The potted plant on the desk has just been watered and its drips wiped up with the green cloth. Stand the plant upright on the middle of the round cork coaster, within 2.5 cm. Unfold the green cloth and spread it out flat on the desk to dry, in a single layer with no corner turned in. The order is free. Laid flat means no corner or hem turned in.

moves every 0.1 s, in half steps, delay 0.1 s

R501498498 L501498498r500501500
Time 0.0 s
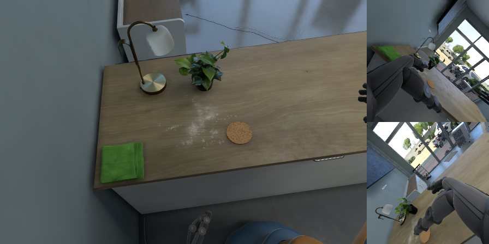C558 R610628337410521538541517590096t517487622i529606624m506607625r482607621e686562321 L513643262572519566568500426096t517513622i529394624m506393625r482393621e517594153

R496500500495500502500t500506502i499494501m500494500r501494500 L496496498499500502500t500495502i499506501m500506500r501506500
R487502501488502508500t500511502i499489501m500488500r501488500 L491494500498498504500t500489502i499511501m500512500r501512500
R472504503477502514500t500512501i499489501m500488500r501488500 L481488503498498510500i499511501m500512500r501512500
R461506505463502519500t500512500i499488500m500488500r501489500 L472482505498498514500t500489500i499512500m500512500r501512500
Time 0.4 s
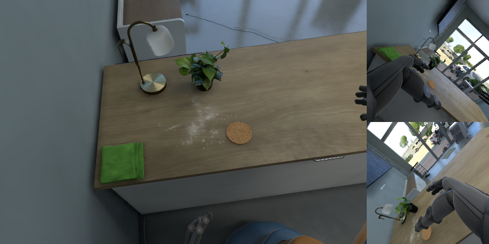C558 R607629337409520536541528587082t517497624i528595625m506596625r483596621e686562322 L511642262571523567568502427083t517503624i528405625m506404625r483404621e515593152

R449506506455504524500t500510500i499488500m500488500r501488500 L465480506497496516500t500490500i499512500m500512500r501512500
R442506508450504524500t500511500i499489500m500488500r501488500 L462478507497496518500t500490500i499511500m500512500r501512500
R439504506447502523500t500513500i499489500m500488500r501488500 L461476509494496519500t500489500i499511500m500512500r501512500
R439502506445502522500t500511500i499488500m500488500r501488500 L461474509494494519500t500490500i499512500m500512500r501512500
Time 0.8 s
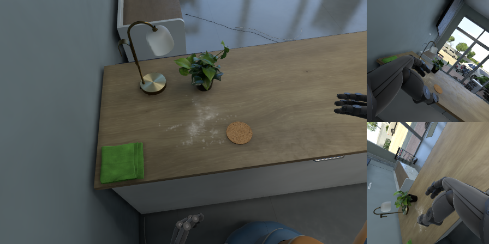C558 R594631339407515532534565568054t517511624i527581625m506582625r484582621e683562327 L502638264565535568570509429056t517491624i527419625m506418625r484419621e510590151

R437500503446502520500t500510500i499490500m500490500r501494500 L462474507496494520500t500491500i499510500m500510500r500505500
R436496503446500518500t500507500m500495500r500495500 L462474507496496520500t500491500m500505500r500505500
R434494502443500517500t500502500m500497500r500497500 L464476508497496518500t500498500r500503500
R431494503443502515500t500499500m500499500 L463476510497496518500t501487498i499508498m500505499
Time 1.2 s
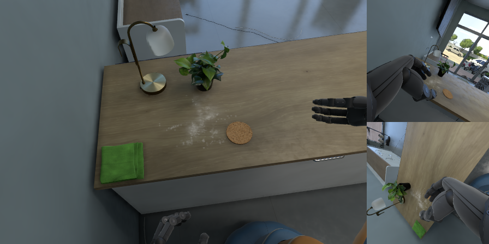C558 R579631340405513528522592533035t517520624i526572625m506573625r485573621e678560333 L493633266556546569570517431037t517481624i526428625m506427625r485427621e504586151

R432490501442502512500t500503499i500497499m500497499 L465474511496496520500t500497500i500500499m500501500
R431488498441502510500t500502500i500500499m500499500r500499500 L464472508496494520500t500493498i500503499m500503499
R431486498444502508500i500501500 L466474507496494520500t499503500i500496501m500499500
R434486497446502505500 L468476508497496518500m500499500
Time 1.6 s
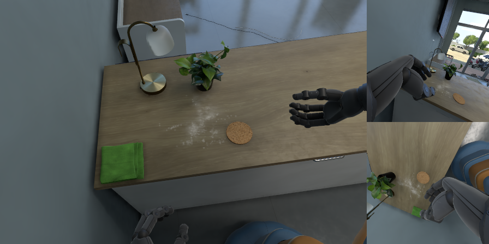C558 R563629340404516524513599489033t517522624i526571624m506571624r485572621e670560341 L484628269546556569570526433028t517475623i526431624m506430624r485428621e498581151

R435484498446504503500 L470476509495496515500
R437482499450504500500 L473476508495496515500
R441484496452504499500 L473476508497496516500
R441482496452506499500 L473478508497496516500
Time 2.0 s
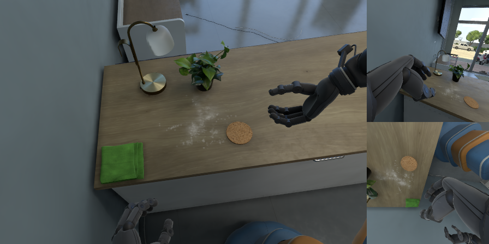C558 R548626340405522520510587452033t517522624i526572625m506571625r485572621e658559349 L477624272536563568568532434033t517478623i526429625m506429624r485428621e492576152

R437480495451508496500 L473476508495496517500
R433476495449510493500 L472474510495496517500
R425474492443514491500 L469474511497496518500
R422470490440518487500 L469472511497496518500
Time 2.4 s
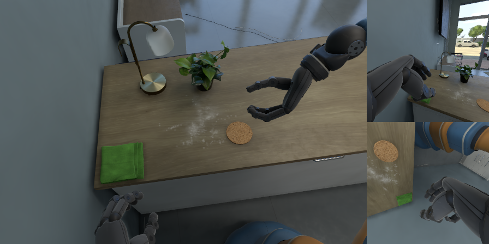C558 R533621340407534517507561421033t517522624i526572625m506571625r485572621e645562353 L470619274525570567565539435033t517478623i526429625m506429624r485428621e486570155

R420466489439520485500 L469470511494496519500
R417466490442522484500 L467470510494496519500e468460519
R417466490444526482500 L467472510496496520500e472466519
R417464490446530479500 L470472513496496520500
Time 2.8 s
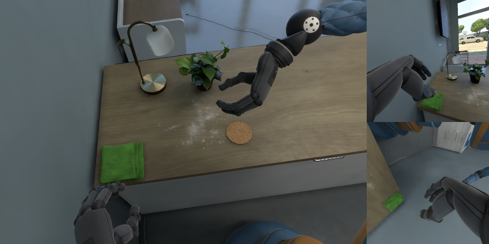C558 R514615338415552513496519402033t517522624i526572625m506571625r485572621e627568353 L462613277512575565561546435033t517478623i526429625m506429624r485428621e479562158

R417462490447532477500 L472470514496496520500
R415460489449536476500e412490497 L470468513496496520500
R415460489453540473500e412478497 L471470511495496517500
R415458489455542472500e414474493 L473470512495494517500
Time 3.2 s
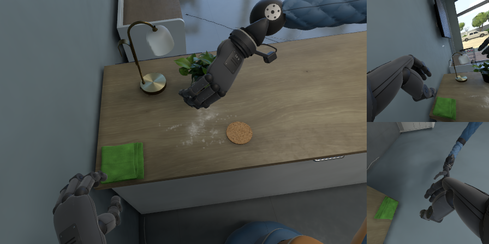C558 R495608336431571510469483406033t517522624i526572625m506571625r485572621e608566352 L454607280499578562556552436033t517478623i526429625m506429624r485428621e475556162

R416458488457544473500e415468489 L472470514496494520500
R414458487461548474500e415456489 L472470514496496520500
R413456489465552474500e413448484 L472468514496496520500
R416458488470552474500e412444477 L474468515496496520500
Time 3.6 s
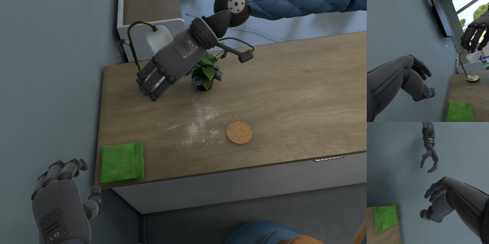C558 R475600334451587507434468433033t517522624i526572625m506571625r485572621e589556350 L447601283484579559550558436033t517478623i526429625m506429624r485428621e472552166

R417458486473552477500e411440468 L474468515496496520500
R420458487476552479500 L477470514495496517500
R424458489482552481500 L477470512495496517500
R437466490487546486500 L480476511495496515500
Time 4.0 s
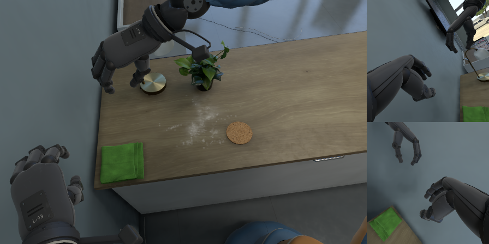C558 R457591332469595505409472471033t517522624i526572625m506571625r485572621e570543341 L440595287471578556543562435033t517478623i526429625m506429624r485428621e470548170

R456474492491532492500 L488480508498496510500
R477484497495520496500 L496486505499498506500
R496492500
R504496500 L504496502
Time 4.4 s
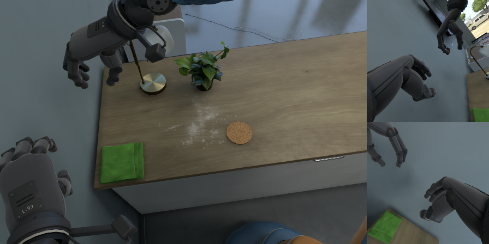C558 R450587331474597505404475488033t517522624i526572625m506571625r485572621e562539334 L438592288466577555541564435033t517478623i526429625m506429624r485428621e470547171

hold
R504498500500500500500
hold
R505498498
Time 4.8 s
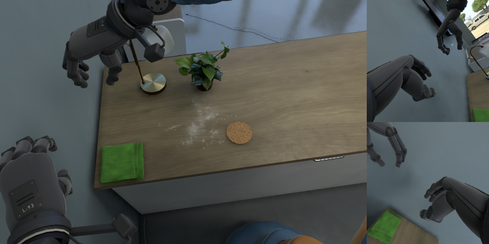C558 R450588331475597505404475488033t517522624i526572625m506571625r485572621e562539334 L438592288466577555541564435033t517478623i526429625m506429624r485428621e470547171

hold
hold
R509496500 L506494501
R512496498
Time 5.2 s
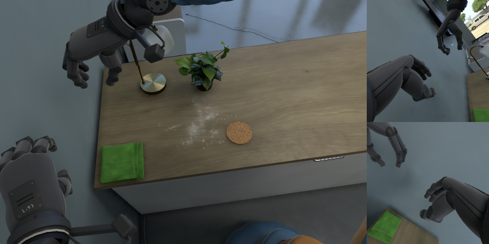C558 R450588331475597505404475488033t517522624i526572625m506571625r485572621e563539334 L438592288467577555541564435033t517478623i526429625m506429624r485428621e470547171

hold
L504496500
hold
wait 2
R504494500
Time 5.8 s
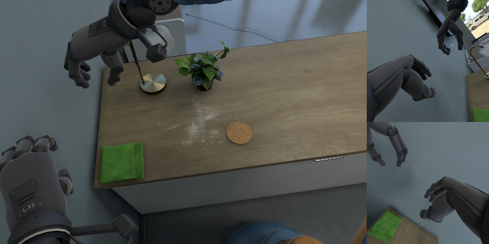C558 R451588331475597505404475488033t517522624i526572625m506571625r485572621e563539335 L438592288466577555541564435033t517478623i526429625m506429624r485428621e470547171

Re495502496 Le496500505
Re496506498 Le496502505
Re498510499 Le495506502
Re497510501 L504492502e495508502
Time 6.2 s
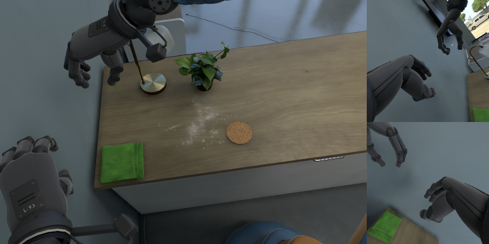C558 R450587331475597505404475488033t517522624i526572625m506571625r485572621e563540335 L438592288466577555541564435033t517478623i526429625m506429624r485428621e469547171

Re497514501 Le496508500
Re497516501 Le496510500
Re497516501 Le496512500
Re497516501 Le494512499
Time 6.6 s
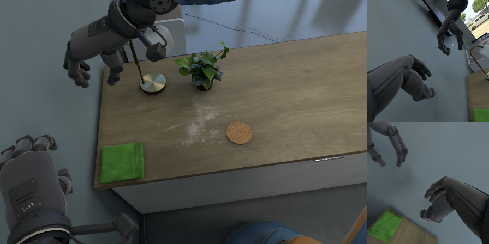C558 R451587331475597505404475488033t517522624i526572625m506571625r485572621e563543337 L438592288466577555541564435033t517478623i526429625m506429624r485428621e468550170

R504494500e497518503 Le494512499
Re497522503 Le494514499
Re495522502 Le494516499
Re496522500 Le494516499
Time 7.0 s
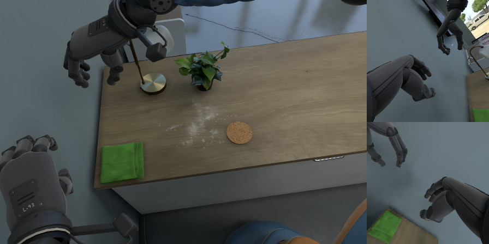C558 R451587331475597505404475488033t517522624i526572625m506571625r485572621e563547338 L438592288466577555541564435033t517478623i526429625m506429624r485428621e467553169

Re496522500 Le496516500
Re496520500 L503496499e496514500
Re494520499 Le496516500
Re494522499 Le496518500
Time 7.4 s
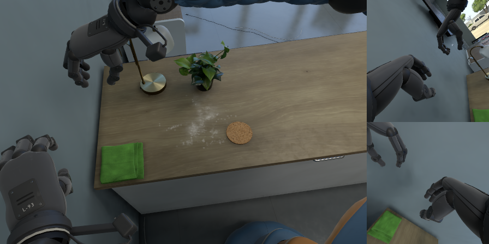C558 R451587330475597505404475488033t517522624i526572625m506571625r485572621e563551339 L438592288466577555541564435033t517478623i526429625m506429624r485428621e466556168

Re494522499 Le496516500
Re494524499 Le496516500
Re494522499 Le496516500
Re494522499 Le497520501
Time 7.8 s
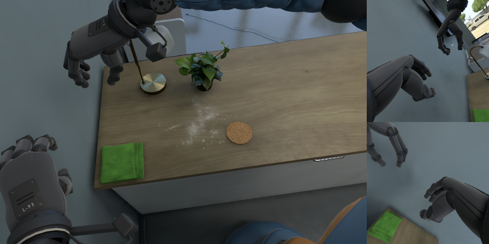C558 R451587331474597505404475488033t517522624i526572625m506571625r485572621e563556340 L438592288466577555541564435033t517478623i526429625m506429624r485428621e466560168

R504498500e494520499 Le497518501
Re492520499 L503498499e497514503
Le497516501
Re493514497 Le498512504
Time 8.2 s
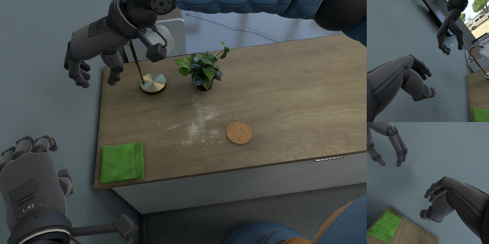C558 R451587331475597505404475488033t517522624i526572625m506571625r485572621e562560341 L438592288466577555541564435033t517478623i526429625m506429624r485428621e465564167

R505496498e493512497 Le498506506
R505502498e493512497
L504500502
R504498500500500500500
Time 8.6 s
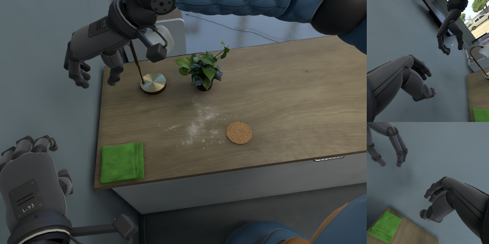C558 R451587330475597505404475488033t517522624i526572625m506571625r485572621e562561341 L438592288466577555541564435033t517478623i526429625m506429624r485428621e465565167

hold
hold
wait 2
R504504502e493516497 L504502502e497516503
R504512502e490532498 L504510500
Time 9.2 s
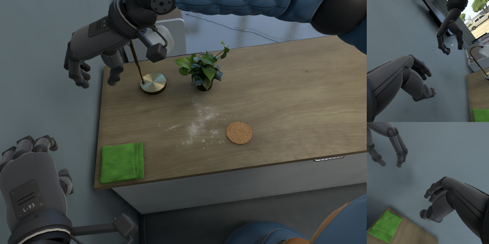C558 R451587330475597505404475488033t517522624i526572625m506571625r485572621e562562341 L438592288466577555541564435033t517478623i526429625m506429624r485428621e465566167

R502522501e490542498 L503520499e495548502
R503526499e491546500 L502526501e494562504
R504536500e492552503 L500536500e494564504
R504538502e492554503 L502536501e494560504
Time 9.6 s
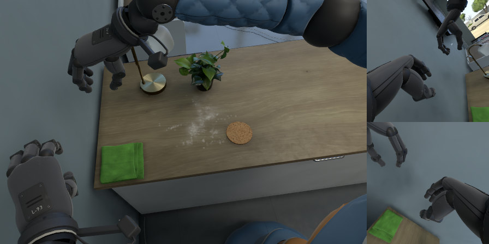C558 R451594331475597505404476488033t517522624i526572625m506571625r485572621e560573342 L438598288467577555541564435033t517478623i526429625m506429624r485428621e464578167

R504534500e492548503 L504534500e494552504
R504532500e492544503 L504530500e494548504
R504530500500500500500e492544503 L502530501e493548506
R504534500e489546504 L502534501e493550506
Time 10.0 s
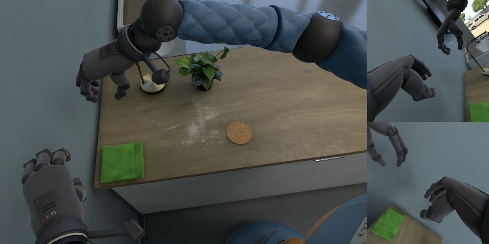C558 R450602331475597505404476488033t517522624i526572625m506571625r485572621e559583344 L438606288466577555541564435033t517478623i526429625m506429624r485428621e463589167

R502536501e491548505 L504536502e493552506
R502536501e491550505 L504536502e493552506
R504534500e491548505 L503534499e493550506
R504532500e491546505 L503532499e494548504
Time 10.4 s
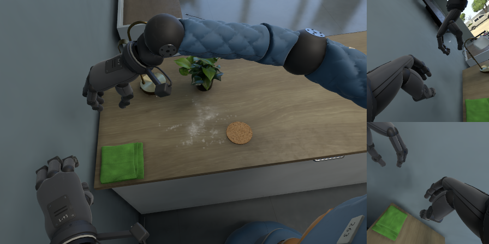C558 R450611331475597505404476488033t517522624i526572625m506571625r485572621e558594346 L438615288466577555541564435033t517478623i526429625m506429624r485428621e462600167

R503532499e491544505 L503532499500500500500e493546506
R503534499e491546507 L502534501e493548506
R504534500e491548507 L504534502e491548507
R504538502498500499500e491550507 L504538502e493552506
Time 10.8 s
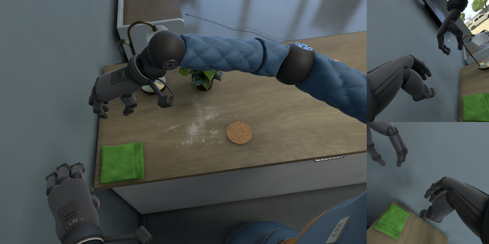C558 R450619331475597505404476488033t517522624i526572625m506571625r485572621e557604348 L438623288467577555541564435033t517478623i526429625m506429624r485428621e460611168

R503534499e491546507 L503534499e493548506
R503532499e491546507 L503532499e491548505
R504538500e490552509 L504536502e491552507
R504538502e490552509 L504538502e491552507
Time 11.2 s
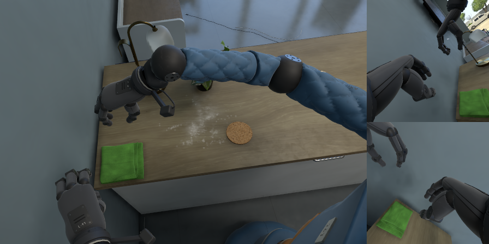C558 R450627331475597505404476488033t517522624i526572625m506571625r485572621e556615350 L438632288466577555541564435033t517478623i526429625m506429624r485428621e459622168

R504538502e490552509 L502538501e491554507
R504536500e488550508 L503536499498500499500e491552507
R503538499e488552508 L503538499e491552507
R503538499e488552508 L504538500e491554505
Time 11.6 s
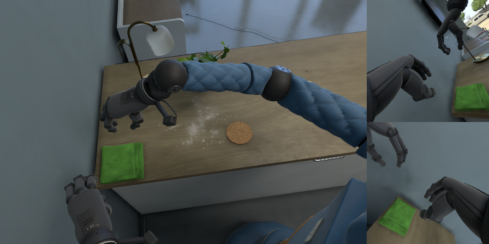C558 R450637331475597504404476488033t517522624i526572625m506571625r485572621e554627353 L438641288467577554541563434033t517478623i526429625m506429624r485428621e457633169

R503536499e488550508 L502536501e491552507
R504534500e488550508 L502534501e491550507
R504534500e488550508 L504536500e491550505
R503534499e488548508 L504534500e491550505
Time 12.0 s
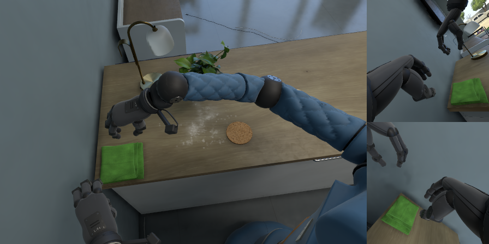C558 R450645331475597505404476488033t517522624i526572625m506571625r485572621e552638355 L438650288467577554541563434033t517478623i526429625m506429624r485428621e456644169

R503532499e488548508 L502532501e491548507
R503532499e488548508 L502532501e491550507
R504532502e488548508 L504532500e491550507
R504534500e486552507 L504534500e491552507
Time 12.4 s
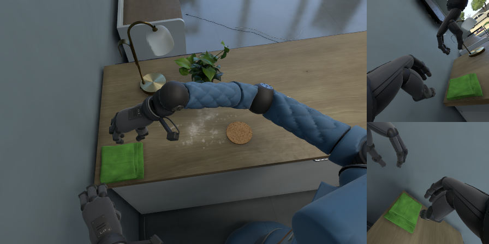C558 R450654331475597505404476488033t517522624i526572625m506571625r485572621e550649358 L438658288467577554541563434033t517478623i526429625m506429624r485428621e454655170

R504534500e486554507 L504534500502500501500e491556507
R503530499e483552508 L503530499e490556509
R503522497502500501500e482546507 L503520499e489552510
R505514498e486536503 L504512500499500502500e491542511
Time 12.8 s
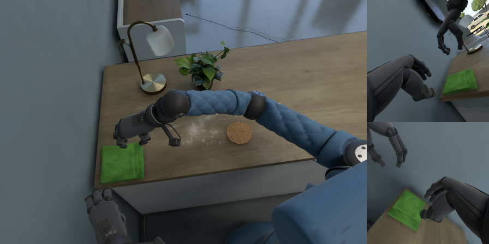C558 R450661331475597505404476488033t517522624i526572625m506571625r485572621e546660360 L438666288467577555541564435033t517478623i526429625m506429624r485428621e452667171

R505504498e490522498 L507506499e496530509
R505496498e495510496 Le499518506
L503498499
hold
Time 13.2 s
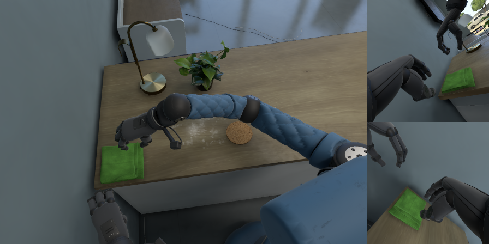C558 R451662330475597505404476488033t517522624i526572625m506571625r485572621e545663360 L439667288466577554540564435033t517478623i526429625m506429624r485428621e452670172

hold
hold
hold
Re510478513
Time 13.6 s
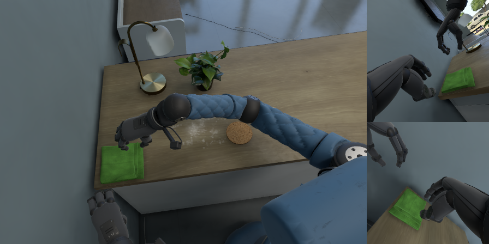C558 R451662330475597505404476488033t517522624i526572625m506571625r485572621e545663360 L438667288466577554541564435033t517478623i526429625m506429624r485428621e452670172

Re518458523
Re518454523
R503498499e514454517
Re517452516
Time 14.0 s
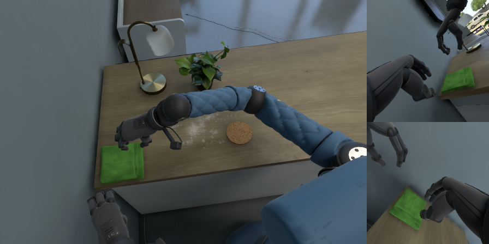C558 R451663330475597506404476488033t517522624i526572625m506571625r485572621e549652365 L438667288466577554541564435033t517478623i526429625m506429624r485428621e452670172

Re516450513
Re516452509
Re511466505
hold
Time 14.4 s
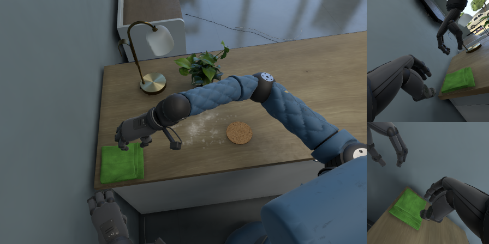C558 R451662330475597505404476488033t517522624i526572625m506571625r485572621e553642367 L439667288466577554541564435033t517478623i526429625m506429624r485428621e452670172

hold
R502498501
hold
hold
R496508500499500497500
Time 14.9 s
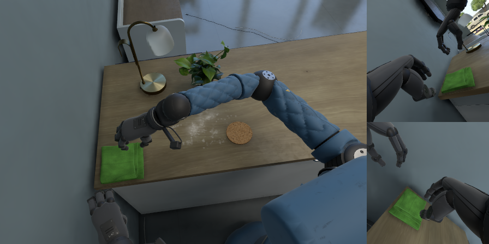C558 R451662331475597505404476488033t517522624i526572625m506571625r485572621e553642367 L438667288466577554541564435033t517478623i526429625m506429624r485428621e452670172

R487524501498500490500
R477544503497500481500
R468558504495498476500
R466564503495498476500
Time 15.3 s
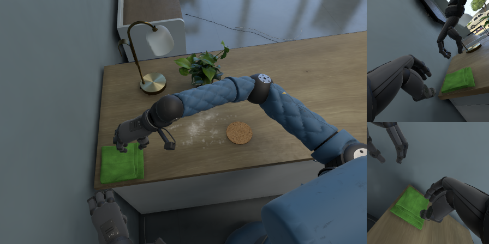C558 R447670331485599503402486488033t517522624i526572625m506571625r485572621e546644362 L438667288466577554541564435033t517478623i526429625m506429624r485428621e452670172

R471564503496500479500
R481554503497500486500
R493546501e485518485
R499534502500500500500
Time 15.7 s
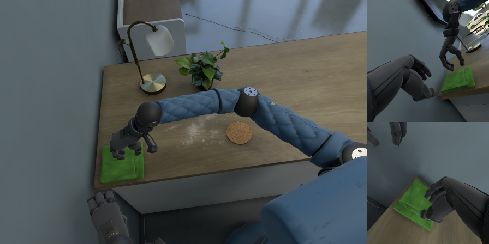C558 R441684331500600500401500487033t517522624i526572625m506571625r485572621e540648355 L438667288466577554541564435033t517478623i526429625m506429624r485428621e452670172

R502522501
R504514500
hold
hold
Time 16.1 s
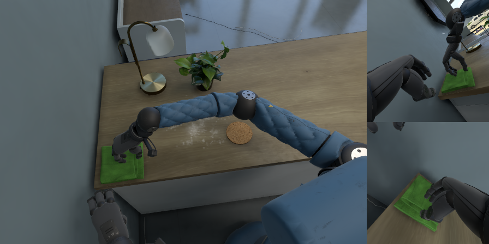C558 R441689331500600500401500487033t517522624i526572625m506571625r485572621e540650355 L438667288466577554541564435033t517478623i526429625m506429624r485428621e452670172

hold
R502496501
R502498501
R503502499
R503506499
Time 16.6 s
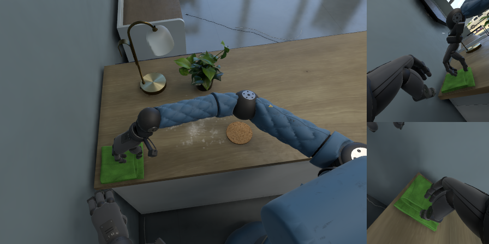C558 R441690332499600500401499487033t517522624i526572625m506571625r485572621e540651355 L438667288466577554541564435033t517478623i526429625m506429624r485428621e452670172

R503506499
R504506500
R504508500
R504508502
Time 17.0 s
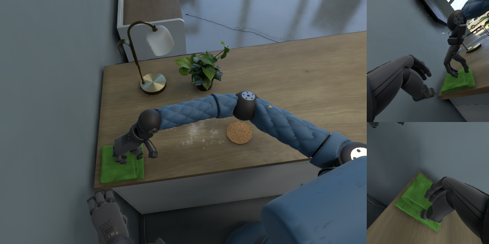C558 R441692332499600500401499487033t517522624i526572625m506571625r485572621e540652356 L438667288466577554541564435033t517478623i526429625m506429624r485428621e452670172

R502508501
R503508499
R503506499
R504506502
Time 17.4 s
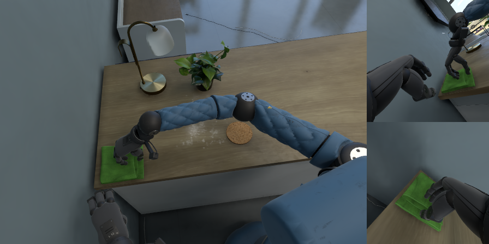C558 R441694331499600500401499487033t517522624i526572625m506571625r485572621e540653355 L438667288466577554541564435033t517478623i526429625m506429624r485428621e452670172

R504508500m500501500
R504510500
R504512500
R503496499
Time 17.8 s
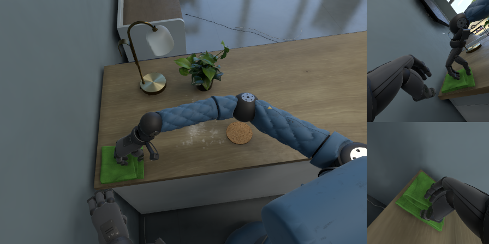C558 R441695331498600500401498487033t517522624i526571625m506571624r485572621e540654356 L439667288466577554541564435033t517478623i526429625m506429624r485428621e452670172

hold
hold
R504500500
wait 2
R504502500m500501501
R510502502
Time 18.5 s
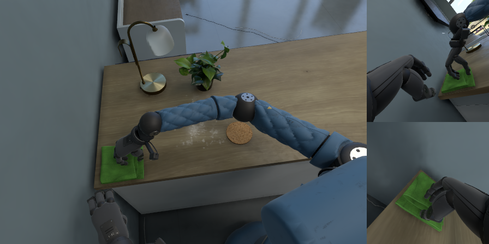C558 R441694331499600500401499487033t517522624i526571625m506571624r485572621e540654356 L438667288466577554541564435033t517478623i526429625m506429624r485428621e452670172

R535502511501498498500m500502501
R563504521501496498500i500499500
R577504529501494498500
R579504528499494497500i500498500m500499500
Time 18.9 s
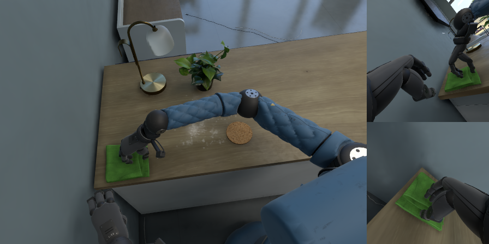C558 R449694334499600500401499485035t517522624i526573625m506573625r485572621e549655364 L438667288466577554541564435033t517478623i526429625m506429624r485428621e452670172

R579504528499494497500
R579504528499492497500e566504544
R579504528499492497500i500498500
R579504528499494497500m500499500
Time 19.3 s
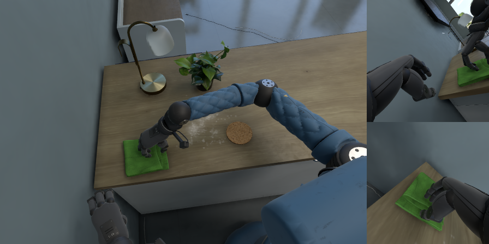C558 R466695340498600500402498480034t517522624i526572625m506572625r485572621e565656374 L438667288466577554541564435033t517478623i526429625m506429624r485428621e452670172

R582504527500494496500i500498500
R582504527500494496500
R580504526501494498500
R579504528501492498500m500499500
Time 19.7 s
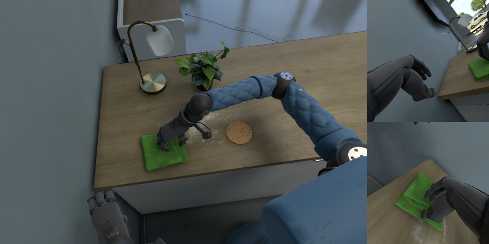C558 R483695346498600500403498476034t517522624i526572625m506572625r485572621e581657380 L439667288466577554541564435033t517478623i526429625m506429624r485428621e452670172

R579504528500492496500e572498514
R577504524500494496500i500498499e570494510
R563504521499494497500
R546504515i500498499
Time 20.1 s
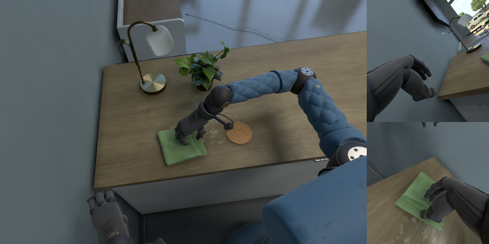C558 R499695352498600500404498471033t517522624i526571625m506572625r485572621e597656383 L439667288466577554541564435033t517478623i526429625m506429624r485428621e452670172

R527504507
hold
Ri500499500
Rm500499500
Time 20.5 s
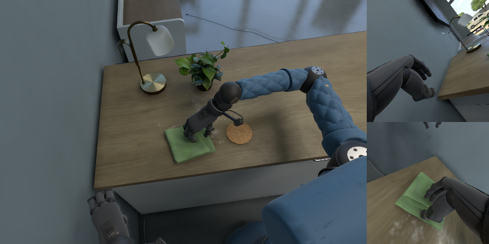C558 R503695353498600500405498470033t517522624i526571624m506572625r485572621e600656383 L439667288466577554541564435033t517478623i526429625m506429624r485428621e452670172

Rt500504500m500497500r500497500
R503504499t500506500i500497501m500495500r500495500
R501502498t500506500m500495500r500495500
R499502497t500505500i500496500m500495500r500495500
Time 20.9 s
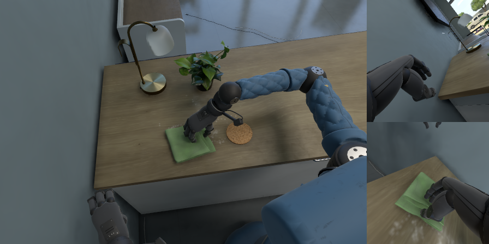C558 R503695353499600500405499470026t517526624i526569625m506568625r486567621e600656383 L439667288466577554541564435033t517478623i526429625m506429624r485428621e452670172

R499504497t500505500i499494500m500495500r500494500
R499504497t500505500i499494500m500495500r500495500
R497504497t500505500i499494500m500495500r501494500
R496504498t500506500i499493500m500495500r501494500
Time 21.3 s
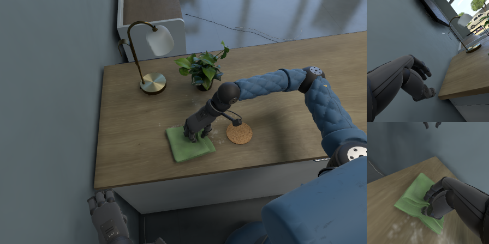C558 R502695353499600500405499470015t517532624i525563625m506563625r486561621e598656383 L439667288466577554541564435033t517478623i526429625m506429624r485428621e452670172

R498504499t500506499i499493499m500495500r501494500
R499504497t500506499i499493499m500495500r501494500
R497504497t500506499i499493499m500495500r501494500
R496504498t500501500i500497500m500495500r501494499
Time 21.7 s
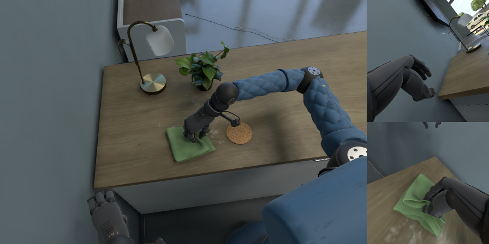C558 R500695352499600500405499470007t517534624i524557625m506557625r487554622e597656383 L439667288466577554541564435033t517478623i526429625m506429624r485428621e452670172

R496504498t500502499i500500499m500495500r501494499
Rm500494500
Rm500494500
Rt501509498i500499500m500498499r500501500
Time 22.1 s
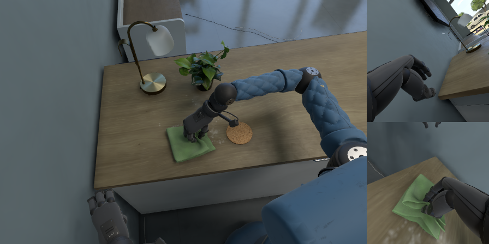C558 R500694352499600500405499470006t517532624i524557624m506553626r487548621e596657383 L439667288466577554541564435033t517478623i526429625m506429624r485428621e452670172

R503504499501500498500t502521493i499492497m500496496
Rt504532487i499486495m500492495
Rt504534484i499484493m500490495
Rt504532485
hold
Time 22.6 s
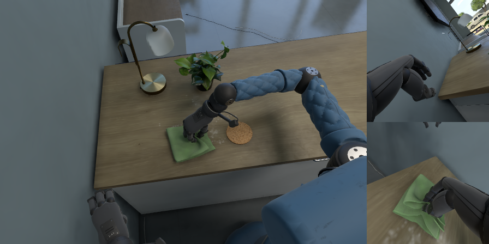C558 R500695352499600500405499470001t517537623i524555624m506554625r487550621e596656383 L439667288466577554541564435033t517478623i526429625m506429624r485428621e452670172

R503502499t504532485i499484493
R503496499
R501486498m500489495r500499500
R499476497
R496466498
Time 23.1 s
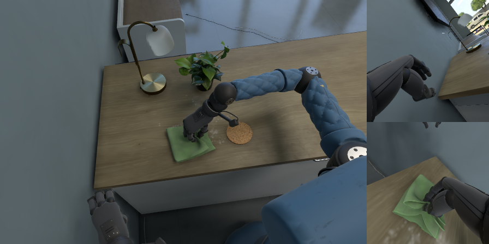C558 R500693352500600500405500470001t517537623i524555624m506554625r487549621e595655383 L439667288466577554541564435033t517478623i526429625m506429624r485428621e452670172

R496462498
R497466497
R499478497
hold
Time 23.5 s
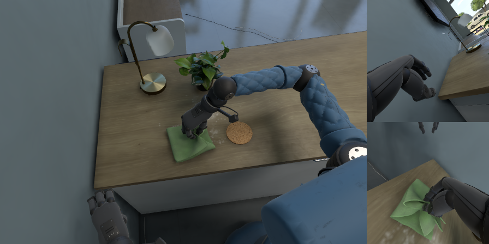C558 R498686352500600500405500470001t517537623i524555624m506554625r487549621e593653383 L439667288466577554541564435033t517478623i526429625m506429624r485428621e452670172

hold
R501498498
hold
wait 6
R506510501
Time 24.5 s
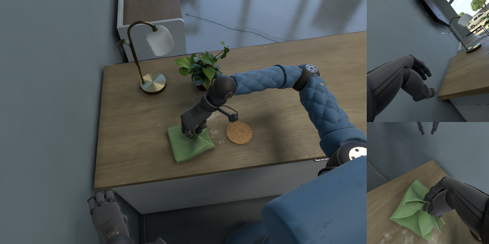C558 R498686352500600500405500470001t517538623i524555624m506554625r487549621e593653383 L439667288466577554541564435033t517478623i526429625m506429624r485428621e452670172

R508522501
R510528502
R510526502
R508520501t503521491i499491496m500495497r500506501
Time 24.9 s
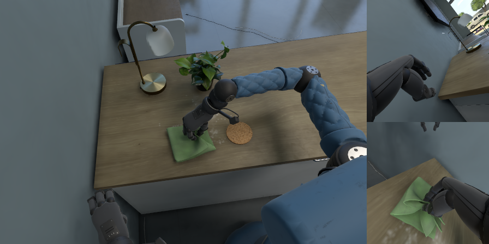C558 R500692352500600500405500470001t517538623i524555624m506554625r487549621e596656383 L439667288466577554541564435033t517478623i526429625m506429624r485428621e452670172

R506510501t501501498i501505500m500508499r499511501
R506502501t500486500i501515501m500515500r498519500
Rt500483501i501516501m500513500
R504498500t500482500i501513500m500511500r499508499
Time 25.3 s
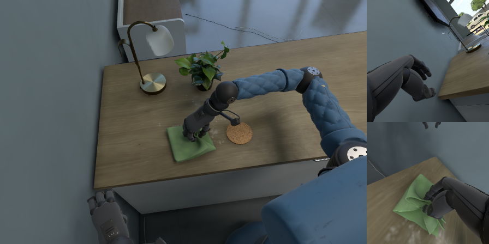C558 R501693353500600500405500470023t517528623i525567625m506567625r486566621e597656383 L439667288466577554541564435033t517478623i526429625m506429624r485428621e452670172

R506496501t500493500i500505500m500505500r499506500
R506494501t500499500i500501500
R506496501i500499500e502494501
R506496501t500502500
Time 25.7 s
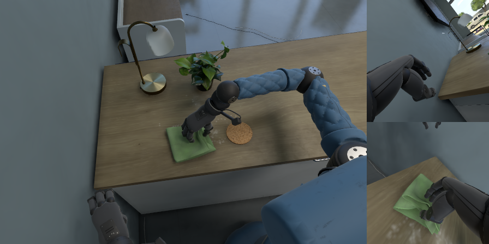C558 R502693353500600500405500470035t517521624i526572625m506572625r485571621e598656383 L439667288466577554541564435033t517478623i526429625m506429624r485428621e452670172

hold
R504494500
R506494501
R506496501
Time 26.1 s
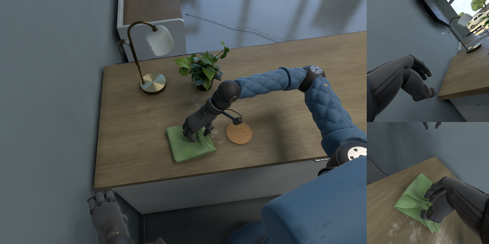C558 R503693353500600500405500470033t517522623i526572624m506572625r485572621e599655383 L439667288466577554541564435033t517478623i526429625m506429624r485428621e452670172

R506496501
hold
hold
R501498498
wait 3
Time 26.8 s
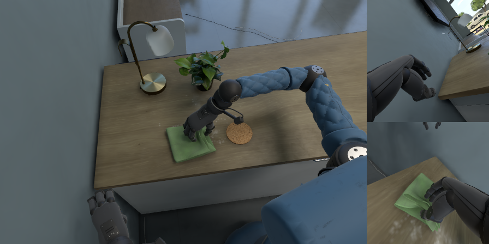C558 R503692353500600500405500470033t517522623i526572624m506572625r485572621e600655383 L439667288466577554541564435033t517478623i526429625m506429624r485428621e452670172

hold
R501496498
R498496499
R498496499
hold
R501498498
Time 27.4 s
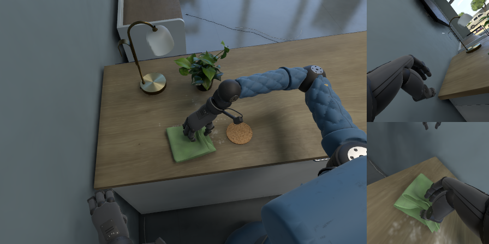C558 R503692353500600500405500470033t517522623i526572624m506572625r485572621e599655383 L439667288466577554541564435033t517478623i526429625m506429624r485428621e452670172

hold
R502494501
R501484503
R498476510
R494476524
R492478534
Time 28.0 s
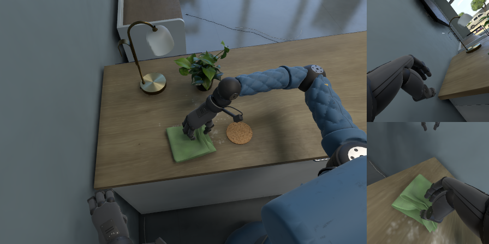C558 R502689355500600500405500470033t517522623i526572624m506572625r485572621e598654383 L439667288466577554541564435033t517478623i526429625m506429624r485428621e452670172

R494484530
R498490521
R500494511
hold
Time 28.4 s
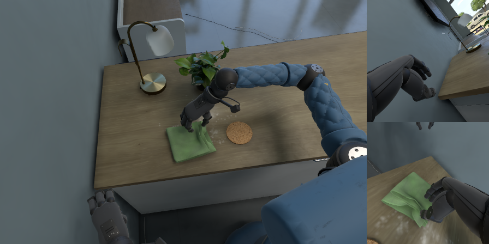C558 R501687361500600500405500470033t517522623i526572624m506572625r485572621e598653383 L439667288466577554541564435033t517478623i526429625m506429624r485428621e452670172

hold
R500498485
R498498469
R495498456
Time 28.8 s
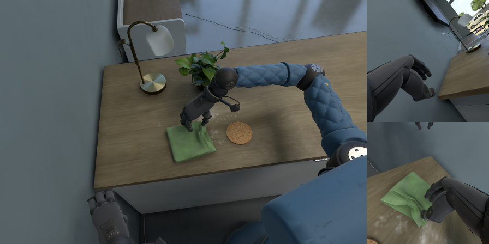C558 R501687359500600500405500470033t517522623i526572624m506572625r485572621e597653383 L439667288466577554541564435033t517478623i526429625m506429624r485428621e452670172

R494496447
R494496443
R495498446e473494497
R498498455
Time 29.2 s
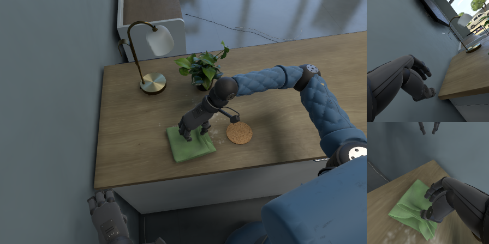C558 R499687348500600500405500470033t517522623i526572624m506572625r485572621e592653383 L439667288466577554541564435033t517478623i526429625m506429624r485428621e452670172

R498496469
R499498482
hold
hold
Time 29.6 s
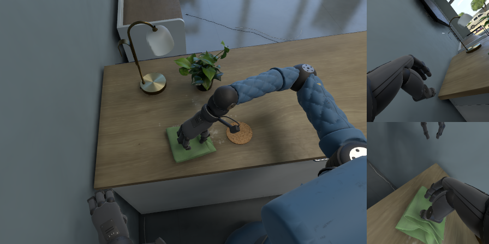C558 R498687342500600500405500470033t517522623i526572624m506572625r485572621e590652382 L439667288466577554541564435033t517478623i526429625m506429624r485428621e452670172

hold
R504496506499492502500t500494500i501506500m500506500r499506500
R506496511498484504500t500490500i501509500m500509500r499510500
R508498517498476504500m500508500
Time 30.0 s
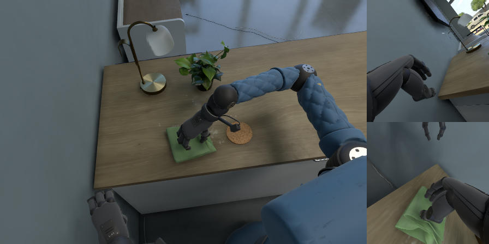C558 R499687343499600499407498464043t517517623i526577625m506577625r485577621e591653382 L439667288466577554541564435033t517478623i526429625m506429624r485428621e452670172

R509498519498470504500t500495500
R510498522497468503500r500501500
R510498522497466503500
R511498520498466504500
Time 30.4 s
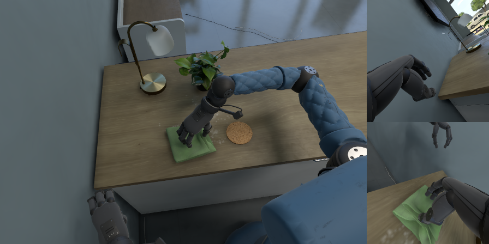C558 R501687348497600497419495442052t517512623i527581624m506581625r484581621e593656382 L439667288466577554541564435033t517478623i526429625m506429624r485428621e452670172

R511498520498468506500
R510502522498468504500
R509506519498470504500
R504514511499480502500e488506497
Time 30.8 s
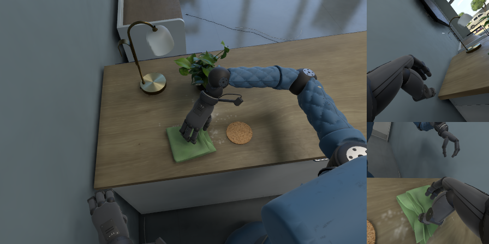C558 R502688353494600494435491424052t517512623i527581624m506581625r484581621e592658382 L439667288466577554541564435033t517478623i526429625m506429624r485428621e452670172

R498524504500492500500
R498522499
R499516497
R501506498
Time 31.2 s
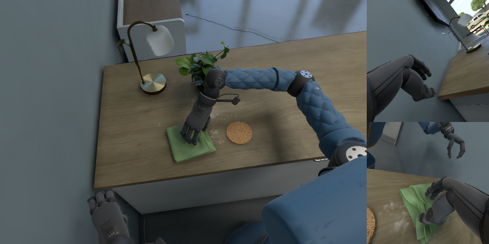C558 R502692353494600493438491422052t517512623i527581624m506581625r484581621e592660382 L439667288466577554541564435033t517478623i526429625m506429624r485428621e452670172

R501500498500500500500
hold
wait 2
R504504500
R506510501
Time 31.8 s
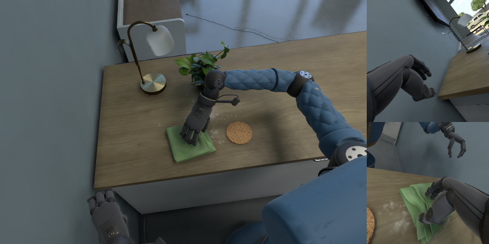C558 R502693353494600493438491422052t517512623i527581624m506581625r484581621e592660382 L439667288466577554541564435033t517478623i526429625m506429624r485428621e452670172

R504512500
R503508499
R503506499
hold
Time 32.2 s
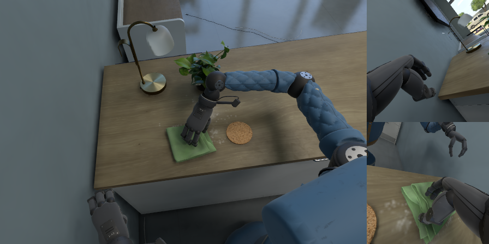C558 R502695353494600493438491422052t517512623i527581624m506581625r484581621e592661382 L439667288466577554541564435033t517478623i526429625m506429624r485428621e452670172

hold
R504506502t500497501i500503501m500503500r500503500
R505506504
R507506505t500493500i501506500m500506500r500505500
R507506505i500504500m500503500r500502500
R507506505t500487499i501507499m500507499r500504500
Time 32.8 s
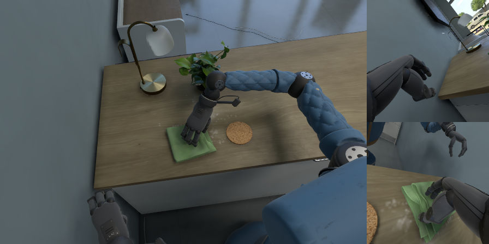C558 R503695354494600494438491422056t517513624i527585625m506585625r484585621e593661382 L439667288466577554541564435033t517478623i526429625m506429624r485428621e452670172

R507506505t500489500i500504500m500504500r500501500
R507506505t500486499i501507499m500507500r500504500
Rt500487499
Rt500488499m500504500
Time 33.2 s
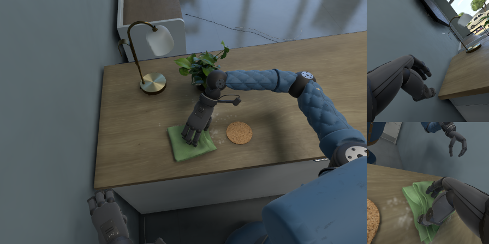C558 R503695355494600494438492422069t517505623i528591625m506591624r484588621e593661382 L439667288466577554541564435033t517478623i526429625m506429624r485428621e452670172

hold
Rt500501500i500497500m500499500r500496500
Rt501509501i499493501m500497500
Rt501516500i499490501m500495500
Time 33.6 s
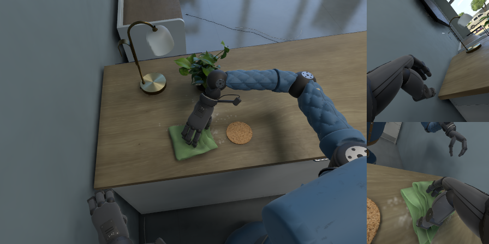C558 R503695355495600494438492422074t516501623i528592624m506592624r484588621e593661382 L439667288466577554541564435033t517478623i526429625m506429624r485428621e452670172

Rt501516500i499491500m500495500r500498500
R503506499t501511500i500495500r500498500
Ri500496500m500496500r500495500
Rm500496500r501494500
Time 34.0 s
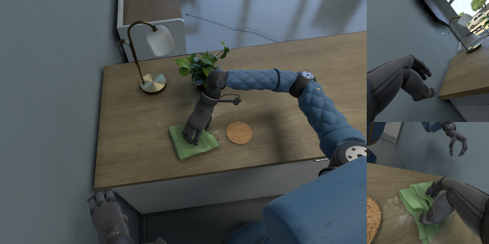C558 R504695355494600494438492422056t517513624i527583625m506587624r484584621e594661382 L439667288466577554541564435033t517478623i526429625m506429624r485428621e452670172

Rt500502500
Rr500496500
Rt500501500m500498500
Rr500498500
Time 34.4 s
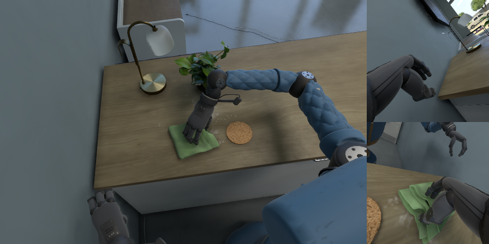C558 R504695355494600494438492422054t517513624i527582625m506584624r485578621e594661382 L439667288466577554541564435033t517478623i526429625m506429624r485428621e452670172

hold
Rt500501500r500499500
R503498499
R503490499t500502500
R501476498500502500500t501511499i500494499m500496500
R501464498500506500500t502522496i499487498m500493499r500499500
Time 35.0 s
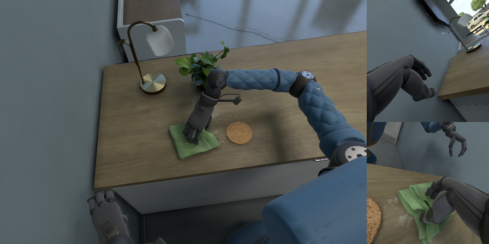C558 R504694355495600493438492422052t517514623i527581625m506583624r485577621e593660382 L438667288466577554541564435033t517478623i526429625m506429624r485428621e452670172

R496466500501516498500t503532492i499481497m500489498r500498500
R492480503502526496500t502527492i499483497m500488498r500495500
R493488501503528497500t499489503i500503501m500499501
Rt498483506i501507502m500502502
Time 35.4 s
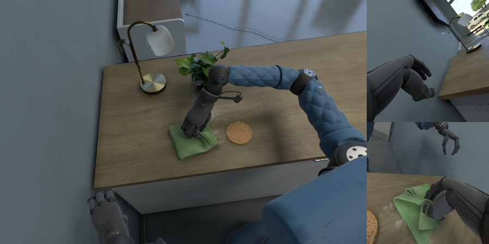C558 R502688356496600495427494432007t519543617i525563622m506571622r485574621e594657382 L439667288466577554541564435033t517478623i526429625m506429624r485428621e452670172

Rt499495503i500500501m500501501r501494500
R500498500t499492502i500503501m500498501r500499500
Rr500501500
hold
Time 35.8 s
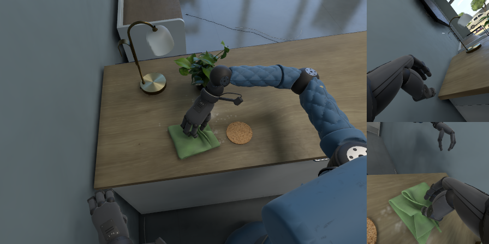C558 R502688356496600496424494435026t517528623i525569624m506572625r485570621e594657382 L439667288466577554541564435033t517478623i526429625m506429624r485428621e452670172

hold
hold
R496498498501510498500
R492500499503518497500t500504500i500497500m500496500r500496500
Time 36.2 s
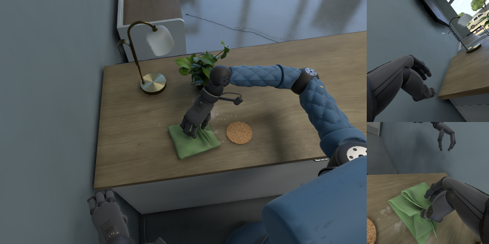C558 R502688356496600496424495435032t517523624i526571625m506572625r485572621e594657382 L439667288466577554541564435033t517478623i526429625m506429624r485428621e452670172

R492500499504522495500t500506500i500495500m500494500r501494500
R494500499502522494500t500506500m500494500
R496500500504522495500t500505500i500495500m500494500r501494500
R496500500504522495500t500505500i500495500m500494500r501494500
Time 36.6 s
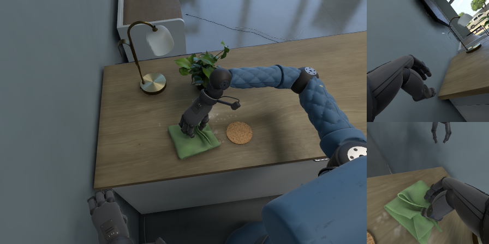C558 R500689356500600499414499449021t517528624i525567625m506566625r486566621e594656382 L439667288466577554541564435033t517478623i526429625m506429624r485428621e452670172

R497500501503520497500t500505500i500495500m500494500r501494500
R497500501503518497500t500505500i500495500m500494500r501494500
R498500499502512496500t500505500i500495500m500494500r501494500
Rt500506500i500495500m500494500r501494499
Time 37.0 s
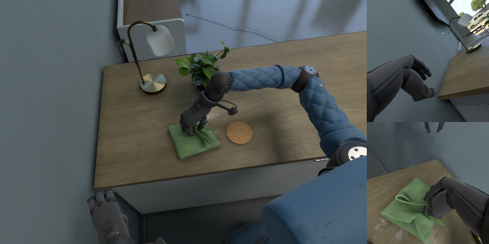C558 R499689357503600501407503462009t517534624i525561625m506558625r486559622e593655382 L439667288466577554541564435033t517478623i526429625m506429624r485428621e452670172

R502498496t500506500i499495500m500494500r501494499
Rt500506500i499495500m500494500r501494500
R499496497t500506499i499494500m500493499
Rt500508499i499494500r500495500
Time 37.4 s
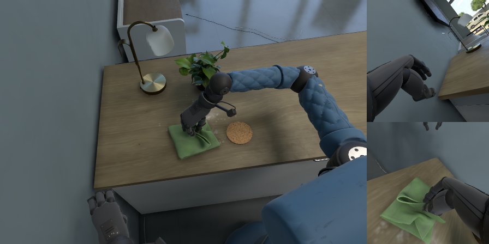C558 R499689356503600501407504463000t517539625i524555625m506552626r487551621e592655382 L439667288466577554541564435033t517478623i526429625m506429624r485428621e452670172

R501498498t500505499i499493499
Rt502517495i499491497m500493497
Rt504529488i499484493m500489494
Rt506538481i498479490m500487492
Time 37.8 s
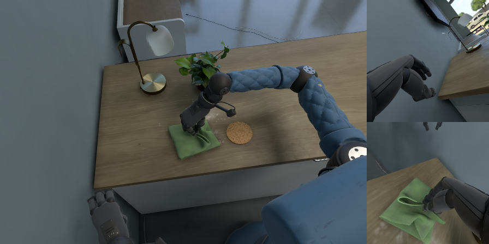C558 R498689356503600501407504463000t516540625i524552625m506551626r487547621e592655382 L439667288466577554541564435033t517478623i526429625m506429624r485428621e452670172

hold
Rt506536482m500487493
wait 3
R501488498499502502500
R499480497
R497472497499502502500
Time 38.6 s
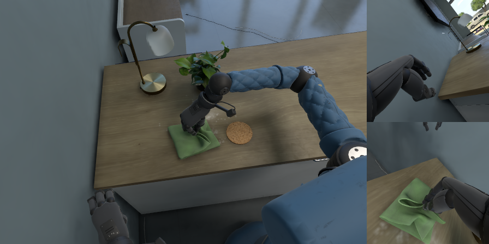C558 R498688356503600501407503464000t516541624i524551625m506551626r487547621e592654382 L439667288466577554541564435033t517478623i526429625m506429624r485428621e452670172

R495466496498504504500
R494464498
R496466498500502504500
R499478497
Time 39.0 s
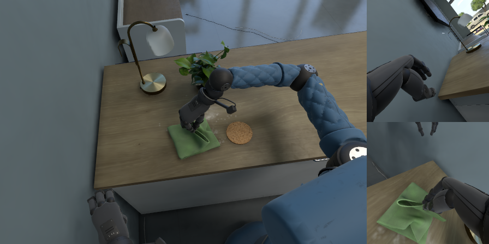C558 R497681355501600500406501465000t516541624i524551625m506551626r487547621e591652382 L439667288466577554541564435033t517478623i526429625m506429624r485428621e452670172

R501492498500502500500
hold
hold
hold
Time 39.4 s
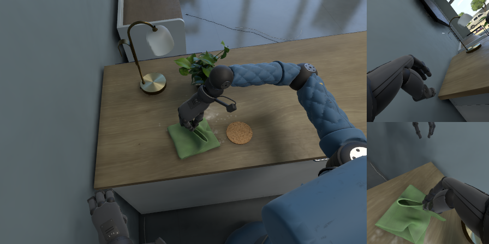C558 R496680355500600500406500466000t516541624i524551625m506551626r487547621e591652382 L439667288466577554541564435033t517478623i526429625m506429624r485428621e452670172

R492484494501500503500e487490499
R481468488502500505500e477484497
R469456482501498507500e466484494
R458450477502498510500
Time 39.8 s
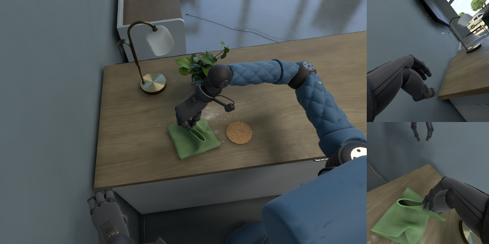C558 R492674353497600501406497466000t516541624i524551625m506551626r487547621e587648382 L439667288466577554541564435033t517478623i526429625m506429624r485428621e452670172

R444456474503500512500
R435466470503500512500
R428482469503500512500
R427500468503500512500
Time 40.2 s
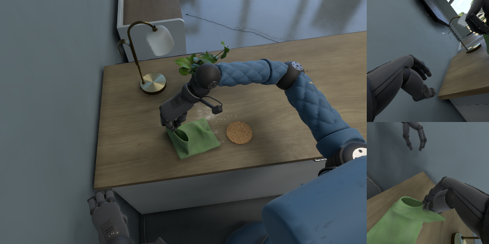C558 R477667347488599503407490465000t516541624i524551625m506551626r487547621e574646378 L439667288466577554541564435033t517478623i526429625m506429624r485428621e452670172

R430524470502500512500
R435540474500500509500e452520479
R440550476501500507500
R447554477501500507500
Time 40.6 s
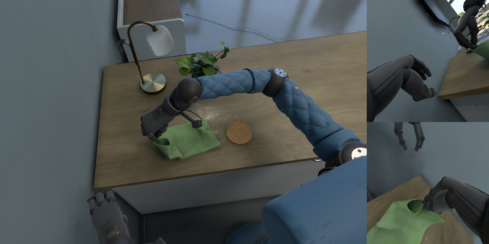C558 R461675341482598504408485465000t516541624i524551625m506551626r487547621e563649374 L438667288466577554541564435033t517478623i526429625m506429624r485428621e452670172

R460552483
R471548487501500503500
R476548490
R480548491
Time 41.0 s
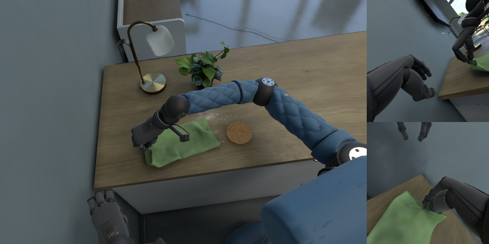C558 R453687338481598505408484465000t516541624i524551625m506551626r487547621e557656370 L438667288466577554541564435033t517478623i526429625m506429624r485428621e452670172

R485538494
R492526494
R497512497
hold
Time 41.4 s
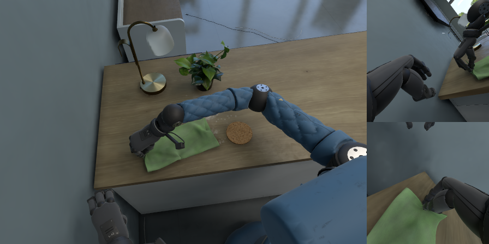C558 R450694337480598505408483465000t516541624i524551625m506551626r487547621e555659368 L438667288466577554541564435033t517478623i526429625m506429624r485428621e452670172

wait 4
R504496502
hold
hold
hold
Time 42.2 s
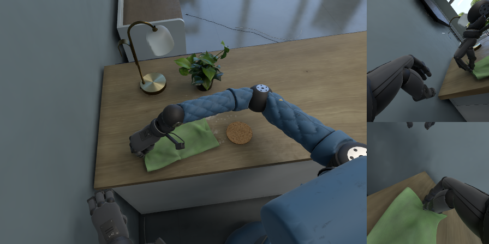C558 R450694337480598505408483465000t516541624i524551625m506551626r487547621e555659368 L438667288466577554541564435033t517478623i526429625m506429624r485428621e452670172

Rt505531485i499484492m500490494r500503500
Rt503512494i500501499m500503498r499507500
Rt501489499i501514500m500518501r498517501
Rt501480500i502518501m500519499r498520501
Rt501477500i502517499m500516499r499514500
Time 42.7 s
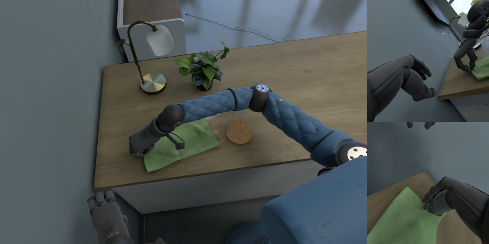C558 R450694337480598505408483465013t517534623i525563625m506565626r486562622e555659368 L438667288466577554541564435033t517478623i526429625m506429624r485428621e452670172

Rt500487500i501510499m500507498r499509499
Rt500496500i500503499
hold
R499494497
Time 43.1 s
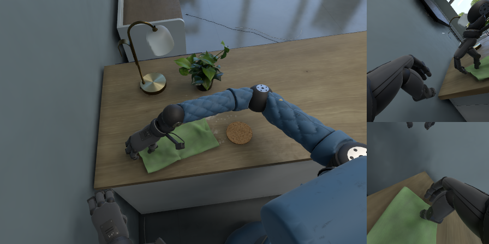C558 R450694337480598505408483465034t517522624i526572624m506572624r485571621e555659368 L438667288466577554541564435033t517478623i526429625m506429624r485428621e452670172

R489488495
R490474493500504500500e487484490 L503496503
R501458498500510500500e494474498 L503496508498504499500
R517442505498516499500e508470508 L504496515494506499500
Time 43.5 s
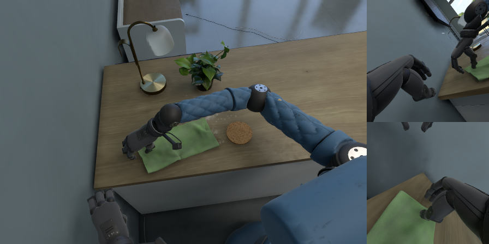C558 R449688337480598506407483468034t517522624i526572624m506572624r485571621e553656367 L439667289467577554540563434033t517478623i526429625m506429624r485428621e451670173

R534432512496520498500e518466514 L505498524492506499500
R542432518496526498500 L508498532490510498500
R549444523496532498500 L508496536487512499500
R552466527495534496500 L508498543486514498500
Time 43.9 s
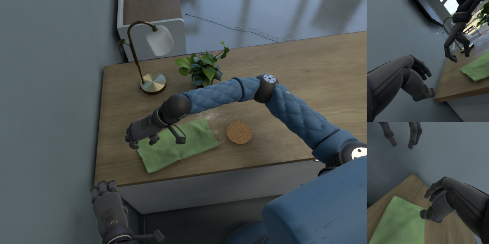C558 R457675341483598507402484488034t517522624i526572624m506572624r485571621e559648371 L440667295472582550536557426033t517478623i526429625m506429624r485428621e448669181

R550484530495534496500 L508496547484516497500
R547496531495536496500 L507496549482518497500
R547502531495536496500 L510496548484518497500
R547506531495534496500 L508496547485516495500
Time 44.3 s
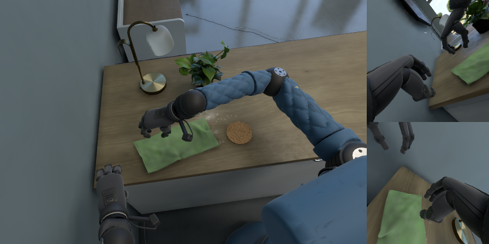C558 R468674348487599507402486516034t517522624i526572624m506572624r485571621e567647375 L441668306480589542526546415033t517478623i526429625m506429624r485428621e445666194

R546506531495534496500e526494511 L508496547485516495500
R546504531495536496500 L508496547484518497500
R547502531495536496500 L508496547484518497500
R547504533495536496500 L508498547484516497500
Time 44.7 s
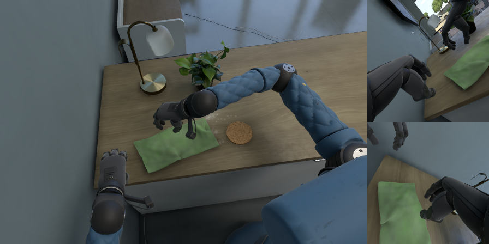C558 R478676355492600506410490543034t517522624i526572624m506572624r485571621e573646378 L443668316488594532515534407033t517478623i526429625m506429624r485428621e443662208

R545504532495536496500 L508500547484514497500
R547506531496534494500 L508500547486514498500
R548506530496534494500 L509504545486516498500
R547508527495534496500 L509512554484516497500
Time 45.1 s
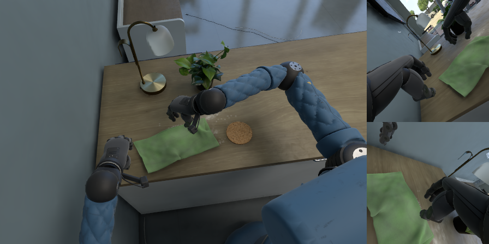C558 R489678362496600504425495566034t517522624i526572624m506572624r485571621e578646380 L445669327493598521504521402033t517478623i526429625m506429624r485428621e445658222

R547512522497530497500e523502508 L511522570482518497500
R544516519497524497500e523504508 L513534580482520497500
R541516516497520497500e522506505 L514542578482518497500
R538516512497518497500 L513540571486516498500
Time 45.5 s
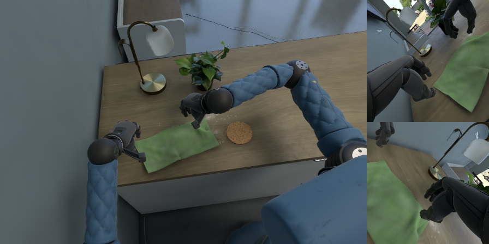C558 R499681367499600501440498580034t517522624i526572624m506572624r485571621e584647381 L448677344499600506490506401033t517478623i526429625m506429624r485428621e453654244

R531512509498516499500 L510532557490512498500
R521510507498512499500 L507526540492508499500
R510502502 L504512517
hold
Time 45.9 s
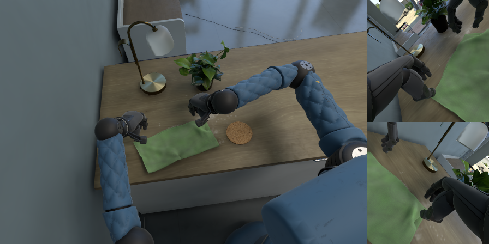C558 R504684369499600500447500585034t517522624i526572624m506572624r485571621e587648382 L450683353500600500483500401033t517478623i526429625m506429624r485428621e463651257

hold
hold
L501498498
hold
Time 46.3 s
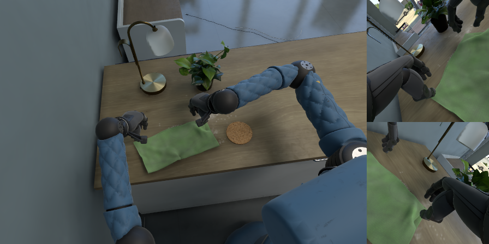C558 R504684369500600500447500585034t517522624i526572624m506572624r485571621e587648382 L449683353500600500483500401033t517478623i526429625m506429624r485428621e463652257

hold
R498496495
hold
hold
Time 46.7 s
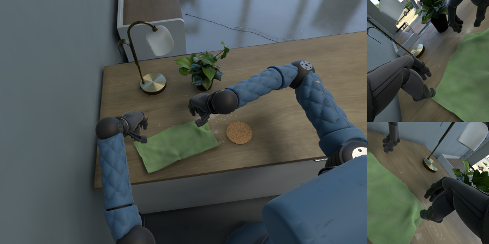C558 R503684368500600500447500585034t517522624i526572624m506572624r485571621e587648382 L449683353500600500484500401033t517478623i526429625m506429624r485428621e463651257

hold
R498506504502502501500 L501506494503500499500
R497514507506506502500 L502518490504498500500
R496524509506508502500 L500528489507498499500
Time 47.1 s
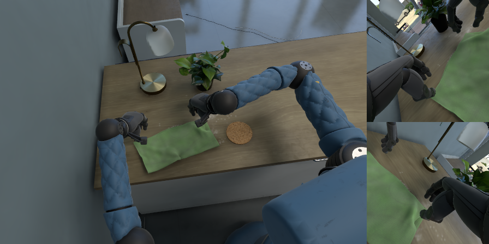C558 R503686370499600502449498586034t517522624i526572624m506572624r485571621e587649382 L449685352500600502484502401033t517478623i526429625m506429624r485428621e461654255

R495528511506508502500 L500532489509498500500
R497528507 L501530492
R500524500502502501500 L502524494503498499500
R503512499 L503512497
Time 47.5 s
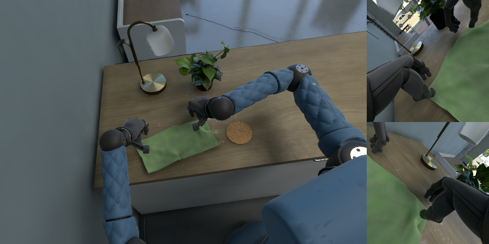C558 R502692372498600504452495588034t517522624i526572624m506572624r485571621e586652382 L449692352501600506486506401033t517478623i526429625m506429624r485428621e459660251

hold
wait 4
L500496496
L498496495
hold
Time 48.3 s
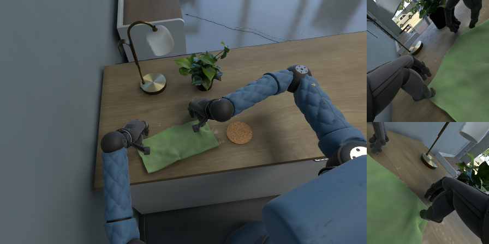C558 R502693372498600504452495588034t517522624i526572624m506572624r485571621e586653382 L449693351501600506486506401033t517478623i526429625m506429624r485428621e459661251

hold
hold
R501502498 L502502496e499496502
R501508498 L502508496
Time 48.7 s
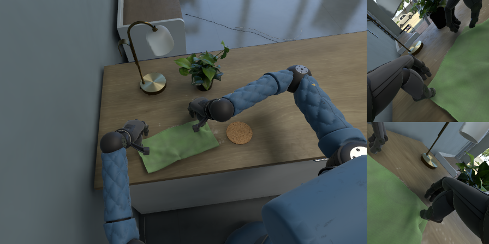C558 R502693372498600504452495588034t517522624i526572624m506572624r485571621e586653382 L449693351501600506486506401033t517478623i526429625m506429624r485428621e458660251

R499510497 L502508496
R501506498 L503508497
R502502496 L502504496
hold
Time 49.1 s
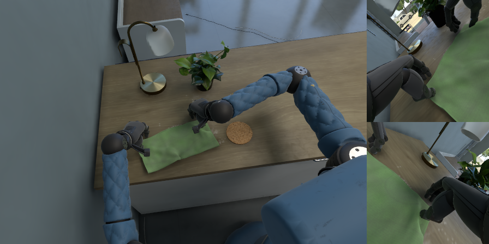C558 R502695371498600504452495588033t517522624i526572624m506572624r485571621e586654382 L449695351501600506486506401032t516478623i526429625m506429624r485428621e458661250

R501502498 Lt500500501
hold
R501500498502500501500
Lt501501500
hold
R501500498500500500500
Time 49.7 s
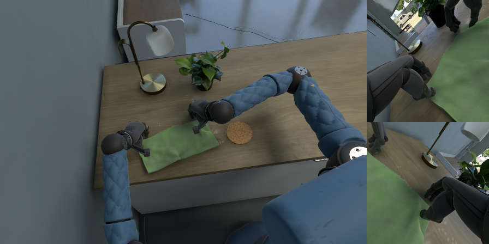C558 R502695371497600504452495588033t517522624i526572624m506572624r485571621e586654382 L449695351501600506486506401032t517477623i526429625m506429624r485428621e458661250

Rt500504500i500498500m500498500r500498500 Lt500497500i500503500m500502500r500503500
Rt500506500i500496500m500496500r500496500 L502500496t500496500i500505500m500504500r500505500
R503500497r500496500 L502500494t500495500m500504500r500505500
R504500495t500505500i500496500m500496500r500496500e498496499 L501500492t500495500i500505500m500504500r500505500
R505500493t500505500i500496500m500496500r500496500 L501500492t500496500i500505500m500504500r500505500
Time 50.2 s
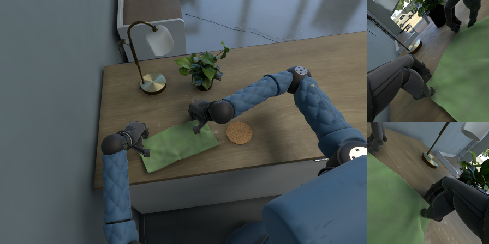C558 R502695371497600504452495588025t516527624i525568624m506568624r486567621e587653382 L449695350501600506486506401023t516473624i525434625m506433624r486434621e458661250

R503500493i500496500m500496500r500496500 L500500491t500496500i500505500m500504500r500505500
R503500493t500505500i500496500m500496500r500496500 L500500491t501496500i500505500m500504500r500505500
R505500493t500505500i500496500m500496500r500496500 L500500491t500496500i499505500m500504500r500505500
R506500492t500505500i500496500m500496500r500496500 L500500491t500496500i499506500m500504500r500505500
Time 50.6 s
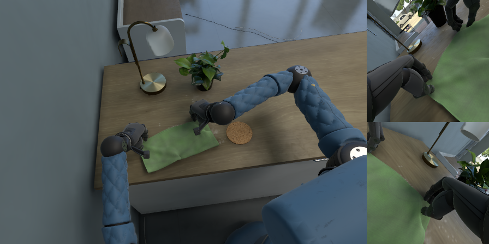C558 R503695370497600504452495588014t516532624i525563624m506563624r486562621e587653382 L448695349501600506486506401013t517469624i525440625m506438624r486440621e457662248

R505500493t500505500i500496500m500496500r500496500 L500500491t500496500i499506500m500504500r500505500
R503500493t500505500i500495500m500496500r500496500 L500500491t500496500i499507499m500504500r500506500
R503500493t500505500i500495500m500496500r500496500 L500502489t500496500i499507499m500505500r501506500
R505500493t500505500i500495500m500495500r500495500 L500502489t500496500i499507499m500505500r501506500
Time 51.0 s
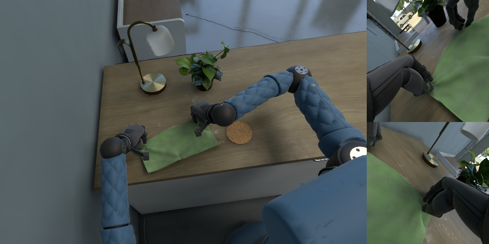C558 R503695369497600504452495588004t517537624i524558625m506558624r487557621e587653382 L448695348501600506486506401002t517464623i524447625m506443625r487447621e456662247

Rt500506500i499494500m500495500r500495500 Lt500496500m500505500r501506500
R502500496t500506500i499494500m500495500r500495500 Lt500495500i500505499m500506500
Rt500507499i499493499m500495500r500495500 Lt500494500m500507499
Rt500506499i499492498m500494499r500495500 Lt500498499m500508498
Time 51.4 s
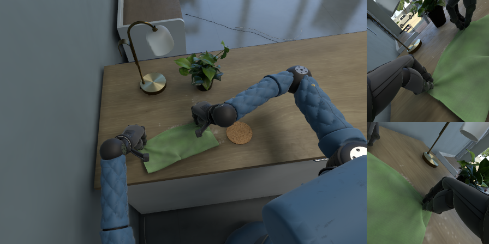C558 R504695368497600505452495588000t517540625i524554626m506555626r487551621e587653382 L448695347501600506486507401000t517462625i524448625m506445627r487452621e456663246

Rt500504499i500496499m500493499 L500502496t501490497i499507497m500506497
Rt501512497i499493498m500496498 Lt502478491i499514494m500509495
Rt503525491i499486495m500493496 Lt504467485i498520491m500512494
Rt505536484i498479491m500489494 Lt505466483i498520490m500512493
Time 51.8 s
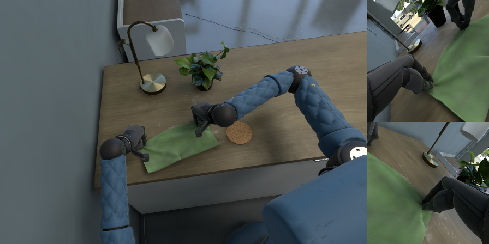C558 R504695368497600505452495588000t517541625i524552625m506554626r487548621e587653382 L448695347501600506486506401000t516458623i523453624m506448626r487453621e456663246

Rt505538482i498478490m500488493
Rm500487493 Lt506470485
hold
R503494499 L499494497m500511494
R503484499 L499484497
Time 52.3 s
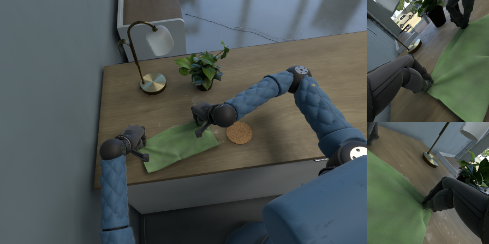C558 R504695368497600505452495588000t515544624i524548624m506554626r487548621e587653382 L448695347501600506486506401000t514456623i524453624m506448625r487453621e456662246

R502472496 L501470498
R502460496 L503460497
R502456496 L503456497
R501458498 L501458498
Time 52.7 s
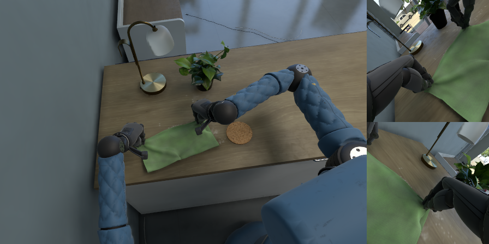C558 R504689368497600505452495588000t515544624i524549624m506554626r487548621e586650382 L448689347501600506486506401000t514456623i524453624m506448626r487453621e455659247

R501472498 L501472498
L502488496
hold
hold
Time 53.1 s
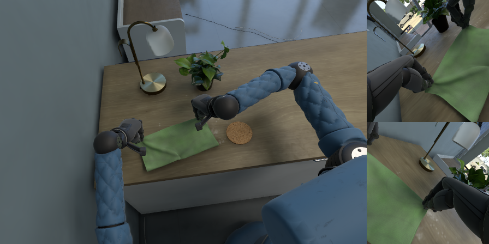C558 R504684368497600504452495588000t515544624i524549624m506554626r487548621e586649382 L448684347501600506486506401000t514456623i524453624m506448626r487453621e456657248

hold
hold
hold
hold
hold
hold
R501496498
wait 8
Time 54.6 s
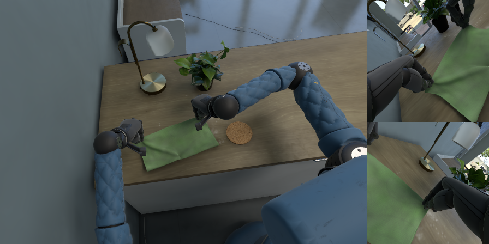C558 R504684368497600505452495588000t513546623i524548624m506553625r487548621e586649382 L448685347501600506486506401000t514456623i524453624m506448626r487453621e456657247

hold
Rm500488494
hold
Rt504497500i500503500m500498499r500504500
hold
Rt503497500
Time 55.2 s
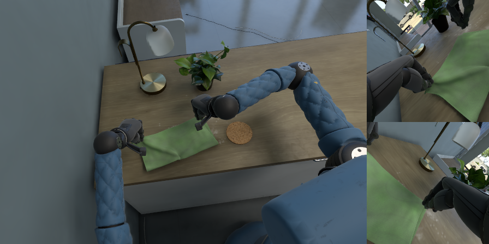C558 R504684368497600505452495588000t514544624i524551625m506553626r487550621e586649382 L448685347501600506486506401000t514456623i524453624m506448626r487453621e456657247

Rt502501499i500499500m500498499
Rt502509496i500495498m500496498
Rt502506498i500497499m500497499
Rt501503499i500499499m500498499
Ri500499500
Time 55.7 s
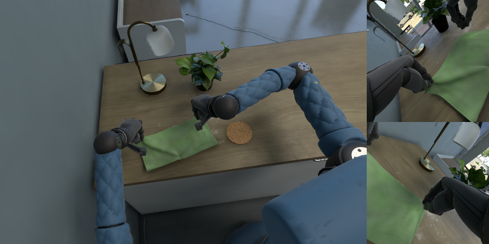C558 R504684368497600505452495588000t515542623i524552625m506552625r487552621e586649382 L448685347501600506486506401000t514456623i524453624m506448626r487453621e456657247

hold
hold
hold
hold
Ri500499499
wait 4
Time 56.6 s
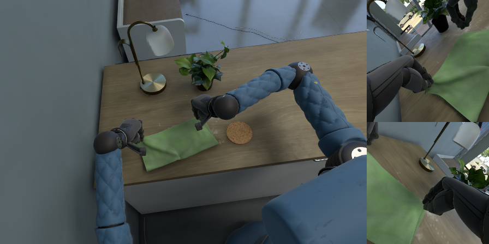C558 R504684368497600505452495588000t515542623i524552625m506552625r487552621e586649382 L448685347501600506486506401000t514456623i524453624m506448626r487453621e456657247

Rt501503499i500499500m500499499
Rt501496500i501506501m500505500r499506501
Rt501485500i501513501m500513500r499513501
Rt501480500i502519500m500517501r499515500
Rm500512500
Rm500508500r499509499
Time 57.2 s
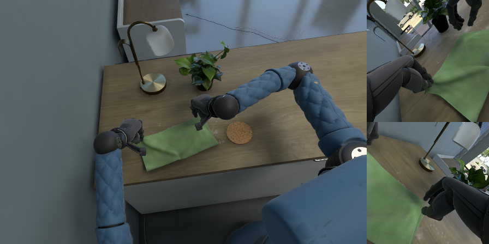C558 R504684368497600505452495588027t516525623i526569625m506567625r486566621e586649382 L448685347501600506486506401000t514456623i524453624m506448626r487453621e456657247

hold
hold
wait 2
R500498500
R497500503498498499500
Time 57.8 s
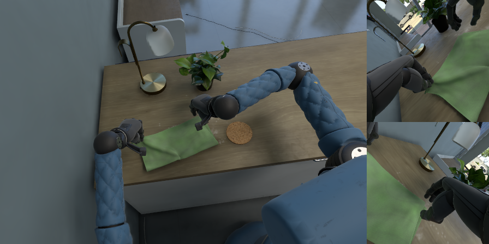C558 R504684368497600505452495588034t516522623i526572625m506571625r485572621e586649382 L448685347501600506486506401000t514456623i524453624m506448626r487453621e456657247

R495504507496496498500
R492506509496494498500
R490508513497494497500e500500500
R489508515495494496500
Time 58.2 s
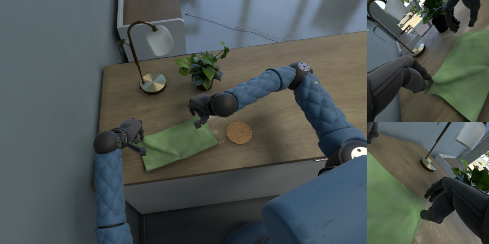C558 R502686370499600502449498586034t516522623i526572625m506571625r485572621e586649382 L448685347501600506486506401000t514456623i524453624m506448626r487453621e456657247

R490508513494494498500
R491512511496494498500
R491514511498496499500
R493516510498498499500
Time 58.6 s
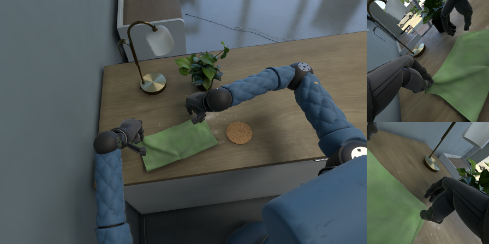C558 R500689374501600499445502584034t516522623i526572625m506571625r485572621e587651382 L448685347501600506486506401000t514456623i524453624m506448626r487453621e456657247

R494518508
R495514507
R497506503
R498500499
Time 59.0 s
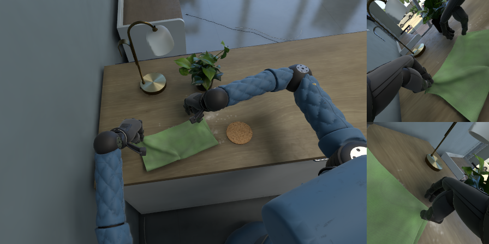C558 R499693376502600498445503583034t516522623i526572625m506571625r485572621e587652382 L448685347501600506486506401000t514456623i524453624m506448626r487453621e456657247

hold
R501498498
hold
hold
R501502498
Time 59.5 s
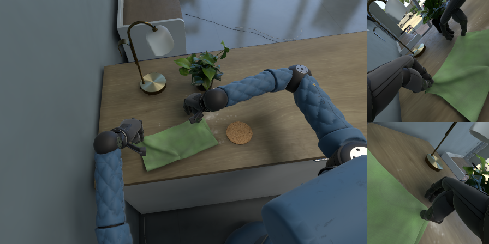C558 R498694376501600498445503583034t516522623i526572625m506571625r485572621e586652382 L448685347501600506486506401000t514456623i524453624m506448626r487453621e456657247

R501506498
R501508498
R501508498
hold
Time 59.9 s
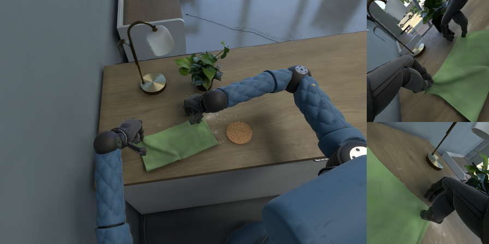C558 R498696376501600498445503583034t516522623i526572625m506571625r485572621e587654382 L448685347501600506486506401000t514456623i524453624m506448626r487453621e456657247

Rt501500501
hold
Rt501501501
R502500496
hold
Rt501500500
L501496498
Rt501504500i500497500m500496500r500498500
Rt500506500i499495500m500494500r500496500
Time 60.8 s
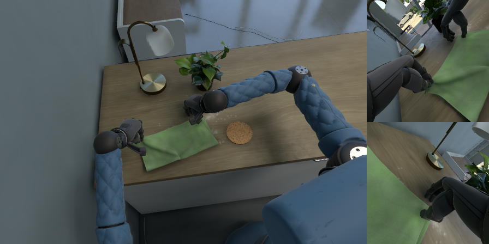C558 R498696376502600498445503583032t516523624i526571625m506570625r485571621e587654382 L448685347501600506486506401000t514456623i524453624m506448626r487453621e456657248

R502500494i499495500m500494500r500496500
R502500494t500507500i499494500m500494500r500496500
R504500495t501507500i499494500m500494500r500496500
R505500493t501507500i499494500m500494500r500496500
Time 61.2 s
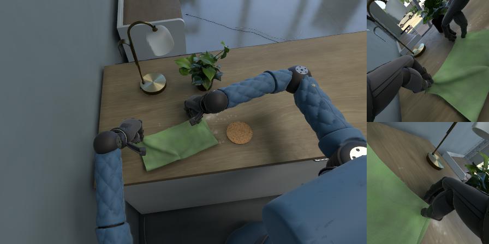C558 R499696375501600498445503583019t516528624i525564625m506562625r486566621e587654382 L448684347501600506486506401000t514456623i524453624m506448626r487453621e456657248

R505500493t501508499i499494499m500494499r500496500
R505500493t500508499i499494499m500494499r500496500
R505500493t500507499i500495500m500494500r500496500
R505500493t500506499i500496500m500495500r500496500
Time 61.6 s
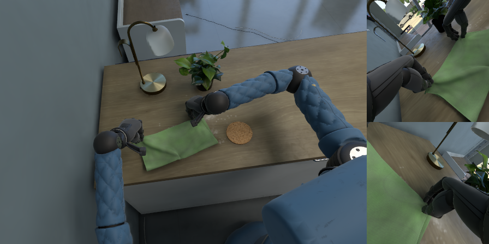C558 R500696374501600498445503583004t516535624i524557624m506555625r486561621e587654382 L448684347501600506486506401000t514456623i524453624m506448626r487453621e456657248

R505500493t500505500i500496500m500495500r500496500
R505500493t500505500i500495500m500494500r500496500
R505500493t500505500i500495500m500494499r500496500
Rt500507499i499494499m500497498r500496500
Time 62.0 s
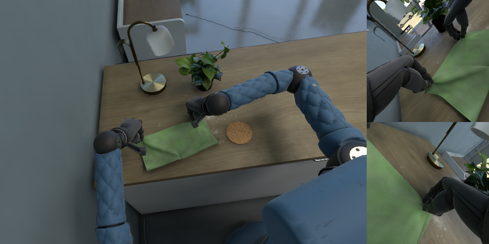C558 R500695373501600498445502583000t516538625i524554625m506552626r487556621e587654382 L448684347501600506486506401000t514456623i524453624m506448626r487453621e456657248

Rt501509497m500495497r501494500
Rt503521492i499488495m500490495r501492500
Rt504531486i499482492m500487494
Rt505535483i498480490m500486493
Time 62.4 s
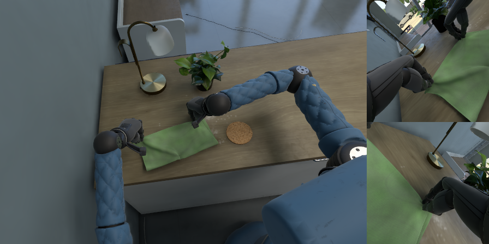C558 R500695373501600498445502583000t516539624i524552625m506552626r487549621e587654382 L448684347501600506486506401000t514456623i524453624m506448626r487453621e456657248

Rm500486493
hold
hold
R502492496
R502482496
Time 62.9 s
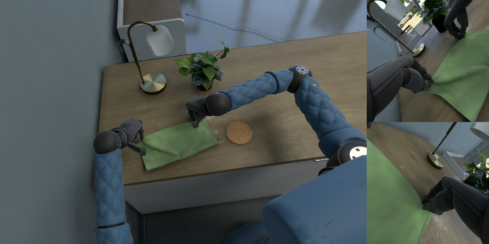C558 R500695373501600498445503583000t517543623i524548624m506553627r487547621e587653382 L448685347501600506486506401000t514456623i524453624m506448626r487453621e456657248

R499468497
R497458497e491478500
R498456495i499485492
R497460497
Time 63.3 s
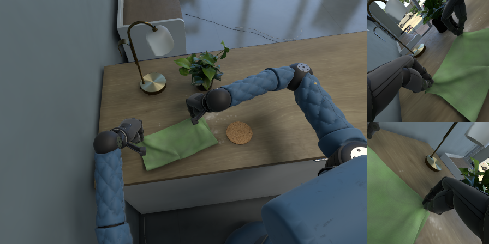C558 R500688373501600498445503583000t516543623i524549624m506553627r487547621e586649382 L448685347501600506486506401000t514456623i524453624m506448626r487453621e455657248

R499474497
R501490498
hold
R501496498
R502492496 L502494496
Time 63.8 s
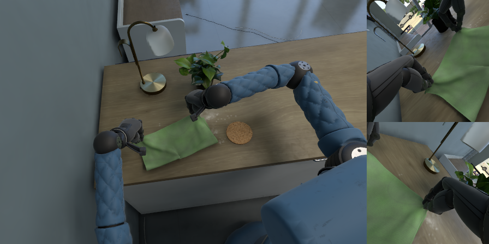C558 R500685373501600498445503583000t516543623i524550624m506553627r487547621e586648382 L448684347501600506486506401000t514456623i524453624m506448626r487453621e455657248

R500476491506500502500 L501476487504500500500
R497456486513498506500 L498454480512498498500
R496432479518498508500 L496432470516496498500
R493418475523500508500 L495418465520496498500
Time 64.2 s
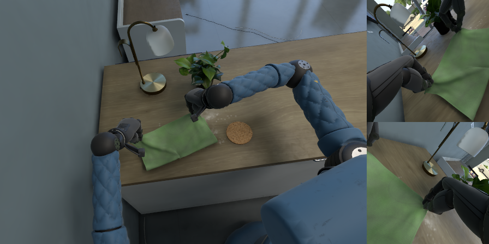C558 R499678371499600504444496583000t516543623i524550624m506553627r487547621e584645381 L448678345501599512487512402000t514456623i524453624m506448626r487453621e452656242

R490412478525498508500e472456488 L493410466523496497500e480484456
R485414485526496511500e477456488 L490412467523494497500
R480414496526494511500e480458487 L490412474522490499500
R475414502526492511500 L488416477522488499500
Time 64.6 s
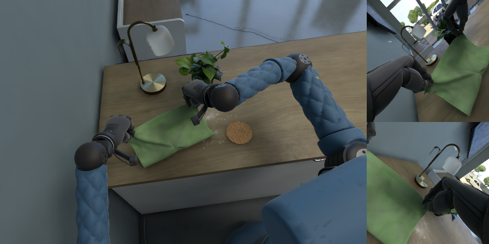C558 R496659368491597523444476579000t516543623i524550624m506553627r487547621e579634378 L446658338502596529492529405000t514456623i524453624m506448626r487453621e448653232

R467414510525490513500 L485416480524488500500
R461420514524488515500 L482420481524484500500
R453428519524486515500 L480428480523482501500
R445436522523484517500 L479436478523480503500
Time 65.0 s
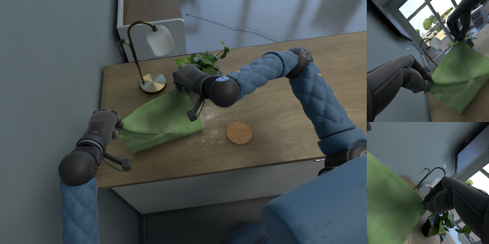C558 R487640372479589540441456568000t516543623i524550624m506553627r487547621e576629376 L441640335498589546503546411000t514456622i523453624m506448626r487453621e445650226

R436448522523480517500e487496494 L479446478521476502500
R430456522521478518500e486504496 L480456480521474502500
R423464521519476517500e480512496 L479466478520474504500
R420472520517474516500e478514495 L479472478517472505500
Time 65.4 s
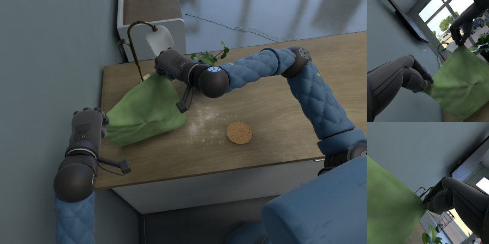C558 R471629377462578549438439550000t516544623i524550624m506552627r487547621e572628375 L436629331486580558517560422000t513455622i524453624m506448626r487453621e444651220

R417478516514474517500 L481478479515472505500
R416484512513474516500 L482482481515472506500
R414490507510472513500 L482486481512472507500t505493497i500502498m500504497r500496500
R413492504507472514500 L486490483510472507500
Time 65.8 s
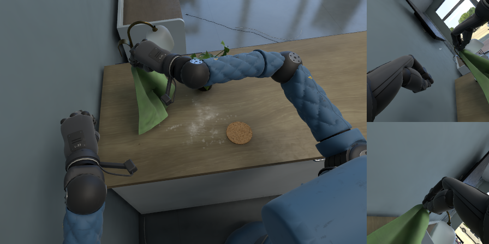C558 R452625381445568548437428530000t516544623i524550624m506552627r487547621e565632373 L430625327470572563530570435000t513455622i524452624m506448626r487452621e443653217

R413496499507472514500t507528485e448518475 L485494485508472506500t505488495i499507496m500506496e501508503
R412502497507472514500e443514466 L487498486508472506500t506478490i499514494m500509495e501508507
R410502496505474513500 L487498486508472506500t504486494i499509497m500506497e502512510
R414502498503474512500t503500500i500499500m500500498r500504500 L486500487508472506500t503494498i500504499m500504499
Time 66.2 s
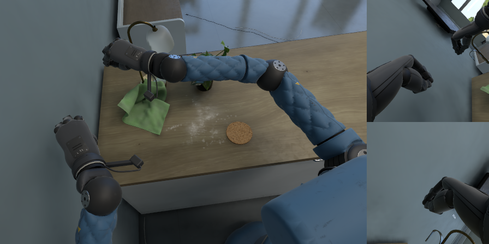C558 R431624381430560538439422513000t514546622i524550624m506550626r487547621e553634366 L426624323453566559540575448000t514455622i524450624m506447625r487449621e444654218

R432502497504478511500 L490498489507478505500t502501500i500499500m500502499
R453498497503484508500t503504499i500496499m500498498 L495498491505484504500t502501500m500502499
R479494498t503515494i499490496m500495497 L500496496
R498494499t503511496i499493497m500496498 L501496498500498500500
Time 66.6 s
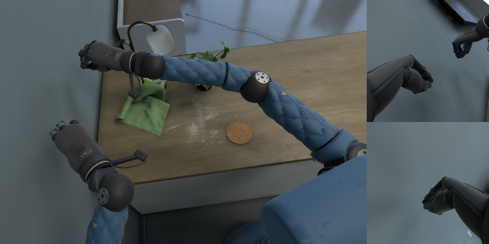C558 R416624381422555529443418502000t515544623i524552625m506552625r487551621e543632356 L423624321443561554544579458000t514457622i524449625m506447625r487449621e444656220

R505500498499500502500t502504498i500497498m500498498
Rt501500499i500499499m500499499
Rt501499500i500499500
Rt501501500m500499500 Lt501500499
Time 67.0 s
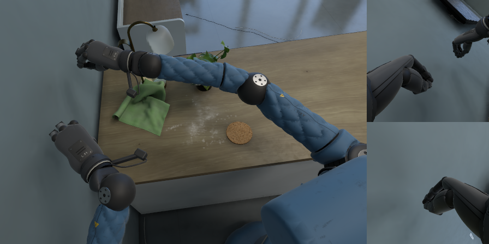C558 R416624381421555529444417502000t515543622i524552624m506552625r487551621e543632356 L423624321443562554545579458000t515457622i524449625m506447625r487449621e444656220

hold
Rt501501499
R511502496i500499499 L504498500
hold
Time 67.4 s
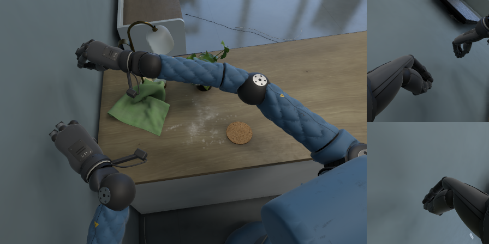C558 R416624381421555529444417502000t515543622i524552625m506552625r487551621e544633357 L423624321443562554545579458000t515458622i524449624m506448625r487449621e444656220

L504498502
Rm500500499
hold
R506500496
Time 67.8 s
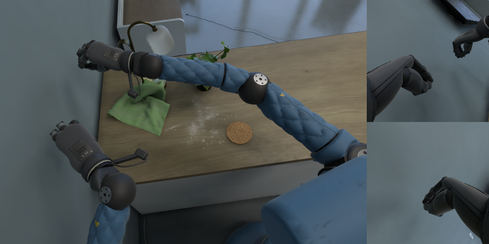C558 R417624381421555529444418502000t515543622i524552624m506552625r487551621e544633357 L423624321443562554545579458000t515458622i524449624m506448625r487449621e444656221

R522508494497502497500t500496500i500504501m500504500r500505501 L510506502496506500500t501503501i500495501m500497500r500496500
R544516495494506493500t500485501i501514502m500508500r499511501 L520520509492512499500t501513501i501486502m500489500r499486501
R567524496490510489500t500478501i502519501m500522503r499514500 L531534514488518497500t500520501i502480501m500486500r498483500
R580532496487510486500i502517500m500516500r499516500 L538542519484524497500t500518501i502483500m500485500r499488500
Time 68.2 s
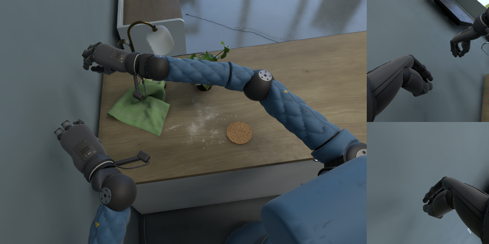C558 R425628380426560530440421509016t515530623i525564626m506562626r486561621e552637365 L427629323448565555542576450015t515469623i525436626m506439625r486437622e444657220

R586532493487512484500i501509499m500511499e563504545 L538546519482526497500i501491499m500489500r499492499
R586534493486512483500t501497500e562500538 L538546519483526495500t501504500m500494500r500495499
R586534493486512483500m500501500e558502532 L538546519483526495500
R585536495484512482500i500499500e556502526 L540546519482526497500t501500500
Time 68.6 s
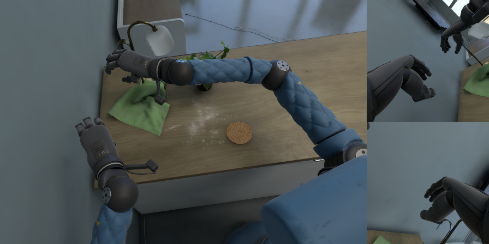C558 R444636379436571530433430523036t516521623i526573625m506572625r485572622e567638375 L436640328461574555532566432035t516479623i526427625m506428625r485429621e444659219

R585536495484512482500e551502522 L540546519482526497500i500501500
R586536493486512483500e550504520 L538546519483526495500t501499501
R586536493486512481500t501501501m500499500e554498517 L537548520483526495500
R585534495486512481500 L539546521482526497500
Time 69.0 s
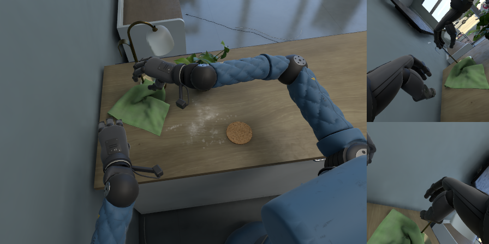C558 R464645378448581526428442537035t516521623i526572625m506572625r485572622e580638380 L445652332474583550519555419034t517479624i526428625m506428625r485428621e445659220

R585534495486512483500 L540546519482526497500
R582534496484510482500 L538546519483526495500
R567528496487508484500 L532538516485522495500
R548518495491508490500 L523526512490516498500
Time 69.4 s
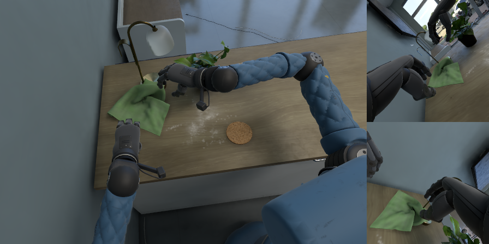C558 R481653377460589522425455548034t517522624i526572625m506571625r485572622e592639382 L453663337486590542503543410033t517478624i526428625m506428625r485428621e446660224

R526508496494504493500 L511512505496508498500
R508502497 L505502498498502499500
hold
hold
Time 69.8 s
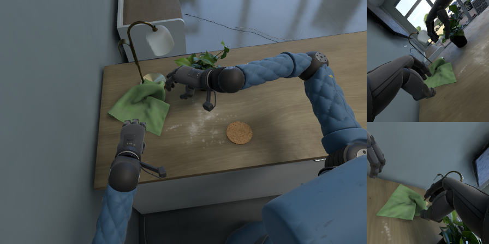C558 R485655376463591520424458550033t517522624i526572625m506571625r485572622e594639382 L455665337488591540500541409033t517478624i526428625m506428625r485428621e446660225

hold
R501496498
hold
R498494499
R496492500 L499498497
R498494499
hold
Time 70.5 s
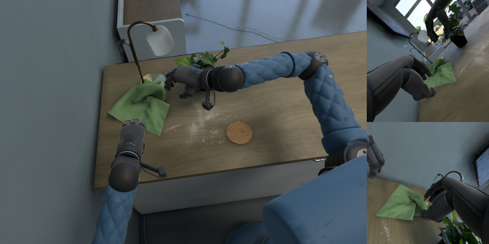C558 R484654377463591520424458550033t517522624i526572625m506571625r485572622e593639382 L454665337488591540500541409033t517478624i526428625m506428625r485428621e446660225

hold
R485512489498502495500 L492498492500498500500e498494495
R468530479494504489500 L480500485498496499500
R449548471490504483500e426498485 L466500477496496498500
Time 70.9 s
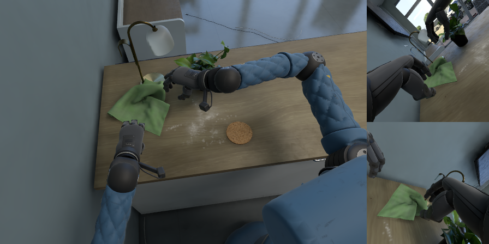C558 R480658375467593518423463552033t517522624i526572625m506571625r485572622e588639381 L452665336487591540502540408033t517478624i526428625m506428625r485428621e445659223

R440560467486506477500 L462500473496494498500
R434562465486506477500 L461502470496492498500
R434562465486504477500 L461502470496494498500
R445566472487504479500 L463502475498494499500
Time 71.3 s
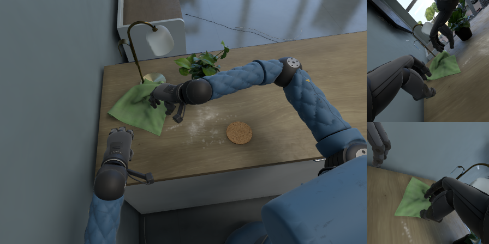C558 R467673368485599508421483558033t517522624i526572625m506571625r485572622e568640375 L443666330487592536507537407033t517478624i526428625m506428625r485428621e444659218

R457568479490506483500 L466502477498496499500
R472570490493504486500e450524474 L475500483498498499500
R481564498494502489500 L482498486
R490552502494502493500 L491498492
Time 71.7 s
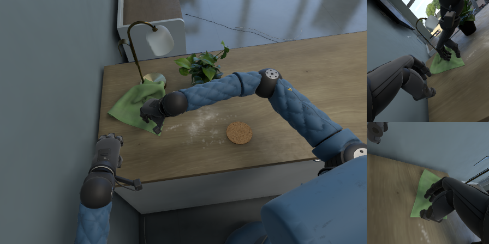C558 R459689365498600501421498562033t517522624i526572625m506571625r485572622e557645370 L436667326487593535509536407033t517478624i526428625m506428625r485428621e443659215

R496536500497502497500 L492498492
R500516500
R500502500500500500500
hold
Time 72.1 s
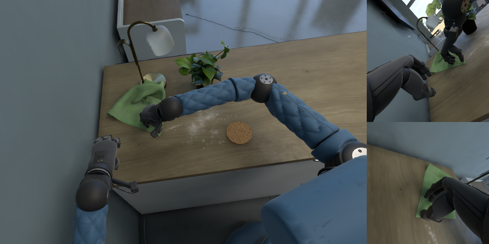C558 R458694365500600500422500562033t517522624i526572625m506571625r485572622e555648369 L435667325486593535509536407033t517478624i526428625m506428625r485428621e443659214

hold
R503496499
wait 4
R504498500
hold
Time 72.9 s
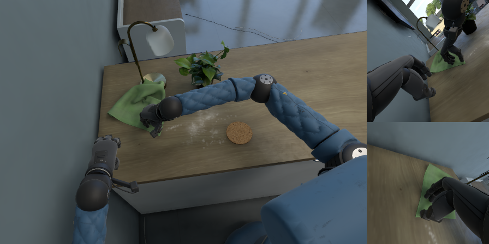C558 R458694365500600500422500562033t517522624i526572625m506571625r485572622e555648369 L435667325486593535509536407033t517478624i526428625m506428625r485428621e443659214

hold
hold
R498502499
R494508499 L504498500
R496510498
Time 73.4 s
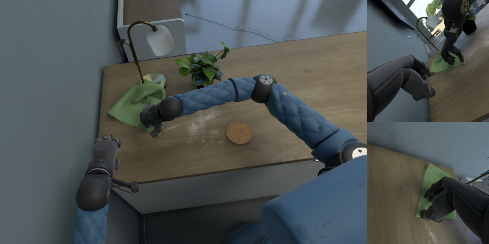C558 R458695365500600500422500562033t517522624i526572625m506571625r485572622e555648369 L435667325486593535509536407033t517478624i526428625m506428625r485428621e443659214

R501510498
hold
Rm500501500 L500498500
Rt500500499i500500499 L500498500
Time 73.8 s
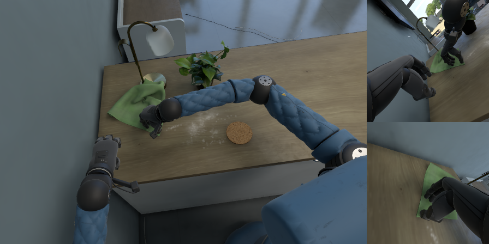C558 R457696365499600500422500562033t517522624i526572625m506571625r485572622e555649369 L435667325486593535509536407033t517478624i526428625m506428625r485428621e443660214

hold
Rt499501499m500501500
hold
Rt500503500m500499500r500495499
Rt501506500i500497500
Rt501510499i500495500m500497500
Rr500498500
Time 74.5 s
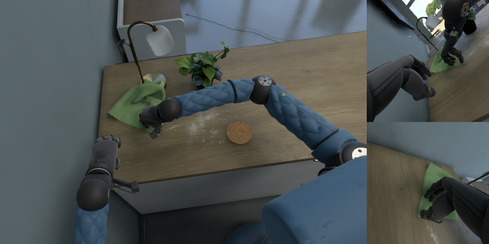C558 R457696365500600500422500562030t517525623i526571624m506570624r486568621e554649369 L435667325486593535509536407033t517478624i526428625m506428625r485428621e443660214

Rt500505499m500497500r500497500
Rt500501500i500498500r500496500
Rt500498500i500499500
Rt500497501
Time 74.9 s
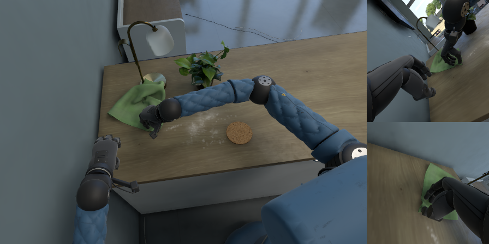C558 R457696365499600500422499562020t517531622i525567624m506567624r486564621e554649369 L435667325486593535509536407033t517478624i526428625m506428625r485428621e443660214

R503504497r500499500
R503506497t500503500i500497500m500498500
Rt501514496i499491498m500495499
Rt503525491i499485496m500492498r500499500
Rt503525490i499484495m500491498r500498500
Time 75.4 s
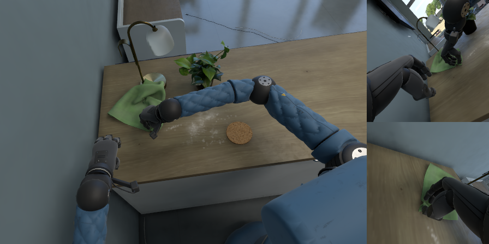C558 R457696365499600500422499562003t518541619i525560623m506562623r486562621e554649368 L435667325486593535509536407033t517478624i526428625m506428625r485428621e443660214

Rm500493498r500497500
Rt502516493i499488496m500494499r500497500
Rt502516493i499487496r500497500
Rt502517492i499486495m500494498r500497500
Rt502518492i499485495m500494498r500497500
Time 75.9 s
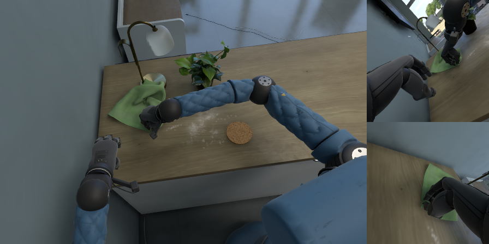C558 R457696365499600500422499562000t518544619i525560623m506558623r487557621e554649369 L435667325486593535509536407033t517478624i526428625m506428625r485428621e443660214

R503504499m500493498
Rt503519491i499485494r500498500
R503502497i499484494m500492498r500498500
R505492498t503520491m500492497
R508480497
R509466495t503521490i499483494r500499500
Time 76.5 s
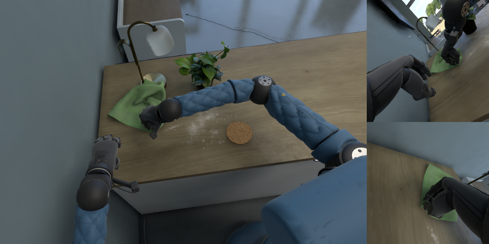C558 R458695365500600500422500562000t518544620i525559624m506557624r487555621e555648369 L435667325486593535509536407033t517478624i526428625m506428625r485428621e443660214

R509464495m500492497r500498500
R506480496i499482493
Rt503522489m500491496
Ri499482492r500499500
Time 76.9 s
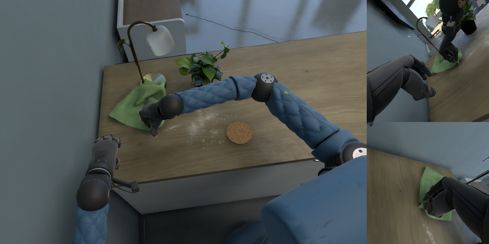C558 R459690364500600500422500562000t518543621i525559624m506556624r487553621e555647369 L435667325486593535509536407033t517478624i526428625m506428625r485428621e443660214

hold
R508496497
R519496491500498500500e508496506
R531498483500496500500e519496512
R544498473500494500500e528502516
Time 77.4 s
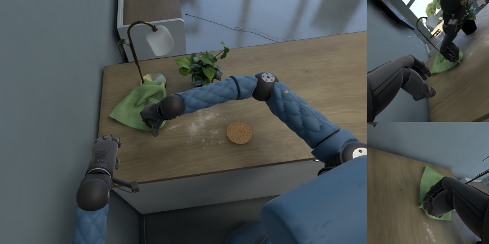C558 R461690363500600500421500561000t518543621i525559624m506556624r487552621e558645371 L435667325486593535509536407033t517478624i526428625m506428625r485428621e443660214

R553500468500494500500e533504519
R555498469500494500500
R555500469499494497500
R555500469499494497500
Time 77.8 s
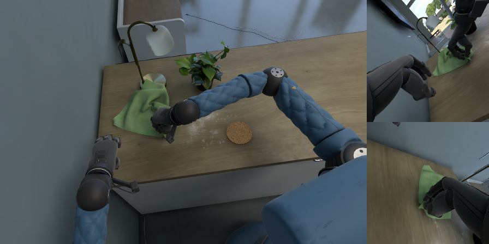C558 R472691356499600501418499558000t518544621i525559624m506556624r487552621e566646375 L435667325486593535509536407033t517478624i526428625m506428625r485428621e444659214

R555498469500492500500
R555498469500492500500
R556498467498494499500e526496509
R556498467498494499500
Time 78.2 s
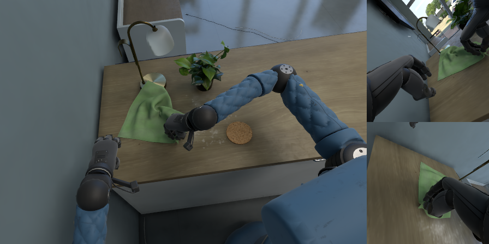C558 R484691349499600500415499553000t518544621i525559624m506556624r487552621e574646378 L436667325486593535509536407033t517478624i526428625m506428625r485428621e444659214

R555498469501494498500
R555500469501494498500
R549498471498494499500
R538498477498496499500
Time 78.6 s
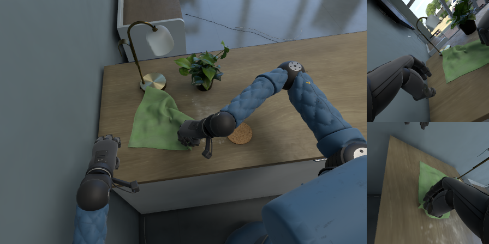C558 R496691343499600501413499549000t518544621i525559624m506556624r487552621e581646380 L435667325486593535509536407033t517478624i526428625m506428625r485428621e444659214

R526498485
R512498492501498498500
hold
hold
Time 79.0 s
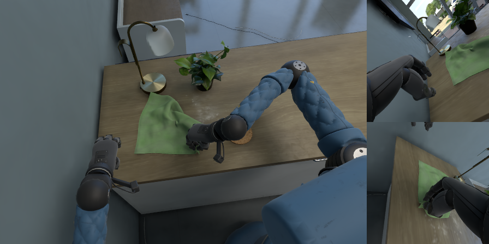C558 R501691340500600500412500548000t518544621i525559624m506556624r487552621e582646381 L435667325486593535509536407033t517478624i526428625m506428625r485428621e444659214

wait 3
R501498498
hold
hold
L509508515494504499500
L517524536486508496500
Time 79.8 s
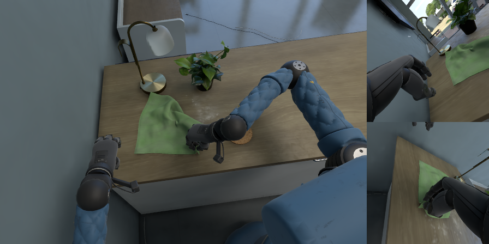C558 R501691340500600500412500548000t518544621i525559624m506556624r487552621e582646381 L436667326487593534509536407033t517478624i526428625m506428625r485428621e444659216

R501498498 L526536555478512495500
L531544564475514493500
L535548570475516493500
L532552566475516493500
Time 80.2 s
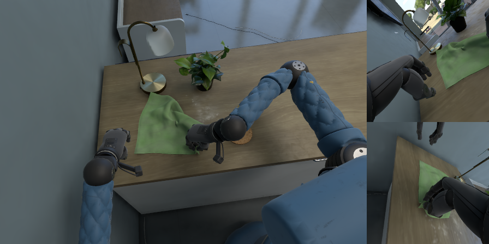C558 R501691340500600500412500548000t518544621i525559624m506556624r487552621e581646381 L442677338494598519500519402033t517478624i526428625m506428625r485428621e449657235

L525554552476514494500
L516558533480512496500
L507550514488508497500
L504536502494504498500
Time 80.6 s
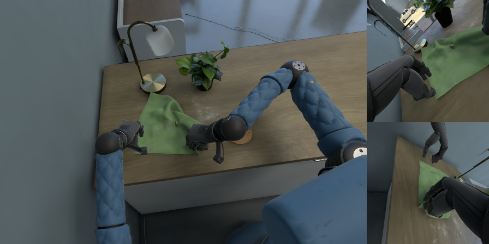C558 R501691340500600500412500548000t518544621i525559624m506556624r487552621e581646381 L447690348500600502490502400033t517478624i526428625m506428625r485428621e457658250

L500516496
L501502498
L501496498
hold
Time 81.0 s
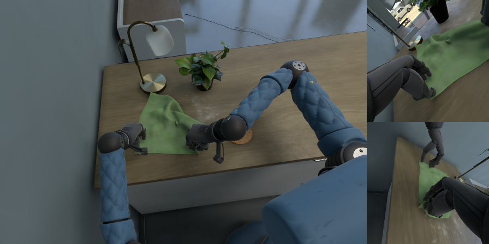C558 R501691340500600500412500548000t518544621i525559624m506556624r487552621e582646381 L447694348500600500489500401033t517478624i526428625m506428625r485428621e458659250

hold
hold
hold
L500496496
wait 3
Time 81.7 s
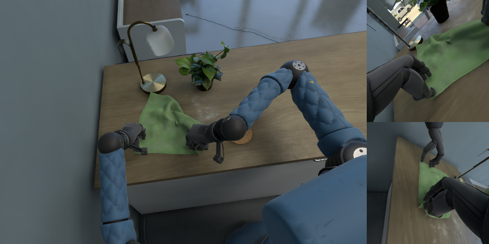C558 R501691340500600500412500548000t518544621i525559624m506556624r487552621e581646381 L446694348500600500489500401033t517478624i526428625m506428625r485428621e458659250

L502504496
L502510496
L503510497
L503508497
L502506496
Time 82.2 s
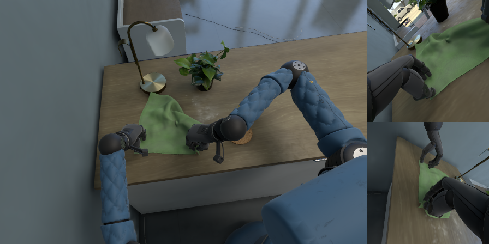C558 R501691340500600500412500548000t518544621i525559624m506556624r487552621e581646381 L446696348500600500489500401033t517478624i526429625m506428625r485428621e458660250

L502504496e502496505
Le502496505
Li500500499
Lt500499499
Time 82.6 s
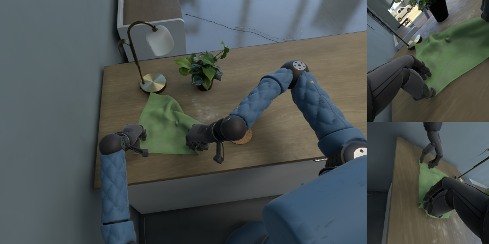C558 R501691340500600500412500548000t518544621i525559624m506556624r487552621e581646381 L446696348500600501489501401033t517478624i526429625m506429625r485428621e457659250

hold
Lm500500499
hold
Li500499500r500502500
L502504496t500496500i500501500m500502500r500505500
Lt501490499i500505500m500503500
Lt502480495i499510498m500506499
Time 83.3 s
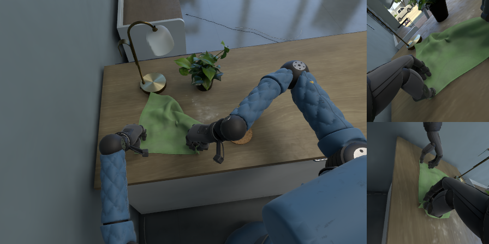C558 R501691340500600500412500548000t518544621i525559624m506556624r487552621e581646381 L446696348500600500489500401031t517477623i526429624m506429624r485431621e457659250

Lt503471490i499516496m500509498r500502500
L502504496t502475491i499515496m500509498r500504500
Li499511497m500508498r500505500
Li499511497m500506499r500505500
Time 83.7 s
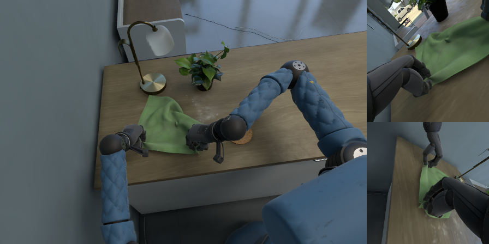C558 R501691340500600500412500548000t518544621i525559624m506556624r487552621e581646381 L446697348500600501489501401000t518455618i525439622m506438622r486435621e457659250

Lt502487495i499512496m500506499r500504500
Li499513496m500506499r500504500
Lt502486494i499514496m500507499r500503500
Lt502485493i499515495m500508498r500503500
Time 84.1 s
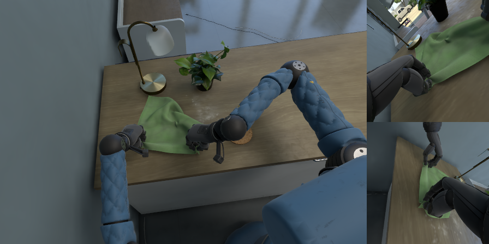C558 R501691340500600500412500548000t518544621i525559624m506556624r487552621e581646381 L446696348500600501489501401000t518455618i525439623m506440623r486441621e457659249

Lt502484493i499515495r500503500
L502502496t502483492i499516494m500508497
L504494495r500502500
L506482496t502482492m500508497
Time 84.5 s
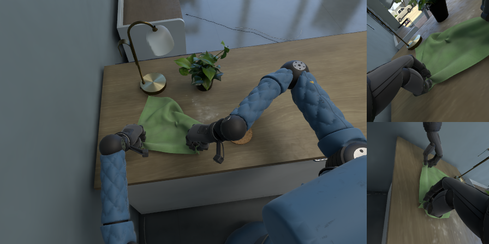C558 R501691340500600500412500548000t518544621i525559624m506556624r487552621e581646381 L447696348500600501489501401000t518455619i525440624m506441624r487444621e457659249

L506466496i499517494r500501500
L508458497m500509496r500501500
L506470496t502481491r500502500
Li499518493
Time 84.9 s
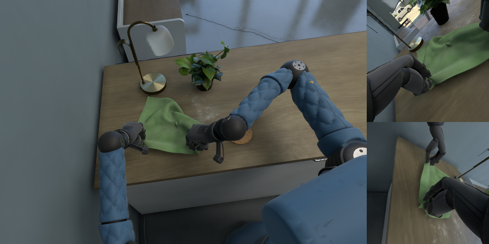C558 R501691340500600500412500548000t518544621i525559624m506556624r487552621e581646381 L448690348500600500489500401000t518455620i525440625m506442624r487445621e457656250

Lm500510496
hold
Lt503480490r500501500
Li498519492
Lm500510496
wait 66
R500494500 L501494498
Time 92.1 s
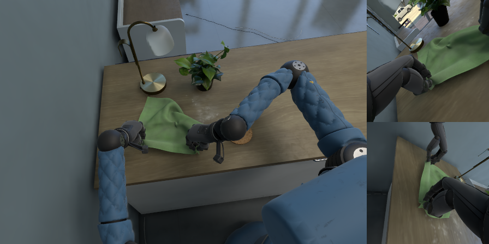C558 R501691340500600500412500548000t518544621i525559624m506556624r487552621e581646381 L448690348500600500489500401000t518455620i525440625m506442625r487447621e457656250

R498478506502500505500 L499480502506498502500
R494460513505500509500e508482501 L496462505514496504500
R491442520509500510500e509470500 L492444508522492505500
R488428528512502514500 L488434512528490506500
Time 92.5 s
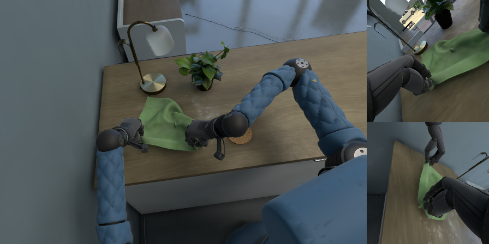C558 R499684343495600504412494547000t518544621i525559624m506556624r487552621e583642381 L446682350497600510493509401000t518455620i525440625m506442625r487447621e455655247

R487422529511502516500 L488428512531492505500
R487424529511500516500 L489432515531492505500
R486424533513500516500 L487432516530490506500
R485426535513502514500 L486432518530490506500t503480490e494492493
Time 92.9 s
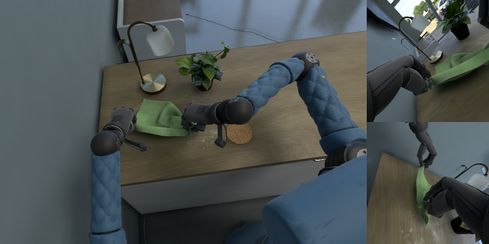C558 R496667351483598513414479547000t518544620i525559624m506556624r487552621e587637381 L443667354492594532499532405000t518455620i525440625m506442625r487447621e453654243

R483430539512502514500 L484434521530490506500m500511495e497492497
R481432540511500516500e512482498 L481440524530490506500e502498505
R478436545511500516500 L483444525528490506500
R479438550510502513500 L483450525526492505500
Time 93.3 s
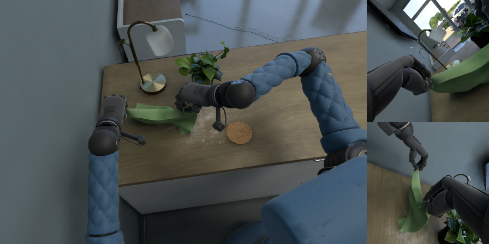C558 R491652361473594521418466545000t518544620i525559624m506556624r487552621e590633381 L439653361485585551504552415000t518454620i525440625m506442625r487447621e453652243

R478442551510502513500 L479456528526492505500r500501500
R475446552510500513500 L479460528526492505500
R474448556510500513500 L478460530524492506500
R473450558512500514500 L478462532524492506500
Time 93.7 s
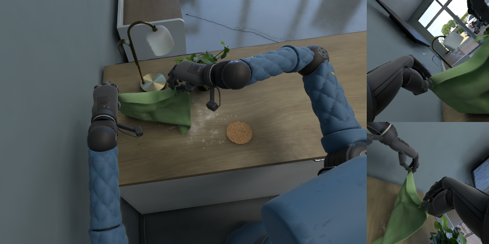C558 R485640374464589528422455543000t518544620i525559624m506556624r487552621e590632380 L433644368479573565507567426000t517454620i525440625m506442625r487448621e455653248

R473452558512500514500e496496498 L479462532524492504500
R474452556510502513500 L478462532524492504500
R474450556510502513500 L478460532525490507500
R474452554510500513500 L478464532524490506500
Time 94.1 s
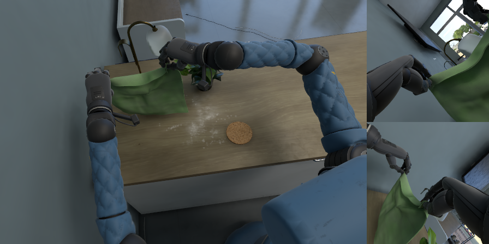C558 R478629388456583535427445540000t518544620i525559624m506556624r487552621e589631380 L427636377472559576508580441000t517454620i525440625m506442625r487448621e461651255

R479462543506500511500m500491496 L483472525520494504500
R485472530505502509500 L489478515514496504500
R492482514 L497486503508496501500
Rr500499500
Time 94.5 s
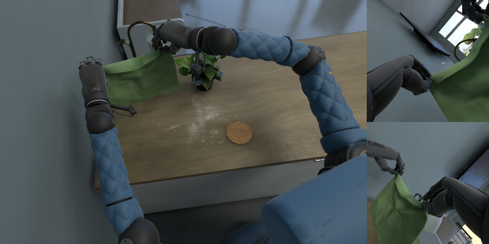C558 R474624396452579538430439538000t518544620i525559624m506556624r487552621e587631380 L424631382468550580509586450000t517454620i525440625m506442625r487448621e466647261

R502496496502500501500 L505500493
Ri498481492 L505498493
hold
hold
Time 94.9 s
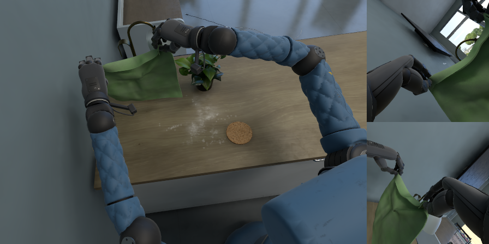C558 R475624396452579538430439538000t518544620i525559625m506556624r487551621e587631380 L424631383468550580509586450000t517454620i525440625m506442625r487448621e466647261

Rt503522489
hold
R500496496
R501496494
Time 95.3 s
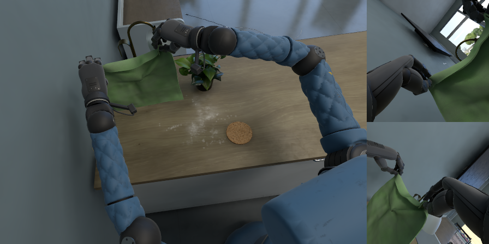C558 R474624396452579538430439538000t518544620i525559625m506556624r487551621e587631380 L423631383468550580509586450000t517454620i525440625m506442625r487448621e466647261

hold
hold
hold
hold
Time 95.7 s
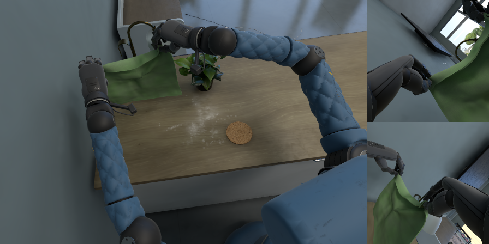C558 R474624395452579538430439538000t518544620i525559625m506556624r487551621e587631380 L423631383468550580509586450000t517454620i525440625m506442625r487448621e466647261

hold
hold
hold
hold
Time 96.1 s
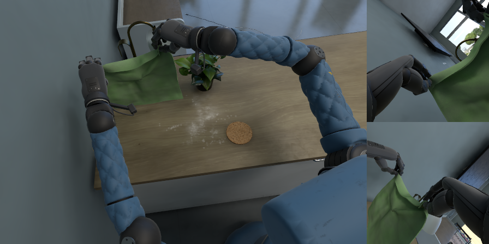C558 R474623395452579538430439538000t518544620i525559625m506556624r487551621e587631380 L423631383468550580509586450000t517454620i525440625m506442625r487448621e466647261

hold
hold
hold
hold
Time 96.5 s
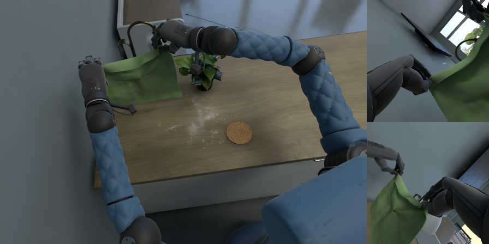C558 R474623395452579538430439538000t518544620i525559625m506556624r487551621e587631380 L423631383468550580509586450000t517454620i525440625m506442625r487448621e466647261

hold
hold
hold
hold
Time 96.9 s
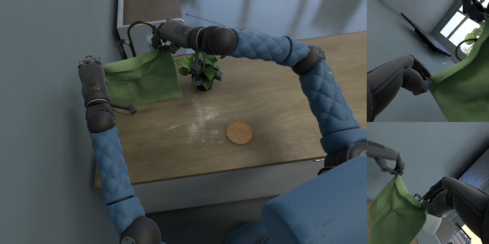C558 R474623395452579538430439538000t518544620i525559625m506556624r487551621e587631380 L423631382468550580509586450000t517454620i525440625m506442625r487448621e466647261

hold
hold
hold
hold
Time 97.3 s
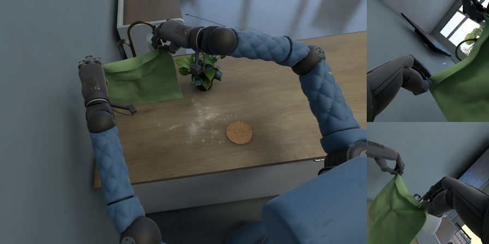C558 R474624395452579538430439538000t518544620i525559625m506556624r487551621e587631380 L423631383468550580509586450000t517454620i525440625m506442625r487448621e466647261

hold
hold
hold
hold
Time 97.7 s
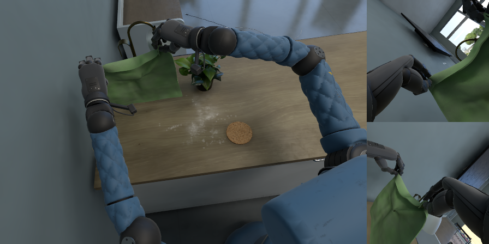C558 R474623395452579538430439538000t518544620i525559625m506556624r487551621e587631380 L423631383468550580509586450000t517454620i525440625m506442625r487448621e466647261

hold
hold
hold
hold
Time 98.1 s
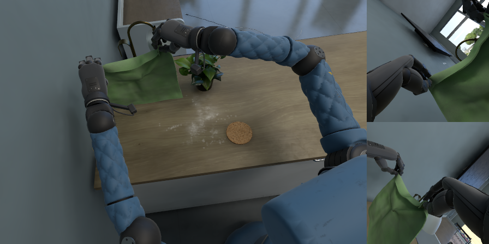C558 R474623395452579538430439538000t518544620i525559625m506556624r487551621e587631380 L423631383468550580509586450000t517454620i525440625m506442625r487448621e466647261

hold
hold
hold
hold
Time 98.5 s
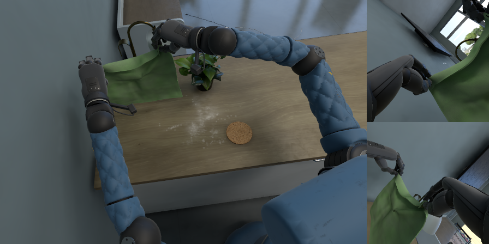C558 R474623395452579538430439538000t518544620i525559625m506556624r487551621e587631380 L423631383468550580509586450000t517454620i525440625m506442625r487448621e466647261

R503512484499498497500 L507510483496502498500
R505530469498498495500 L507526473490502498500e474518474
R505546459497498492500 L506538461485502495500e468526464
R506556450493496491500 L508548457482504492500
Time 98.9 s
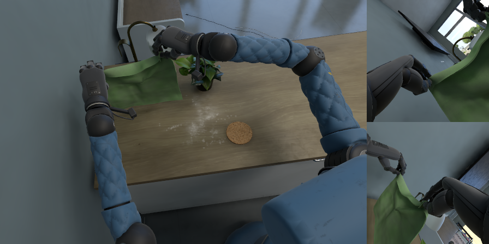C558 R475630390454581536428442538000t518544620i525559625m506556624r487551621e587632380 L424637378470556577510582444000t517454620i525440625m506442625r487448621e462651256

R508560447493496491500e495514502 L508552456479506493500
R507562444494498489500e491510500 L508552457479506493500
R507560444494496489500e489512500 L508550457479504493500
R507560444494496489500 L508552457479504493500
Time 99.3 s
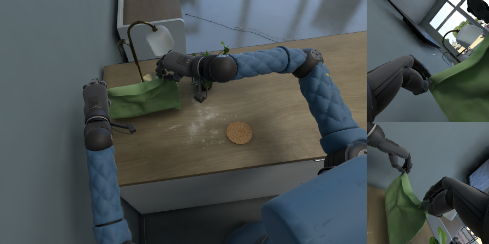C558 R477645378460586531422450538000t518544620i525559625m506556624r487551621e587635381 L425649369475569568512571431000t517454620i525440625m506442625r487448621e455655247

R508560447493496491500 L507552459479506493500t503480490
R506562446494496489500 L504554460479506493500
R508562447494498489500 L504552460479504493500
R509562445493498491500e479516498 L505550459479504493500
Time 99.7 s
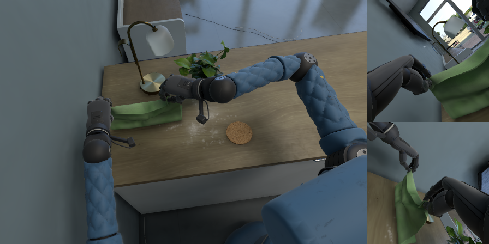C558 R478659366466590526418458539000t518544621i525559625m506556624r487551621e584639381 L426662360481580556512559420000t517454620i525440625m506442625r487448621e452658240

R508562447494496489500 L504550460479506493500i498520492
R505560448494496489500 L504552460479506493500
R506560446493496491500 L504552460479504493500
R509562445494496489500 L504552460479504493500
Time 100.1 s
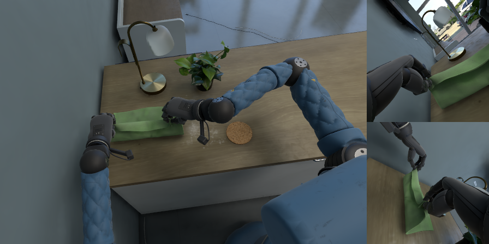C558 R480674354472594520414466538000t518544621i525559625m506556624r487551621e579644380 L426675351487589543512545411000t517454620i525440625m506442625r487448621e449661235

R509560445494496489500e469520491 L505548459481504494500e494504484
R507552444495496491500e469518491 L506544457481504494500
R506538450497498492500e468516488 L505532459483504495500
R506526457497498492500e472512490 L506526461485504494500
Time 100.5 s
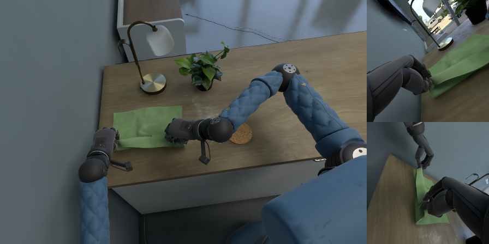C558 R481686342479596516411474538000t518544621i525559625m506556624r487551621e572648378 L427686342493595530511531406000t517455620i525440625m506442625r487448621e448662230

R508518457496498494500m500491496e474510489 L507518459487502494500m500511495
R507518459496498494500e476510490 L507516459488502497500
R505512467497498497500 L505510467492502499500
R504506476497498497500 L504508476493502497500
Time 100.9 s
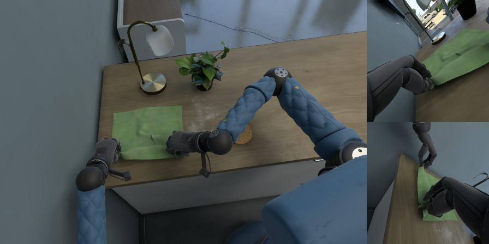C558 R482690334483598514409479537000t518544621i525559625m506556624r487551621e568649376 L428690333495597523510523403000t517455620i525440625m506442625r487448621e446663225

R503502488
R502498496
L503496499
hold
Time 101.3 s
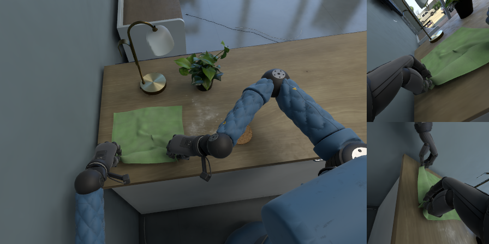C558 R482691332484598513409480536000t518544621i525559625m506556624r487551621e567649375 L428690332497598521509521403000t517455620i525440625m506442625r487448621e446663224

hold
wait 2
R502498501 L502498501
hold
L504496500
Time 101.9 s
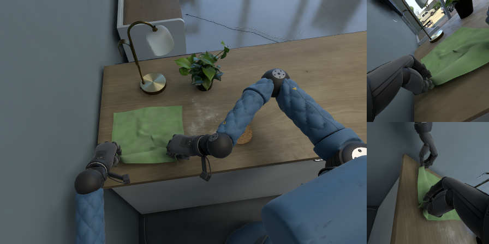C558 R482691333484598513409480536000t518544621i525559625m506556624r487551621e567649375 L428691332497598521510521403000t517455620i525440625m506442625r487448621e446663224

hold
hold
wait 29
R505500489 L501500492
R505502478 L500502485
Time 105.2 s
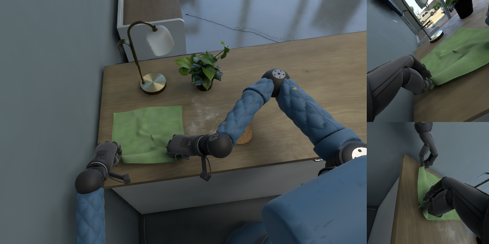C558 R482691332484598513409480537000t518544621i525559625m506556624r487551621e566650375 L428690332497598521509521403000t517455620i525440625m506442625r487448621e446663224

R505504474 L499502482
R506504476t503522489 L501502483
R507502483t501512494i499488495m500497497r500505501 L502500486t502489495i499512495m500505497r500495501
R508500491t500493501i500502499m500508500r499514501 L500500489t500508501i500499498m500494498r499488501
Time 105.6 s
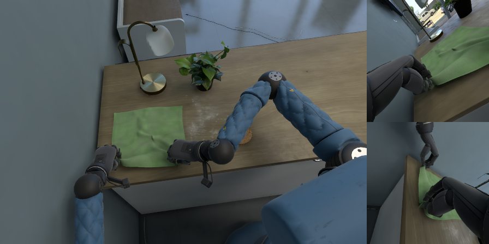C558 R483692327484598513409480536000t518544621i525559625m506556624r487552621e563651374 L428692329497598521509521403000t517455620i525440625m506442625r487448621e445664220

R509500495t499480503i501511500m500512500r498518501 L501500492t499521503i501489499m500488499r499485500
R509500495t499477503i501513500m500515501r499511499 L503500493t499524504i501488500m500487500
R509500495r499508499 L504498491t500519503i501489501r499491500
R509500495t500493500i500504500m500505500 L502498490t500507501i500496501r499494500
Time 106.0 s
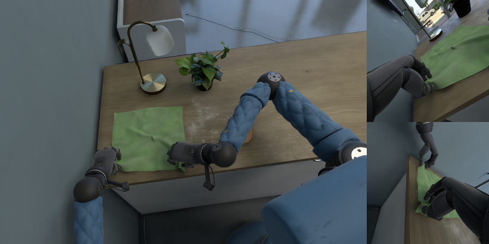C558 R485693326484598513409480536028t517525623i526570624m506569625r486568621e564651374 L428692327497598521509521403028t517475623i526430624m506430624r486433621e445664218

R509500495t500499500m500501500 L500500491m500499500
R509498495 L501500492i500501500
R509490495 L502490490
R509476493502500501500e499484502 L503476488502500501500
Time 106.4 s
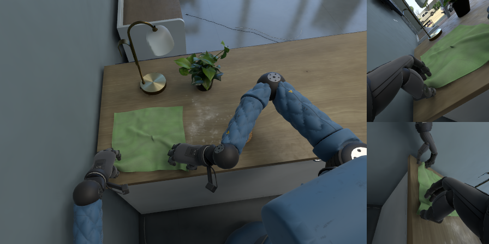C558 R487693325484598513409480536034t517522623i526572624m506572625r485571621e564651374 L428693325497598521509521403034t517479624i526428625m506428625r485428621e445664217

R509456493504500506500e501474503 L503456488509506504500
R509442493506498511500e506474502 L501440487515514506500
R509436495507496514500e509474504 L502434490517518507500
R508438497508496512500e507474503 L501438492517516505500
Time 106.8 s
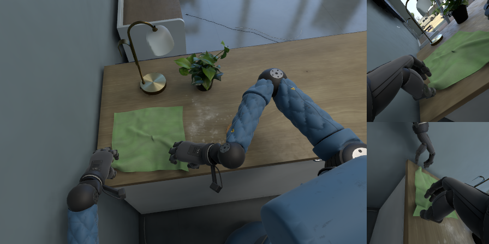C558 R488683324478596516410473535034t517522623i526572624m506572625r485572621e564645374 L428682323495596529502529404034t517478624i526429625m506428625r485428621e444662213

R505454498505496509500e506482501 L502454496514512504500
R503466497504498506500 L502466496507508503500
R503482499 L503482499
L503494499
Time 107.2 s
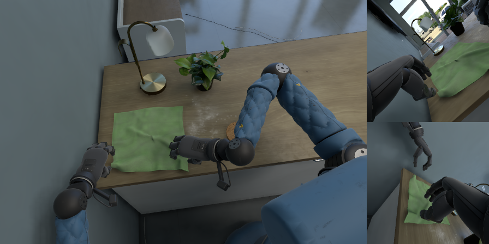C558 R489674324471594519411467531034t517522623i526572624m506572625r485572621e565641374 L428673322495593537493537407034t517478624i526429625m506428625r485428621e443661212

hold
hold
L501504498507494499500
L501514498516486498500
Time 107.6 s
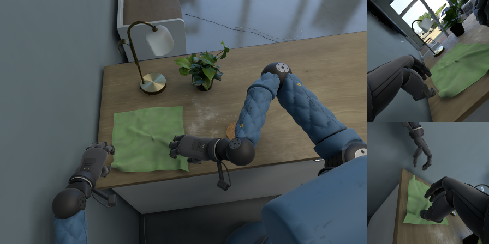C558 R489674324472594519411467532034t517522623i526572624m506572625r485572621e565641374 L428674323495592539495539408034t517478624i526429625m506428625r485428621e444662210

L498524499520480498500
L498528499525478498500
L496532498528476497500
L498530499525476498500
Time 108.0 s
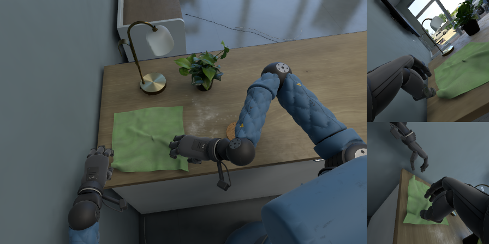C558 R488674324472594519411467532034t517522623i526572624m506572625r485572621e565641374 L426680323489584554511555417034t517478624i526429625m506428625r485428621e445671203

L500530509518484499500
L499528517509492500500
L498522525504496500500
L496516529
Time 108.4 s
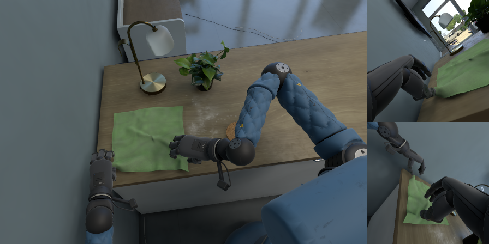C558 R488674324472594519411467532034t517522623i526572624m506572625r485572621e565641374 L425687327485579560519562423034t517478624i526429625m506428625r485428621e448679204

L498512530
L499510528
L499510523
L500512520
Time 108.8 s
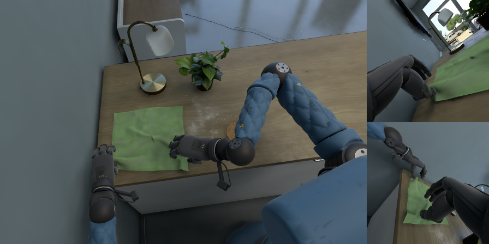C558 R488674324472594519411467532034t517522623i526572624m506572625r485572621e565641374 L424690333485579560519562424034t517478624i526429625m506428625r485428621e449681210

L501514513
L503512508
L501506503
hold
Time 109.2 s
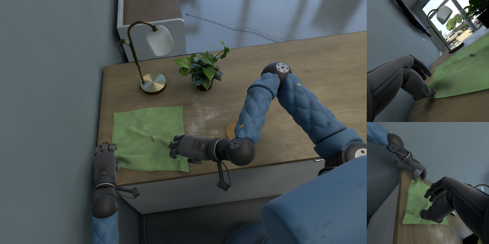C558 R489674324472594519411467532034t517522623i526572624m506572625r485572621e565641374 L424692335485579560518562424032t517477624i526429625m506428625r485428621e449682213

Lt500501500
hold
Lt500502500
hold
Lt500503500
L503500493
L502500486t500503500
L499498478t499504500
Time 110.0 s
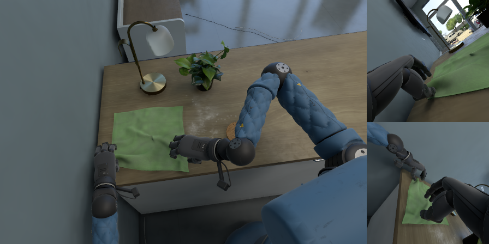C558 R488674324472594519411467532034t517522623i526572624m506572625r485572621e565641374 L424693334485579560518562424031t517476623i526429625m506428625r485428621e449682211

L499498473t499505501
L501498472
L499498471
L499500473
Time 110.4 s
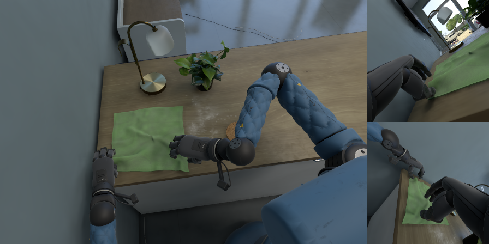C558 R489674324472594519411467532034t517522623i526572624m506572625r485572621e565641374 L424693329485579560519562424032t517477623i526429625m506428625r485428621e449682205

L499498473t499505501e496488479
L500490476e495486481
L502478481
L512460488496504500500t500503500
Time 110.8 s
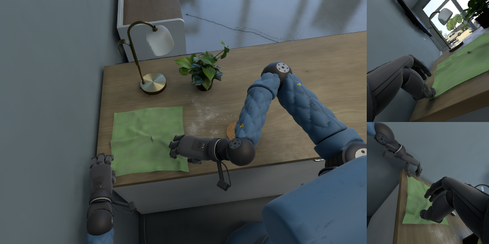C558 R488674324472594519411467532034t517522623i526572624m506572625r485572621e565641374 L423692323485579560519562424035t516480624i526429625m506428625r485428621e448680200

R503496499 L524438495491510500500t500499499
L536426498486514503500t501497499
L543424497483518504500
L538436497485516504500
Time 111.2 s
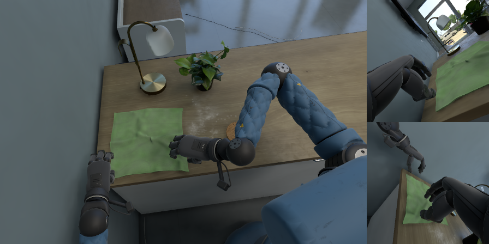C558 R489674324472594519411467532034t517522623i526572624m506572625r485572621e565641374 L428679322489583554511556418035t517479623i526429625m506428625r485428621e445669202

L529454497488512502500t500499500
L518476499
L506490501
hold
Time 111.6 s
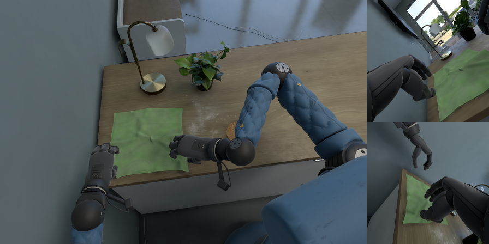C558 R489674324472594519411467532034t517522623i526572624m506572625r485572621e565641374 L434671322492587549505550413034t517478623i526429625m506428625r485428621e444664203

hold
R496500520500504504500 L505502509502500501500
R490502544502508510500 L511506520504500500500
R485506565503510512500 L517512531505500498500
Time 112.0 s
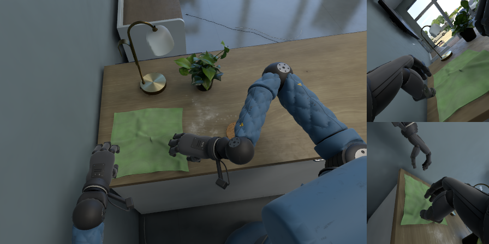C558 R487675329469593521413463534034t517522623i526572624m506572625r485572621e568643376 L434672324492586551505551414033t517478623i526429625m506428625r485428621e444665205

R479508578504512515500 L519514537507498499500
R476508586505514518500e540522517 L520516539509498500500
R476510586505514518500e536520513 L520518539507498499500
R477508584505516518500e530524511 L521516537507498499500
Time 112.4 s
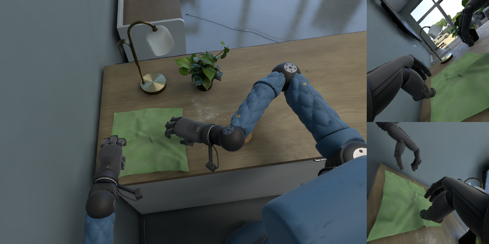C558 R481677348461588528422452541034t517522623i526572624m506572625r485572621e577647379 L438676333492583555507555417033t517478623i526429625m506428625r485428621e445670212

R479508584504516517500e525526507 L523516538509498500500
R479508584504514517500e522526505 L521518537509498500500
R478512582505514518500e515526505 L519518537507498499500
R480522572505512513500 L516526533505498498500
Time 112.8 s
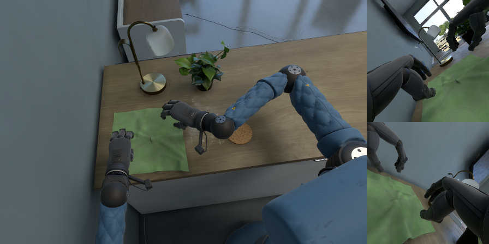C558 R476680367453581536434441547034t517522623i526572624m506572625r485572621e582653381 L443680342492580560508560420033t517478623i526429625m506428625r485428621e448676219

R484532558503508508500 L516532529
R488540543 L512536523503500499500
R493544532 L508538517e513518514
R497536518 L505532509e509512508
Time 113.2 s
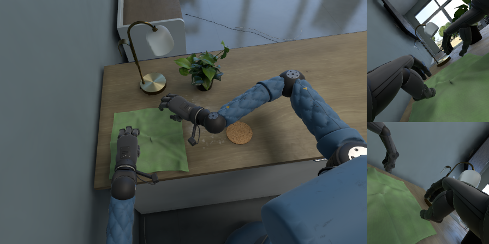C558 R473689378452579538438439549034t517522623i526572624m506572625r485572621e583658381 L445689348493579561509561422033t517478623i526429625m506428625r485428621e451681223

R500522504 L504522502e505510504
R502512501 L503514497e503508503
R505504504 L503506499e503504503
R508500508 L503502499e501500503
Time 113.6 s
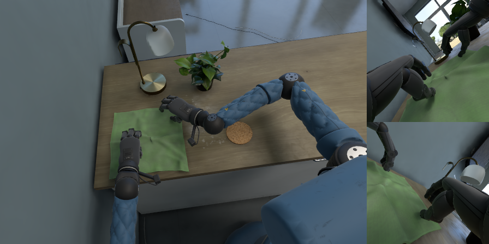C558 R473692380452579538438439549033t517523623i526572624m506572625r485572621e584660380 L445693348493579561509562422032t517477623i526429625m506428625r485428621e452683223

R509500508 Le501500503
R510500511
R510498511 Lt500502501
R509498510t499498501 Lt500503501
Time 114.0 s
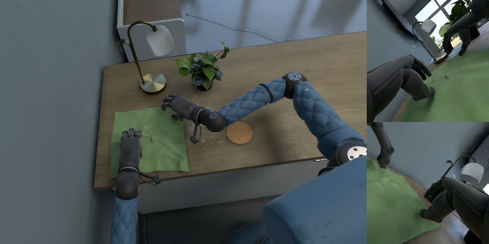C558 R475693382452579538438439549032t517524623i526572624m506572625r485572621e587660381 L445693348493579561509562422031t517476623i526429625m506428625r485428621e452683223

R509498508t499497501
R507498505 Lt500504501
hold
Rt499496500 Lt500505501
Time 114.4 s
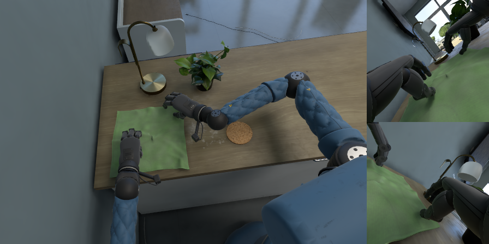C558 R476693383452579538438439549032t517523624i526572624m506572625r485572621e588660381 L445693348493579561509562422032t517476624i526429625m506428625r485428621e452683223

Rt498496500 Lt500505500
hold
Rt498496500 Lt500505500
Rt498495500 L501500498t500506501
R501488498 L501492498
R502476496 L502480496
R507460490500496500500e503478503 L501462487
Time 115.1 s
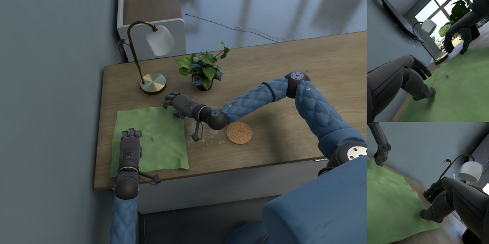C558 R476692383452579538438439549036t516520623i526572624m506572625r485572621e588659381 L445692348493579561509561422034t517479624i526429625m506428625r485428621e452682223

R515448480500492500500t501502500e513468506 L502448475501500503500t499500500
R534440467498486499500 L499440452503498503500t500497499
R551434452499480497500t501503500 L498434429503498503500
R558432447500476496500 L498434419503500503500t500497499
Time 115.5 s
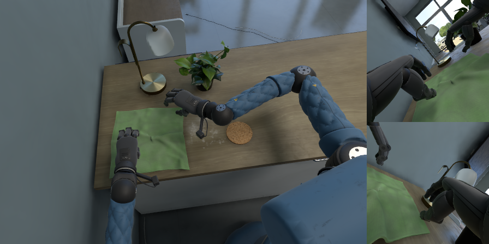C558 R481681378450580533434440544035t516521623i526572624m506572625r485572621e596652383 L445681340491578562509563422035t517480624i526429625m506428625r485428621e448678215

R555436448497476497500 L497436422503500503500t500499500
R546448459497480497500e546472498 L498448438
R532462470497486497500e531476498 L499462456500500500500e492474464
R516480483 L499480478
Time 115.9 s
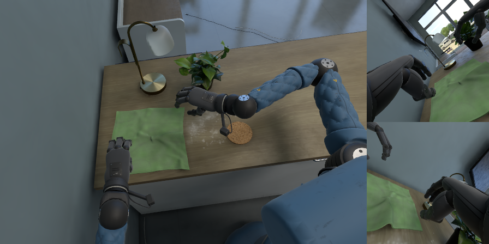C558 R492668367447581524426442534034t517522623i526572624m506572625r485572621e608646383 L444668325489577563508564424034t517478624i526429625m506428625r485428621e445673202

R505492493500498500500 L501492492
L503500499500500500500
hold
hold
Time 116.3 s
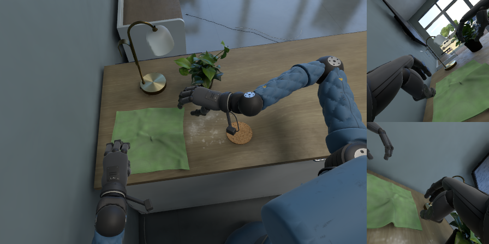C558 R493667366447582523425442532034t517522623i526572624m506572625r485572621e608645383 L444667324489577563508564424033t517478624i526429625m506428625r485428621e445672202

R488504493 L498506519
R469514486501502503500 L496518544
R453528482501504503500 L493528567499500497500
R445532476501504503500 L493534582497502497500
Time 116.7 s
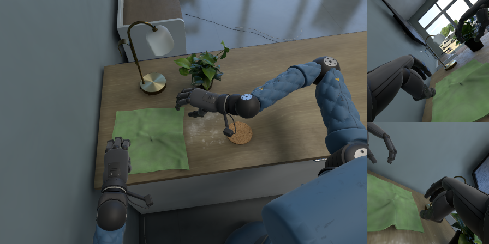C558 R489670364447581524426442533034t517522623i526572624m506572625r485572621e600648383 L443670330490577563508564423033t517478624i526429625m506428625r485428621e446674210

R440532472503504503500e420522494 L492536588
R442534473502504505500e422522488 L493536586499500497500
R448538473502504505500 L495540576
R456544476 L496546564500500500500
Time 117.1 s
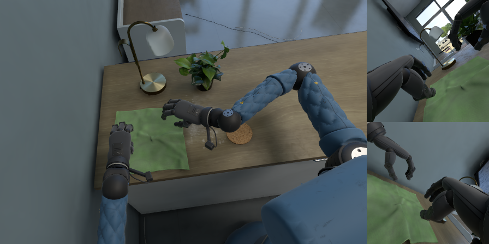C558 R475678359445579526429439535034t517522623i526572624m506572625r485572621e584653381 L441679350493578562509562422033t517478624i526429625m506428625r485428621e450675228

R469548480 L498550545
R481546483 L500546526
R492536488 L502532512
R500524496e493512497 L501518503
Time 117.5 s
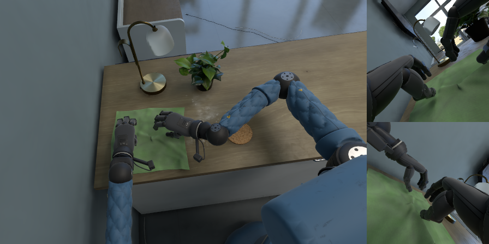C558 R469689355445579527429439535034t517522623i526572624m506572625r485572621e578660379 L441690359493579561509562422033t517478624i526429625m506428625r485428621e454677234

R503518499 L503510499500500500500
R501516498 L502510496
R505512498 L499506497
R509506500 L494506498
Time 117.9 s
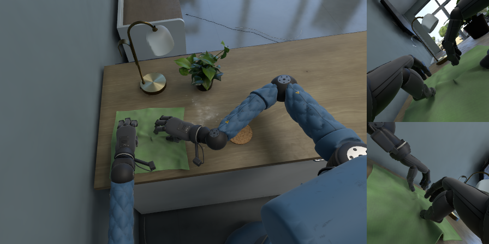C558 R469693355445579527429438535032t517524623i526572624m506572625r485572621e578661379 L440693359493579561509562422032t517477623i526429625m506428625r485428621e454678234

R511504500 L492504499
R512502498t500495501 L490504498
R509502500 Lt499505501
Rt499493501 Lt498505501
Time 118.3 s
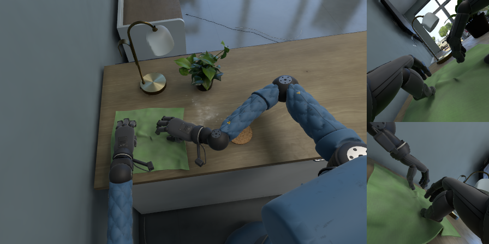C558 R471693355444579527429438535029t517526623i526572624m506572625r485572621e579662379 L439693359493579561509562422030t518474623i526429625m506428625r485428621e454677235

Rt499492501 L499502497t498506501
Rt498491501 Lt497507501
Rt498490501 Lt497508501
hold
Rt498489501 Lt497508501
Lt497509500
Rt498489501 Lt496509500
R503506497t498488501 L499508497t496509500
R505508498 L499510497t497509501
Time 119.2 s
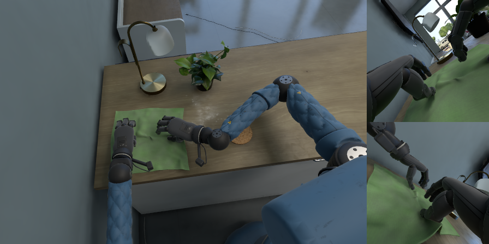C558 R471693355444578527430438535031t517525623i526572624m506572625r485572621e579662379 L439693360493578562509562422032t517476623i526429625m506428625r485428621e454677235

R507508499t498487502 L497512497t497509501
R509508500 L493512497
R512508498t497486502 L491510496t497510501
Rt497485501 L493510497t496511501
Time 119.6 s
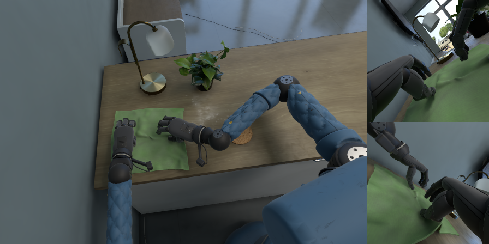C558 R472693355444578527430438535030t518526624i526572624m506572625r485572621e580662379 L438693360493578562509562422031t518476623i526429625m506428625r485428621e454677235

R507508499t497483501
Lt495511501
Rt497482500 Lt494511501
Rt496481500 L495512496
Rt496481500 Lt494512501
Rt496481501 L495512496t493512501
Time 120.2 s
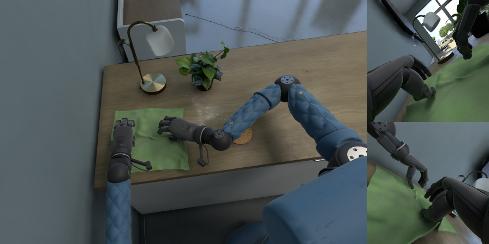C558 R472693355444578527430438535031t517524623i526572624m506572625r485572621e580662379 L438693360494578562509562422032t518477624i526429625m506428625r485428621e454676235

Rt496481501
Rt496480501
hold
R509512500t496480500 L492514494t493512500
R512512498t496479500 L489514495t492512500
R509508500 L491512496
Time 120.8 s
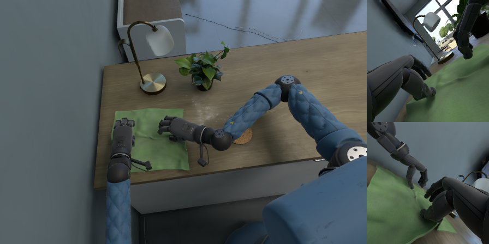C558 R473693355444578527430437535031t517524623i526572624m506572625r485572621e581662380 L437693360494578562509562422033t518478624i526429625m506428625r485428621e453676235

R503504499 L495508496
R500500500t496478500 L498504495
R498496499 L501498494t492511500e498494499
R501482498 L501488492e496490498
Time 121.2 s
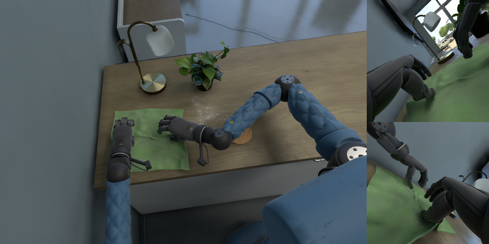C558 R472692355444578527430438535037t516518623i526572624m506572625r485572621e580661379 L437692360493579561509562422036t515480624i526429625m506428625r485428621e453676235

R506468496t497484500 L502476490e495488496
R516456503499500497500t498492500 L506464476497500501500t497505500
R526448509498498495500t501507501e523460508 L509454458496502500500t503496500
R541448516496496489500t503516500 L513450436491504500500t506491500
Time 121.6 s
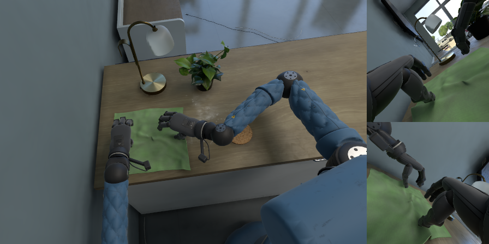C558 R475684356446580526428440535050t514505624i526572624m506572625r485572621e583655381 L438685355493580560509560421043t511488624i526429625m506428625r485428621e450673231

R550448521495496487500t503516500 L514448421488504502500t506491500
R555448524495496487500t502511499 L514446417488504502500t503494500
R553450523495496487500 L512450418487504499500
R544460519494496489500 L510458432489504500500
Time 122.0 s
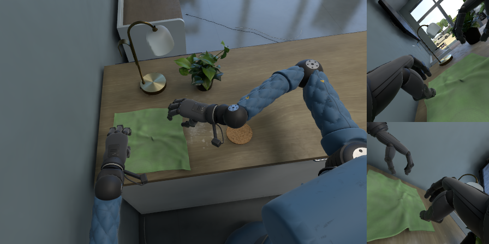C558 R487673361454586521421449535034t517521624i526572624m506572625r485572621e597646383 L440674337493585553506553415034t516479624i526429625m506428625r485428621e445666216

R529470513495496491500 L508470451493502501500
R517484507 L505484474496502500500
R506494502
hold
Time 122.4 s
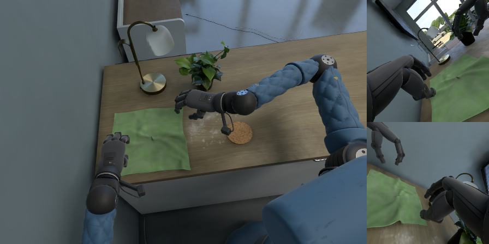C558 R491669363457588518419453535034t517522623i526572624m506572625r485572621e602643383 L441671330494586550505550414034t516478624i526429625m506428625r485428621e444663211

hold
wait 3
R501500498
hold
hold
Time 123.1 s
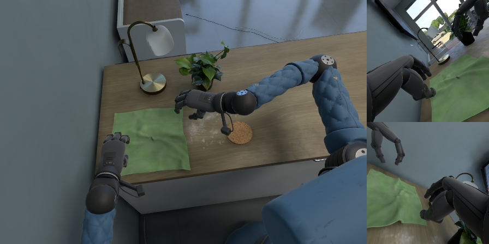C558 R491670363457588518419453535034t517522623i526572624m506572625r485572621e602644383 L441671330494587550505550414034t516478624i526429625m506428625r485428621e444663211

hold
R492502503501506503500 L495502517504496500500
R483510510504510506500e476504500 L485508539508494501500
R475518518506514507500 L476518560510492502500
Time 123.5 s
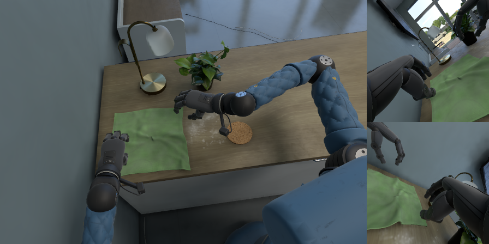C558 R489671365456587521421451537034t517522623i526572624m506572625r485572621e600644383 L439672335493585552506553415034t516478624i526429625m506428625r485428621e445665215

R469518521507516509500 L473520571512488503500
R466522522506518511500 L471520577515486505500
R467522521506518511500 L470520579515488505500
R467524521507516509500 L470522579515488505500
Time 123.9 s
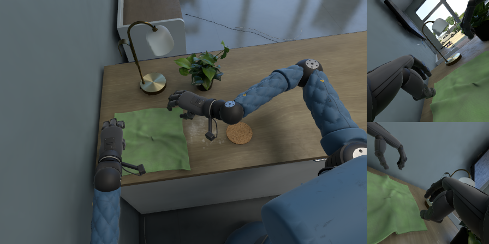C558 R481676370453582531431443545034t517522623i526572624m506572625r485572621e591649382 L432677352486580559513561421034t516478624i526429625m506428625r485428621e449670230

R471526522505514509500 L473524573515488505500
R477536523503512508500 L481532559510492502500
R483542523502508505500e481526494 L488538543506494502500
R491544520e491520496 L494538528
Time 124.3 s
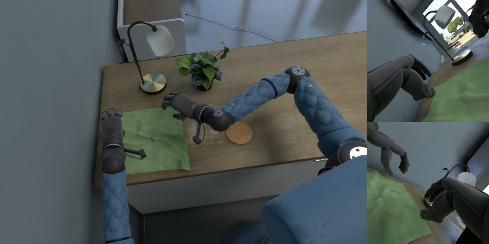C558 R476684376452579537438439549034t517522623i526572624m506572625r485572621e585655381 L427685367481575564516566427034t516478624i526429625m506428625r485428621e456673243

R497540516502500501500 L499536517
R499532508 L501528507
R499522502 L502518501
R499508502 L502510501
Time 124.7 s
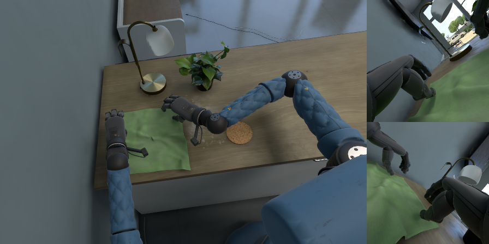C558 R475692379451579538438438549034t517522623i526572624m506572625r485572621e585659381 L427692370480574564516567427034t516478624i526429625m506428625r485428621e459674246

R499502508 L505502504
R499500513 L506500507
R497498512 L504500506
R497498512 L503498508t501501500
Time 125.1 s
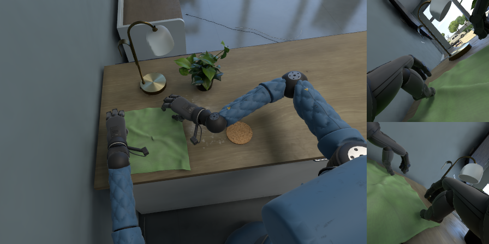C558 R474693381451579538438438549033t517523623i526572624m506572625r485572621e586659381 L427692372480574564516567427032t516477624i526429625m506428625r485428621e460673249

R497498512t500498501 L504498506
L504498502t501502500
hold
Lt500503500
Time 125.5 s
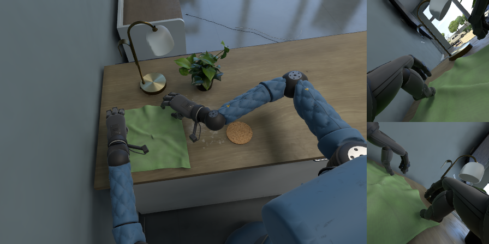C558 R474693383451579538438438549032t517523624i526572624m506572625r485572621e586659381 L427692373480574564516567427032t517477623i526429625m506428625r485428621e461671251

Rt499497500
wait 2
R501484498 L504484495t499503500
R503470497t499496500 L505470493
R512456488501498498500t500498500e505474504 L510458476498502499500t500501500e480486476
R521452476499492497500t500501500e515468505 L521454452496506498500t500499500
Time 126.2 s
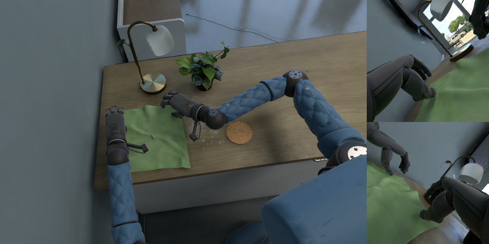C558 R475689383452579538438439549035t516520624i526572624m506572625r485572621e587656382 L427689373481575564516566427035t517480623i526429625m506428625r485428621e459670248

R530452465496488494500 L527456427494508498500
R540456458495486491500 L534462410490510498500
R543456456497484492500 L535464404488512497500
R545454456496482494500 L535462404488514497500
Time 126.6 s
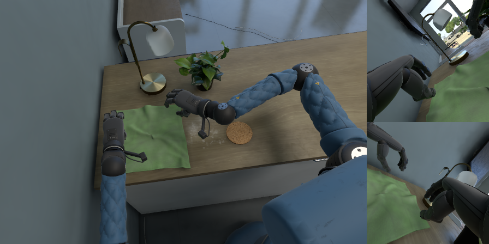C558 R482679375452582531431443544034t517522624i526572624m506572625r485572621e595649383 L432680356485578560512562422034t517478623i526429625m506428625r485428621e449669230

R545456456494482493500 L535462404488514497500
R543458456495484491500e533466499 L535464408489512495500
R535466465497486492500 L528470425491510496500
R524474475498490495500 L521478446493508497500
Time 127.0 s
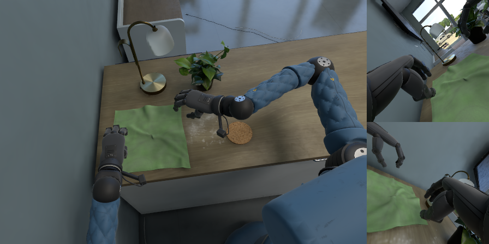C558 R491670365453586522423448536034t517522624i526572624m506572625r485572621e604643383 L439673336491583555507555417034t517478623i526429625m506428625r485428621e444664212

R513486486 L512488472
L504494491498502499500
hold
hold
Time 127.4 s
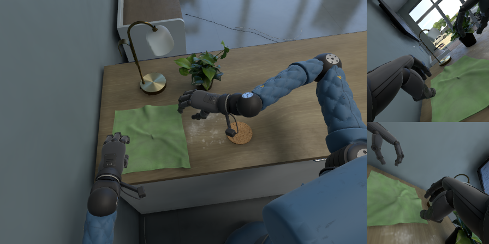C558 R494668363454586520421450534034t517522624i526572624m506572625r485572621e605642382 L441671330494585553505553415034t517478623i526429625m506428625r485428621e444663210

R491504507501504503500 L494502519502498501500
R479512517502508505500 L486510542506494502500
R469522526502512505500 L478518565508490501500
R462524532504516506500 L472520579512488503500e515518572
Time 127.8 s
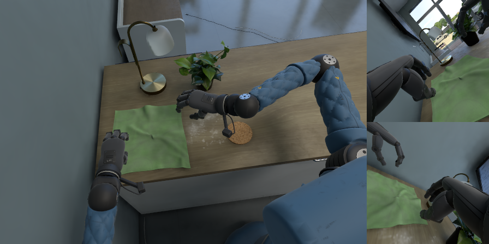C558 R490670366453585523423448537034t517522624i526572624m506572625r485572621e601645383 L439673337491583555507555417034t517478623i526429625m506428625r485428621e445665218

R457526534505518509500 L470520585514488504500
R457526534507518509500e449522497 L468520584512488503500
R460526533505518509500e452520495 L471520583512488503500
R462528532505516509500e455524494 L472522579514488504500
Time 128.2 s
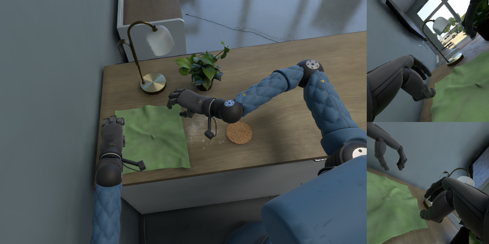C558 R481677374452581533432442545034t517522624i526572624m506572625r485572621e591649382 L431678357485578560513562423034t517478623i526429625m506428625r485428621e451668235

R469536530504512506500 L480530567510492502500
R478546530503508503500 L487542551506494502500
R488544523 L493538532
R494540515 L499536517
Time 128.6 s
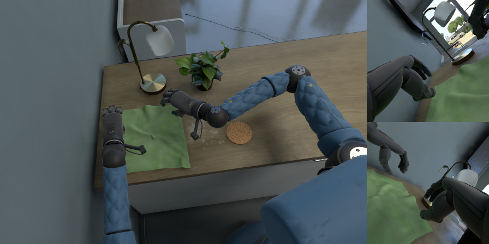C558 R474686381452579538438439549034t517522624i526572624m506572625r485572621e586656381 L427686371481575564516566427034t517478623i526429625m506428625r485428621e458670248

R499528506 L501526507
R501518498 L503518499
R504508495 L503508493
R505500493 L503500488
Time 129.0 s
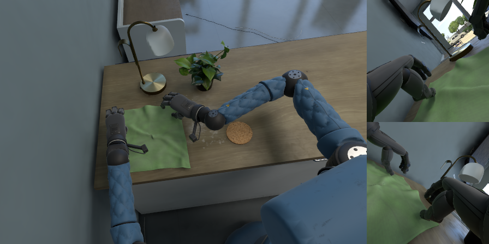C558 R474692383452579538438438549033t516522624i526572624m506572625r485572621e586659381 L426692373481574564516567427033t517478623i526429625m506428625r485428621e460670250

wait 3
Lt500501501
Rt501498500
R502496496t501497500 L504494495
R503490497 L504490495t500502500
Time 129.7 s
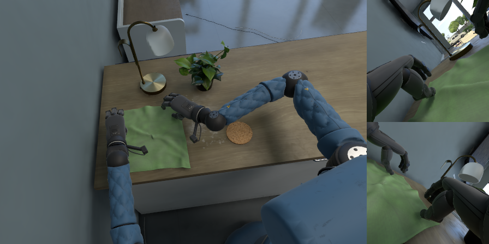C558 R475693382452579538438438549032t517523623i526572624m506572625r485572621e586659381 L426692372481574564516567427032t517477624i526429625m506428625r485428621e460671250

R502476496e497486501 L504478495
R503462493e497478501 L507462488
R511456485500496500500t499501500 L519456462498504499500
R518458477501494498500 L527458433496506498500t500499500
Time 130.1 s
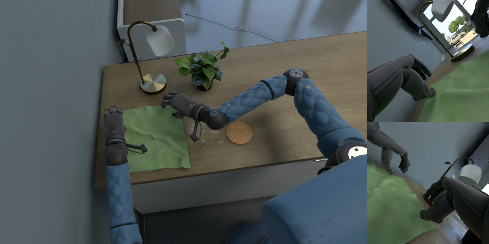C558 R475687381452579538438439549035t517521623i526572624m506572625r485572621e587655382 L427687371481574564516567427034t517479624i526429625m506428625r485428621e457670245

R525460472501492498500 L533462414496508498500
R530462471499490497500 L536462407496508498500
R530462471499490497500 L539464406494510498500
R529462469499490497500e521476502 L539464406494510498500e472482414
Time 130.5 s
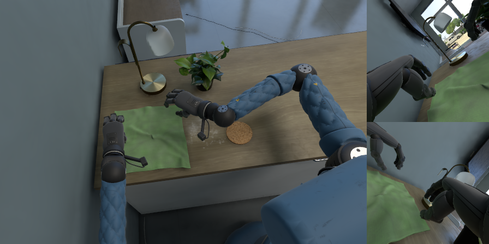C558 R481679376450580534434440544034t517522623i526572624m506572625r485572621e593651383 L433679352484576563513565425033t517478624i526429625m506428625r485428621e449673226

R531462470499490497500 L537466405494510498500
R531462470500490496500 L537464405494510498500
R531462470500490496500 L536464407494510498500
R530464471501490498500 L534464410494510498500
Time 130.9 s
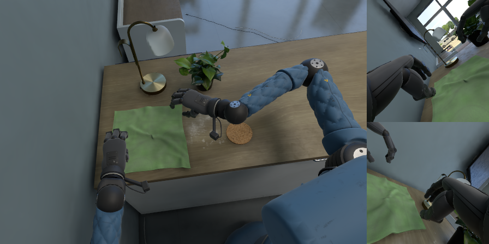C558 R487671369450581530429442539034t517522623i526572624m506572625r485572621e599646383 L441671331489579561508562422033t517478624i526429625m506428625r485428621e444668206

R523470477501492498500 L530470426494508498500
R516478483 L521478446496506498500
R508488491498498499500 L512488472
hold
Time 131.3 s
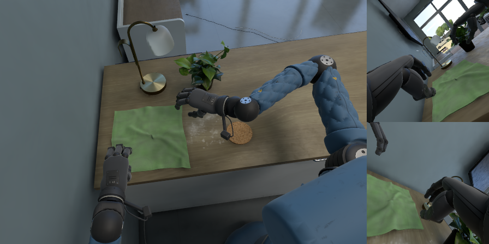C558 R492666364450582528426442536034t517522623i526572624m506572625r485572621e602644383 L446666317493580559504559420033t517478624i526429625m506428625r485428621e444664195

hold
hold
hold
R503490497 L501490498
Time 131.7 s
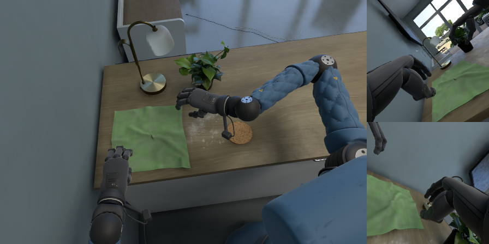C558 R492666364450582527426443536034t517522623i526572624m506572625r485572621e602644383 L446666317493581559504559419033t517478624i526429625m506428625r485428621e444664195

R503480497e499506497 L502480496499500502500e505492504
R503470497502500501500e498508495 L503470497e510486507
R503462497e500498491 L505462498e515478506
R501456498e500490489 L503458497e515472506
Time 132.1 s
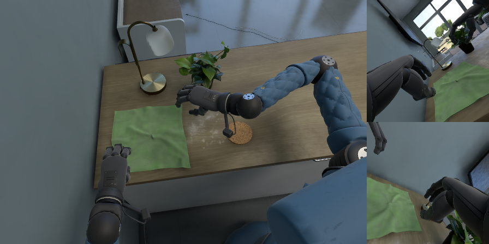C558 R492660364449582528426442536034t517522623i526572624m506572625r485572621e603644382 L447660317493581559504559419033t517478624i526429625m506428625r485428621e446661196

R501448498e498484488 L503448497502500501500e515466506
R503446499e498482488 L503446499e514464508
R503452499e501480487 L503452499e514464508
R501456498e501476487 L503456499e515464506
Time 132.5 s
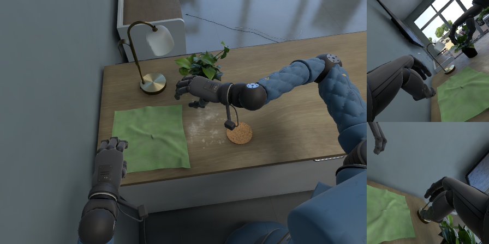C558 R492649364449582528426442536034t517522623i526572624m506572625r485572621e603639379 L447649316492580559504560420033t517478624i526429625m506428625r485428621e449652196

R501456498e501474487 L501456498e515464506
R501456498e501474487 L501454498e515462506
R502456496e501474487 L501456498e515462506
R501454498e501472487 L501456498e513460506
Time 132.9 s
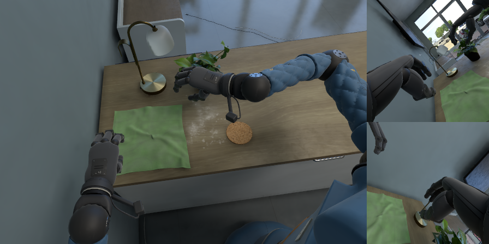C558 R492639364449582528426442535034t517522623i526572624m506572625r485572621e604632376 L447639316492580559504559420033t517478624i526429625m506428625r485428621e452644197

R503454499e501472487 L503456499e512462507
R503458499e500474489 L503458499e512464507
R501462498e500474489 L501460498e513466506
R501458498e498474488 L501458498e512464507
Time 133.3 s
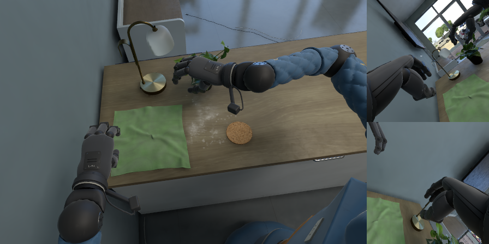C558 R492630364449582528426442535034t517522623i526572624m506572625r485572621e604626374 L447630316492580559504559420033t517478624i526429625m506428625r485428621e455635197

R501458498e498474488 L503460499e512464507
R501460498e498474488 L503460499e512464507
R500458500e498474488 L501458498e512464507
R503460499e498474488 L501458498e512464507
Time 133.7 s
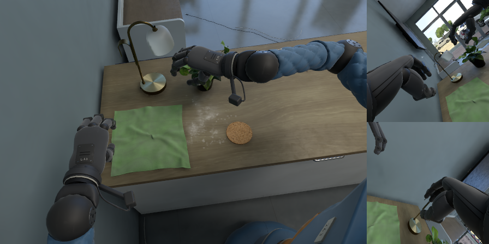C558 R492621364449582528426442536034t517522623i526572624m506572625r485572621e604619371 L447621316492580559504559420033t517478624i526429625m506428625r485428621e458627198

R503460499e498476488 L501460498e511464509
R501460498e497476488 L503460499e511466509
R501458498e495476487 L501460498e513466510
R500458500e495476487 L501458498e513464510
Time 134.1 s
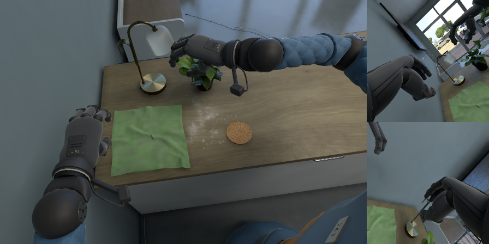C558 R492613364449582528426442536034t517522623i526572624m506572625r485572621e604614368 L446613317492580559504559420033t517478624i526429625m506428625r485428621e461619199

R500460500e495478487 L502458501498500499500e512466512
R501466498e495484487 L502466501e512470512
R500472500e496488485 L501474498e514476508
R501482498e493498486 L501482498e512486507
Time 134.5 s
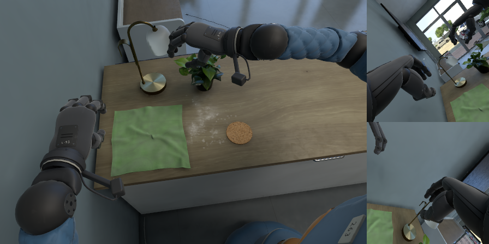C558 R492606364449582528426442536034t517522623i526572624m506572625r485572621e604609366 L446605317493581558504559419033t517478624i526429625m506428625r485428621e463612200

R501492498500500500500e493510491 Le508498508
Re492512494
hold
hold
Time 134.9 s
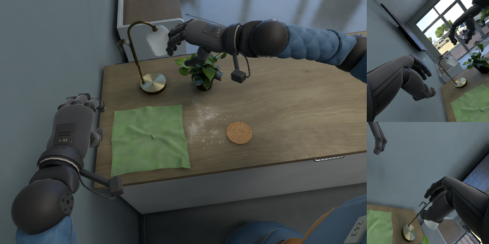C558 R492605364450582527426443536034t517522623i526572624m506572625r485572621e603611364 L446605317493581558504559419033t517478624i526429625m506428625r485428621e464612201

hold
hold
hold
R503500499497500501500
R505504498493500501500
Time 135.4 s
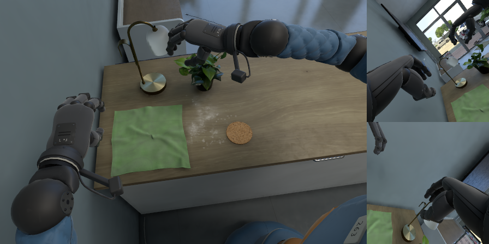C558 R492605364449582527426442536034t517522623i526572624m506572625r485572621e603611364 L446605317493581558504559419033t517478624i526429625m506428625r485428621e464612201

R507508499489500504500
R509510500487502505500e508524492
R511514500484502506500e508532491
R513520501482502507500e513534490
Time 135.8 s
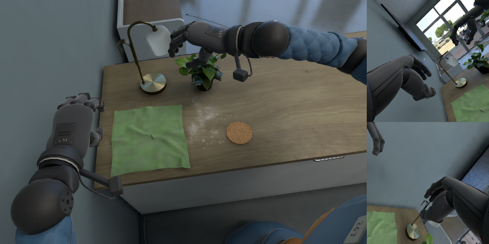C558 R493608364447582520428444542034t517522623i526572624m506572625r485572621e606616363 L446605317493581558504559419033t517478624i526429625m506428625r485428621e464612201

R515522505479502508500e518536488
R519524506476504509500e522536485
R525528508474506510500e527540483
R528530512471508511500e530542480
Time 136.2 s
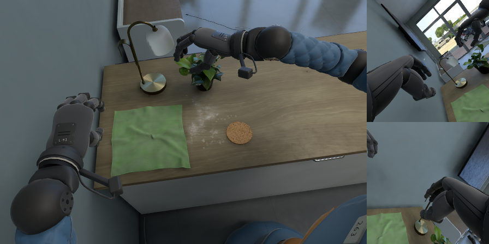C558 R496614365442581507433447553034t517522623i526572624m506572625r485572621e612624360 L446605317493581558504559419033t517478624i526429625m506428625r485428621e464612201

R532532516469508511500e533542479
R538532519469510511500e538542477
R541534520470512513500e542540474
R547534522470512513500e548538470
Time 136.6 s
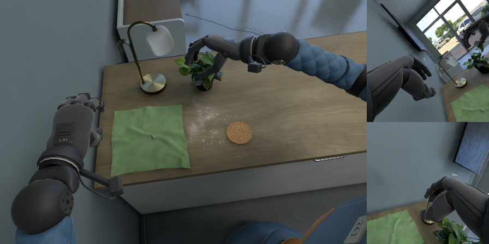C558 R503621369434575493442456569034t517522623i526572624m506572625r485572621e621633355 L446605317493581558504559419033t517478624i526429625m506428625r485428621e464612201

R553534528470514513500e548536469
R557534529471516511500e551532468
R561534531471518511500e554526467
R566530533473518512500e556522466
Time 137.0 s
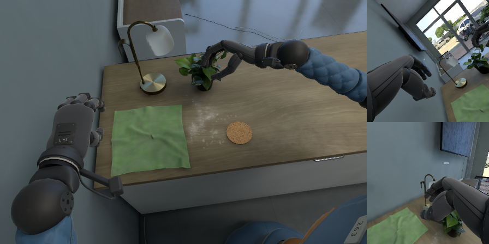C558 R515629375426565485455469583034t517522623i526572624m506572625r485572621e634640347 L446605317493581558504559419033t517478624i526429625m506428625r485428621e464612201

R569530532476518511500
R572528531478520510500
R574522530481520509500
R574520525483518508500e556500467
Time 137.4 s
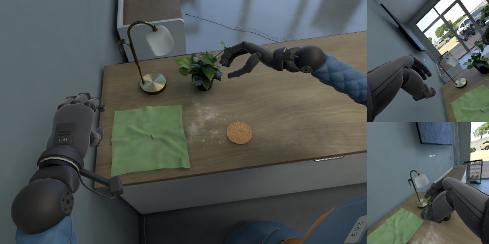C558 R531636382418555485470482594034t517522623i526572624m506572625r485572621e647643339 L446605317493581558504559419033t517478624i526429625m506428625r485428621e464612201

R572516525483518508500e554494471
R572512525486516507500e549492471
R569508521489516506500e547490472
R564506519491514507500e543488475
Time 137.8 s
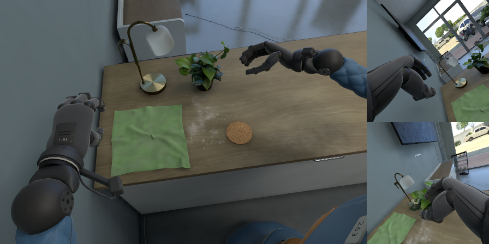C558 R547639389413549490484492598034t517522623i526572624m506572625r485572621e660641331 L446605317493581558504559419033t517478624i526429625m506428625r485428621e464612201

R559502515493512506500e538488477
R555500513494512504500e535486480
R548496510494512504500e531484485
R542496509494510504500e525486487
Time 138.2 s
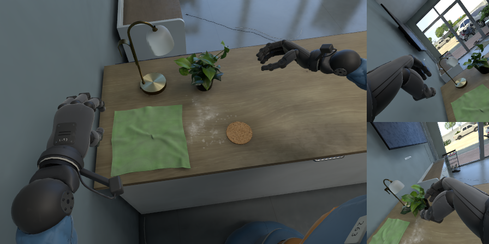C558 R560640392411545496494497600034t517522623i526572624m506572625r485572621e668638326 L446605317493581558504559419033t517478624i526429625m506428625r485428621e464612201

R534496506497506503500e520488489
R529496504499506502500e517488492
R521494502499504502500e511492494
R514494502e505494498
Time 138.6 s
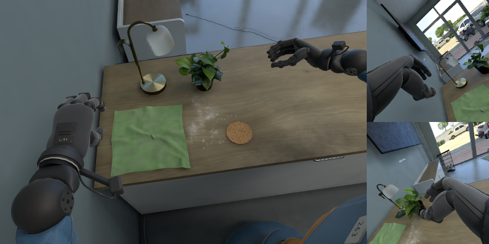C558 R567640394409542500500499600034t517522623i526572624m506572625r485572621e673635324 L446605317493581558504559419033t517478624i526429625m506428625r485428621e464612201

R509496500500502500500e503498499
hold
hold
hold
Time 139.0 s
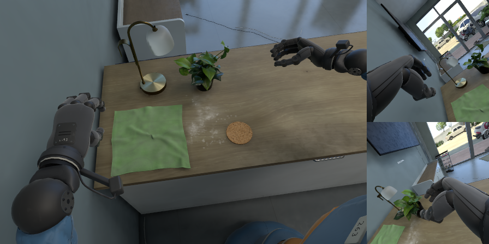C558 R568639395409542501501500600034t517522623i526572624m506572625r485572621e673635323 L446605317493581558504559419033t517478624i526429625m506428625r485428621e464612201

hold
R498518510498500504500t500496500i500504500m500504500r500504500
R493542525499500508500t500490500i501509500m500509500r499510500
R490564537502500512500t500485500i501514500m500514500r499513500
R486578546500500515500t500483500i502516500m500517500r499516500
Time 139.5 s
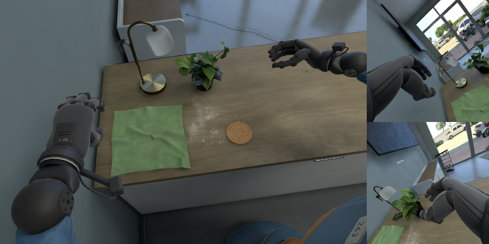C558 R567646399408538500500500600046t517516623i526578624m506578625r485578621e670637325 L446605317493581558504559419033t517478624i526429625m506428625r485428621e464612201

R485584550499500517500t500482500i501515500m500518500r499516500
R485584550500500515500t501485501i501514501m500518500r499515500
R485584550500502515500t500485499i501512500m500515500r499513500
R484582552500502515500t500491498e435498559
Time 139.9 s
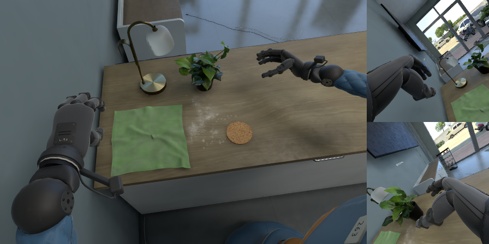C558 R563665410404526500500501600089t517494624i528599625m506601625r483598621e663634337 L446605317493581558504559419033t517478624i526429625m506428625r485428621e464612201

R470574544502502512500i501505498r499506500e417524540
R451564529500500509500r500504500e407536527
R435546515e409536515
R427530503e418530508
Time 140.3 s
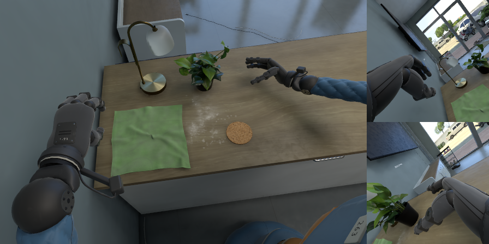C558 R555681419402518500500500600096t516488622i529602625m506607625r482606621e644640344 L446605317493581558504559419033t517478624i526429625m506428625r485428621e464612201

R438518497
R456512496
R477504497
hold
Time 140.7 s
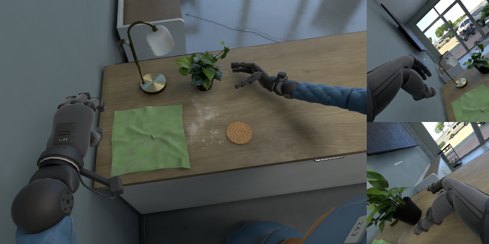C558 R543686419402518500500500600096t516488622i529602625m506607625r482607621e634643344 L446605317493581558504559419033t517478624i526429625m506428625r485428621e464612201

hold
hold
R501496498
hold
R501494498
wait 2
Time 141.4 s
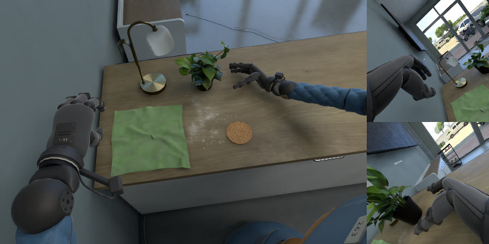C558 R542685420402518500500500600096t516488622i529602625m506607625r482607621e634643344 L446605317493581558504559419033t517478624i526429625m506428625r485428621e464612201

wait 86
R499496497
R484498497
R464500498
R446500498
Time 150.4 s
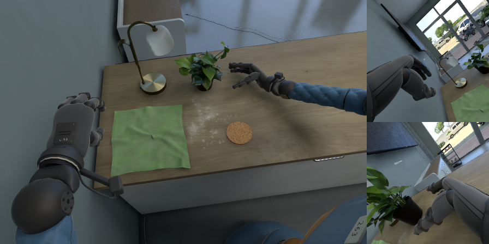C558 R540686420402518500500500600096t516488622i529602625m506607625r482607621e631644345 L446605317493581558504559419033t517478624i526429625m506428625r485428621e464612201

R433502499
R428502499
R431500498
R442498497
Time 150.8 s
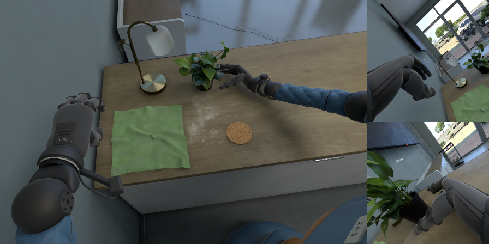C558 R525687420402518500500500600096t516488622i529602625m506607625r482607621e615644345 L446605317493581558504559419033t517478624i526429625m506428625r485428621e464612201

R453498497
R460498498
R464496498
R471496496
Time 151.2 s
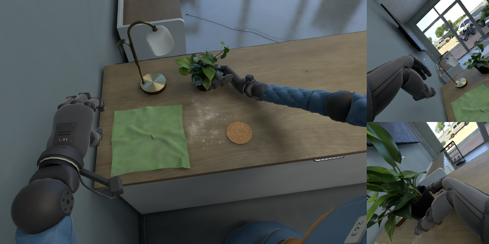C558 R514688420402518500500500600096t516488622i529602625m506607625r482607621e602642345 L446605317493581558504559419033t517478624i526429625m506428625r485428621e464612201

R479496498
R489496495i501505498
hold
hold
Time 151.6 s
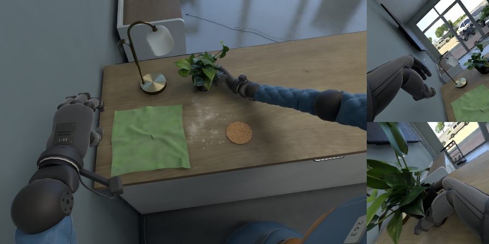C558 R510688420402518500500500600096t516488622i529602625m506607625r482607621e597641345 L446605317493581558504559419033t517478624i526429625m506428625r485428621e464612201

R503494497t500508502i500502500m500497500r500497500
Rt500511502m500495500r500495500
hold
Rt500505500m500496500r500496500
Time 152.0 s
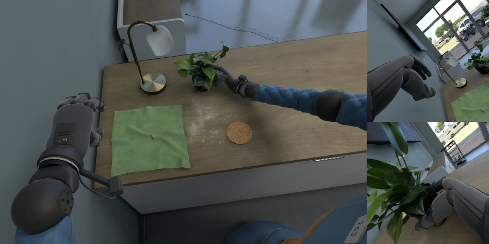C558 R510688420402518500500500600090t517497624i529604624m506603625r482602621e598641345 L446605317493581558504559419033t517478624i526429625m506428625r485428621e464612201

Rt500498500m500496500r500496500
Rm500496500r500495500
Rm500496500r500495500
Rm500496500r500495500
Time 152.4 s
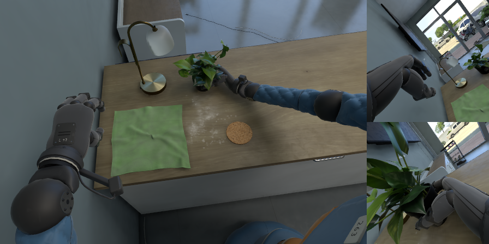C558 R510688420402518500500500600090t516495624i529604624m506598625r483597621e598641345 L446605317493581558504559419033t517478624i526429625m506428625r485428621e464612201

Rm500496500r500495500
Rm500496500r500495500
Rm500496500r500495500
Rm500495500r500495500
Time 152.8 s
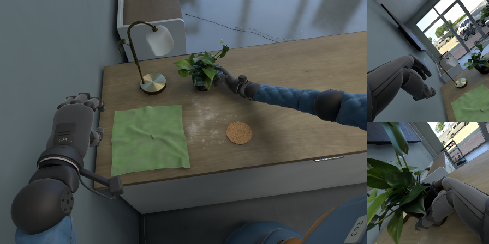C558 R510688420402518500500500600088t516495624i529604624m506593625r483591621e598641345 L446605317493581558504559419033t517478624i526429625m506428625r485428621e464612201

Rm500495500r500495500
Rm500495500r500495500
Rt500504501i500494502m500499500r500503500
Rt501516502i499489503m500498499
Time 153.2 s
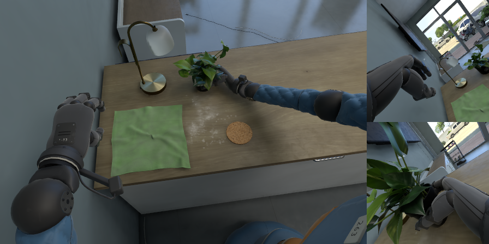C558 R510688421402518500500500600085t516495624i529603624m506589625r484587621e598641345 L446605317493581558504559419033t517478624i526429625m506428625r485428621e464612201

Rt501526502i499484503m500495499
Rt501526501i499486502m500491499r500499500
Ri499487501m500489499r500496500
hold
Rt501523500m500489499r500498500
Ri500491501r500499500
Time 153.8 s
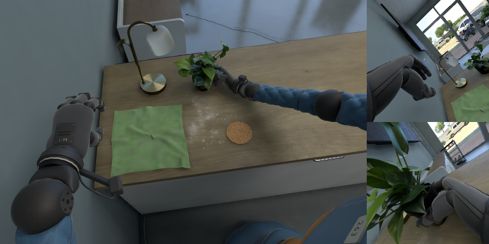C558 R510688420402518500500500600075t516501625i528594626m506590625r484589621e598641345 L446605317493581558504559419033t517478624i526429625m506428625r485428621e464612201

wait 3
R502494494
R504492495
R504492495
hold
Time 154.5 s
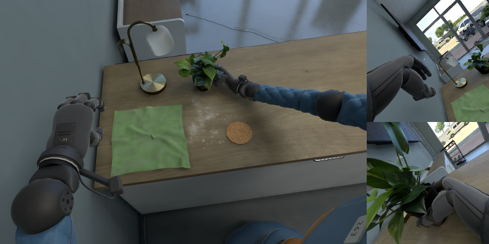C558 R510688420402518500500500600075t516501625i528594626m506590625r484589621e599642345 L446605317493581558504559419033t517478624i526429625m506428625r485428621e464612201

hold
hold
R502484494
R503472493
R516462483
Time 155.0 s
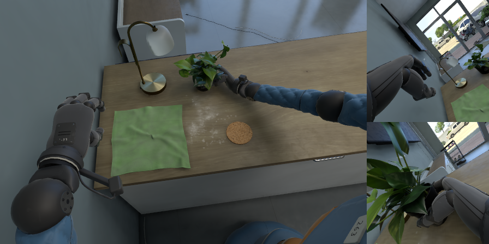C558 R510686420402518500500500600075t515501624i528594626m506591625r484589621e603643345 L446605317493581558504559419033t517478624i526429625m506428625r485428621e464612201

R530458471499500502500
R537458459t503523500i500491501r500498500
R539460451501498503500
R540470437502496501500
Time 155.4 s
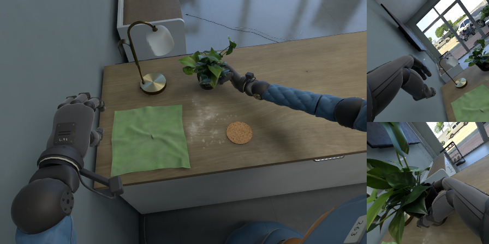C558 R517679413402518500501501600075t515501624i528594626m506590625r484589621e621651338 L446605317493581558504559419033t517478624i526429625m506428625r485428621e464612201

R540480422502494501500
R540488413501492503500
R539490410501492503500t504522500i500492501
R537492409499492502500
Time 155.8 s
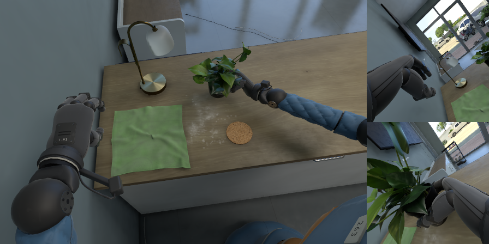C558 R526676396402518497496500600075t515501624i528594626m506590625r484589621e635658324 L446605317493581558504559419033t517478624i526429625m506428625r485428621e464612201

R537492409499492502500
R537492409501492503500
R537494409501492503500
R536496411499492502500
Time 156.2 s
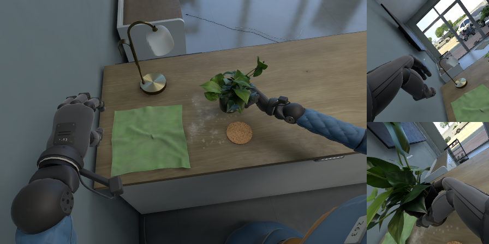C558 R535675376402518492491500600075t517501624i528594626m506590625r484589621e647659309 L446605317493581558504559419033t517478624i526429625m506428625r485428621e464612201

R536500413499492502500
R529512432499494502500
R518526458500496500500
R510528476
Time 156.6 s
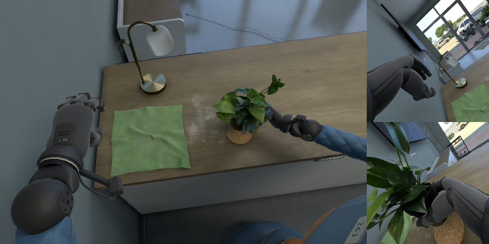C558 R542677360402518487487500599075t517501624i528594626m506590625r484589621e655658300 L446605317493581558504559419033t517478624i526429625m506428625r485428621e464612201

R506522485t501522501i500491502r499499500
R506512492i500491502r499499500
Ri500491501r499499500
R501498498i500490501r499499500
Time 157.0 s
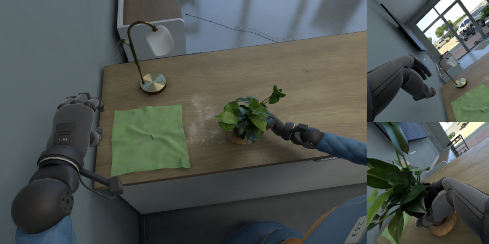C558 R543682357403518487487500599075t515501624i528595626m506590625r484589621e656657300 L446605317493581558504559419033t517478624i526429625m506428625r485428621e464612201

Rt503523500i500491501r499499500
Ri500492501r499499500
hold
Ri500492501r499499500
Ri500491501r499498500
Rt504522501i500491502r499498500
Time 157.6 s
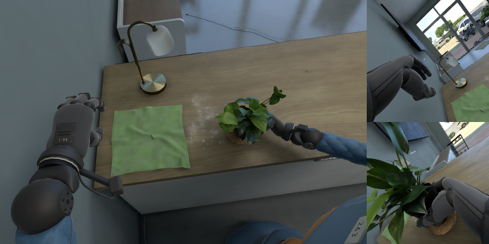C558 R543682357403518487486500599075t516501624i528594626m506590625r484589621e656658300 L446605317493581558504559419033t517478624i526429625m506428625r485428621e464612201

R499498502i501492502r499499500
Ri500491501r499499500
Ri500490501r499500500
Rt502523501i500490501r499500500
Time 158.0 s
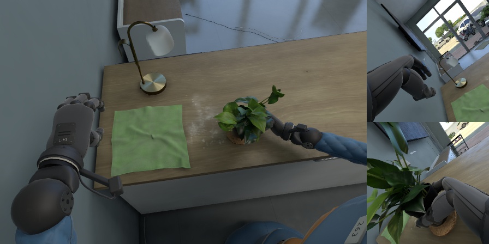C558 R542682358403518487486500599075t517501624i528594626m506590625r484589621e656658300 L446605317493581558504559419033t517478624i526429625m506428625r485428621e464612201

Ri501491501r499500500
R501498498i501492501r499499500
R501502498i501492501r499499500
R501506498i501492501r499498500
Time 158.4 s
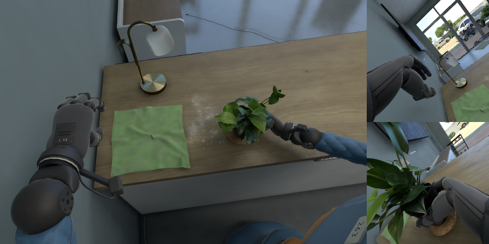C558 R542683358403518487486500599075t516501625i528594626m506590625r484589621e656658300 L446605317493581558504559419033t517478624i526429625m506428625r485428621e464612201

R501506498i501491501r499499500
R500506500i501492501r499499500
R500506500i501492501r499499500
R501504498i501492501r499499500
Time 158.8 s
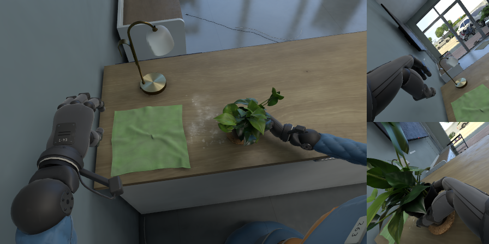C558 R542685358403518487486500599075t516501625i528594626m506590625r484589621e655658301 L446605317493581558504559419033t517478624i526429625m506428625r485428621e464612201

R501504498i501492501r499499500
R501504498i501492501r499499500
R501504498i501492501r499499500
R501508498t502522500i501492501r499499500
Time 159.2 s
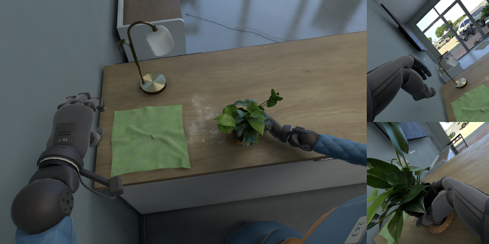C558 R542686358402517487486500599075t517501625i528594626m506590625r484589621e655658302 L446605317493581558504559419033t517478624i526429625m506428625r485428621e464612201

R501496498i501492501r499499500
Ri501492501r499500500
Ri501492502r499500500
Ri501492502r499499501
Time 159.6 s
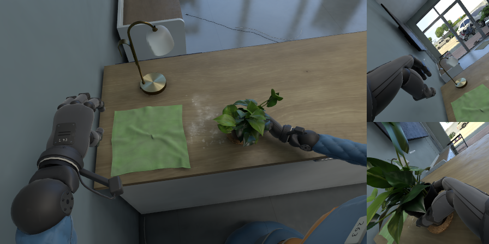C558 R542686358403518487486500599075t517501624i528595626m506590625r484589621e655658301 L446605317493581558504559419033t517478624i526429625m506428625r485428621e464612201

Rt501521501i501491502r499498501
Ri501490501r499498500
R501498498t501518501i501491501m499491500r499497500
Rt501508501i500497501m500496500r500499500
Rt501500500i500502500m500501500r500501500
Rt500499500i500502500m500501500r500502500
Rt500499500i500501500m500502500r500503500
Rt500499501i500501500m500502500r500503500
Rt500497500i500502500m500505500r500506500
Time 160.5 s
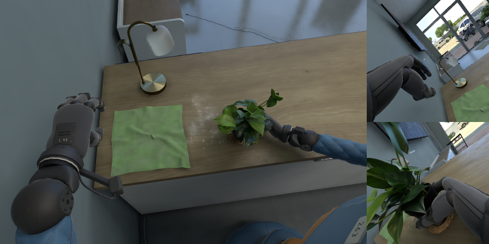C558 R542686358403518487487500599082t517497624i528600625m506593625r483591621e655658301 L446605317493581558504559419033t517478624i526429625m506428625r485428621e464612201

Rt500490498i500505499m500515500r499514500
Rt501489497i501506498m500513500r499511500
Ri501506498r499508500
Rt500497499i500502499r500504499
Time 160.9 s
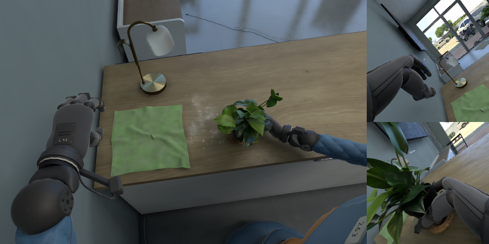C558 R542686358403518487486500599096t517487622i529606623m506606625r482604622e655658301 L446605317493581558504559419033t517478624i526429625m506428625r485428621e464612201

hold
R503498499t500501500
R515496500
R532494503
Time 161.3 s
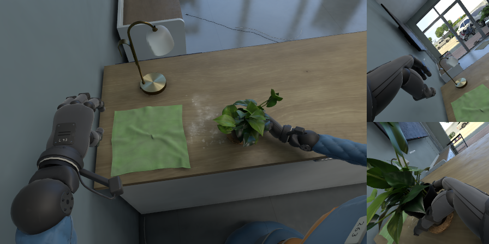C558 R543686358403518487486500599096t517486621i529606623m506607625r482607621e656657302 L446605317493581558504559419033t517478624i526429625m506428625r485428621e464612201

R548492505
R562492507
R572490509
R578486512
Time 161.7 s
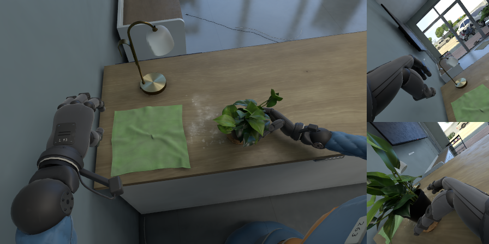C558 R557685360403518487487500599096t517487621i529606623m506607625r482607621e666650304 L446605317493581558504559419033t517478624i526429625m506428625r485428621e464612201

R583482510
R587478511
R588476512
R588476512
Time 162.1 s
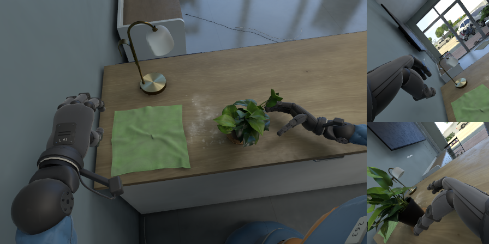C558 R576681363403518487487500599096t517487621i529606623m506607625r482607621e680636307 L446605317493581558504559419033t517478624i526429625m506428625r485428621e464612201

R573480508
R552484505
R529490504
R511496500
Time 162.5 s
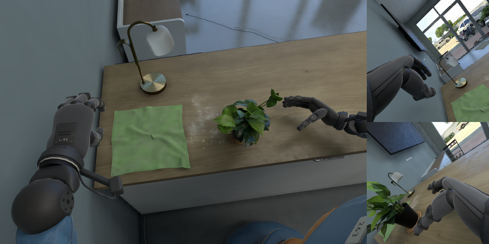C558 R588678364403518487486500599096t517487621i529606623m506607625r482607621e686626309 L446605317493581558504559419033t517478624i526429625m506428625r485428621e464612201

hold
hold
hold
hold
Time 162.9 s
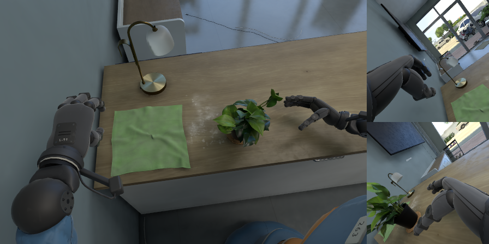C558 R588678364403518487486500599096t517487621i529606623m506607625r482607621e686626309 L446605317493581558504559419033t517478624i526429625m506428625r485428621e464612201

hold
hold
hold
hold
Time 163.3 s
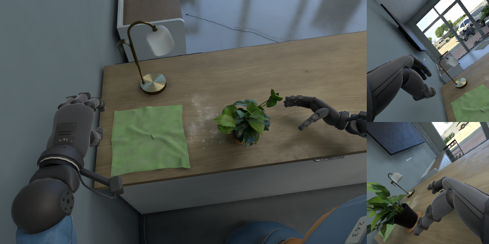C558 R588678364403518487486500599096t517487621i529606623m506607625r482607621e686626309 L446605317493581558504559419033t517478624i526429625m506428625r485428621e464612201

hold
hold
hold
hold
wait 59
done
